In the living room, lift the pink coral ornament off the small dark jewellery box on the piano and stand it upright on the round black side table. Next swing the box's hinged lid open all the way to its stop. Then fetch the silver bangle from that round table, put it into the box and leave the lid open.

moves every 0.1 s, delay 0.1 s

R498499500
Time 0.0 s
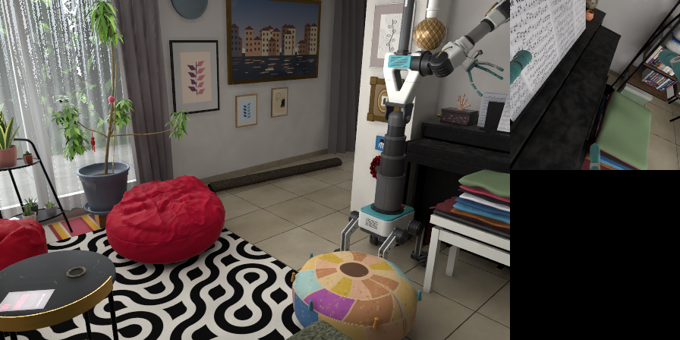C518 R835552818560552440425511434175t500404700i583548700m417548700e815463794

R498502503500498501500t500506500i495497500m505497500
R497506508500496503500t500512500i490494500m510494500
R496509513501494505500t500512500i490494500m510494500
R495511515501493505500t500511500i491495500m509495500
R495509512501494504500t500511500i490495500m510495500
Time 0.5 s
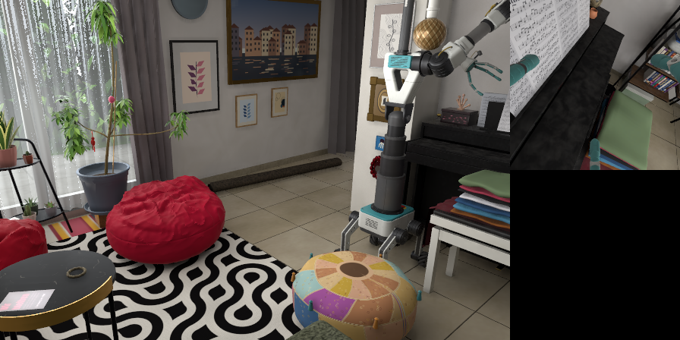C518 R835554820561554442427509432157t500415700i573542700m427542700e816464795

Rt500511500i491495500m509495500
Rt500511500i491495500m509495500
Rt500511500i491494500m509494500
Rt500511500i491494500m509494500
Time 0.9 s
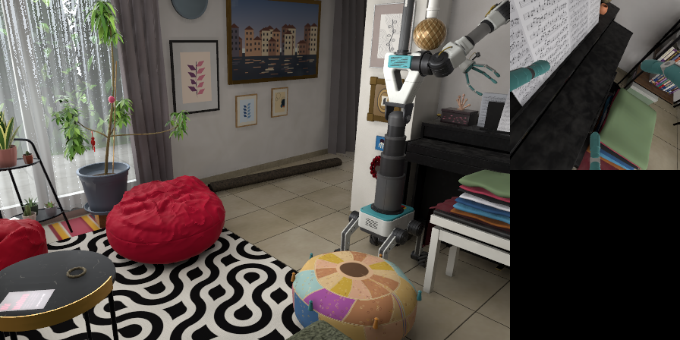C518 R834557823562556445430507428130t500430700i562536700m438536700e816465796

Rt500511500i490494500m510494500
Rt500511500i490495500m510495500
Rt500511500i490495500m510495500
R498498500t500512500i490494500m510494500
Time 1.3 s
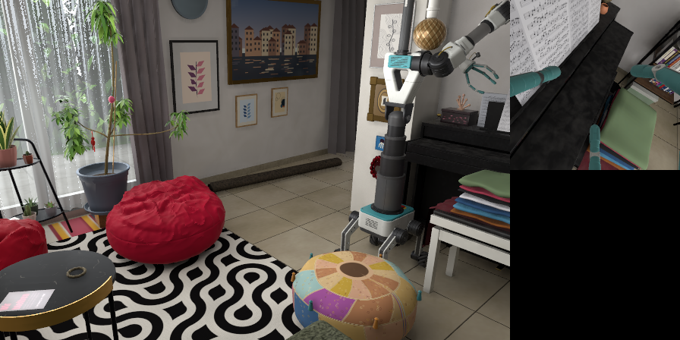C518 R834557824562556445431507428101t500445700i550529700m450529700e816465796

R497498501t500512500i490494500m510494500
Rt500512500i490494500m510494500
Rt500512500i489494500m511494500
R498498500t500512500i489494500m511494500
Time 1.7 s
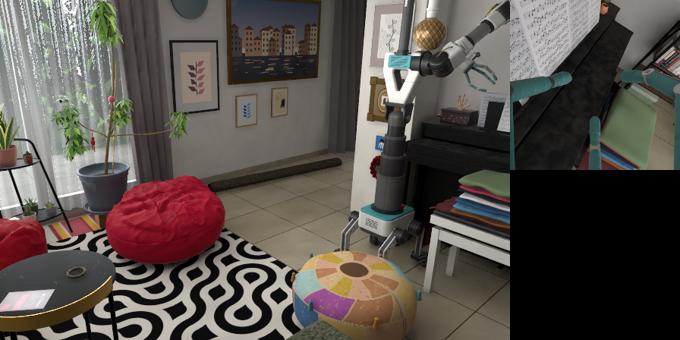C518 R834557824562556445431507428071t500460700i537521700m463521700e816465796

Rt500513500i489494500m511494500
Rt500506500i489494500m511494500
Rt500506500i495497500m505497500
Rt500502499m502499499
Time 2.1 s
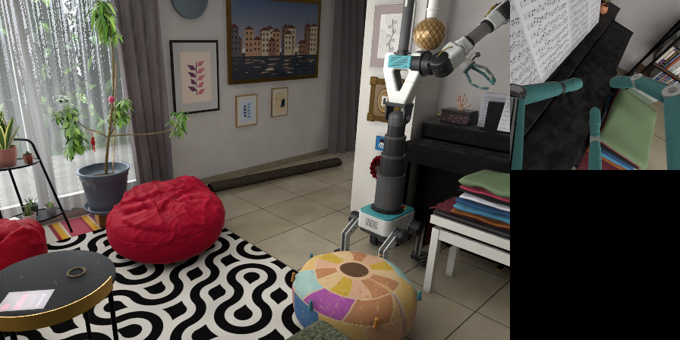C518 R834556824562556445431507428040t500475700i523514700m477514700e816465796

Rt500513497i488493496m512493496
R498500502500499501500t500501500i498499500m502499500
R497503505500498502500
R495507510501495504500e507509500
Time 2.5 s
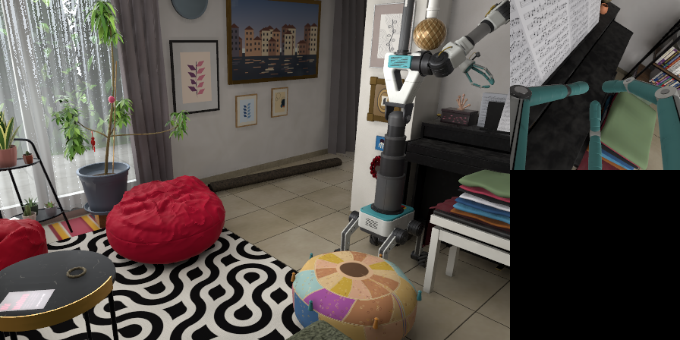C518 R834556824562556445431507428020t500484698i514508698m486508698e816465796

R494512516501492506500e511514501
R492517522502489508500e515519501
R489521527503487510500e518524503
R486524533503484512500e521529503
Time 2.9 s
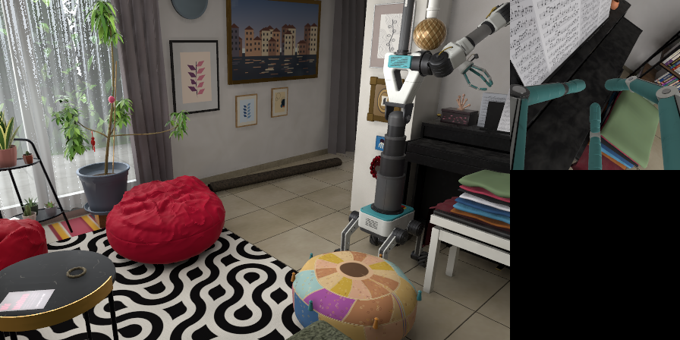C518 R833560828562561451436504423031t500479700i519511700m481511700e819468797

R482527538504482514500e523534503
R479528542506479515500e524539501
R476528545507478516500e525544500
R474527547509477516500e525548499
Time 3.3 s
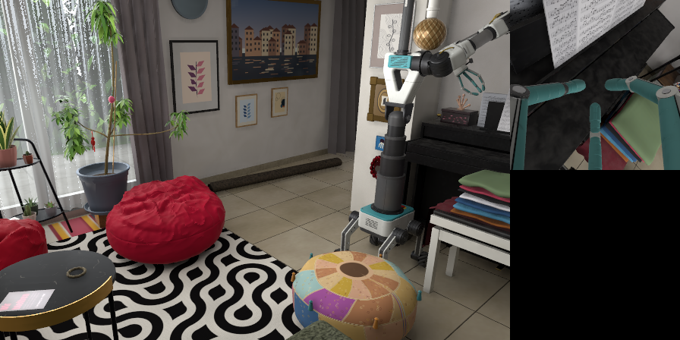C518 R828570841561571465451498413031t500479700i519511700m481511700e825478799

R472526549510476516500e525553497
R471522550512476516500e523555494
R471518550513476516500e521558491
R473512549515477515500e519562487
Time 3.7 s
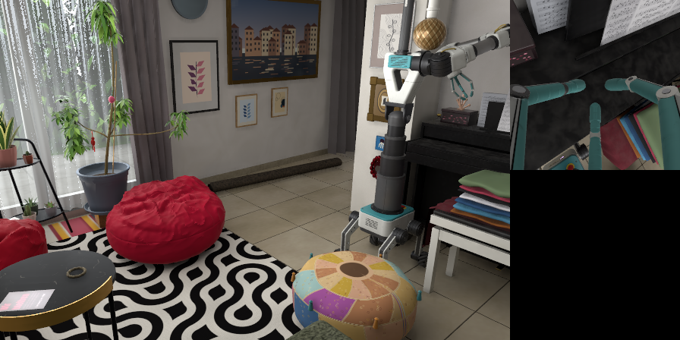C518 R819580858553584488476501403031t500479700i519511700m481511700e833494800

R476507546516479513500e516562485
R481503544517481511500
R487498540518483509500e510564478
R493494537518484507500e507566476
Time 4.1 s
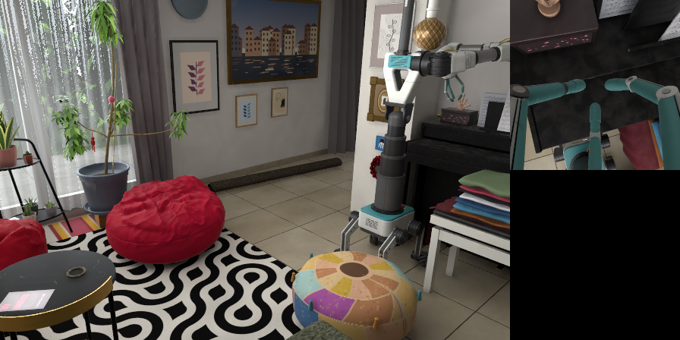C518 R810584875539591514499515401031t500479700i519511700m481511700e838512798

R501491531518487506500e504567471
R508488526518489503500e499558471
R514487520517492501500e497553467
R519487515516494499500e494549468
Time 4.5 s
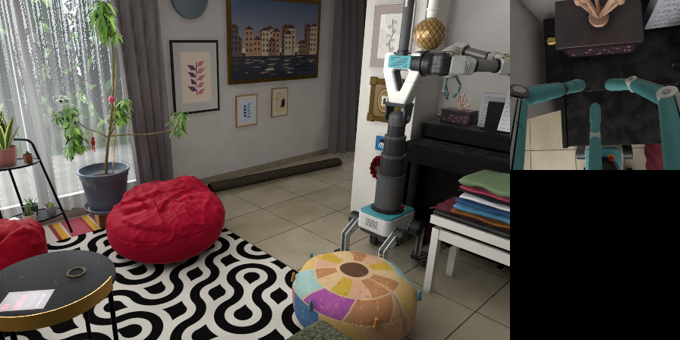C518 R809581888527589537512535407031t500479700i519511700m481511700e840532791

R524487510514496498500e492544468
R527488506513498496500e491539469
R528488502511499495500e490534471
R527490499510500494500e490529472
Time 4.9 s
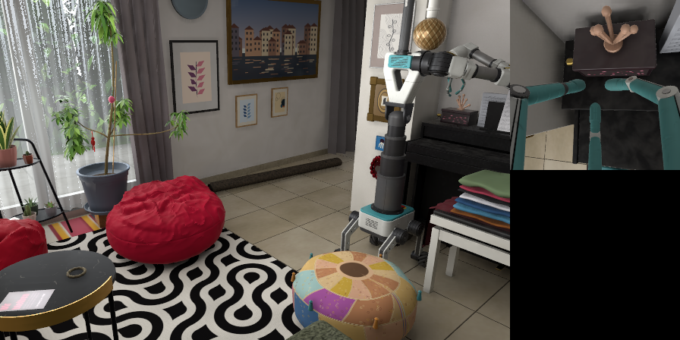C518 R816577893526581552518549415031t500479700i519511700m481511700e838546782

R526491497508500494500e490525474
R523492495506501495500e491521477
R521493495505501495500e491517481
R517495495504501496500e492513483
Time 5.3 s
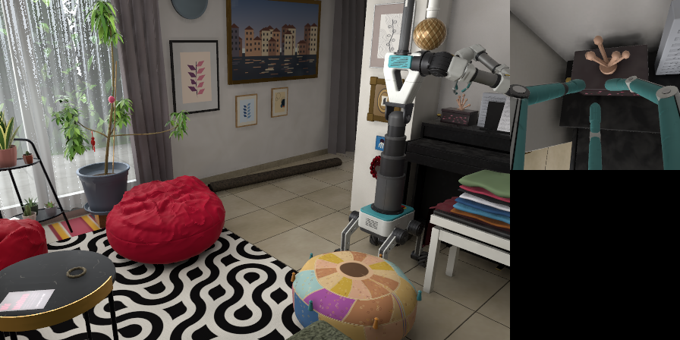C518 R825574893530574560521556420031t500479700i519511700m481511700e835555775

R512496496e494509486
R507497497501501498500
hold
hold
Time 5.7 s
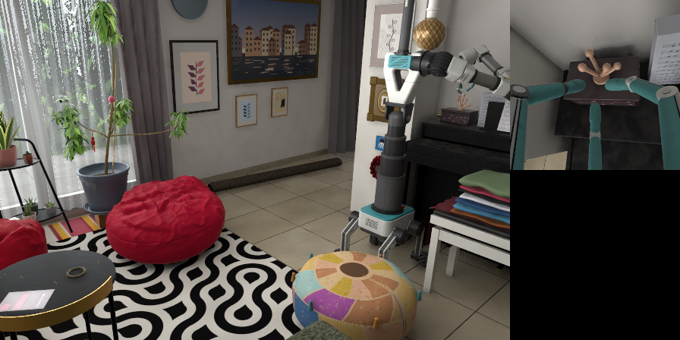C518 R831572891533571562522558422031t500479700i519511700m481511700e834559771

hold
R499499502
R499501509500502502500
R500503519500505505500
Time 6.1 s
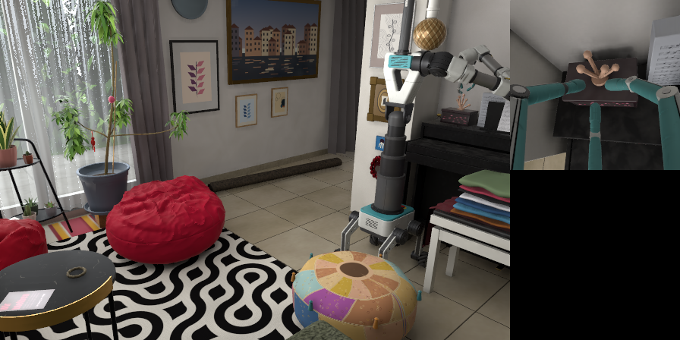C518 R831572891534571562522558421031t500479700i519511700m481511700e834559772

R501505528499508508500
R502506533499509510500
R502507531499508509500
R503509526499506507500
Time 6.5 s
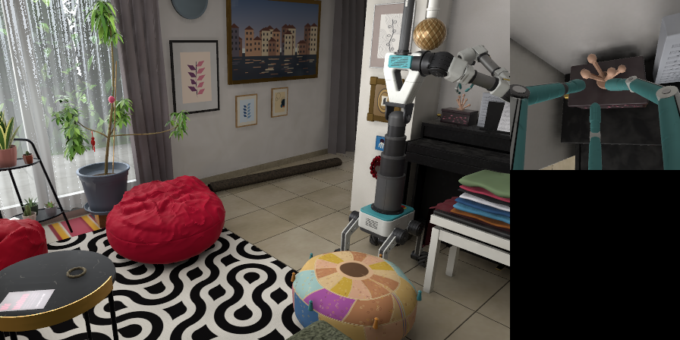C518 R832574900532575558510558420031t500479700i519511700m481511700e834561784

R504512521500504504500
R505515518
R506518516
R506519515
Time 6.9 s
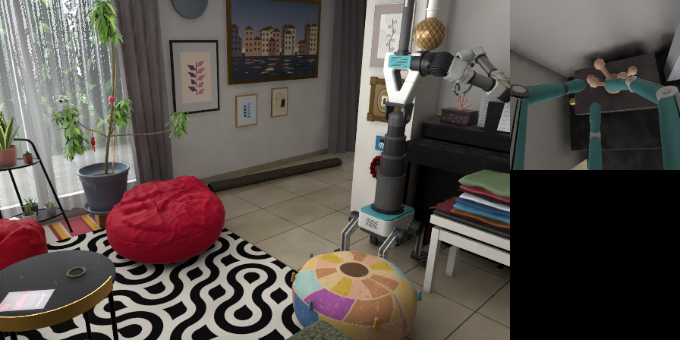C518 R833578906531576557504558419031t500479700i519511700m481511700e834563789

R506518514
R505515512
R503510508
hold
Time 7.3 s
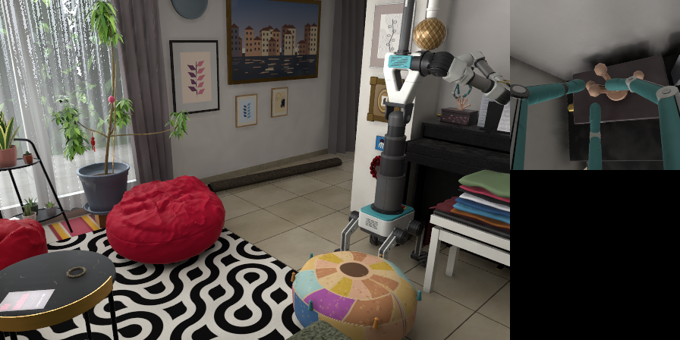C518 R836585911531576557504558419031t500479700i519511700m481511700e832566791

hold
hold
hold
Rt500505500i495497500m504497500
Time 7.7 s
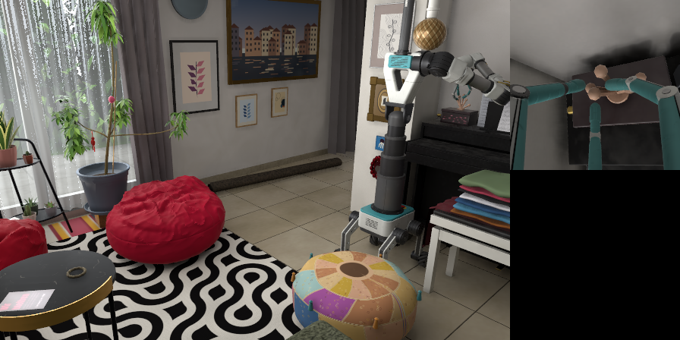C518 R837586912531576557504559419031t500479700i519511700m481511700e832566791

hold
Rt500505500i495497500m504497500
Rt500505500i495497500m505498500
Rt500505500i495497500m505498500
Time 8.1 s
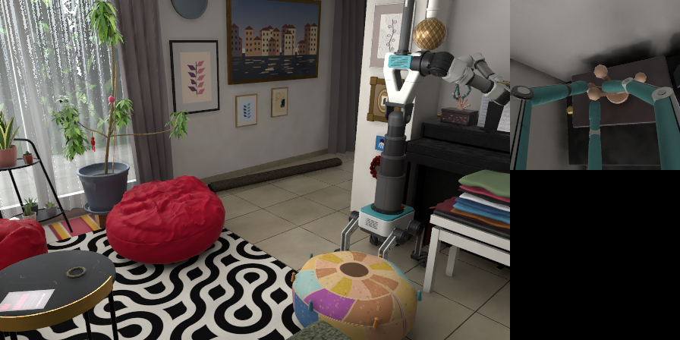C518 R837586911531576557504559419021t500484700i514508700m485508700e832566791

Rt500505500i495497500m505498500
Rt500502499i498498499m502498499
Rt500506498i493495497m507495497
Rt500510496i488493494m512492494
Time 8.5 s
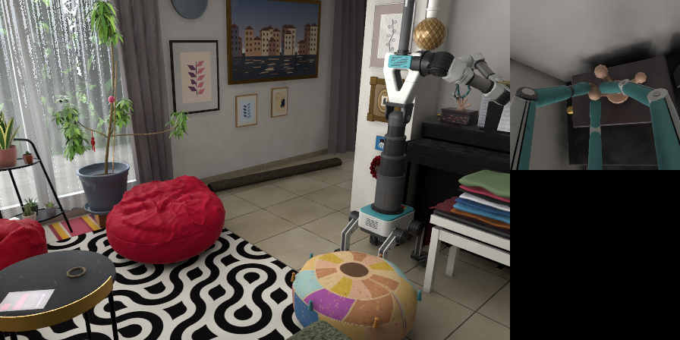C518 R837586911531576557504559419014t500487700i511507700m488507700e832566791

Rt500511496i485492494m515492494
R498493500i486492494
R498483500
R497474499
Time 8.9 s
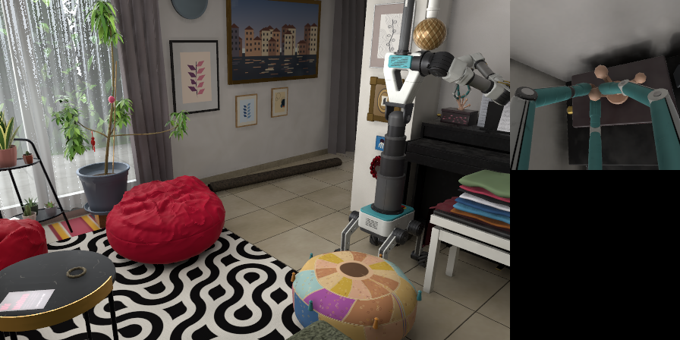C518 R837585911531576557504559419012t500488699i510506699m489507699e833565792

R497470497
R494473487
R491479474500502500500
R487487458500503500500
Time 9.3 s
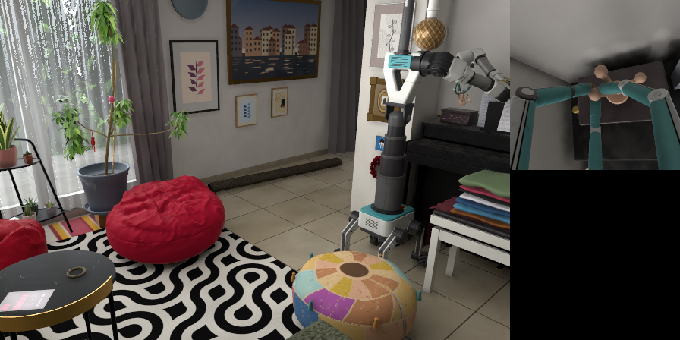C518 R836577910531576557504559419012t500488699i510506699m489507699e834562793

R484492446500504500500
R482496439499504500500
R481498436499504500500
R481499438499504500500
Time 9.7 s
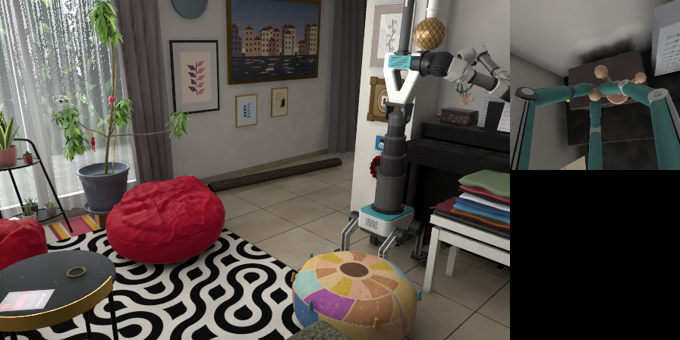C518 R832574895533576556501559419012t500488699i510506699m489507699e834560780

R482500442
R484499451499503500500
R487499460
R490499473
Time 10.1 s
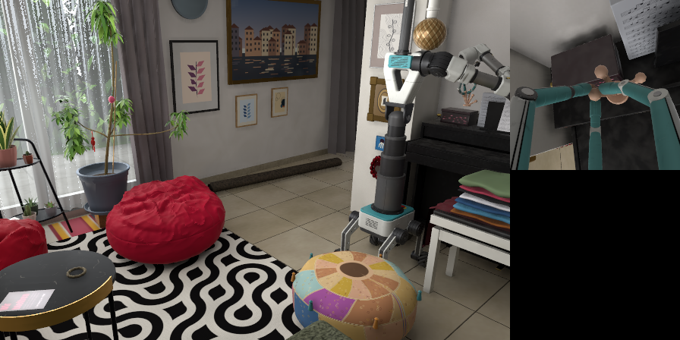C518 R827574875535576554498559419012t500488699i510506699m489507699e832557762

R494499485
hold
hold
Rm513491494
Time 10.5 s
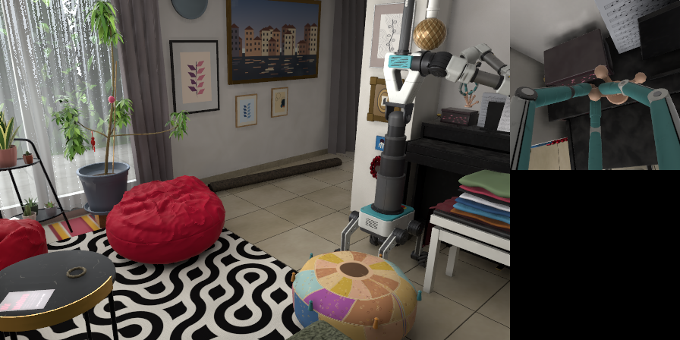C518 R825574868536576554497558419012t500488699i510506699m489507699e830555755

hold
B500501500
B499507499
B497519497
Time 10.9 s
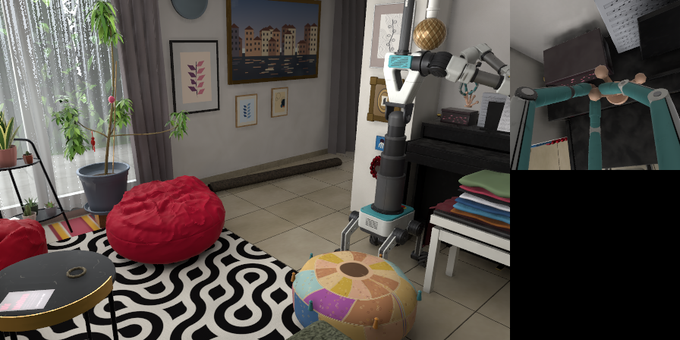C518 R825574868536576554497558419012t500488699i510506699m489507699e830555755

B495534495
B494547493
B492556491
R494498506500501499500 B491560491
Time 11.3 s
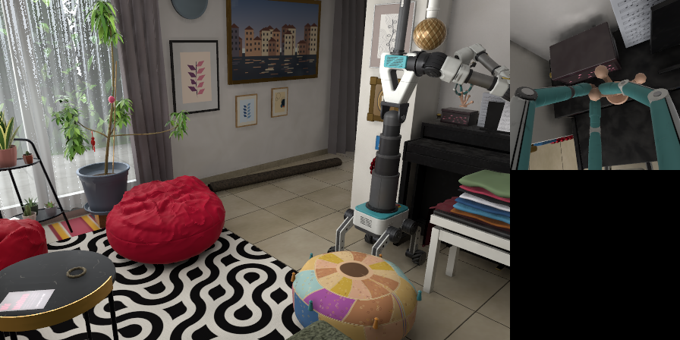C518 R818575874536576553496559419012t500488699i510506699m489507699e821555765

B491560491
R500499498500501500500 B492556491
B493549492
B494540493
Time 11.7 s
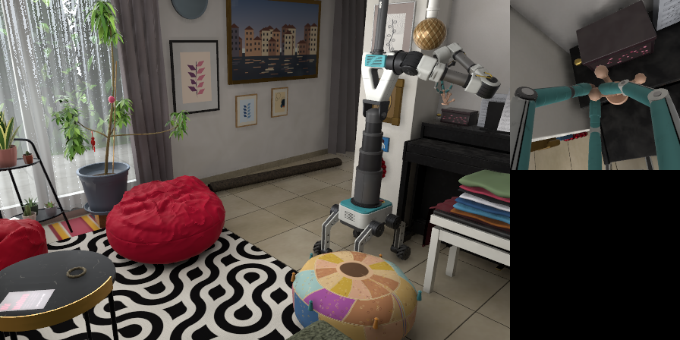C518 R798574892539576552493558419012t500488699i510506699m489507699e799555780

B496529495
B498516497
B498505497
B493502492
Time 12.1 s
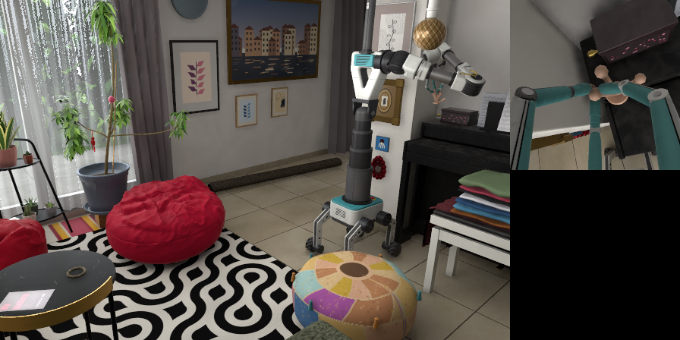C518 R789574899540577551491558419012t500488699i510506699m489507699e787554783

B485505484
B477510475
R493497503 B470515466
B463518458
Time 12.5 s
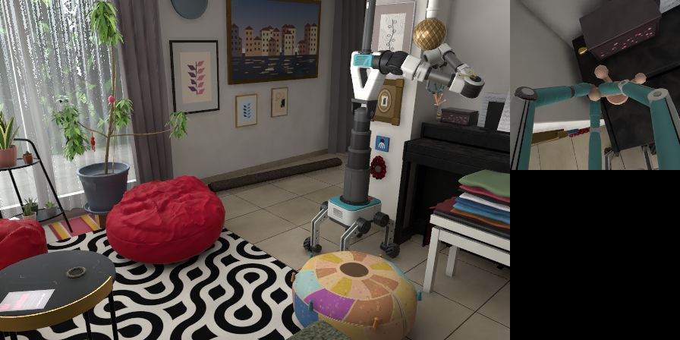C518 R787575889541576549487559420012t500488699i510506699m489507699e778554777

B457520451
B451522445
Ri487491494m514492495 B446523439
B443525434
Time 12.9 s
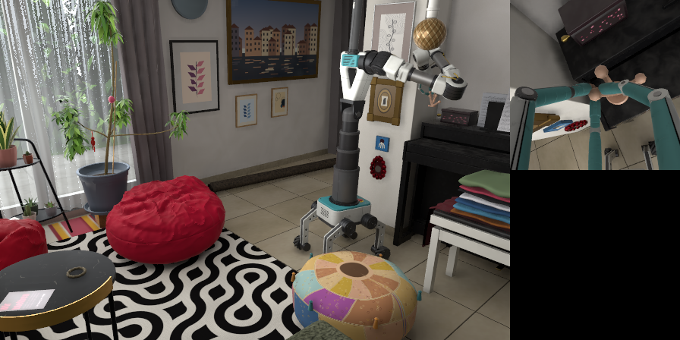C518 R766574868549576542475558423012t500488699i510506699m489507699e735555756

B440527430
B437529427
B436530426
B436530425
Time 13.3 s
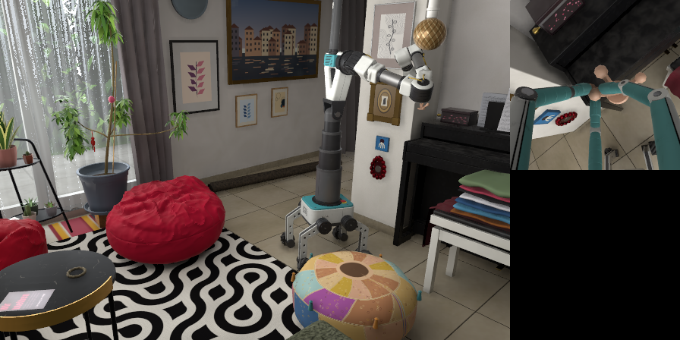C518 R741574845556576532461558429012t500488699i510506699m489507699e696555743

B431525429
B433522430
B439524430
B444526434
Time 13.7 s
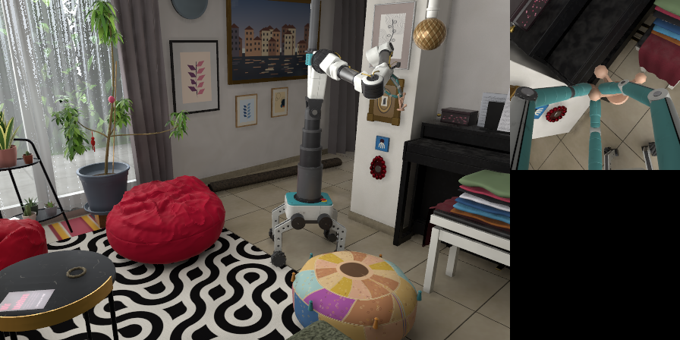C518 R704573827562576518447558439012t500488699i510506699m489507699e634553732

B449528439
B454527444
B458523451
B464517458
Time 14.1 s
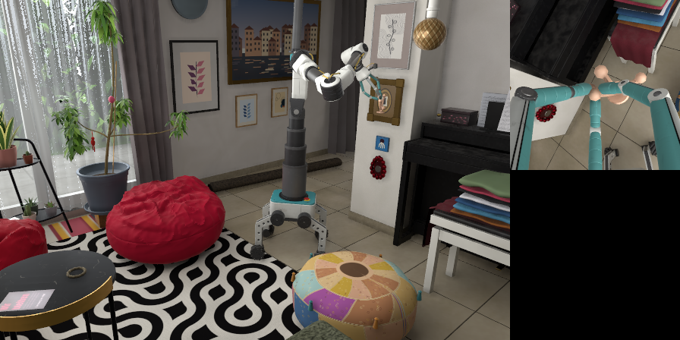C518 R673574815564576507436559450012t500488699i510506699m489507699e587554737

B471512466
B479508475
B486505484
B494502492
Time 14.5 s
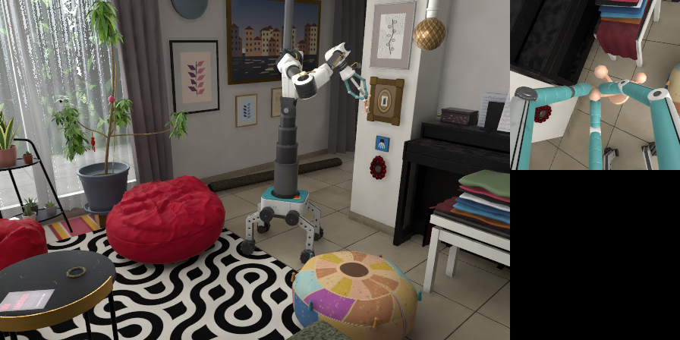C518 R655574814565576500431558457012t500488699i510506699m489507699e559553744

B499498498
B501493498
B500488496
B500482494
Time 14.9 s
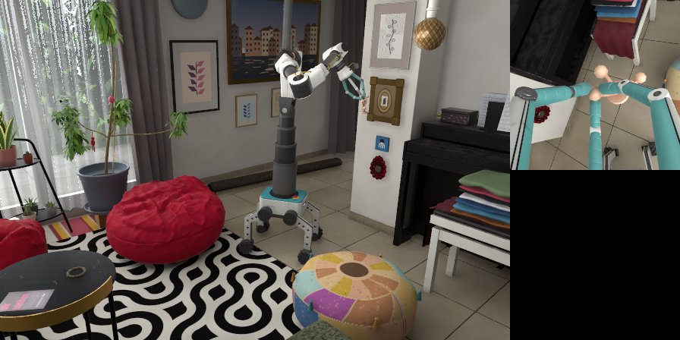C518 R652574812564577499430558458012t500488699i510506699m489507699e555553743

B500476492
B500471490
B499466488
B499462486
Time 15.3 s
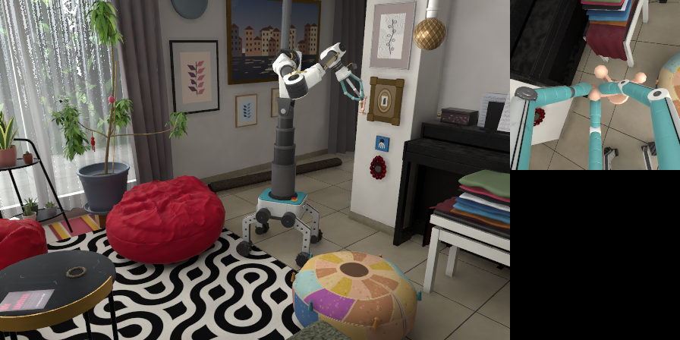C518 R646574798564577497429558460012t500488699i510506699m489507699e544553730

B499457484
B499453483
B498448481
B498443480
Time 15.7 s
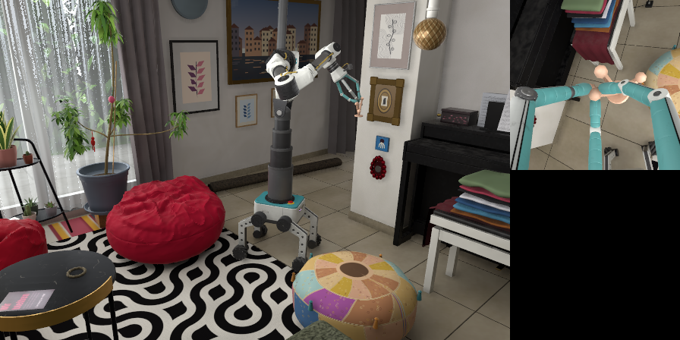C518 R637573781564576494428558463012t500488699i510506699m489507699e534553717

B498439479
B499437478
Ri486492495 B499436476
R498502500 B499435475
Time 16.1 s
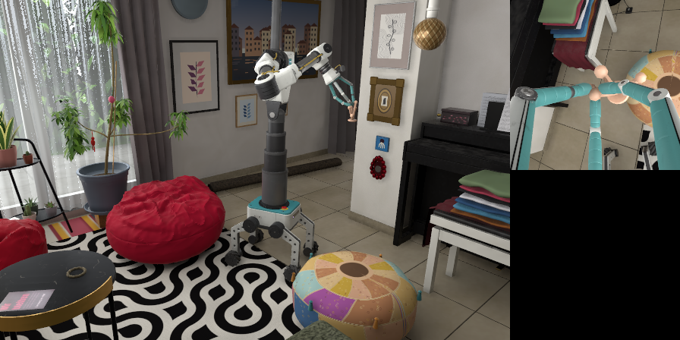C518 R621574748564576490425558468012t500488699i510506699m489507699e510552694

R500503500 B498433475
B498428479
R492498507 B498427476
B498428473
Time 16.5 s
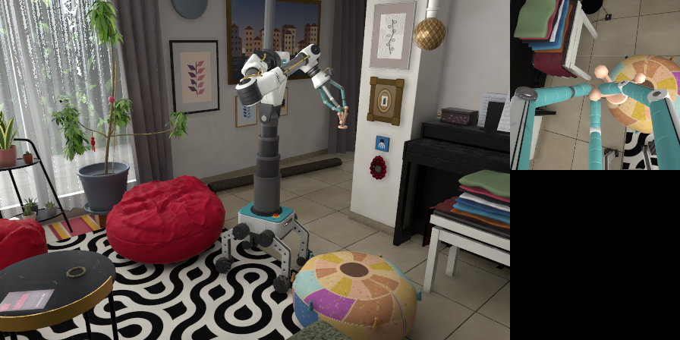C518 R602575715562577486423558474012t500488699i510506700m489507699e488552670

B498428472
R501501501 B498429473
B497427470
R507503501 B498429473
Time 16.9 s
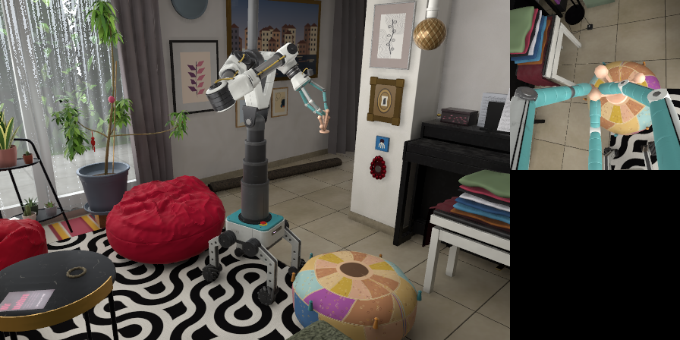C518 R574573683562576481422559480012t500488699i510506700m489507699e465554646

B498432475
B499435476
B499437477
B499439479
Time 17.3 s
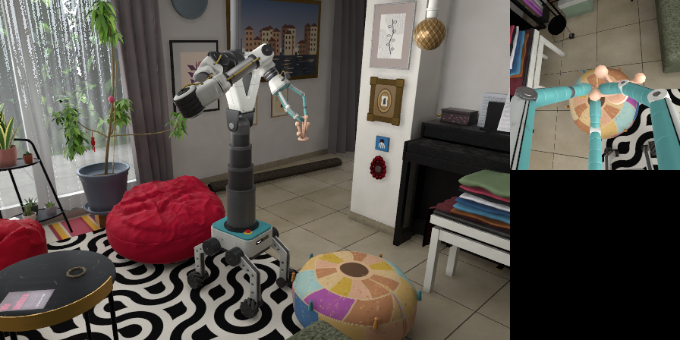C518 R549574652560576476420559486012t500488699i510506700m489507699e439555624

B498441480
B499445480
B499449481
R501500502 B499453483
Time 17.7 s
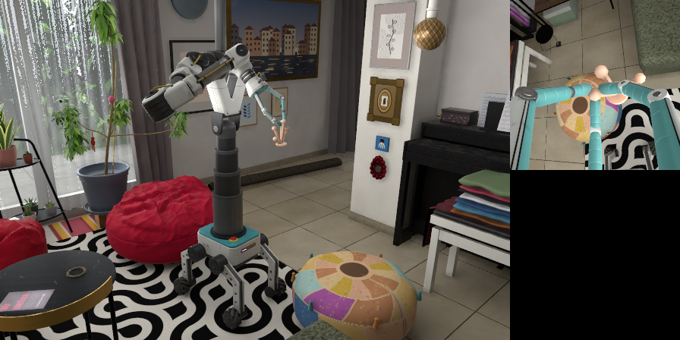C518 R526574629558576472419558491012t500488699i510506700m489507699e415555608

B499457485
B499462486
B500467488
B500472490
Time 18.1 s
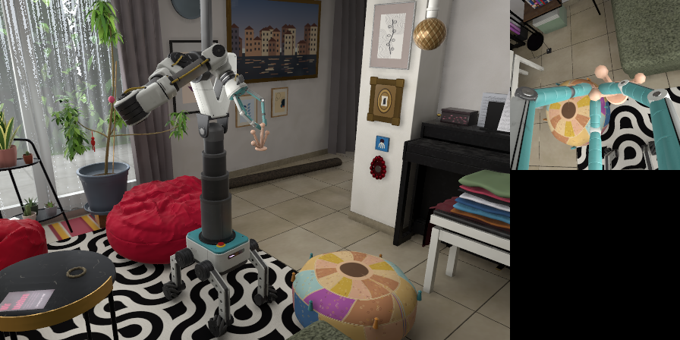C518 R507574613557576470419558495012t500488699i510506700m489507699e396555596

B500477492
B500483493
B500488495
B500494498
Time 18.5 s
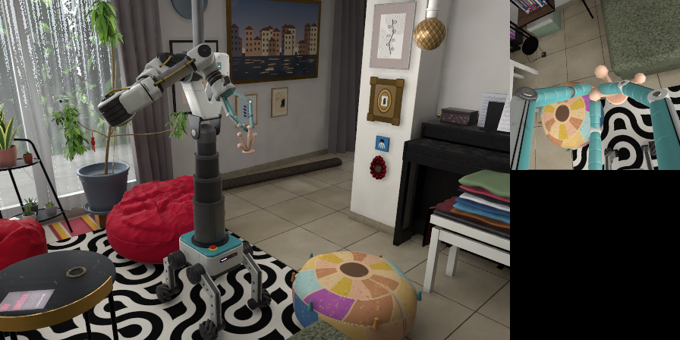C518 R496574603556576468419559498012t500488699i510506700m489507699e384556590

B500498498
B502499491
B504498482
B507497472
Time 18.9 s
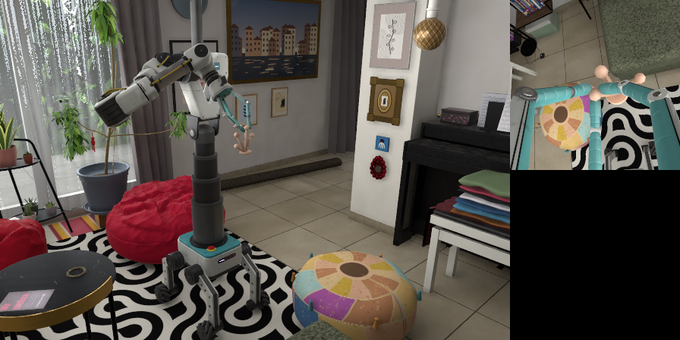C518 R495574602555576467419558499012t500488699i510506700m489507699e383556590

B509495463
B511494454
Rt499509497i486491493 B513493446
B515493439
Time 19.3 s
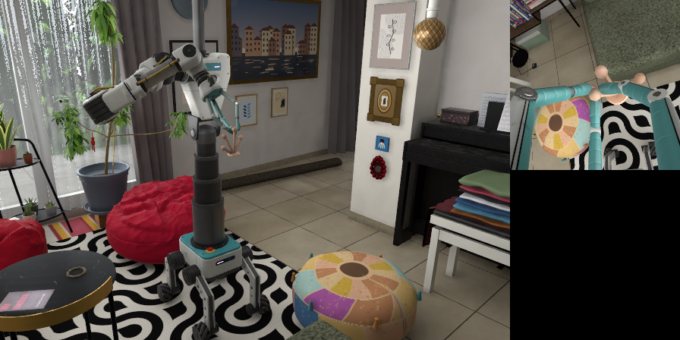C518 R480574592551576460419558509012t500488699i510506700m489507699e364555596

B516492433
B517491427
B518490423
B519490421
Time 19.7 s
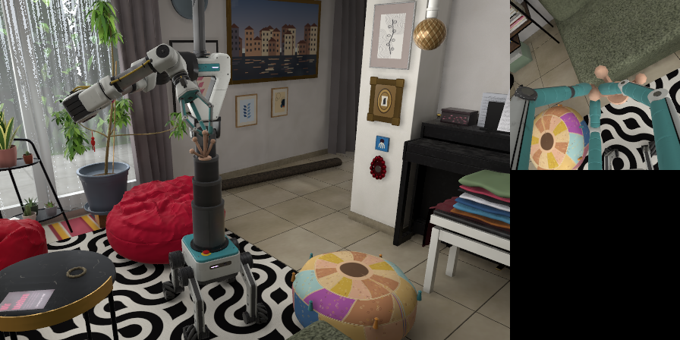C518 R459574580543576452422558523011t500488699i509506699m489507699e347555603

B519490420
B519490419
B519490420
B518490422
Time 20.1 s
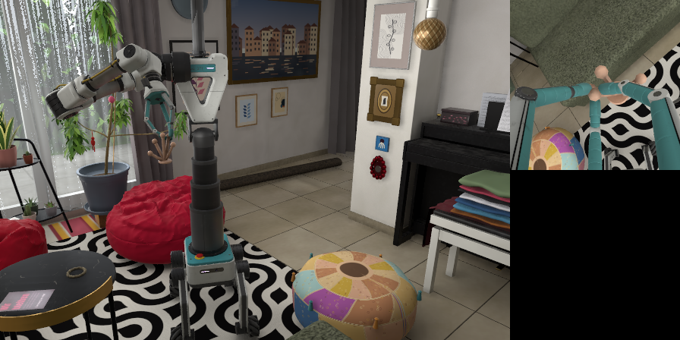C518 R427574571530576443430558541011t500488699i509506699m489507699e325555620

B517490425
B516491430
B516492435
B514493442
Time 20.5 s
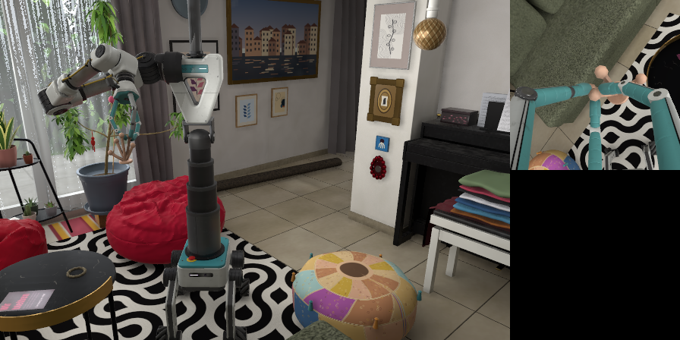C518 R393574570515576437443559557011t500488699i509506699m489507699e305555646

B512494449
B510495457
B508496466
B506497475
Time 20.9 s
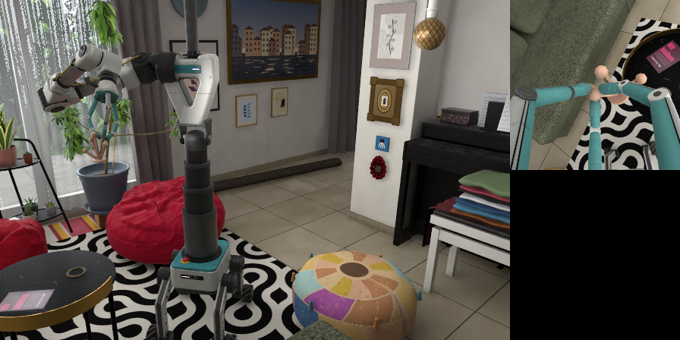C518 R375574573507576436451558565011t500488699i509506699m489507699e299555657

B504498485
hold
hold
Rt499509497i487491494 B500500500
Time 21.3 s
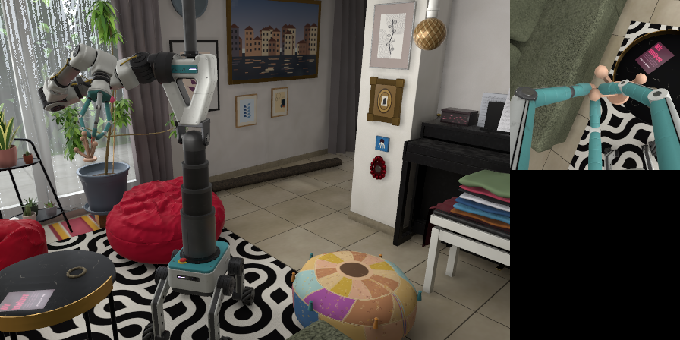C518 R368574575503576436454558567011t500488699i509506699m489507699e297555662

R502503501
R501511501e498509504
R501521501t499506498i492494497m511494496e498520503
R501530500t499506498e498529502
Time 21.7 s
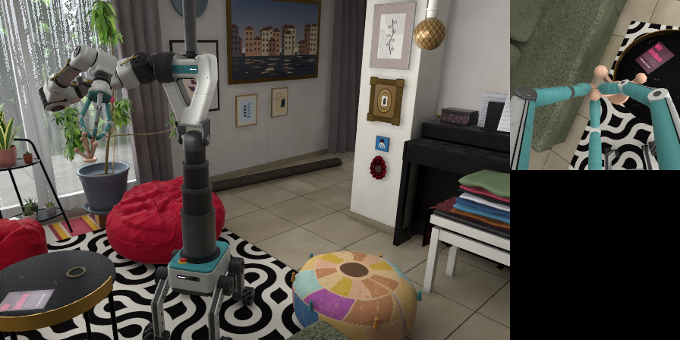C518 R369575575503576435454558567011t500488699i510506699m489507699e297556662

R501533500t499506498e498531502
R501532500t499507498m510494496e498531501
R502527501e498529498
R502517501e498521497
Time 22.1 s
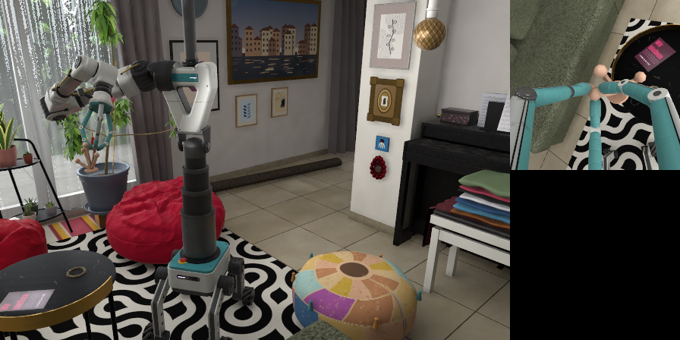C518 R368585575503576436454558567012t500488699i510506699m489507699e297567662

Rt499507498i490494496e498511498
hold
Rm511493496
Rt499508498i489494496
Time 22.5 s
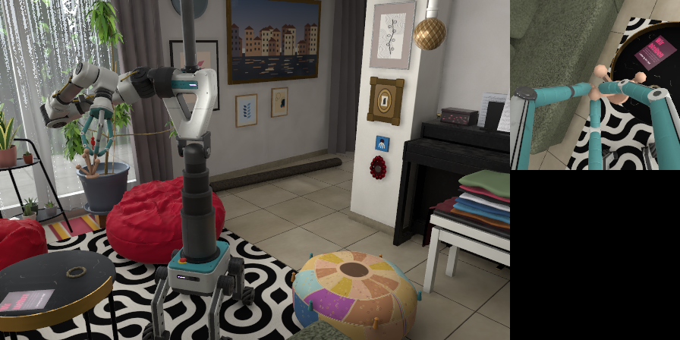C518 R368589575503576435454559567012t500488699i510506699m489507699e297573660

hold
Rt499508497i489494495m512493495
R499502501t499508497i488493495
R491509502500501500500t499509497
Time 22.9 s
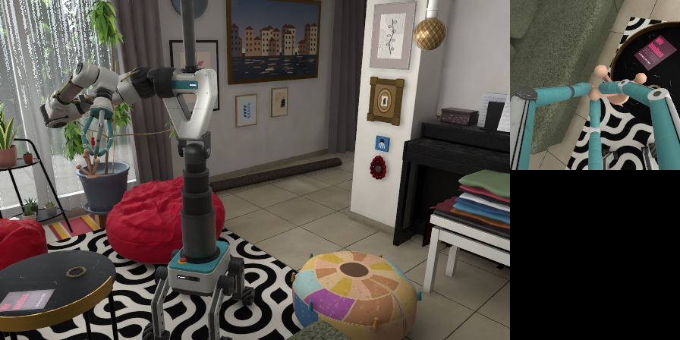C518 R368589575503576435454558567012t500488699i510506699m489507699e297573660

R480517502500503500500t499509497m513492495
R467527503500504500500t499509497
R457534504499505500500t499509497i488492495
R451538504499506501500t499509497i487492495
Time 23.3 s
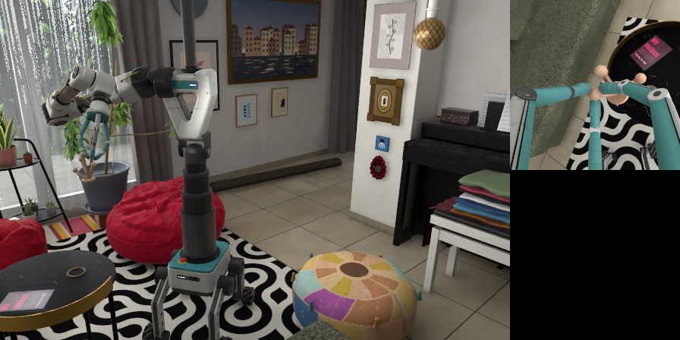C518 R363593575502577436456558568012t500488699i510506699m489506699e294571669

R449540504499507501500t499510497m514492494
R448541503500507501500t499510497i487492494
R448542503500507500500
R448542504499506500500
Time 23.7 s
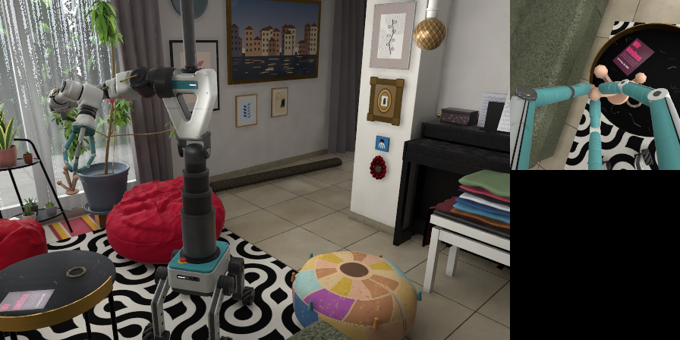C518 R346606576497576435461559571011t500488699i510506699m489507699e291561689

R449543504499506500500
R451544504499506501500
R453546504500507501500
R456549504500507501500
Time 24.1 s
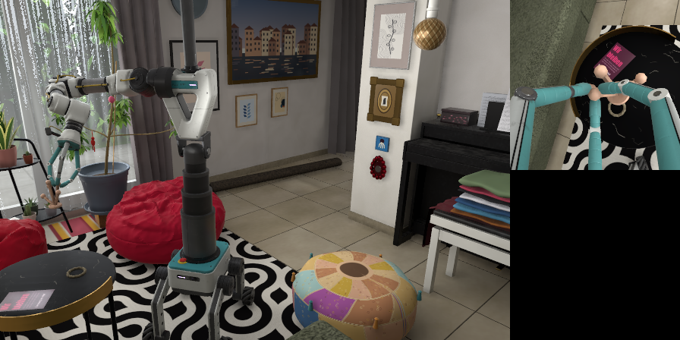C518 R329619576493576435466559573011t500488699i510506699m489506699e290549699

R459552504500507501500
R464555503500507500500
R468557503499507500500
R471560503499507501500
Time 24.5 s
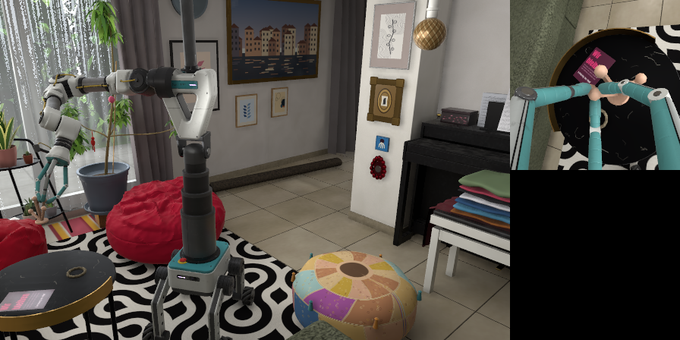C518 R314636577487576436471559575011t500488699i510506699m489507699e290550700

R473560503500507501500
R476557502500506501500
R479551502500506501500
R484542502
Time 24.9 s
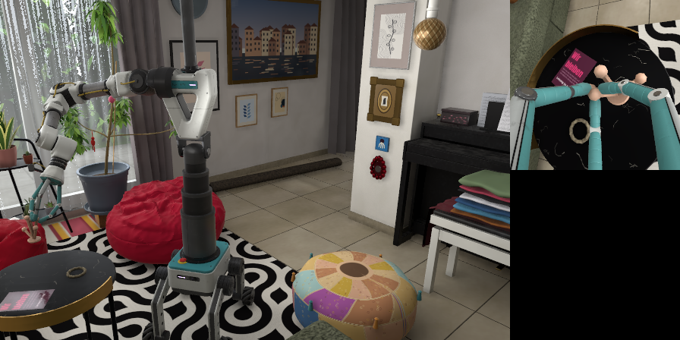C518 R304655578482575437477560577011t500488699i510506699m489506699e291560699

R488532502500504500500
R493519501
R497510501
hold
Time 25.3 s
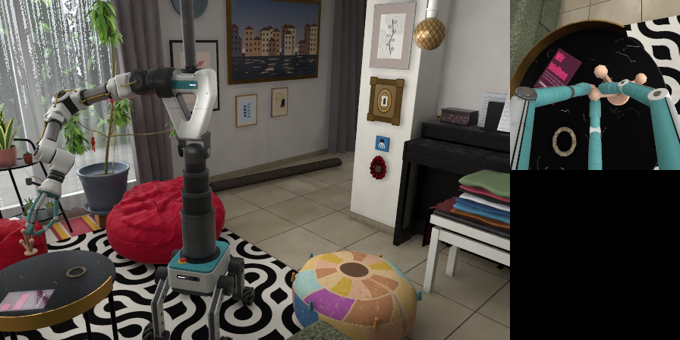C518 R299666578480575437480560578011t500488699i510506699m489507699e293567698

R501501501500500501500
hold
hold
R502502501
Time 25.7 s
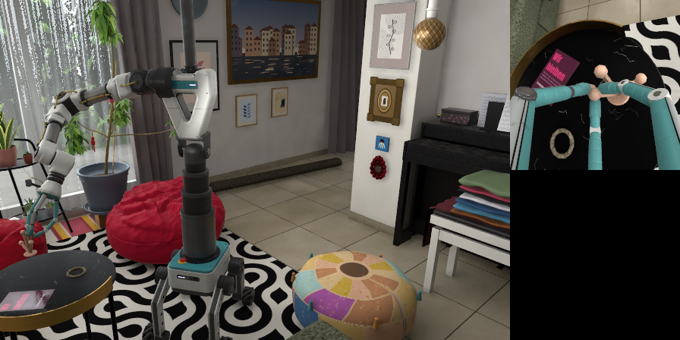C518 R299667578479575437480560578011t500488699i510506699m489507699e293568698

R502510500
R501520500499500500500
R501527500e503513496
R501529500499500501500
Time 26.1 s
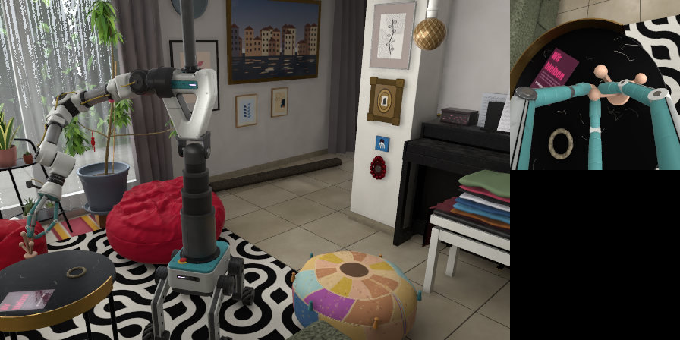C518 R299670578479575437480560578011t500488699i510506699m489507699e293570697

R501525500499500501500
R501520500
R501516501
R501513501t499510497i488492495m513491495
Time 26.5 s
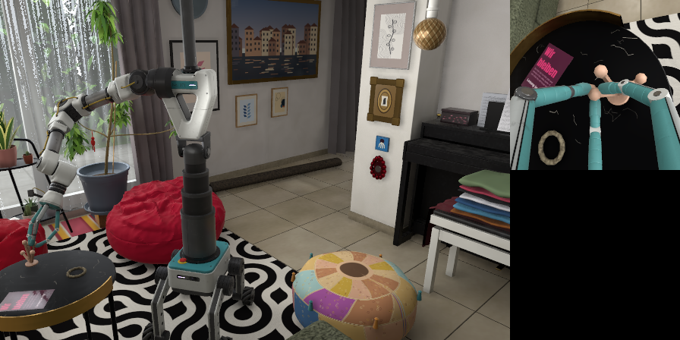C518 R299678578479574436480560577011t500488699i510506699m489507699e295576696

hold
R502505501
hold
hold
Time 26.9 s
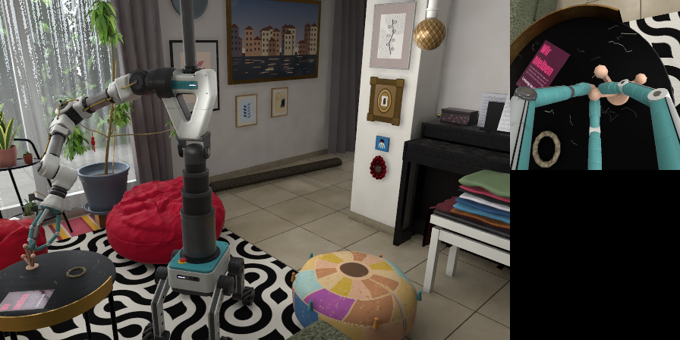C518 R299681578479574436480560577011t500488699i510505699m489506699e296578696

hold
hold
hold
R501501500
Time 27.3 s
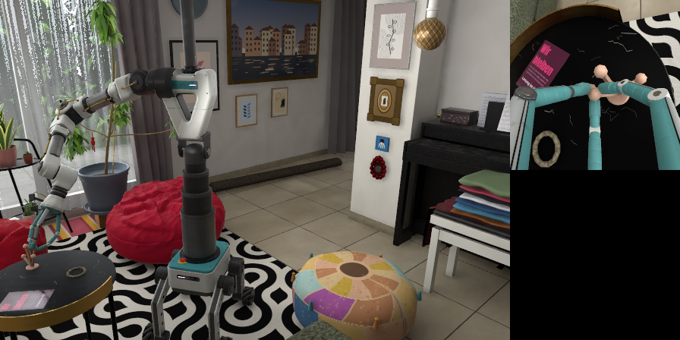C518 R299681578479574436480560577011t500488699i510505699m489506699e296578696

R500502500
hold
hold
hold
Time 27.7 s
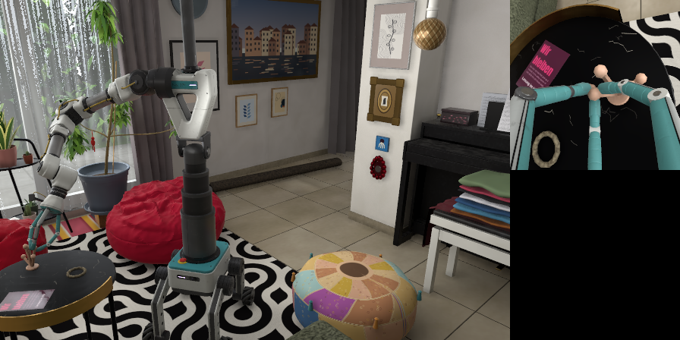C518 R299681578479574436480560577011t500488699i510505699m489506699e296578696

Rt500505499i494497498m507496498
Rt500501500i500500501m500500501
Rt500499500i501500500m499500500
Rt500499500i501501500m498501500
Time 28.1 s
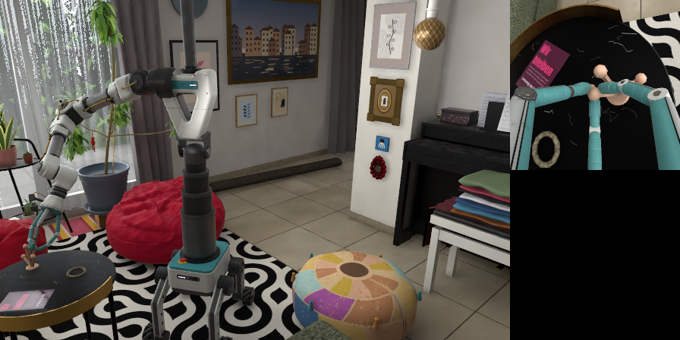C518 R299682578479574436480560577012t500487700i510505699m489506699e296578696

Rt500498499i502501499m498501499
Rt500497500i503502500m497502500
Rt500495500i506503500m496503500
Rt500495500i505503500
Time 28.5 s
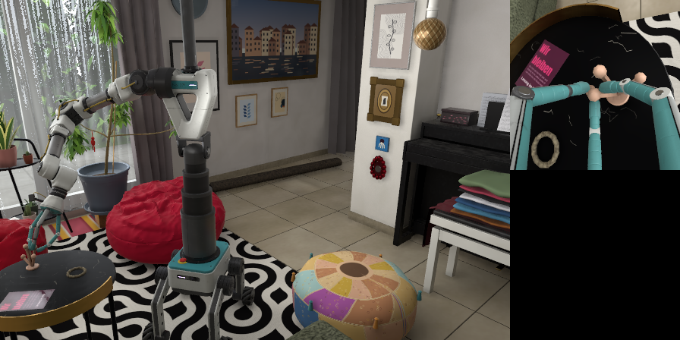C518 R299682578479574436480560577017t500484699i512507699m486507699e296578696

Rt500497500m497502500
hold
R503495505
R505486512
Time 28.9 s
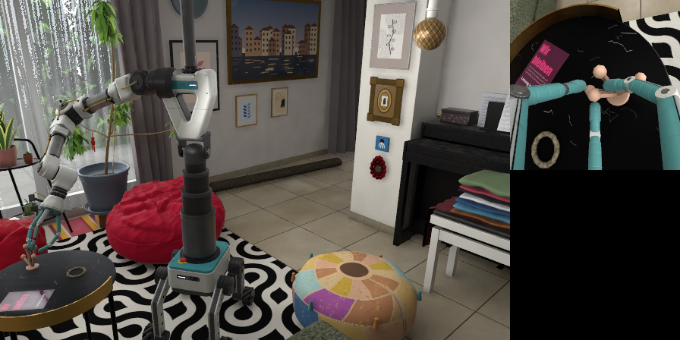C518 R299682578479574436480560577027t500480699i517509699m483510699e296578696

R508477519
R510470523
R513466520500499501500
R516462513499496502500
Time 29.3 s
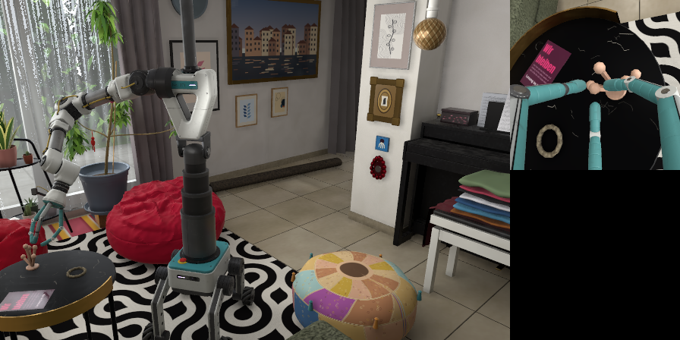C518 R300676582478574436480560577028t500480699i517510699m482510699e294572699

R520455501499492504500
R524449489498488506500
R527444480498486508500
R528441475498485508500
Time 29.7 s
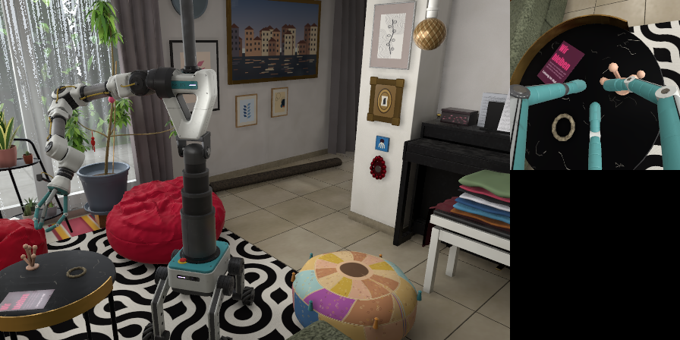C518 R306662584480573434472560575028t500480699i517510699m482510699e292561701

R529440473498484508500
R529439472498484508500
R530439472497484509500
R530439472497484509500
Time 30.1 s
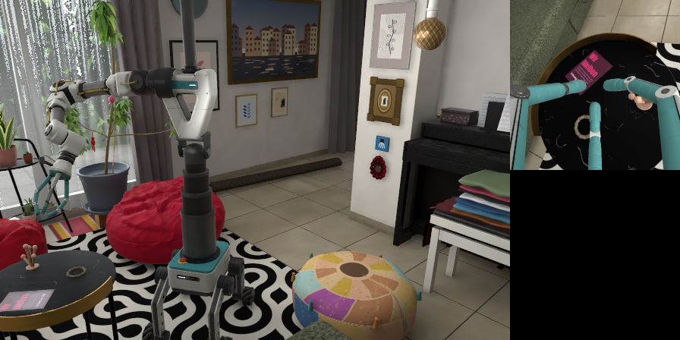C518 R315642575485570430455559567028t500480699i517510699m482510699e291556699

R530440472497484508500
R529439473497484508500
R529439473497484508500
R529439472497484508500
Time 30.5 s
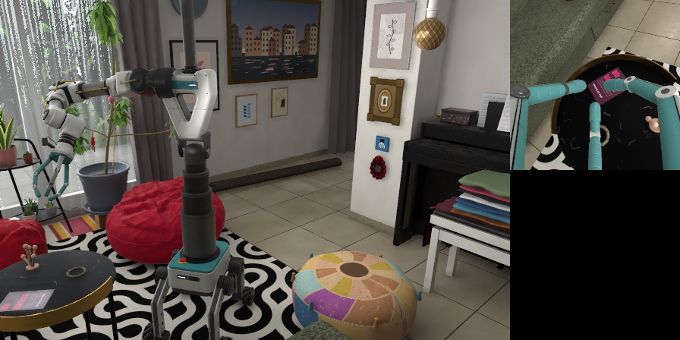C518 R326620565492566425437555555028t500480699i517510699m482510699e290558695

R530439472498484508500
R530440472498484509500e501515469
R530440472498483509500e502514463
R530439472497484509500
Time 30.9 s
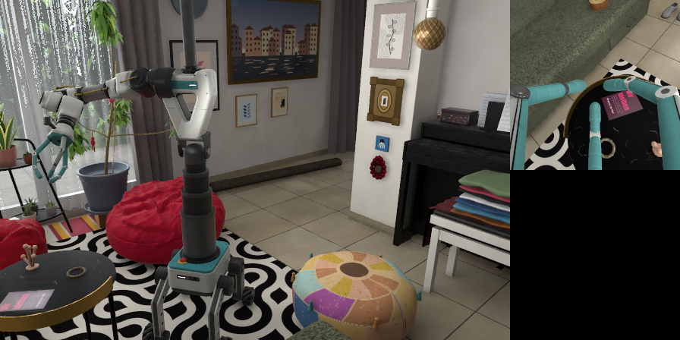C518 R334602556499564423425550543028t500480699i517510699m482510699e291563688

R529441473497484508500
R526445475497486507500
R523453479498487506500
R519462483498490505500
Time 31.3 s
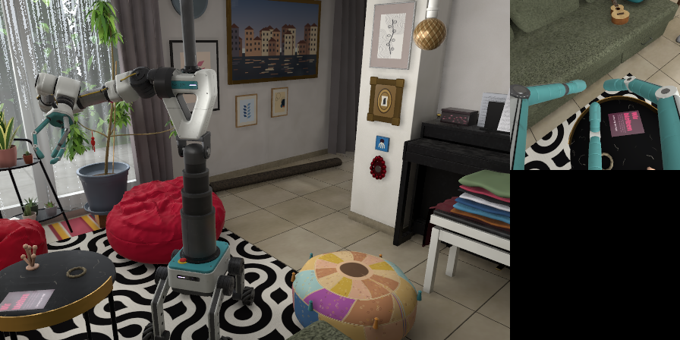C518 R344583547507562422414543528028t500480699i517510699m482510699e293568674

R514473488499493504500
hold
hold
hold
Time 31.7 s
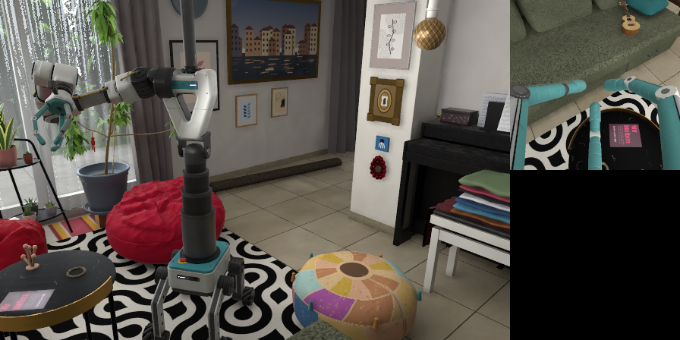C518 R349573542511562422410540519028t500480699i517510699m482510699e294568664

hold
hold
B498501505
B495502514
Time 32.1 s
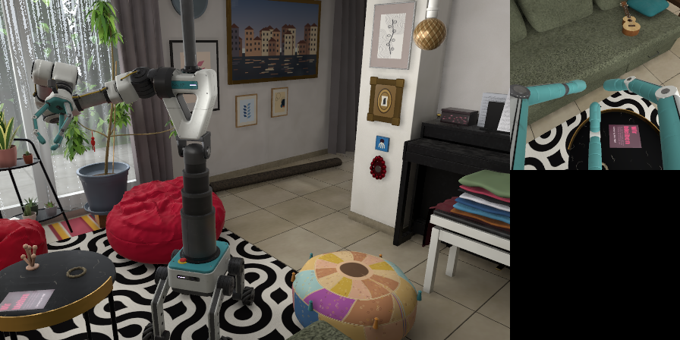C518 R349572542511562422410539518028t500480699i517510699m482510699e294568663

B491503525
B488503535
B484504544
B481505553
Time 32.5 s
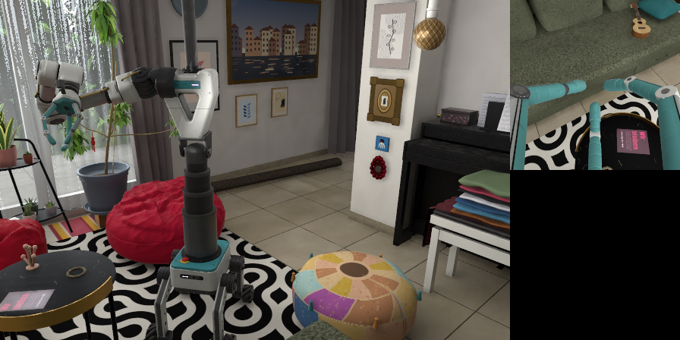C518 R360572540516562423409539512028t500480699i517510699m482510699e298568656

R502500501 B479506560
B477506566
B474507572
B473507576
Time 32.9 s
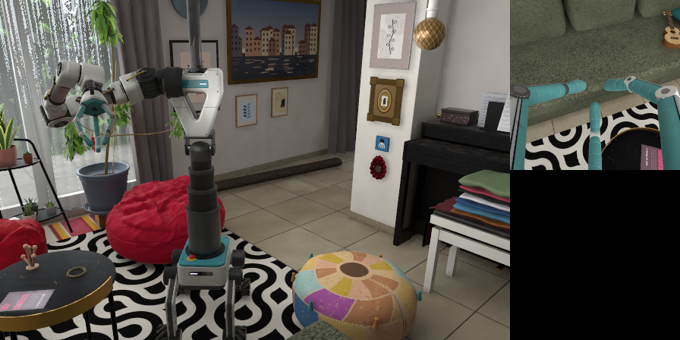C518 R391572537530562427408539496028t500480699i517510699m482510699e309568641

B472507579
B471507580
B471507580
B472507579
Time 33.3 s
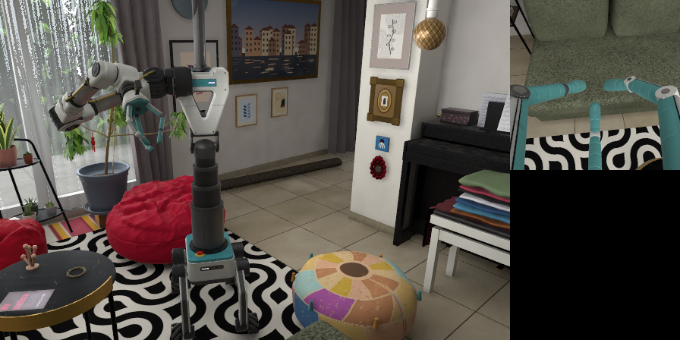C518 R432572541546562436412539475028t500480699i517510699m482510699e327568623

B473506577
B475506572
B477506567
B479506560
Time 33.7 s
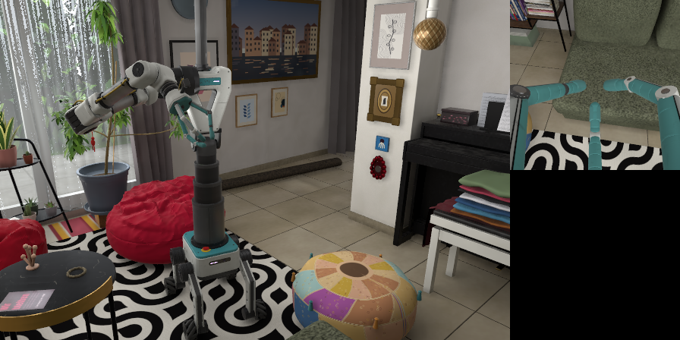C518 R469572555559562448420539455028t500480699i517510699m482510699e348568611

B481505553
B484505544
B488504535
B491502525
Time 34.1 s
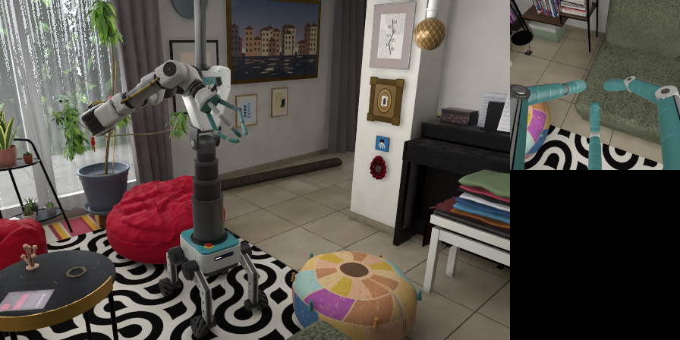C518 R493572570567562459428539443028t500480699i517510699m482510699e365568605

B495501515
R499500501 B498501506
B500504502
B500510504
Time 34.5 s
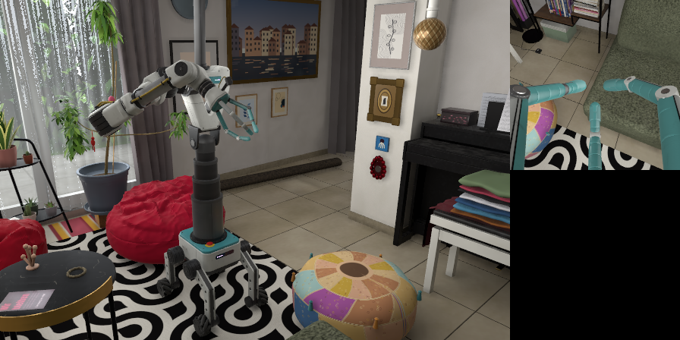C518 R500572575569562462431539439028t500480699i517510699m482510699e370568604

B500518508
B500525513
B500531516
B499537519
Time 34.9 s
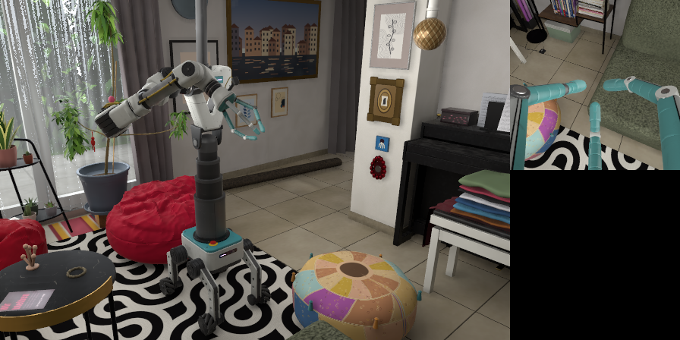C518 R508572580570562464433540437028t500480699i517510699m482510699e380568606

B499542522
B499547525
B499551527
B499556529
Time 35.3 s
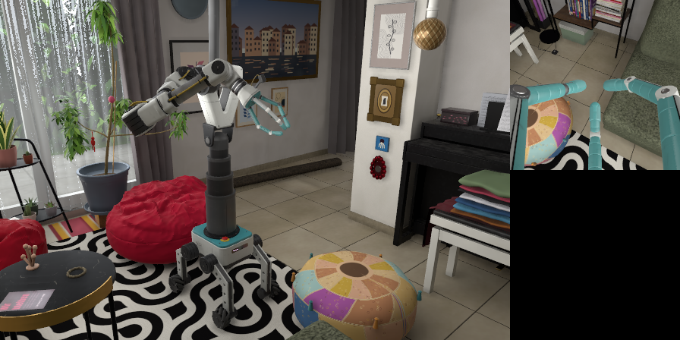C518 R535572600572562469438539432028t500480699i517510699m482510699e409568617

B498560531
B498564534
B498567536
B498570536
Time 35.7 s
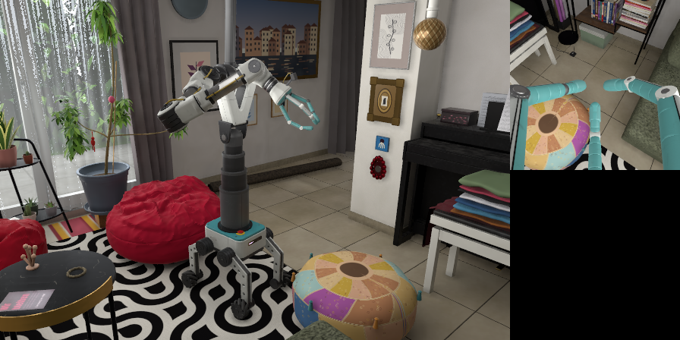C518 R563572623575562475444539427028t500480699i517510699m482510699e432568628

B497571537
B497572538
B498573539
B498574539
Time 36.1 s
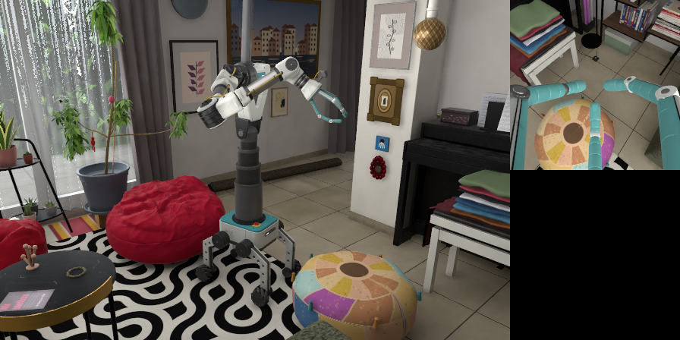C518 R597572659577562484452539422028t500480699i517510699m482510699e465568648

B498573538
B496573541
B497570537
B498566535
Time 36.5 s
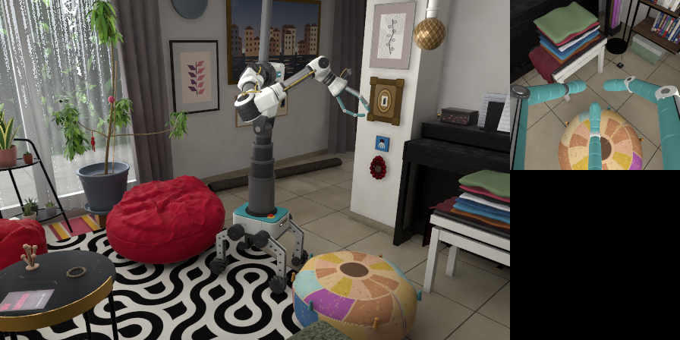C518 R629572700578562493461539416028t500480699i517510699m482510699e495567673

B498563533
B498560531
B499557529
B499553525
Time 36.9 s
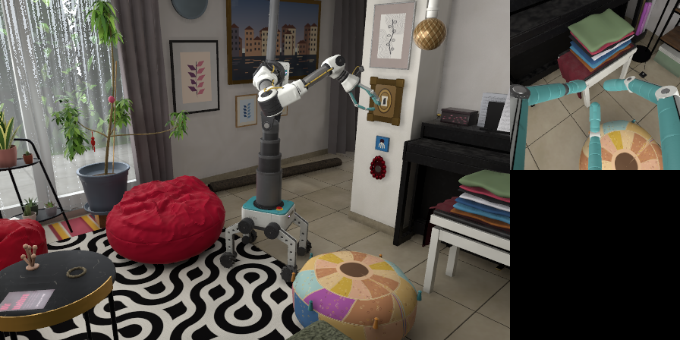C518 R650572739579562501471539413028t500480699i517510699m482510699e519567697

B499548524
B499541522
B500536520
B500530517
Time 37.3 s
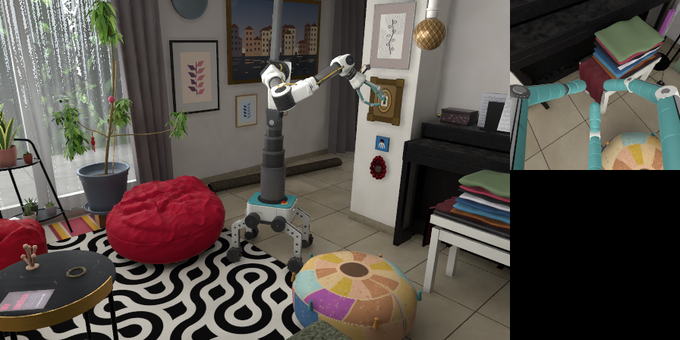C518 R665572768578562507477539411028t500480699i517510699m482510699e535567717

B500524513
B500517507
B500512505
B500506503
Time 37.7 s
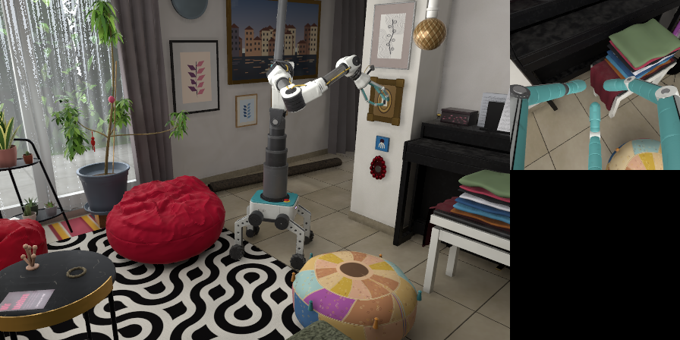C518 R672572783578562510481539410028t500480699i517510699m482510699e546566729

B503501505
B511499510
B521498517
B530497524
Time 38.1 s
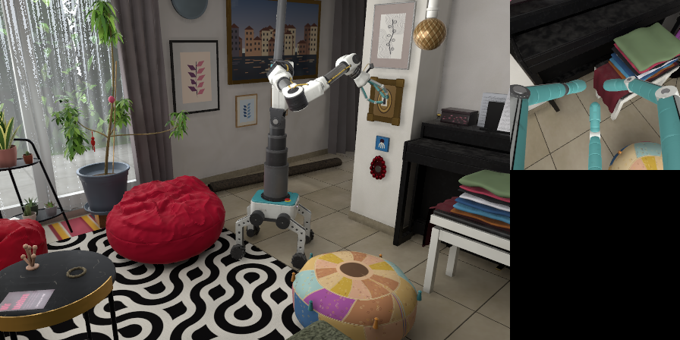C518 R675572786578562511482539410028t500480699i517510699m482510699e550566729

B538496531
B545496537
B552496543
B558496548
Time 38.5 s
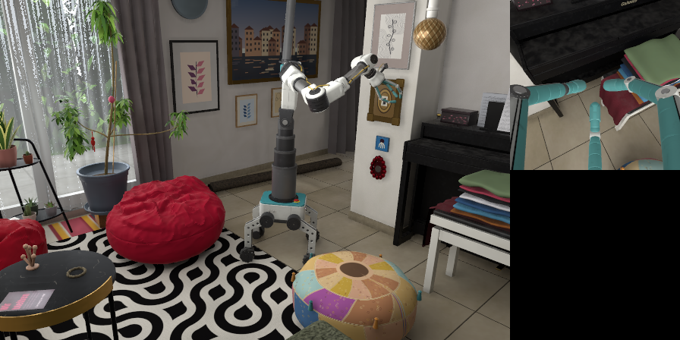C518 R697572794576562518490539409028t500480699i517510699m482510699e579566726

B563495551
B566495554
B569495557
B570496558
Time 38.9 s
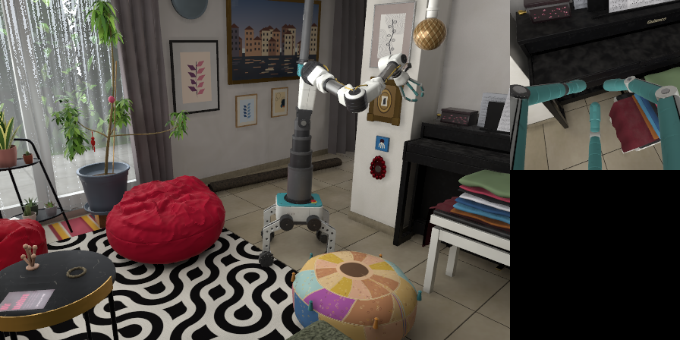C518 R733572812573562530504539408028t500480699i517510699m482510699e626566727

B570496557
B568496556
B566495555
B563495552
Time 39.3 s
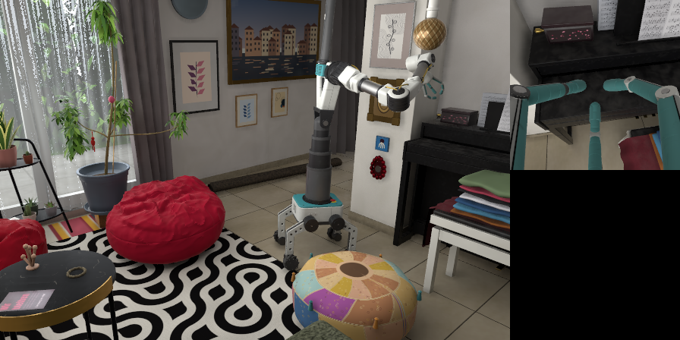C518 R769572839566562542520539410028t500480699i517510699m482510699e679566737

B558495550
B552496544
B546497538
B539498531
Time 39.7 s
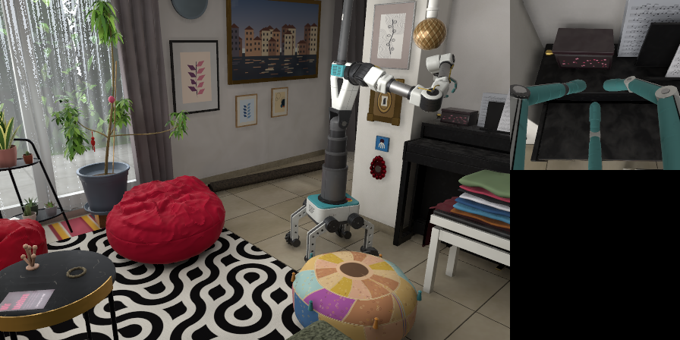C518 R797574865559562552533540414028t500480699i517510699m482510699e724568755

B530498524
B521498518
B513498511
hold
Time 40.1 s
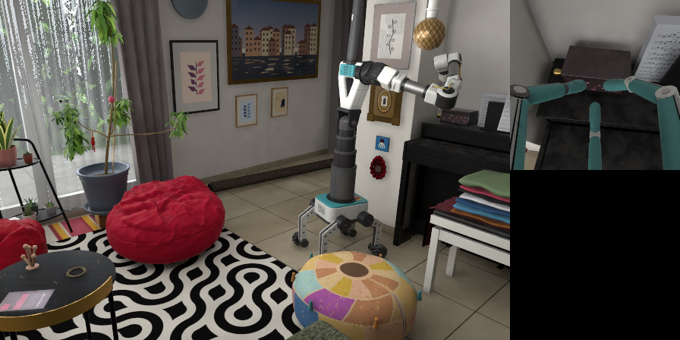C518 R809573883555562556540539417028t500480699i517510699m482510699e746568767

hold
hold
hold
hold
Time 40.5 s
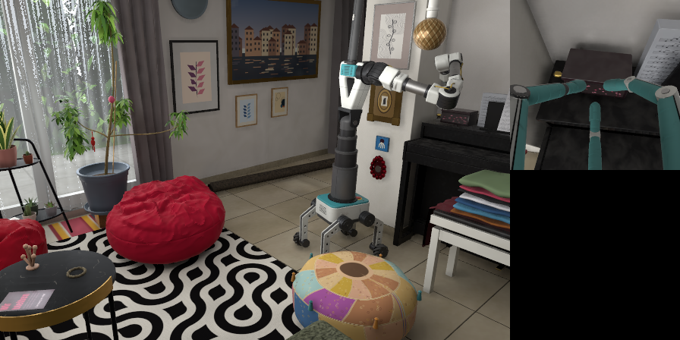C518 R810573884555562556540539417028t500480699i517510699m482510699e748568767

hold
hold
R505508505500501500500t500495500i504503500m496502500
R512518511499502501500t500490500i509506500m491505500
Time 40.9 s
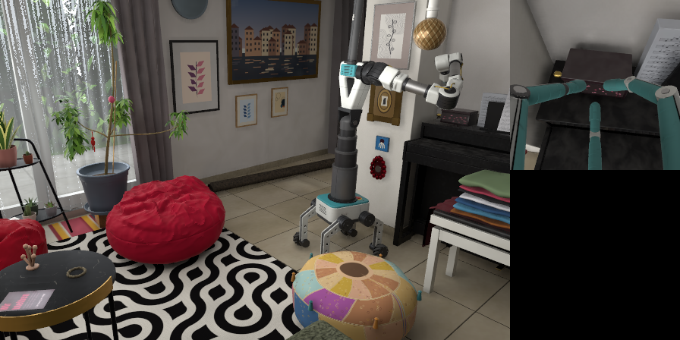C518 R810573884555562556540539417028t500480699i517510699m482510699e748568768

R520532518498503501500t500485500i513508500m487507500
R526541523498505502500t500485500i514508500m486508500
R530548525498505502500
R531549526498506502500
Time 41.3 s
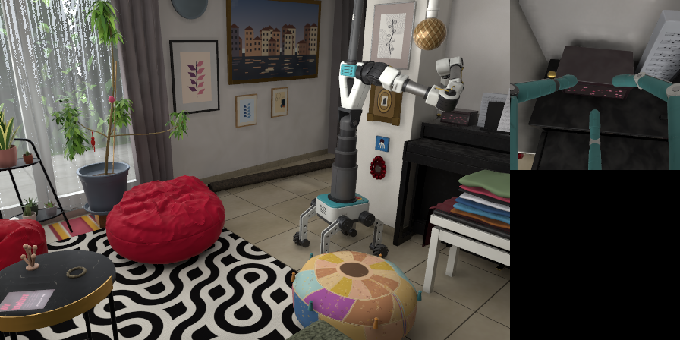C518 R816581888556563554538539416058t500464699i530518699m469517699e750572773

R529546524498505502500
R526542523498505501500
R521534519498504501500
R516527515
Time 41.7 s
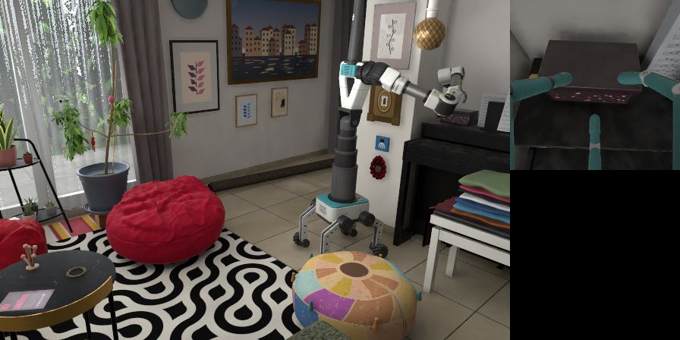C518 R826597896557566549532538413068t500460699i535520699m465520699e753579783

R509516509499502500500
hold
R501501501
hold
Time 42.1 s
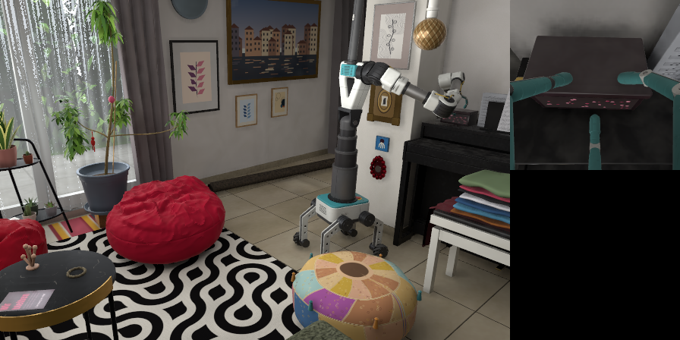C518 R831604899558567547529537412068t500460699i535520699m465520699e755582787

R499499501
hold
hold
hold
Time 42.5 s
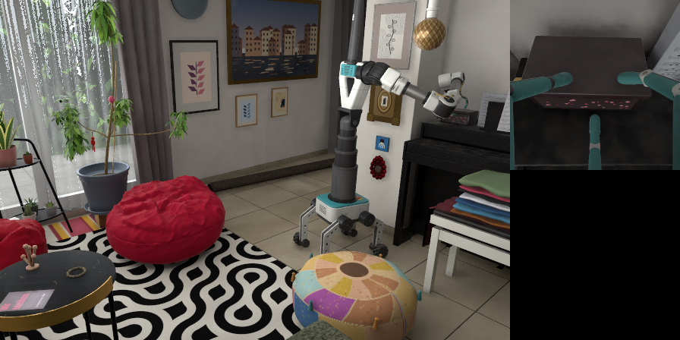C518 R831605900558567547529537412068t500460699i535520699m465520699e755582788

R498497501
hold
hold
hold
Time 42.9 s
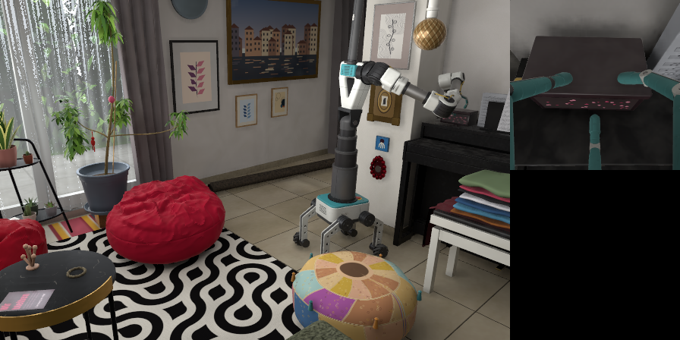C518 R831604900558567547529537412068t500460699i535520699m465520699e755582788

hold
R504500505
R509501508
R513503511
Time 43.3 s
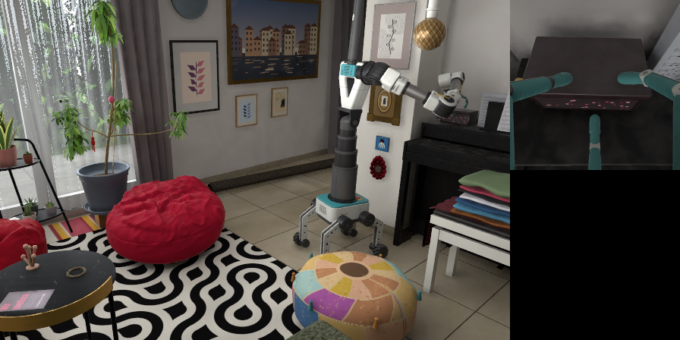C518 R831604900558567547529537412068t500460699i535520699m465520699e755582788

R513502511
R509497508
R505491505
R504485504
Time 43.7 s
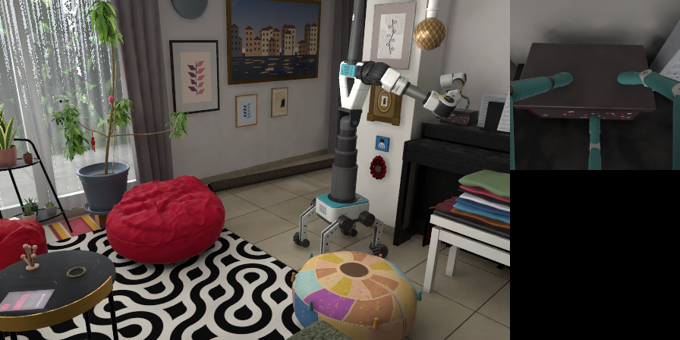C518 R835605903558567547529537412068t500460699i535520699m465520699e756582792

R504481505
R507476507m502499500
R509470509501500500500m505498500
R511466511m506497500
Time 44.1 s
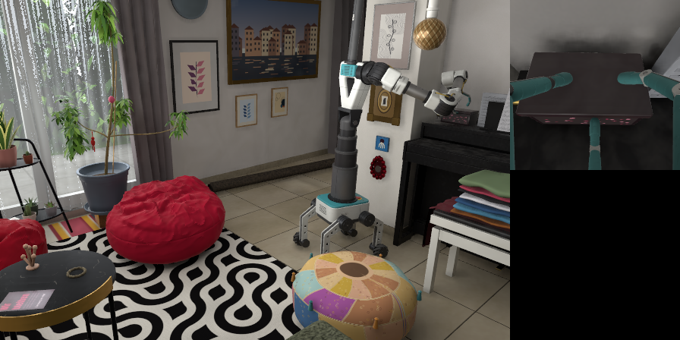C518 R837600904558567547529537412072t500460699i535520699m460523700e758580794

R513463511m506496499
R514462512m502498499
R515463513m499500500
R518467515
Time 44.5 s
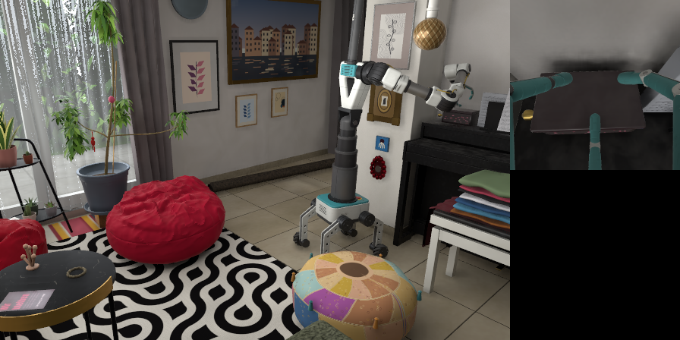C518 R841589908557567547529538412067t500460699i535520699m466519699e762575800

R521471518
R524479520
R526485522
R524492521
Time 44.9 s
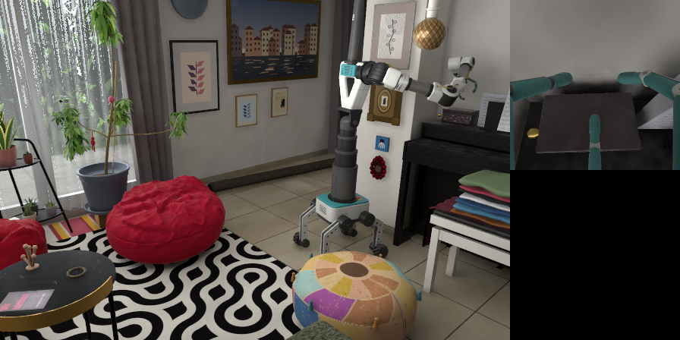C518 R848580913557567547529538412068t500460699i535520699m465520699e766569809

R521497518
R517500514
R513501511
R508501507
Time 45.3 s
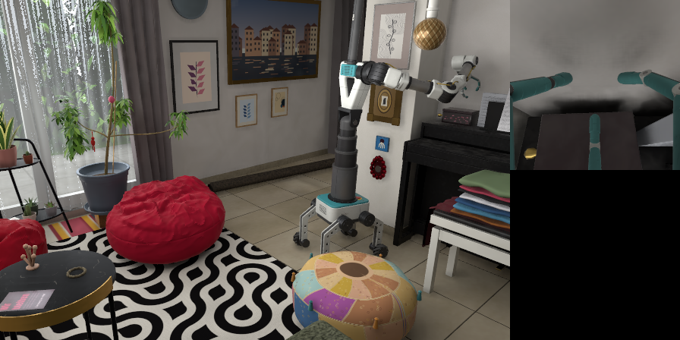C518 R856579919557567547529538412068t500460699i535520699m465520699e768566817

hold
R500499502
hold
hold
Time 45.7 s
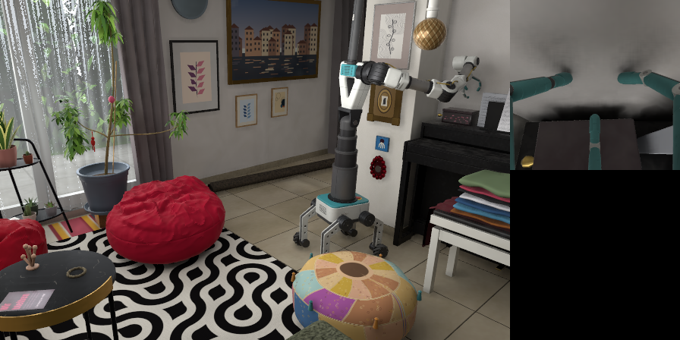C518 R859579921557567547529538412068t500460699i535520699m465520699e769566820

R489502495
R478505488
R465510478e491519467
R455512472
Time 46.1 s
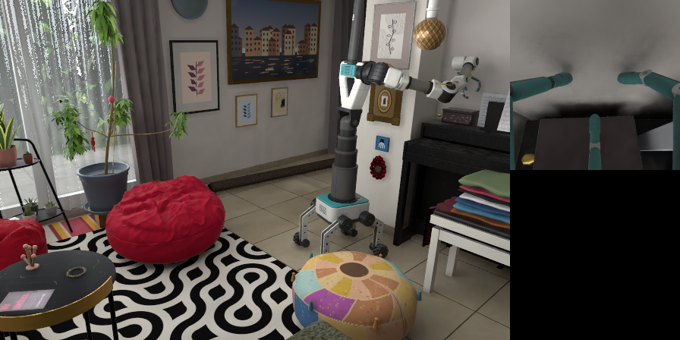C518 R855580919558567547529538412068t500460699i535520699m465520699e767568814

R449516468499500500500
R448518468
R455524473
R466531480
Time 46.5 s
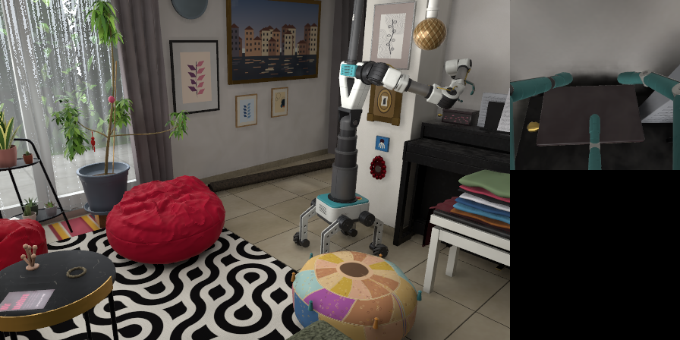C518 R842585910558566547529537412068t500460699i535520699m465520699e764573803

R479539488
R489543495
R496539500
R501532503
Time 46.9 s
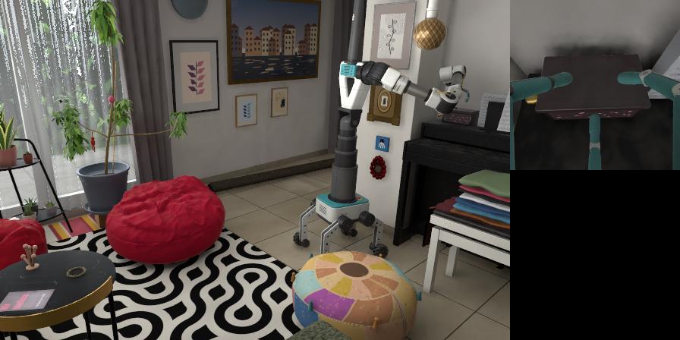C518 R833597904558567547529537412068t500460699i535520699m465520699e759579793

R505521506
R507512508
R506505507
hold
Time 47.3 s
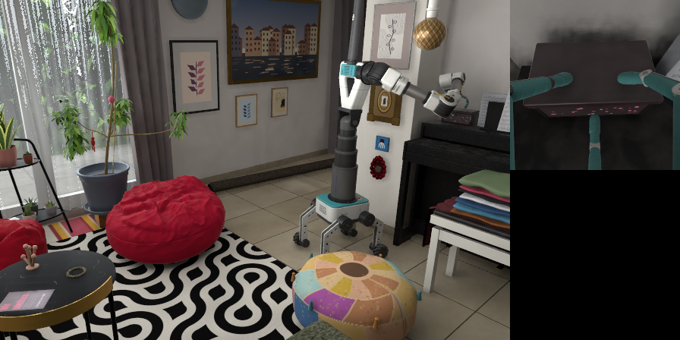C518 R835605905558567547529537412068t500460699i535520699m465520699e757582794

hold
hold
hold
R501498503500499500500
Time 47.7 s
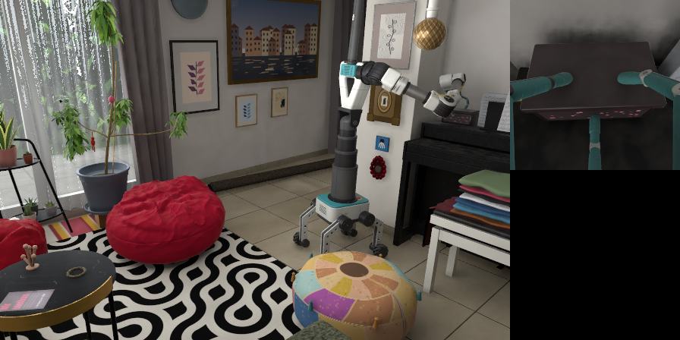C518 R836606906558567547529537412068t500460699i535520699m465520699e758582795

R502498504
R503498505
hold
R501498502
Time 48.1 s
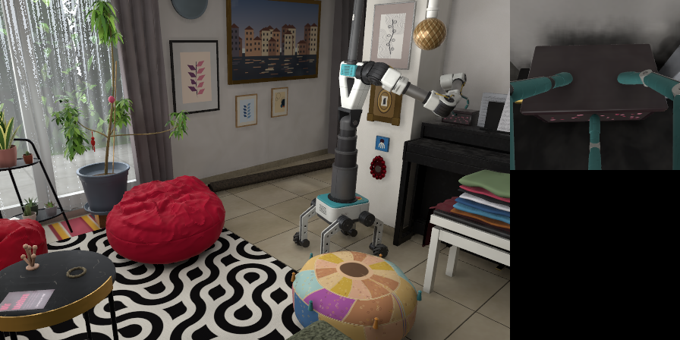C518 R837606907557567547529537412068t500460699i535520699m465520699e758582796

R500497501
R499495501
R499493501
R499490501m501500500
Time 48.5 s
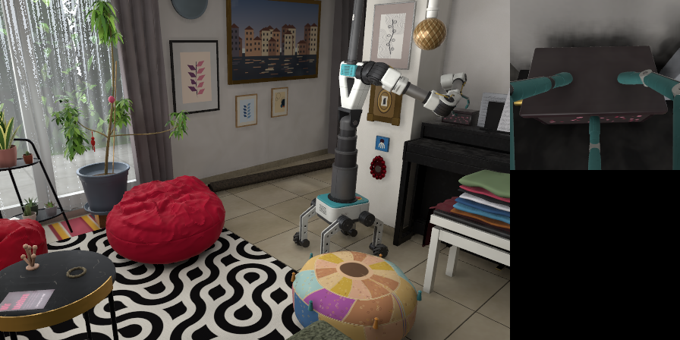C518 R837606908557567547529537412069t500460699i535520699m464520700e758582796

R499489501
R498489501
R498489501m503499499
R498488501m505498499
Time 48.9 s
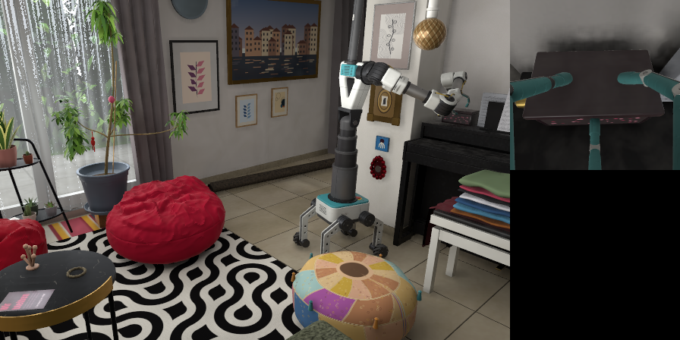C518 R837603908557567547529537412071t500460699i535520699m461522700e759581797

R498489500
R499492501
hold
Rm503499500
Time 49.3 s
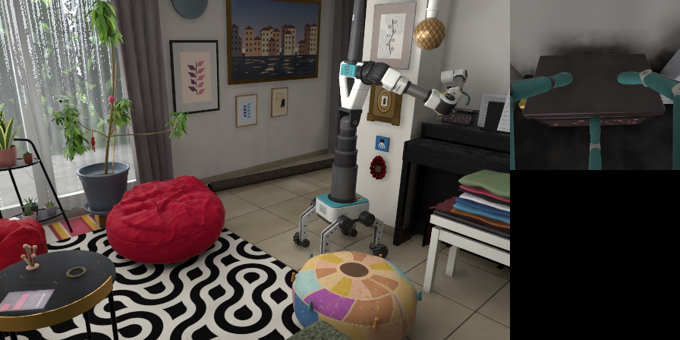C518 R837600908557567547529537412069t500460699i535520699m464521699e760580797

hold
hold
R502499503m502499500
R505499506
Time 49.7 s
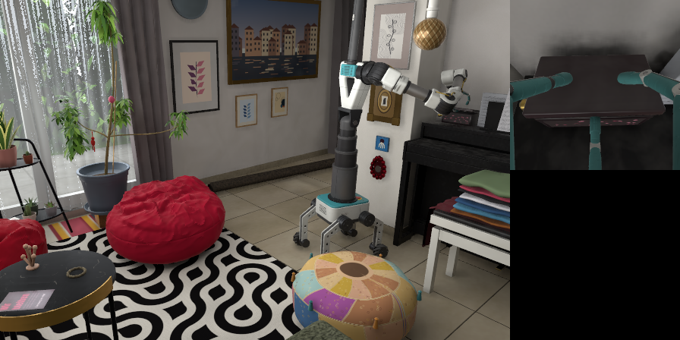C518 R837600908557567547529537412068t500460699i535520699m465521700e760580797

R506494507
R506486507500501499500
R505476506501501498500
R505469506502500497500
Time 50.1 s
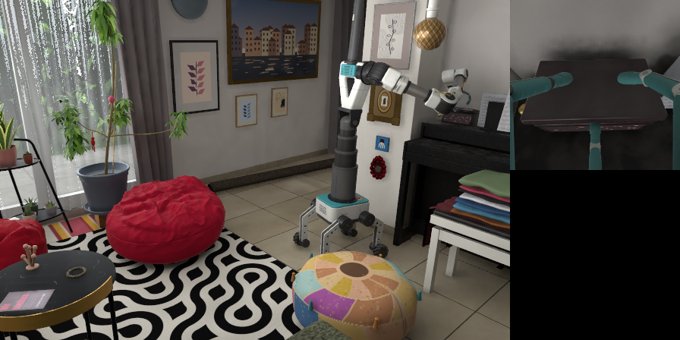C518 R840598910558567547529537412069t500460699i535520699m465521700e761578800

R506466507503500496500e504495506
R508466508505500494500m502498499
R509467510506500493500
R511470511506500492500
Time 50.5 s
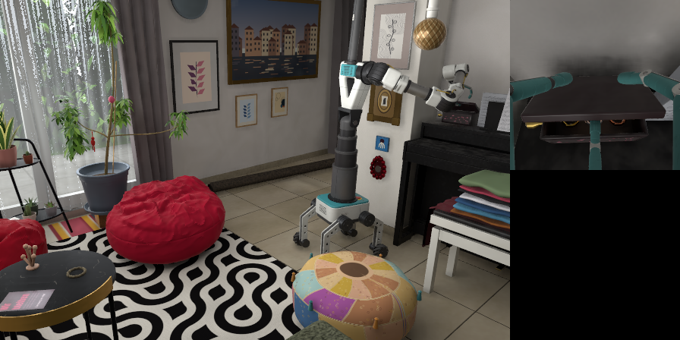C518 R843587912561562550531539413069t500460699i535520699m465521699e762577802

R512474513505500493500m502498500
R514479514505500493500
R513484514505500494500
R512489513504500495500
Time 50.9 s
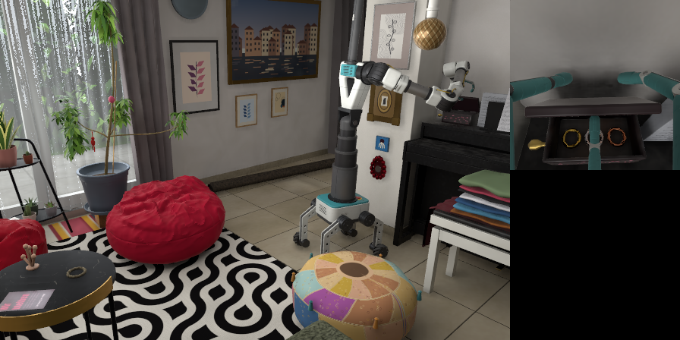C518 R847580916565555553533542415069t500460699i535520699m464520699e763576804

R508494509503500496500
hold
Rm502499500
Rm502500500
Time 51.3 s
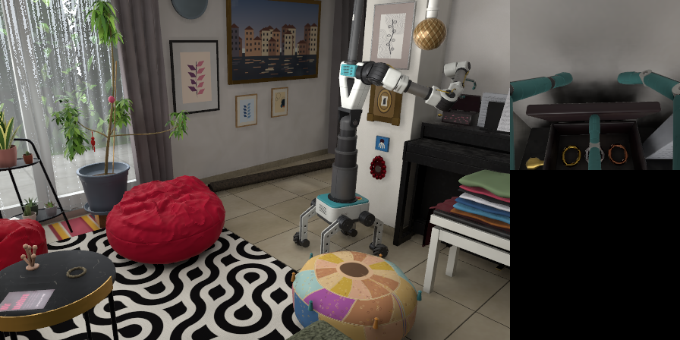C518 R850577919567550555535543417068t500460699i535520699m465520699e764576807

hold
Rm501500500
R501498503500500499500
R507499508502500498500
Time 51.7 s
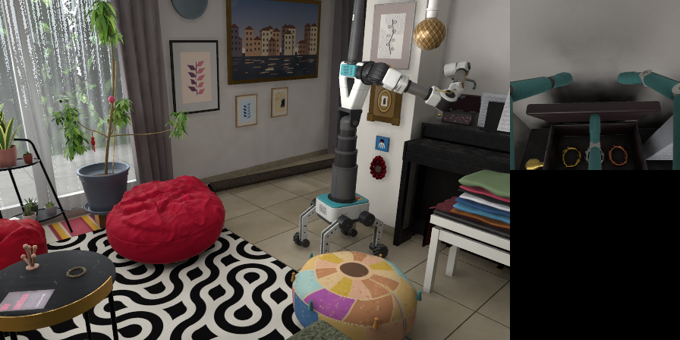C518 R850577919567550555536543417068t500460699i535520699m466520699e764577807

R511499511503500497500
R513501513503500496500m500501500
R512501512503500496500
R510502511
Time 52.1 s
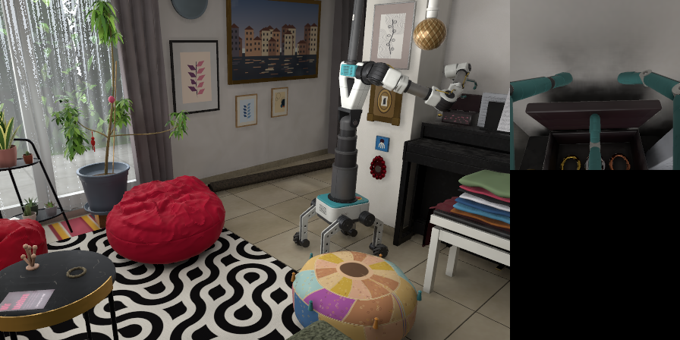C518 R854577922568547556537544418068t500460699i535520699m466520699e764577809

R507501508m499500500
hold
R501499503
hold
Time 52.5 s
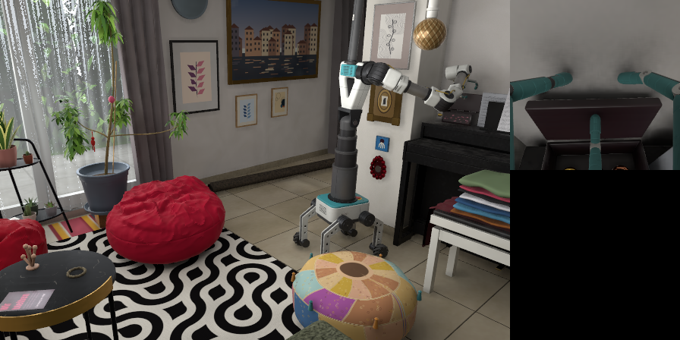C518 R857578925569545557538545419068t500460699i535520699m465521699e764578811

hold
hold
hold
R489498493m499500500
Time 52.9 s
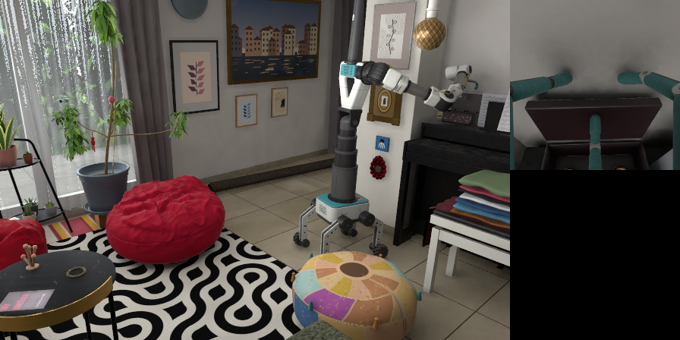C518 R857578925569544557538545419068t500460699i535520699m465521699e764578812

R478497484
R465494473
R455493465
R450494459
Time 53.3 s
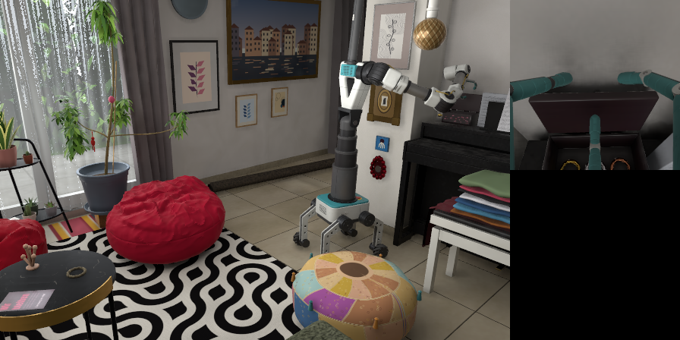C518 R852577921569544557538545419069t500460699i535520699m464521699e763579806

R448495456499501501500
R449496453496501503500
R450498452492502506500
R453500451489503508500
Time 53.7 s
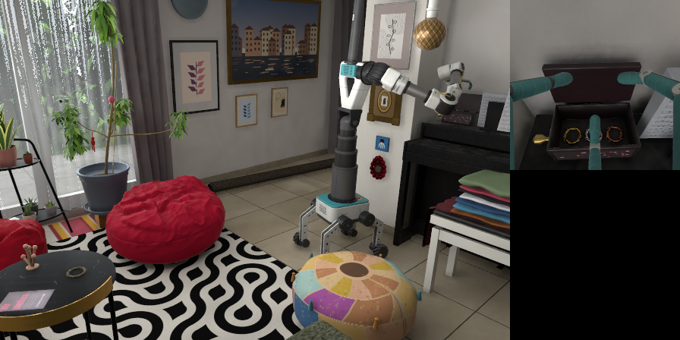C518 R836576906570545556537544418069t500460699i535520699m464521699e757579789

R454502450488503509500
R456503449488503510500
R456503449488503510500
R456503449488503510500
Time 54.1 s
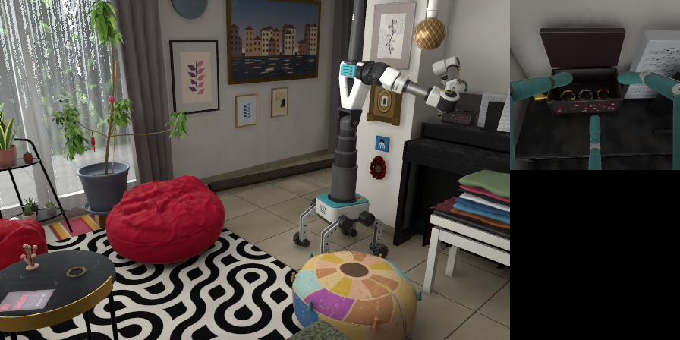C518 R821578889567557548530537412069t500460699i535520699m464521699e753573777

R457503450488503509500
R460503453489503509500
R464503458490503508500
R470502466492502507500
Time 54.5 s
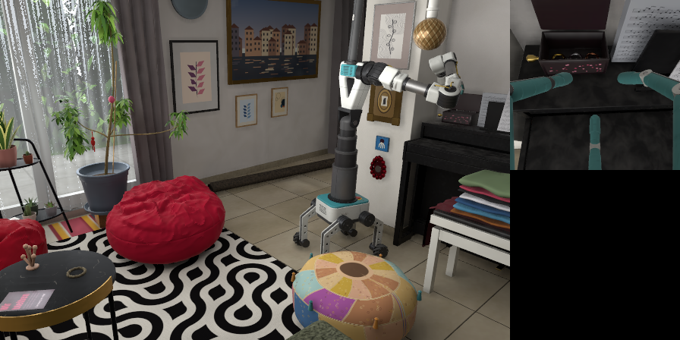C518 R808580872562569537524529407069t500460699i535520699m464521699e747565766

R476501474493502506500
R485500483
hold
R496499498
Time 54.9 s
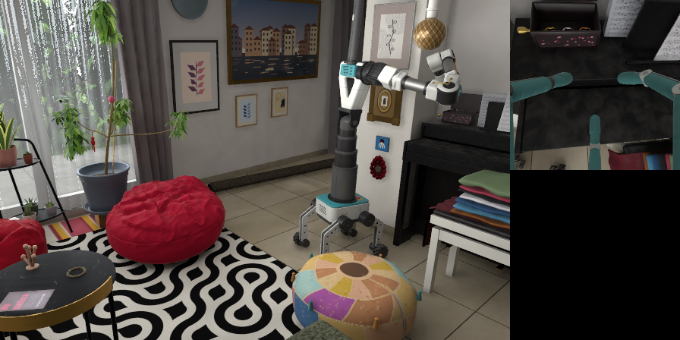C518 R799581862558575530520523405069t500460699i535520699m464521699e743561760

hold
hold
hold
B495500495
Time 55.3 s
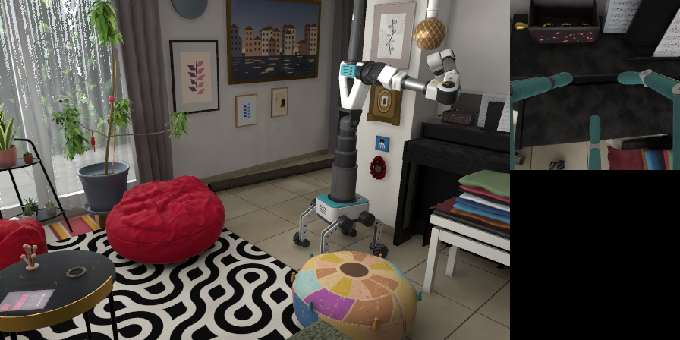C518 R799581861558576530520522405069t500460699i535520699m464521699e743560759

B487500486
B477501476
B468502467
B459503458
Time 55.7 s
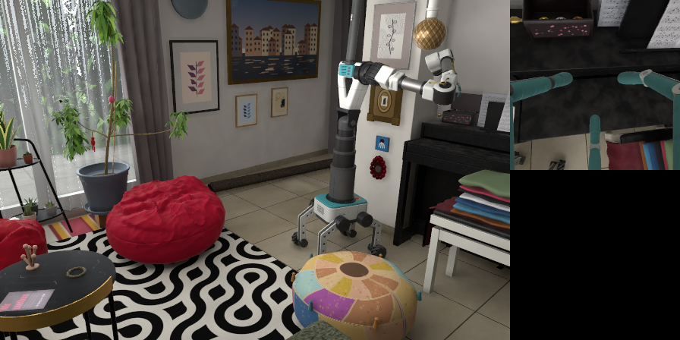C518 R792581850559576527515522404069t500460699i535520699m464521699e727560750

B451503450
B445504443
B440505437
B436506432
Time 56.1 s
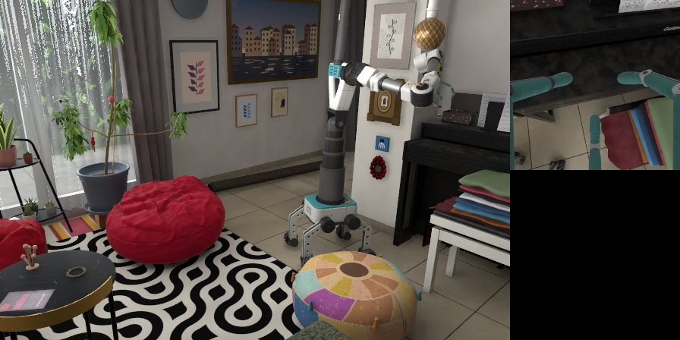C518 R771581825562576519502522403069t500460699i535520699m464521699e697560736

B433506429
B426502431
B426500431
B430502429
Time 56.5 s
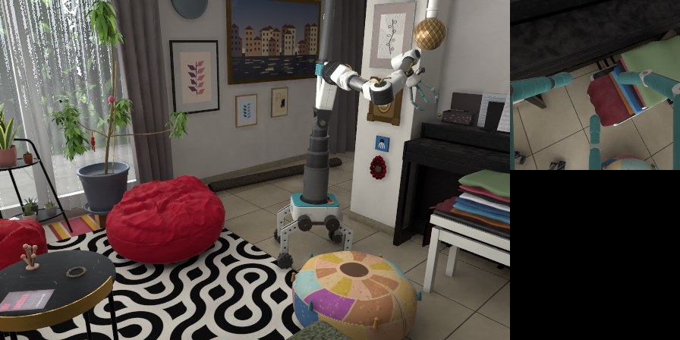C518 R725579792565576503479521405069t500460699i535520699m464521699e620558716

B435506431
B440509435
B446509441
B452507447
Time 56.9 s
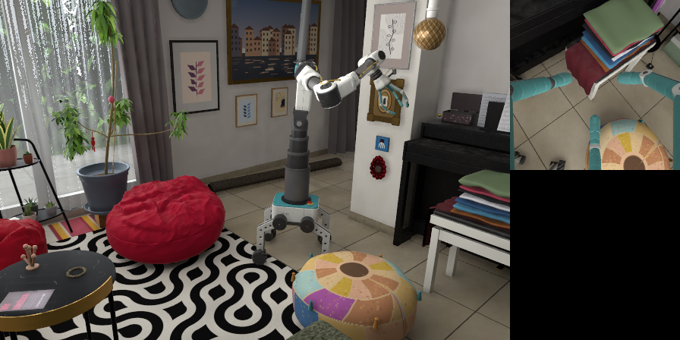C518 R686581767564576492462523410069t500460699i535520699m464521699e579559715

B458505455
B466503464
B475501474
B485500483
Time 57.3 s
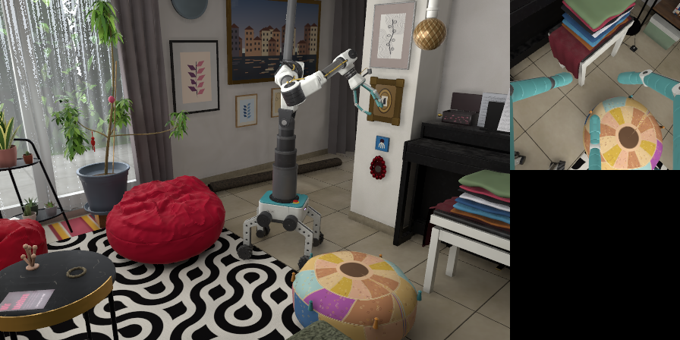C518 R655580760563576483450522416069t500460699i535520699m464521699e541559721

B494499493
B500496498
B501491498
B501485495
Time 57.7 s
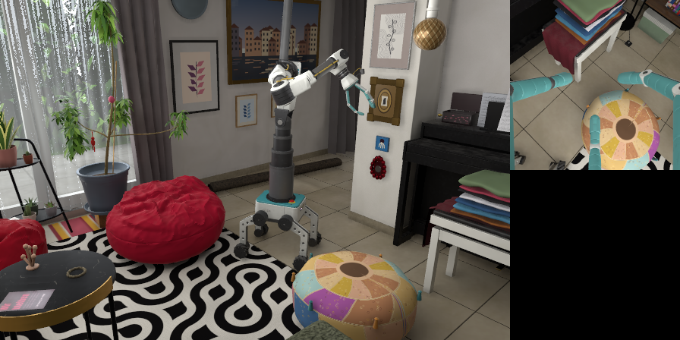C518 R648581757562576481447522418069t500460699i535520699m464521699e532559722

B500479492
B499473489
B498466487
B498460486
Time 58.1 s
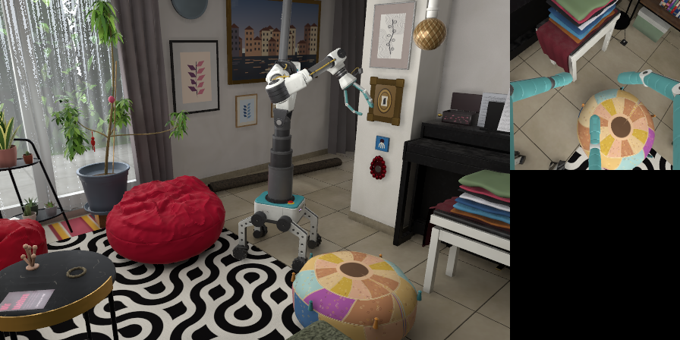C518 R642579750561576479446521419069t500460699i535520699m464521699e524558715

B499456484
B499452482
R497503499 B500450481
B499446479
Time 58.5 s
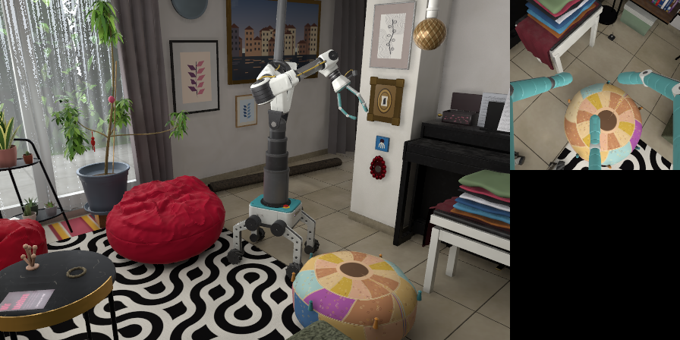C518 R629580724560576476442522422069t500460699i535520699m464521699e506557699

B499443477
B498439476
B498435476
B498429479
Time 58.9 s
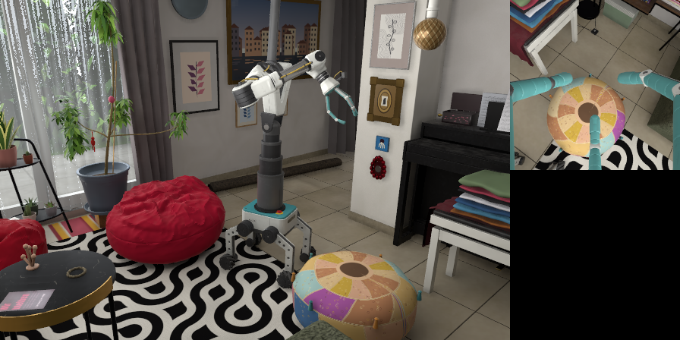C518 R610581695558576472436522427069t500460699i535520699m464521699e486558679

B498429474
B498430472
B498431472
B498432472
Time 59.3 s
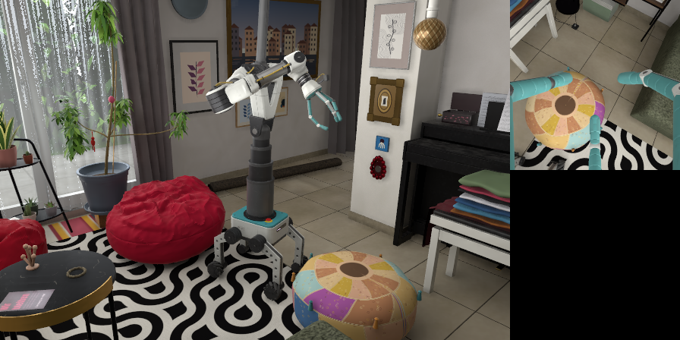C518 R583581663556576468431522431069t500460699i535520699m464521699e461558655

B497429469
R508504500 B497431473
B498434475
B499436476
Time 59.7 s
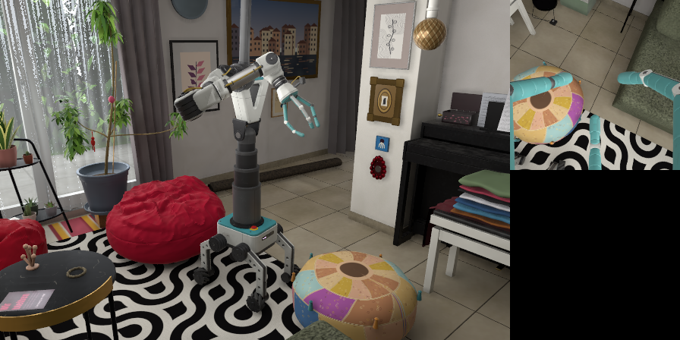C518 R554581632554576464426523437069t500460699i535520699m464521699e437560634

B499438477
B498441478
B499445479
B499449481
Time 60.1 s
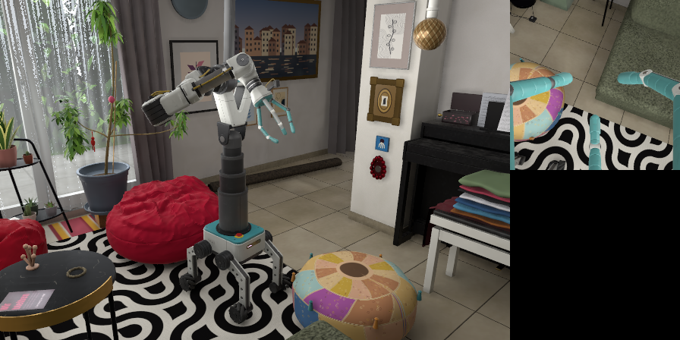C518 R527581608551576460421522443069t500460699i535520699m464521699e411561617

B499453482
B499458484
B499463486
B499468488
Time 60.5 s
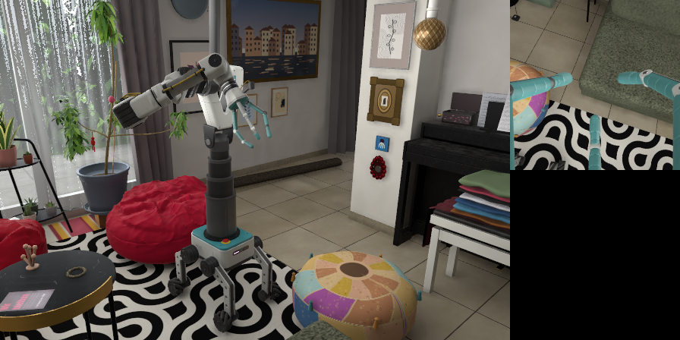C518 R505581590549576457418522447069t500460699i535520699m464521699e390561605

B500474490
B500480492
B500486494
B500492497
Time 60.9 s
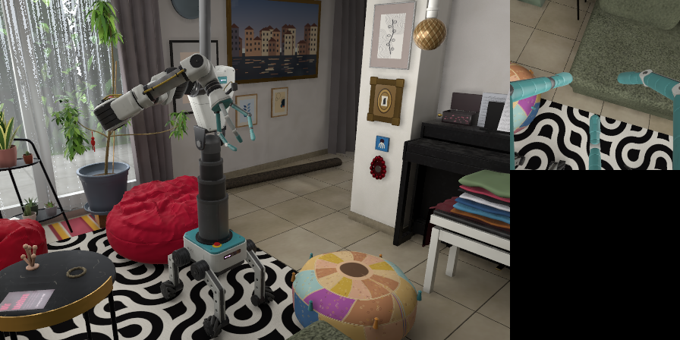C518 R492581580547576456417523450069t500460699i535520699m464521699e378561599

B500497497
B502499491
B505499479
B508498467
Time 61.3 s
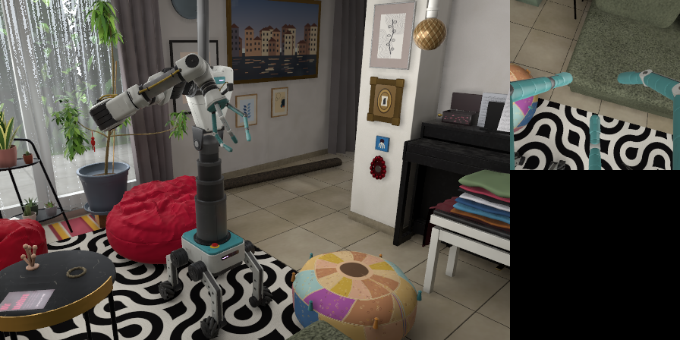C518 R488581578546576455416522451069t500460699i535520699m464521699e375561598

B510496455
B512495445
B514494437
B515494431
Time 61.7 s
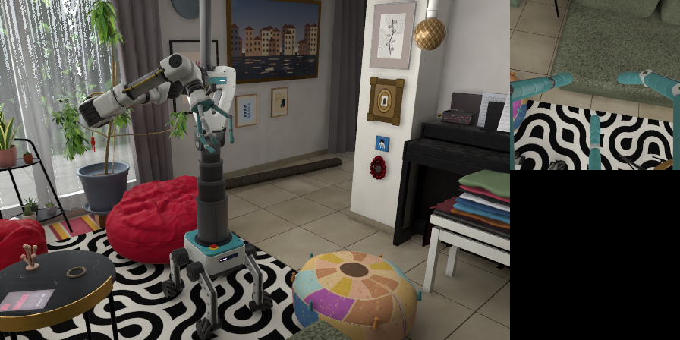C518 R471581570540576449410522462069t500460699i535520699m464521699e359561605

B516494426
B517494423
B517494423
B516494425
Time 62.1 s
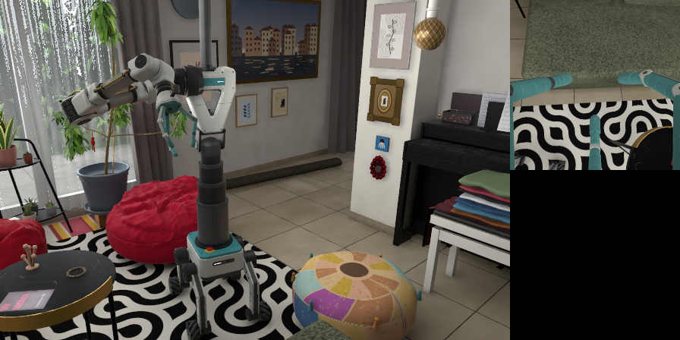C518 R434581561527576441404522485069t500460699i535520699m464521699e333561625

B515495429
B514495435
B512495443
B510496453
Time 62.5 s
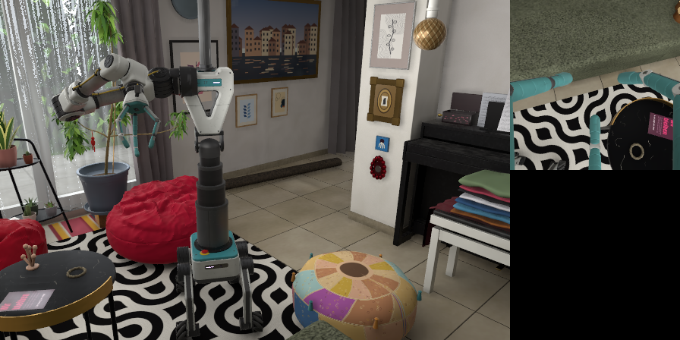C518 R406581560515576437403522503069t500460699i535520699m464521699e321561639

B508497464
B506499475
B503500488
hold
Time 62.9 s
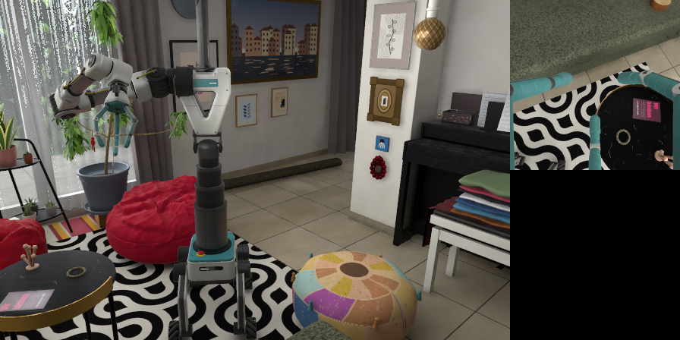C518 R389581562508576436404522515069t500460699i535520699m464521699e313561650

hold
hold
hold
hold
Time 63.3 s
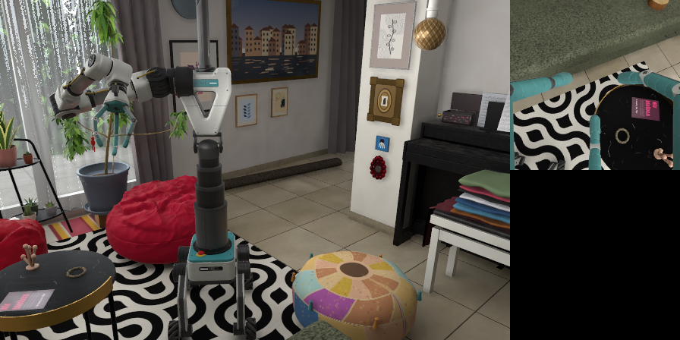C518 R389581562507576436404522515069t500460699i535520699m464521699e313561651

Rt500498501i501501501
Rt500488503i510506503m491505503
Rt500470504i526515504m474515504
Rt500456500i539522501m461523501
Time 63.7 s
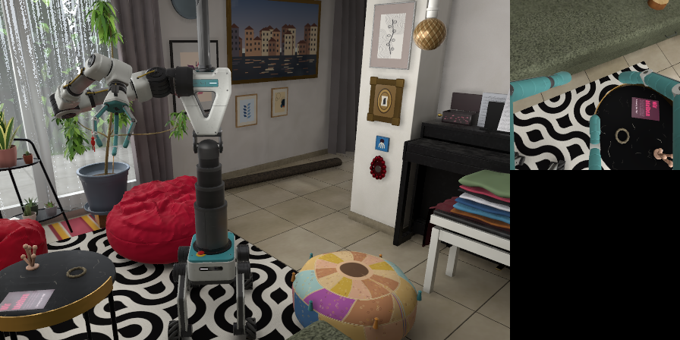C518 R388581562507576436404522515076t500455701i538522701m462522700e313561651

Rt500462497i536521497m464521497
Rt500476496
hold
hold
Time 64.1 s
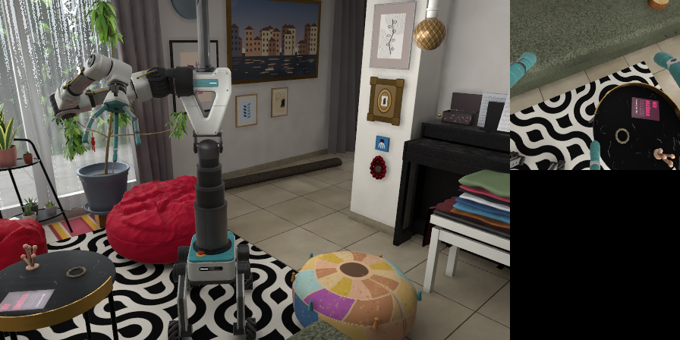C518 R388581562507576436404522515175t500407700i581547700m419547700e313561651

hold
R496511500502500500500t500504500i497498500m503498500
R491523499504500501500t500510500i492495500m508495500
R483538497508500501500t500512500i490494500m510494500
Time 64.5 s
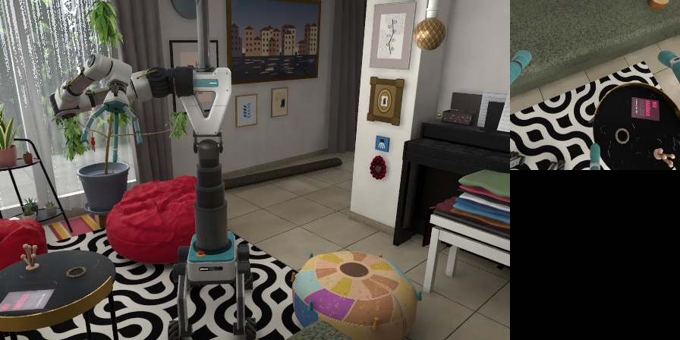C518 R388581562508576436404522515175t500405700i582548700m418547700e313561651

R478548496510500501500t500512500i491495500m509495500
R475555495511500501500t500512500i491495500m509495500
R473559495512500501500t500512500i491495500m509495500
R472560495512500502500t500511500i491495500m509495500
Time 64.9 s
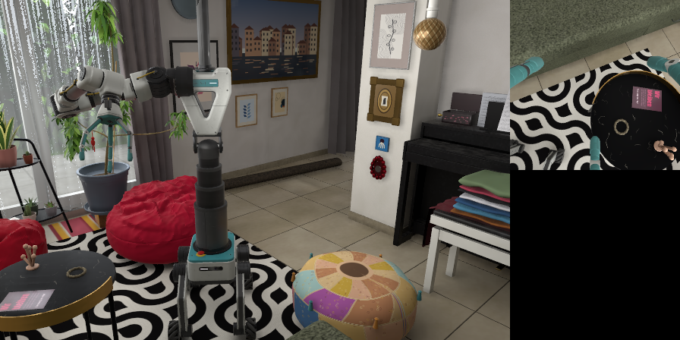C518 R382596561507582444404520517146t500422700i569540700m431540700e311562656

R471560496513500502500t500512500i491495500m509495500
R471560496513500502500t500512500i491495500m509495500
R470560497513501502500t500511500i491494500m509495500
R470560497513501502500t500512500i491494500m509495500
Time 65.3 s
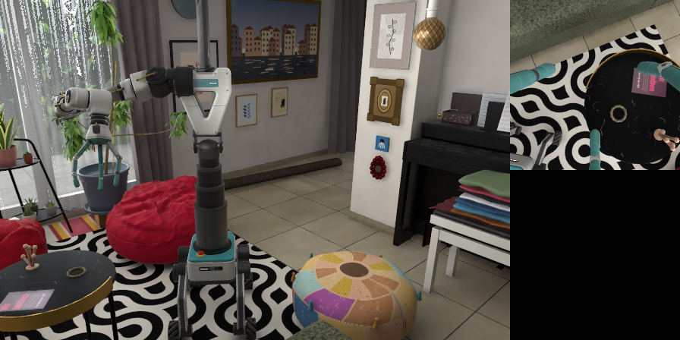C518 R372615560505590456403515520117t500438700i557533700m443533700e311565658

R469560497513501502500t500512500i490494500m510494500
R468560498513500502500t500512500i490495500m510494500
R468559498513500502500t500512490i490495499m510494499
R467558498514500502500t500512480i490494495m510494495
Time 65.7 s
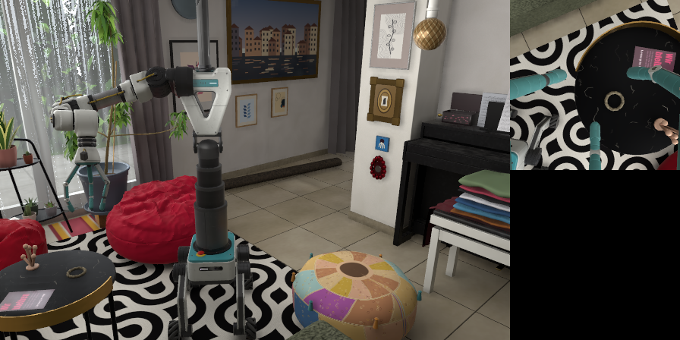C518 R360638560503596472403510522085t500455699i544525700m456525700e313571656

R467558499514501502500t500512470i490494485m510494484
R467558499515501502500t500511479i490494476m510494475
R467559499514500502500t500511489i490494474m510495474
R471559499513500502500t500510498i491495483m509495484
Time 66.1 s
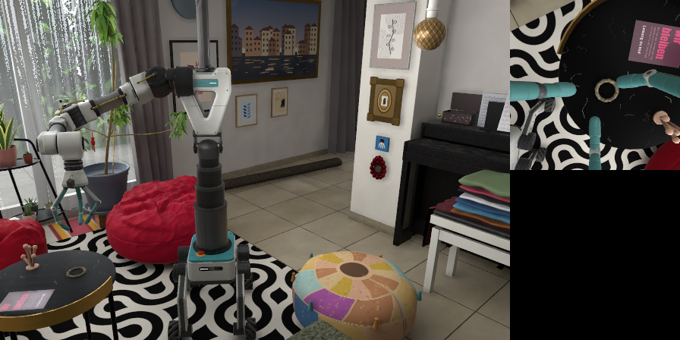C518 R350654560502599486403505524053t500470670i530517684m470517683e317576653

R477560500510500502500t500506500i492495493m509495494
R485557500506500501500t500502500i501500499m503498499
R492553501503500501500t500507496i495497496m509495496
R497544501t500501500i498499500m502499500
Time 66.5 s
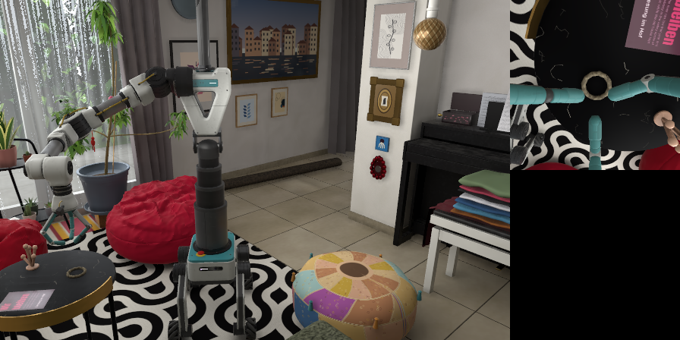C518 R342674560501600499403501524032t500480668i521512667m481511668e323584647

R500535501t500503498i495497498m504497498
R501522501t500508496i488493495m510494495
R500512501t500498501i499500501m499500501
hold
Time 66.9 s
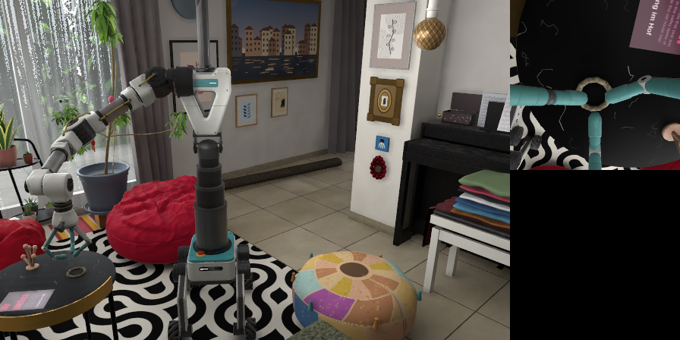C518 R341686560500600500403500524018t500486664i515508664m487507664e327588645

Rm493504504
R501500501
hold
R501505501
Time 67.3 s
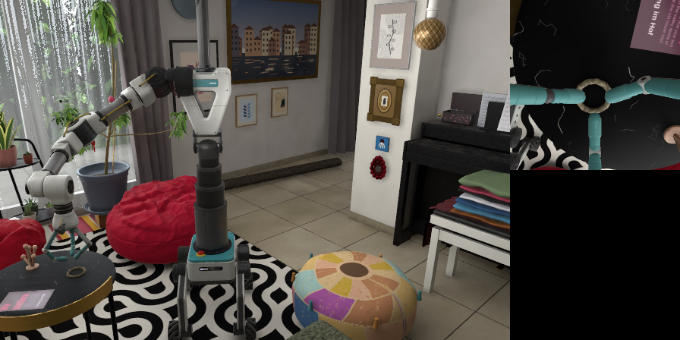C518 R341687560500600500403500524026t500481667i517510667m483509667e327589645

R501516501
R501527501
R502535500
R502536500
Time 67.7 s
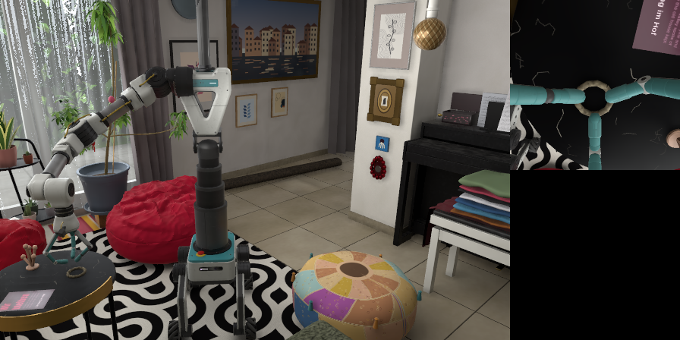C518 R341691560500600500403500524026t500481667i517510667m483509667e329590644

R502533500
R501527501
R500522502
R501518501
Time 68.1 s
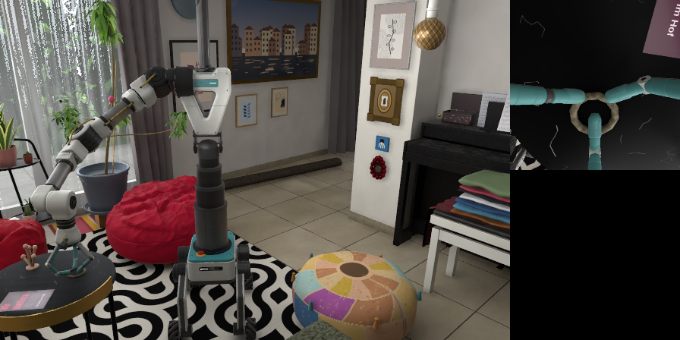C518 R341702560500600500403500524026t500481667i517510667m483509667e334595642

R501516501
R501512501
hold
hold
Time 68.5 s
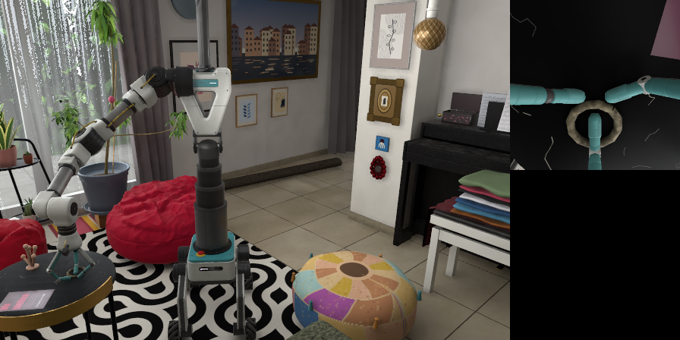C518 R341708560500600500403500524026t500481667i517510667m483509667e336597641

hold
Rt500502501i498499501m502499501
Rt500504500i496498500m504498500
Rt500504501i496497500m504498500
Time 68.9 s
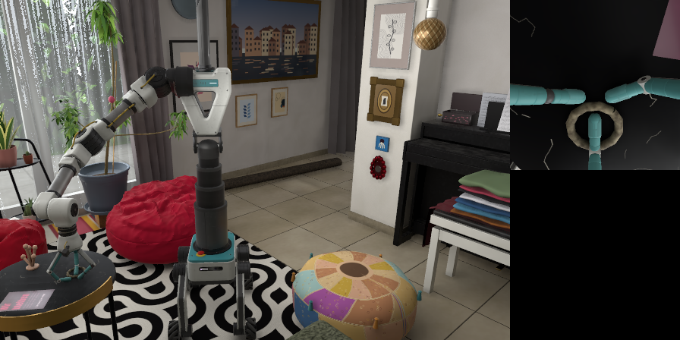C518 R342708560500600500403500524025t500482667i517510667m483509667e336597641

Rt500504501i496497500m505498500
Rt500504501i496497500m504498500
Rt500504501i496498500m504497500
Rt500499500i495498500m500499500
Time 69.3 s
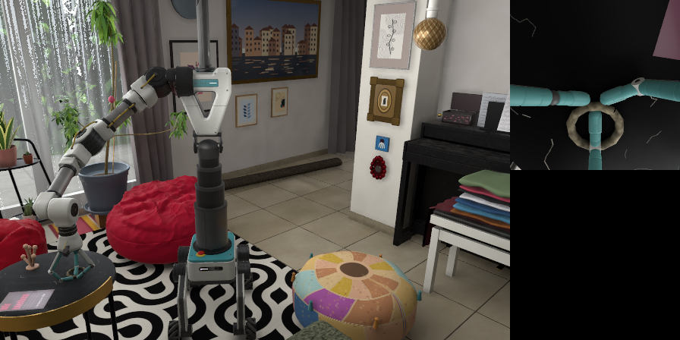C518 R342708560500600500403500524013t500487667i512506668m489507668e336597641

Rt500501499i497499498m504498498
R500502501t500505497i494497496m508496495
Rt500508495i492496494m511495493
Rt500506496m510495494
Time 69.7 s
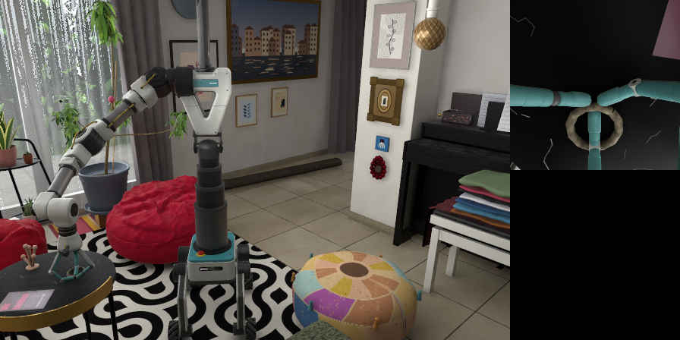C518 R341708560500600500403500524010t500489666i509505667m489506667e337597641

R500496500t500504498i493498496m510495495
R500491500
R500485500
R501480501i492499496
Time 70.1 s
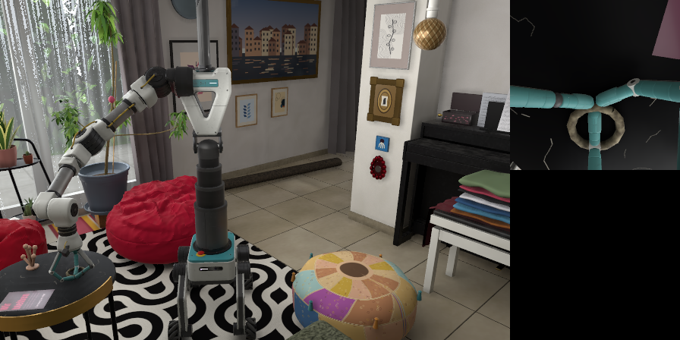C518 R341707560500600500403500524007t500492665i509503666m489506667e336597641

R501469501m511495494
R501456501
R502443500t500502500i492500497
R504435500
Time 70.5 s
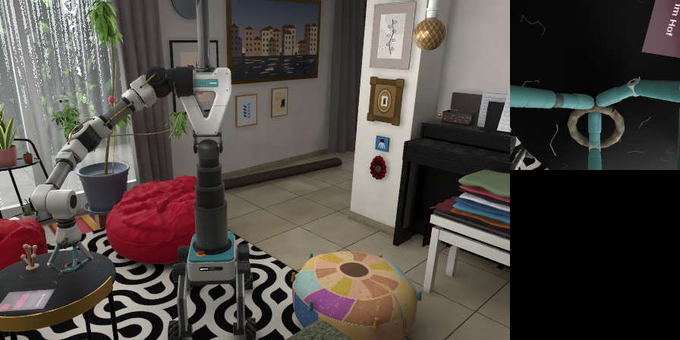C518 R341696560500600500403500524007t500492664i509503666m489506667e330591644

R511432499497496498500i492500496
R518432498494491496500
R527435497490486495500e478478518
R533437495488483494500
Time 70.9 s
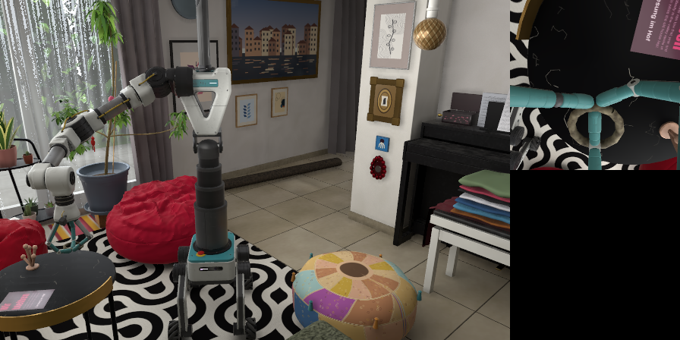C518 R344677559501600497402502521007t500492665i508504666m489506667e324584647

R538440494486482493500
R539440493486481492500
R540440492486481492500i491500496
R539441492486481492500m512495493
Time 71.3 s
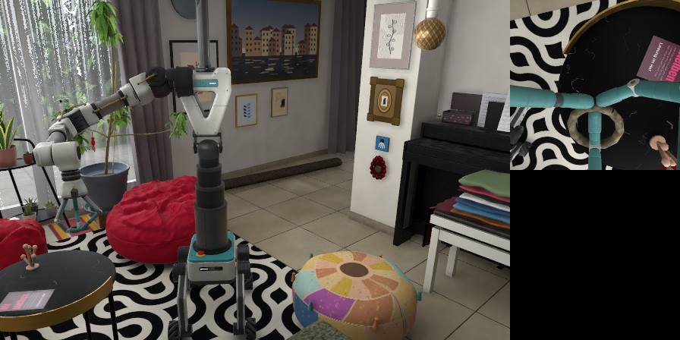C518 R356657556510598483401511501007t500492665i508504666m489506667e318578652

R539441492485481493500
R539441492485480493500m511495494
R539441492485480492500
R539441492486480492500
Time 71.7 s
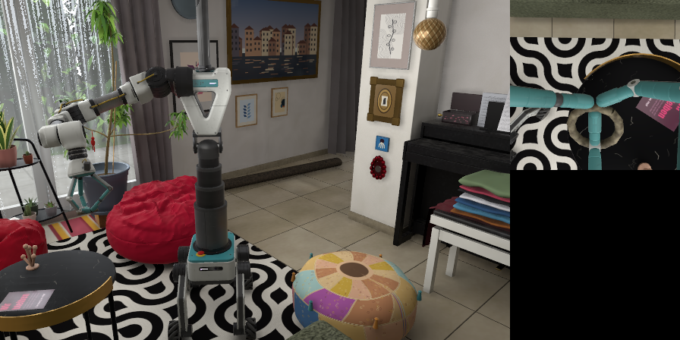C518 R371635552525592470405517474007t500492665i508504666m489506667e315573655

R539442492486481492500
R539442491486481492500t500501500i491500496
R540442491485481492500
R539442491485481493500
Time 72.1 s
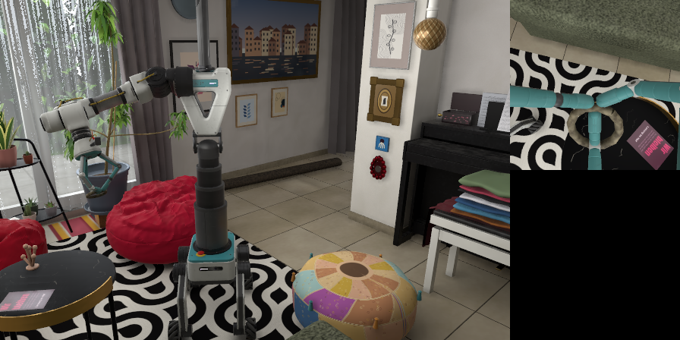C518 R382618549538585464413519454007t500492665i508504666m489506667e315572653

R539442491485481493500i492500496m512496493
R539441490485481493500
R539442490485480492500
R538443490486481492500
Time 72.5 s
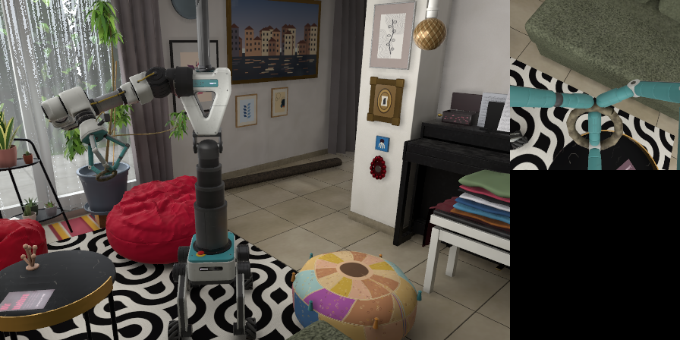C518 R396598545552575460427516434007t500491666i508504666m489506667e317573649

R536446491486482493500
R533451492487484494500
R528460494489487495500
R522468495492490496500i492501496
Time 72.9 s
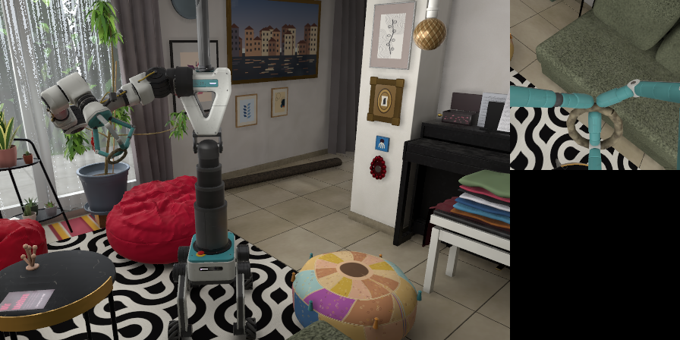C518 R408580542566564461443510418007t500491666i508504666m489506667e323574640

R514480497495493497500
hold
hold
hold
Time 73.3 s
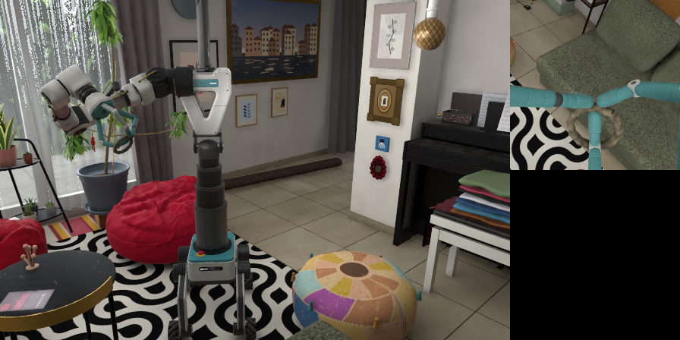C518 R414572540572559464451506413007t500491666i508505666m489506667e326575635

Ri492500496
hold
Rt500501500
hold
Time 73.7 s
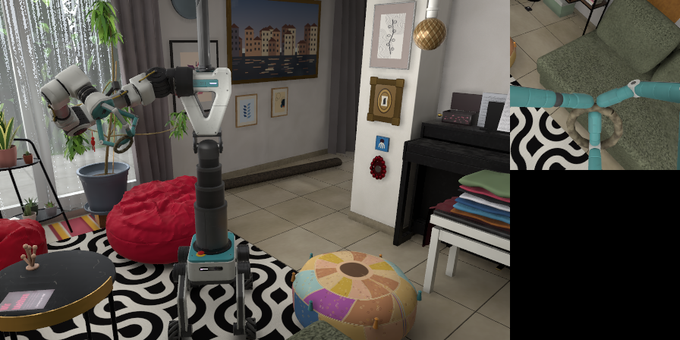C518 R414571540572559464452506413007t500491666i508504666m489506667e326575635

R501502501m512496493
hold
R501502501
hold
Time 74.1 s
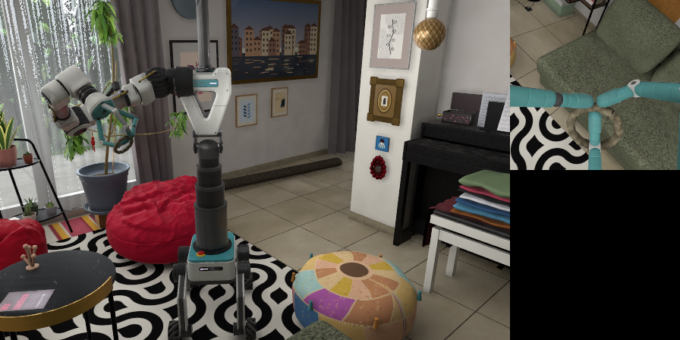C518 R414572540572559464452506413007t500491666i508504666m489506667e326575635

hold
hold
B499500502
B497501511
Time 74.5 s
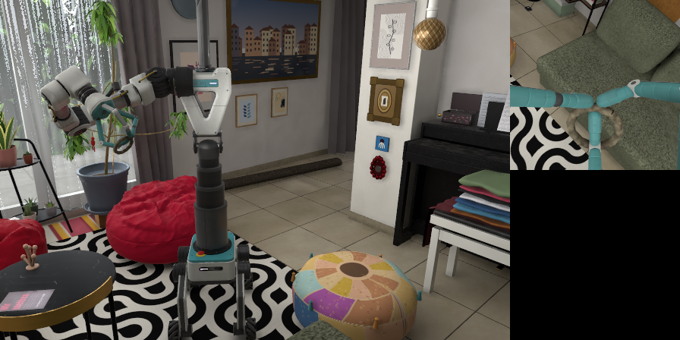C518 R414572540572559464452506413007t500491666i508504666m489506667e326575635

B494501523
B490502536
Rt500501499 B487502547
B485502557
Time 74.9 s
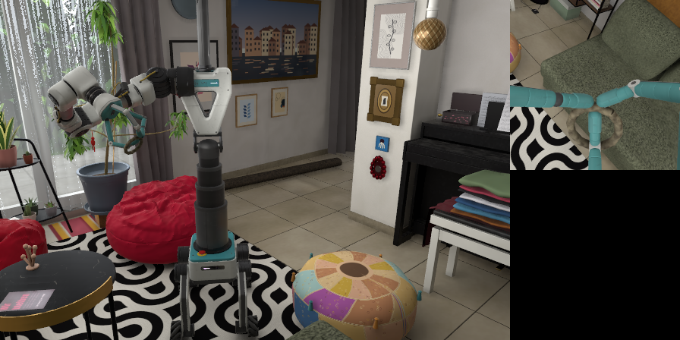C518 R424572541575559469457506410007t500491666i508504666m489506667e331575630

B483502566
B481502572
Rm512497493 B480502575
B480502576
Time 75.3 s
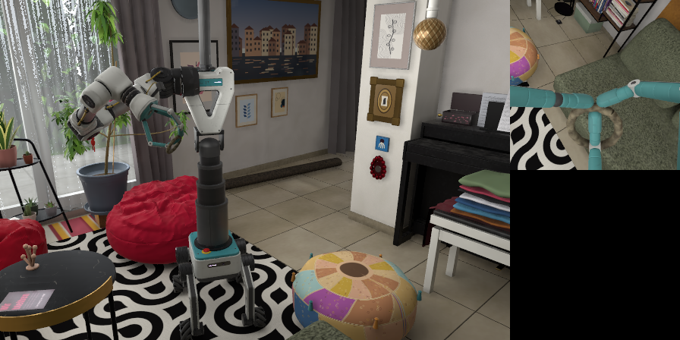C518 R456572547579559483475506403007t500491665i508504666m489506667e348575616

Rt500501500 B480502575
B481502572
B482502567
B484502559
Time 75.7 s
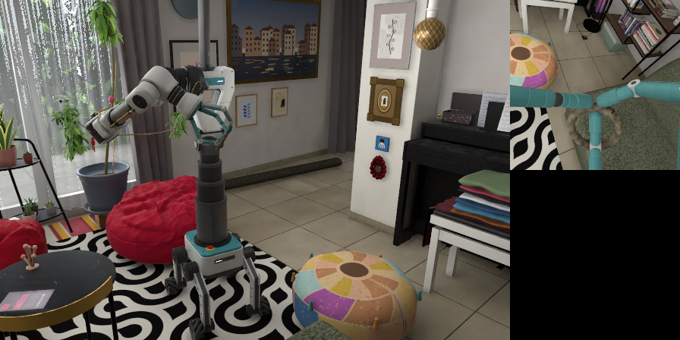C518 R491572561581559502498506400007t500491666i508504666m490507666e369575604

B487502549
B490502537
B493501525
B497501513
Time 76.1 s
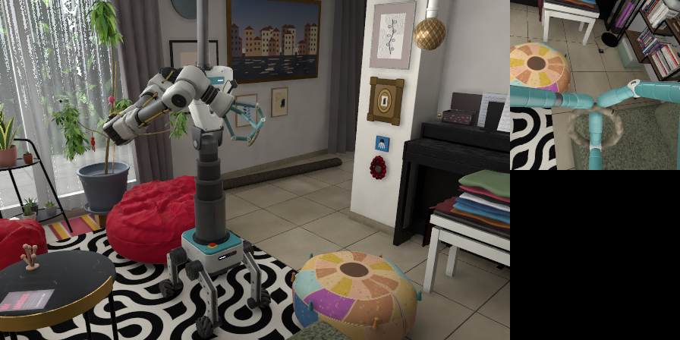C518 R514572576579559514514506401007t500491666i508504666m490507666e387575599

B500502504
B500506502
B500511504
B500517507
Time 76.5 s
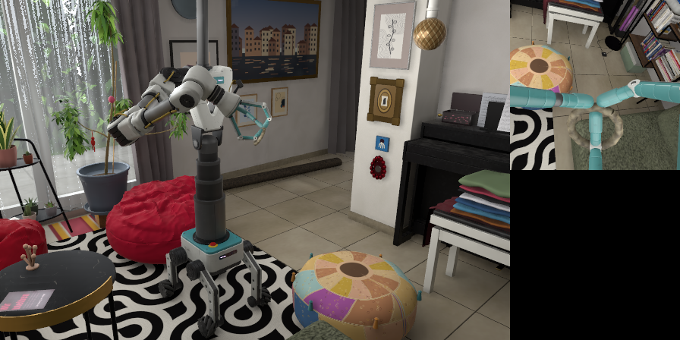C518 R516572577579559516515506401007t500491666i508504666m490507666e389575599

B500523509
Rm511496493 B500529512
B500534514
R501500503 B500538516
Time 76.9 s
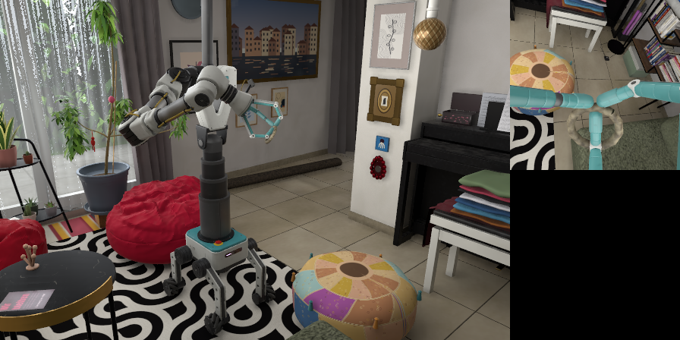C518 R527572586579559518518506402007t500491666i508504666m490507666e400575604

B499542519
B499546521
B499551522
B500555523
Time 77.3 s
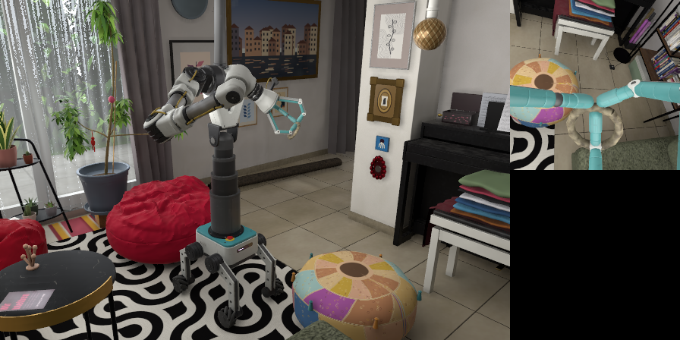C518 R552572606578559523524506403007t500491666i508504666m490507666e427575617

B499559525
B499562527
B499565529
B499567530
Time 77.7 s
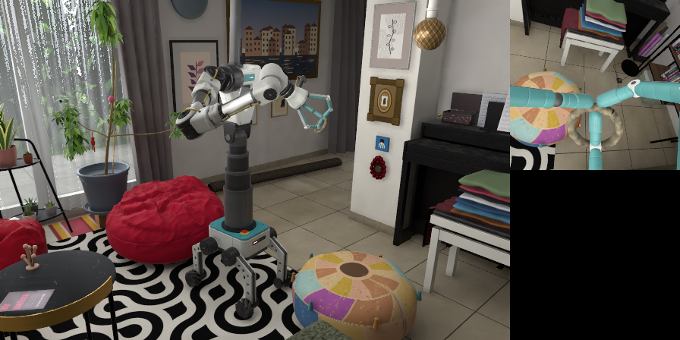C518 R576572628576559528531506405007t500491666i508504666m490507666e448575629

B499569530
B499571531
B498573531
B498574532
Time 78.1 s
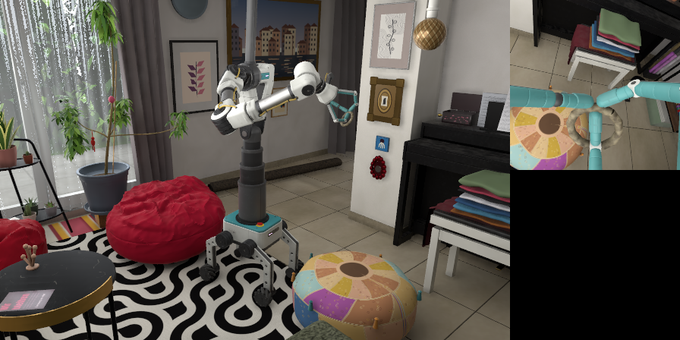C518 R611572666573559536540506409007t500491666i508504666m490507666e486575656

B498575534
B498576535
B498574532
B498573531
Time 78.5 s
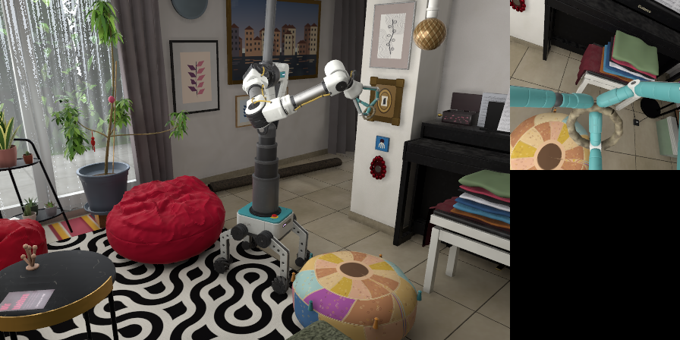C518 R637572701569559542548506413007t500491666i508504666m490507666e507574676

Rm511495494 B498572531
B499572528
B499570529
B499566529
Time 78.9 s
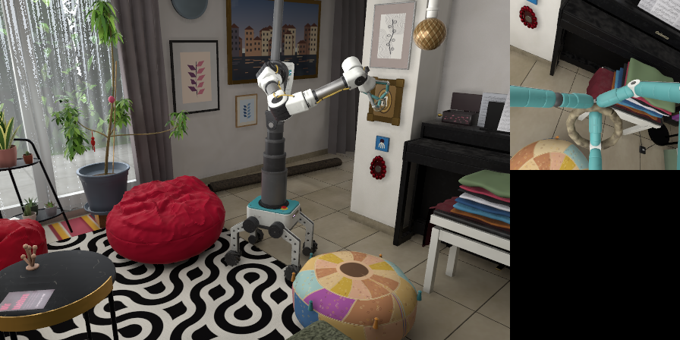C518 R661571742565559548556505417007t500491666i508504666m490507666e534575704

B499563528
B499561527
B499558525
R493493508499500499500 B499555523
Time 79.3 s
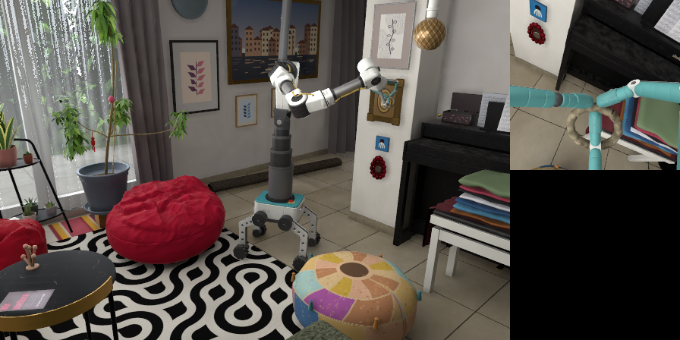C518 R684574779560559555564507423007t500491666i508504666m490507666e560575736

B499552522
B499548521
B500542519
B500536517
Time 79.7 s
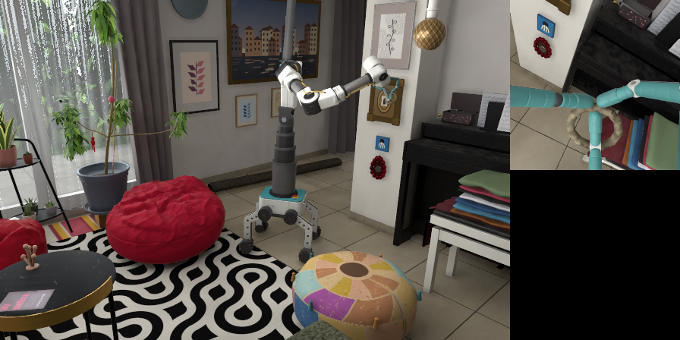C518 R693572809557559557568505427007t500491666i508504666m490507666e572574753

B500531514
B500527512
B500522510
B500517507
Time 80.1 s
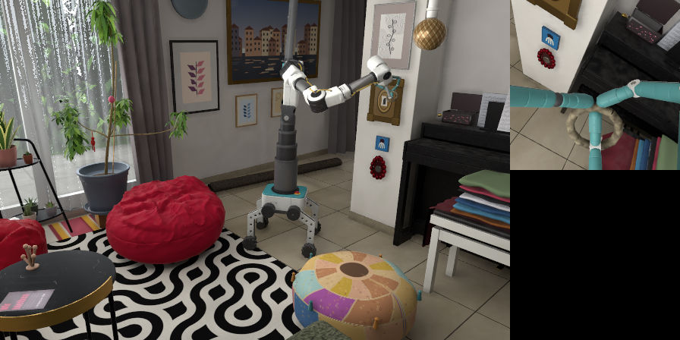C518 R700572829554559560571505430007t500491666i508504666m490507666e581574768

R498501499 B500511505
B500505503
B502500503
B508496506
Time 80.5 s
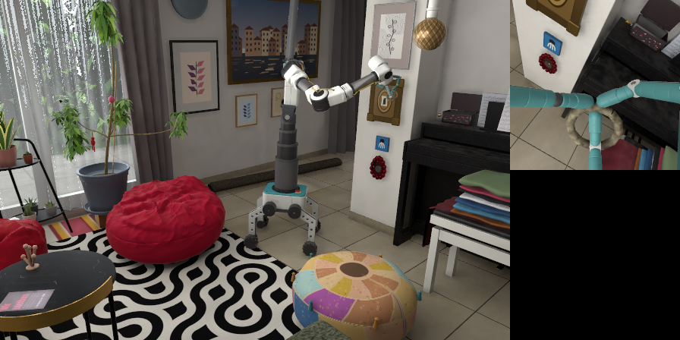C518 R702572837553559561572505431007t500491666i508504666m490506666e585574773

B516492513
B524488520
B532484526
B539481532
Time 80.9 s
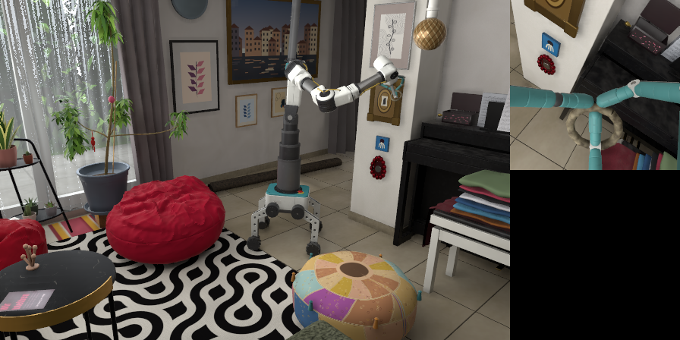C518 R710572838551559563575505434007t500491666i508504666m490506666e595574770

B545479537
B550477542
B555474546
B559472549
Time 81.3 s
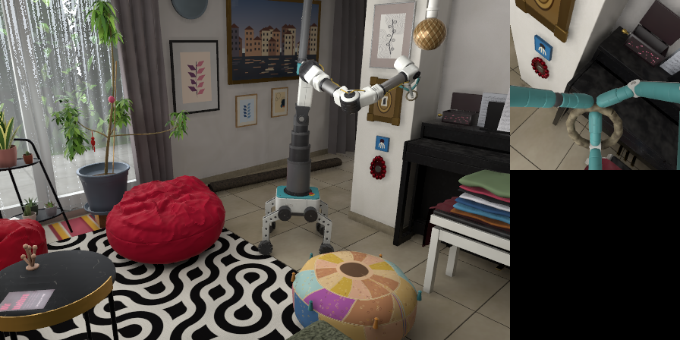C518 R734572843544559568582505442007t500491666i508504666m490506666e627574764

B562472551
B564471553
B563470555
B563471553
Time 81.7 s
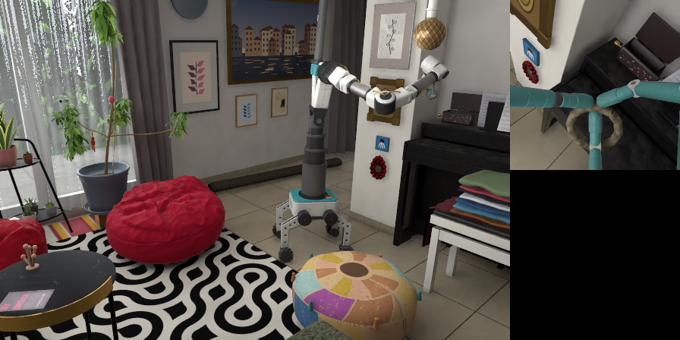C518 R764571852534558574589505455007t500491666i508504666m490506666e674574761

B562473551
B560474549
B555475546
B550476541
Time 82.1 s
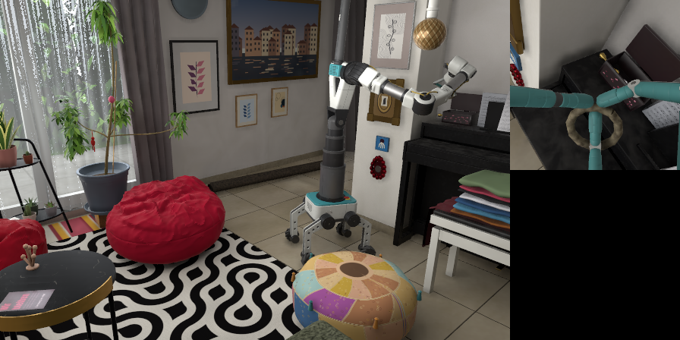C518 R800572873520559578596506472007t500491666i508504666m490506666e732574768

B545478537
B539481532
B531485527
B524488520
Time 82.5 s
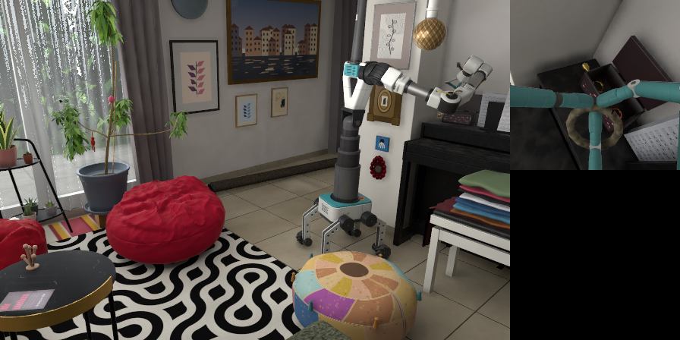C518 R820572888511559580598506482007t500491666i508504666m490506666e760574775

B516492514
B508496507
hold
hold
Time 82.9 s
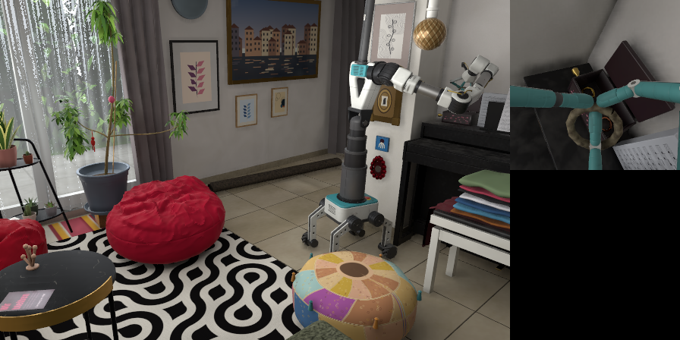C518 R825572893508559580599506486007t500491666i508504666m490506666e768574778

hold
hold
hold
hold
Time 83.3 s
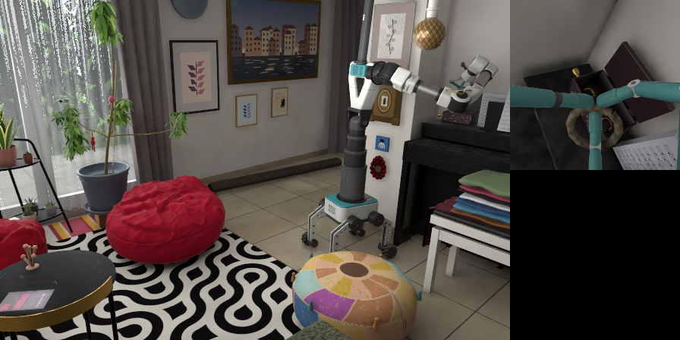C518 R825572893508559580599506486007t500491666i508504666m490506666e768574778

hold
R499500502
R502505507498500499500
R506513515497500499500
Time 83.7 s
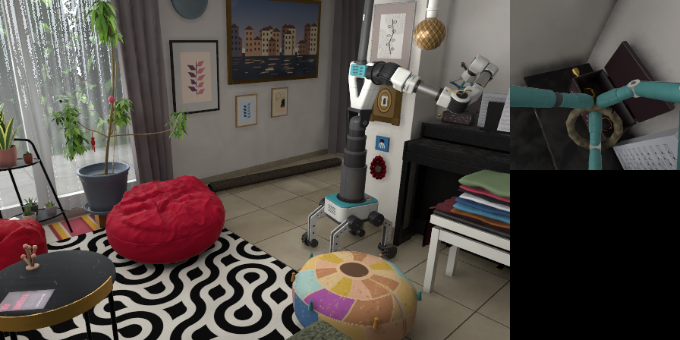C518 R825572893508559580599506485007t500491666i508504666m490506666e768574778

R512522525494501498500
R516530533493501498500
R518534538491501497500
R519537541491502497500
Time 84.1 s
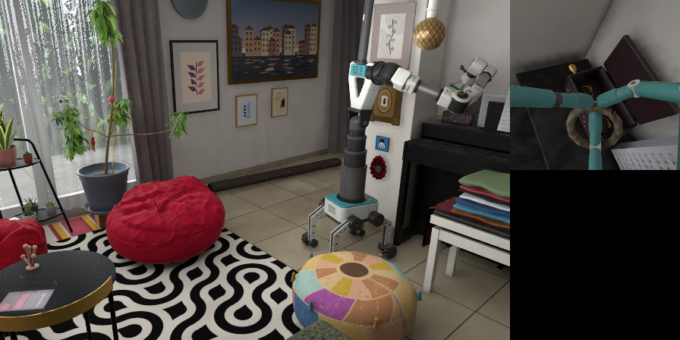C518 R828579899510563577599504485007t500491666i508504666m490506666e771575784

R519537542491502496500
R517536542493502497500
R513531540495501497500
R510527537
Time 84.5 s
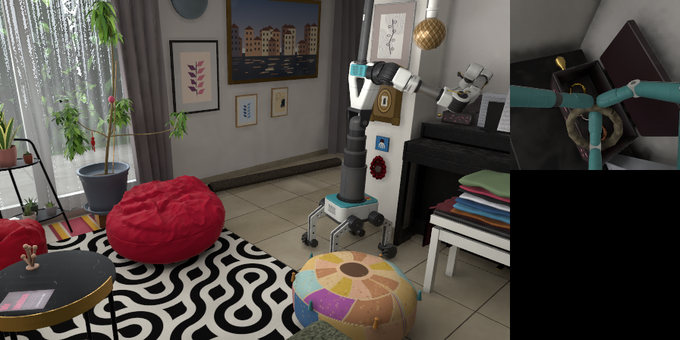C518 R835592912513569571599499483007t500491666i508504666m490506666e776577796

R506521531
R504516525
R502509516
hold
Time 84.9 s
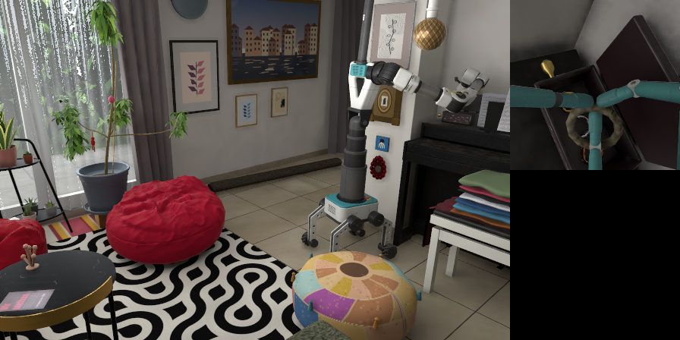C518 R838600923514571569599497483007t500491666i508504666m490506666e777578805

hold
hold
hold
hold
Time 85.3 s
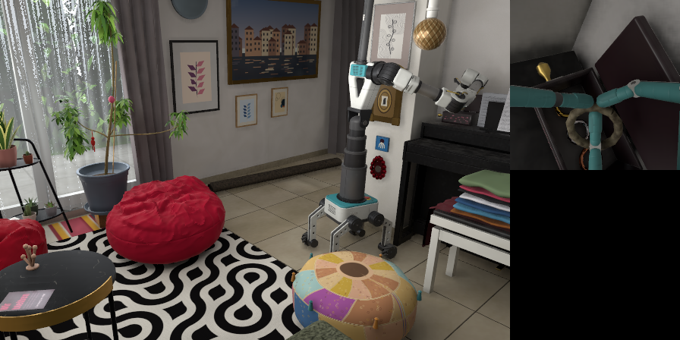C518 R839601925514571569598497483007t500491666i508504666m490506666e778579807

hold
R498497500
hold
hold
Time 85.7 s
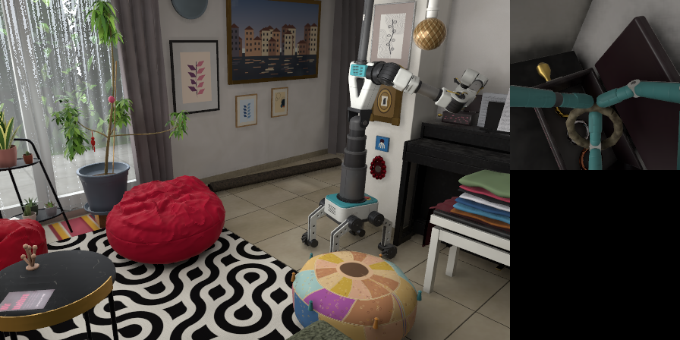C518 R839601925514571569598497483007t500491666i508504666m490506666e778579807

hold
hold
R499508504
R499517507
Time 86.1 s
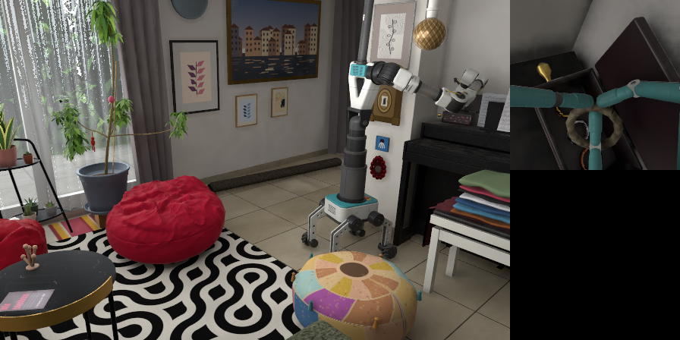C518 R839601925514571569598497483007t500491666i508504666m490506666e778579807

R499527510
R500530510
R500529509500500500500
R500525507
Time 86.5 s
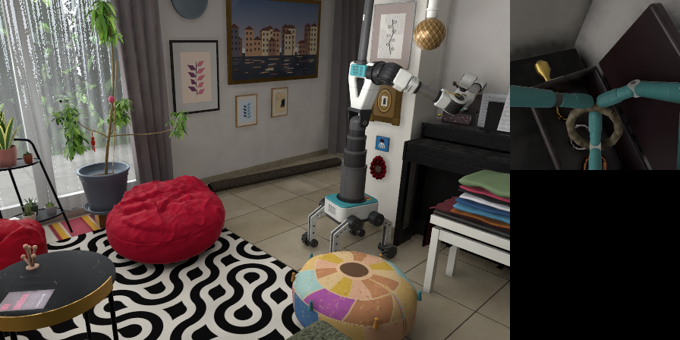C518 R839608927514571569599497483007t500491666i508504666m490506666e777582809

R500520506
R499517505500500500500
R499515504
R499513504
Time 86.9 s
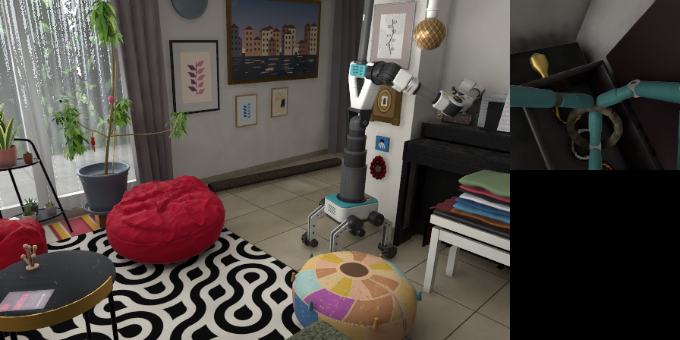C518 R839616929514571569599498483007t500491666i508504666m490506666e776585810

R499509502
hold
hold
hold
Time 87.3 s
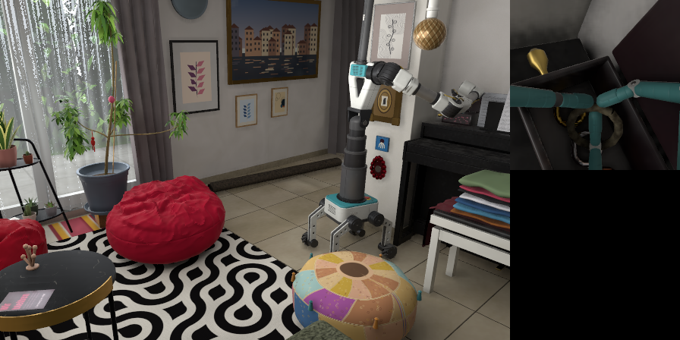C518 R840620930514571570599498483007t500491666i508504666m490506666e775586811

Ri494500497m510496495
Rt500499500i495501497m509497495
Ri498500499m505498498
Rt500501500i499500500m500499500
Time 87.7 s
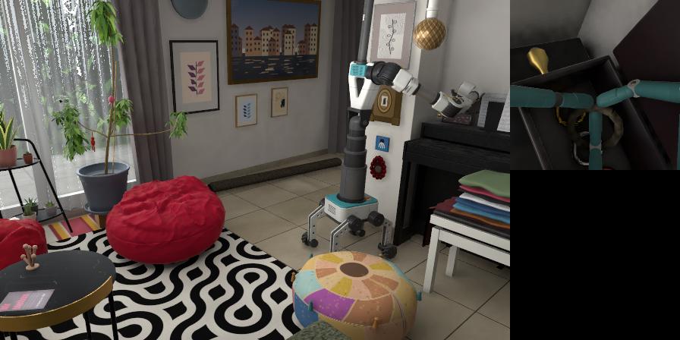C518 R839620930514571569599498483008t500491666i508504666m490507666e775586811

Rt500499500i500501500m499500500
Ri501501500m499501500
Rt500497500i502502500m499501500
Rt500497500i502502500m498501500
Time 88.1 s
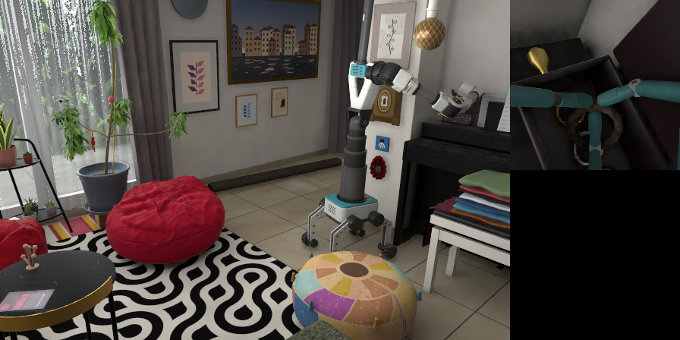C518 R839620930514571569599498483011t500490666i509505667m488507667e775586811

Rt500496501i503502500
Ri503502500m499500500
R499493500t500498501
R499485499t500499501i501501501
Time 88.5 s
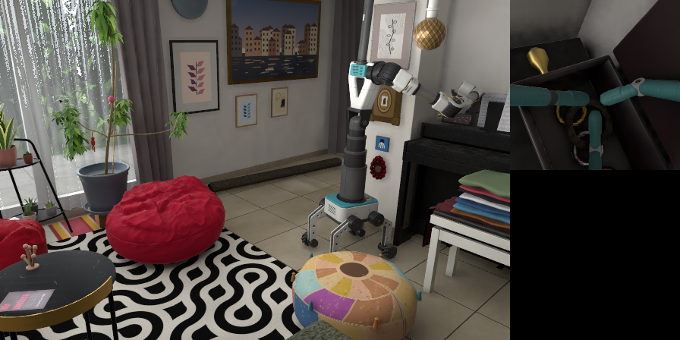C518 R839620930514571569599498483017t500485666i512507667m486508667e775586811

R498476496
R497470494
R496465488
R495459481
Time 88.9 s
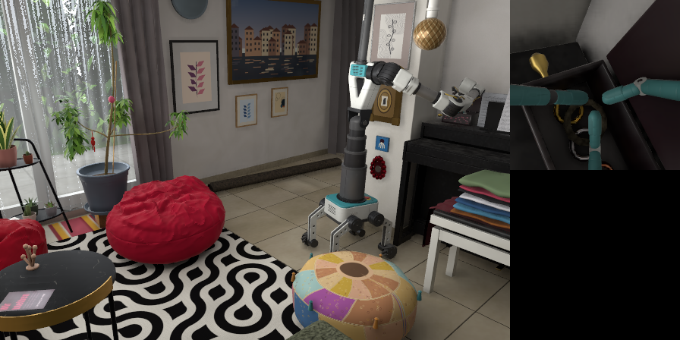C518 R839613928514571570599498483019t500484667i514508668m486508667e776583809

R495454472
R494450464
R495453457e499484472
R498456451
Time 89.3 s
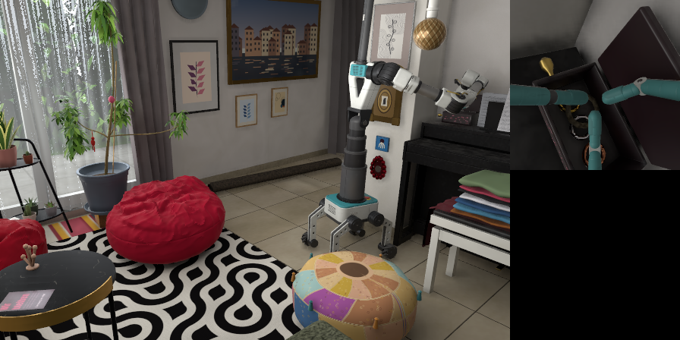C518 R838601921514571569598497483019t500484667i514508668m486508667e777578803

R500462449
R501468450
R501474456
R501478465
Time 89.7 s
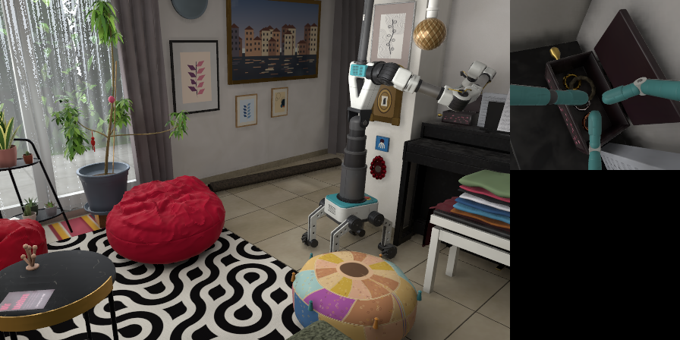C518 R839588905514571569598497483019t500484667i514508668m486508667e775574793

R500485475
R500490486
hold
hold
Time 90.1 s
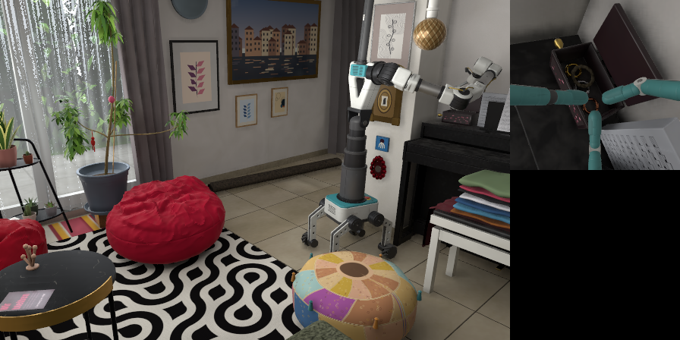C518 R839583895514571570599497483019t500484667i514508668m486508667e774571787

hold
R498499501
hold
hold
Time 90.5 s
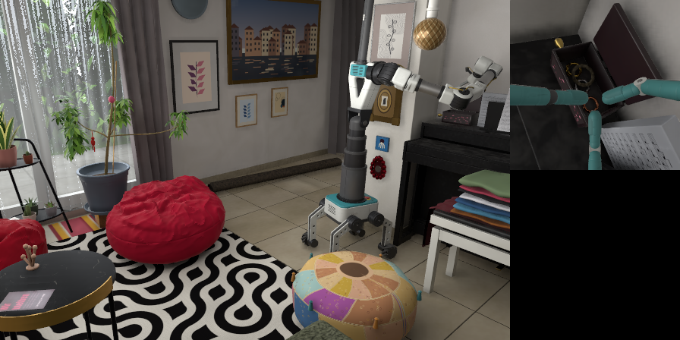C518 R839582894514571570599498483019t500484667i514508668m486508667e774571787

hold
hold
hold
hold
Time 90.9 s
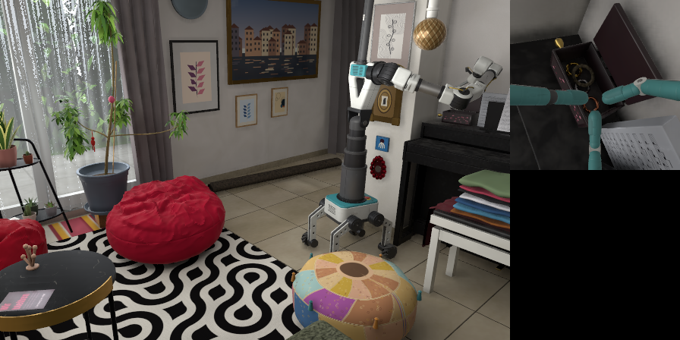C518 R839582894514571569599498483019t500484667i514508668m486508667e774571787

hold
hold
hold
hold
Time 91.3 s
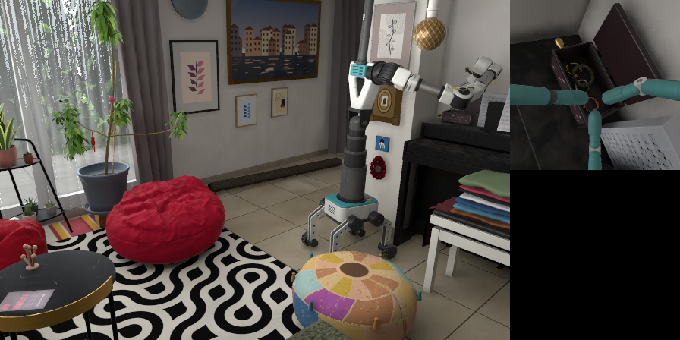C518 R839582894514571569599498483019t500484667i514508668m486508667e774571787

hold
hold
hold
hold
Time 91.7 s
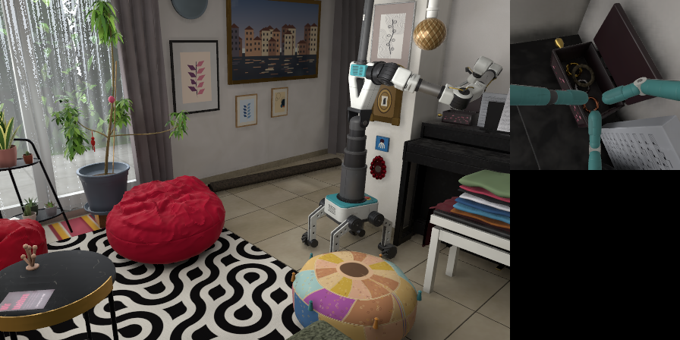C518 R839582894514571569599498483019t500484667i514508668m486508667e774571787

done
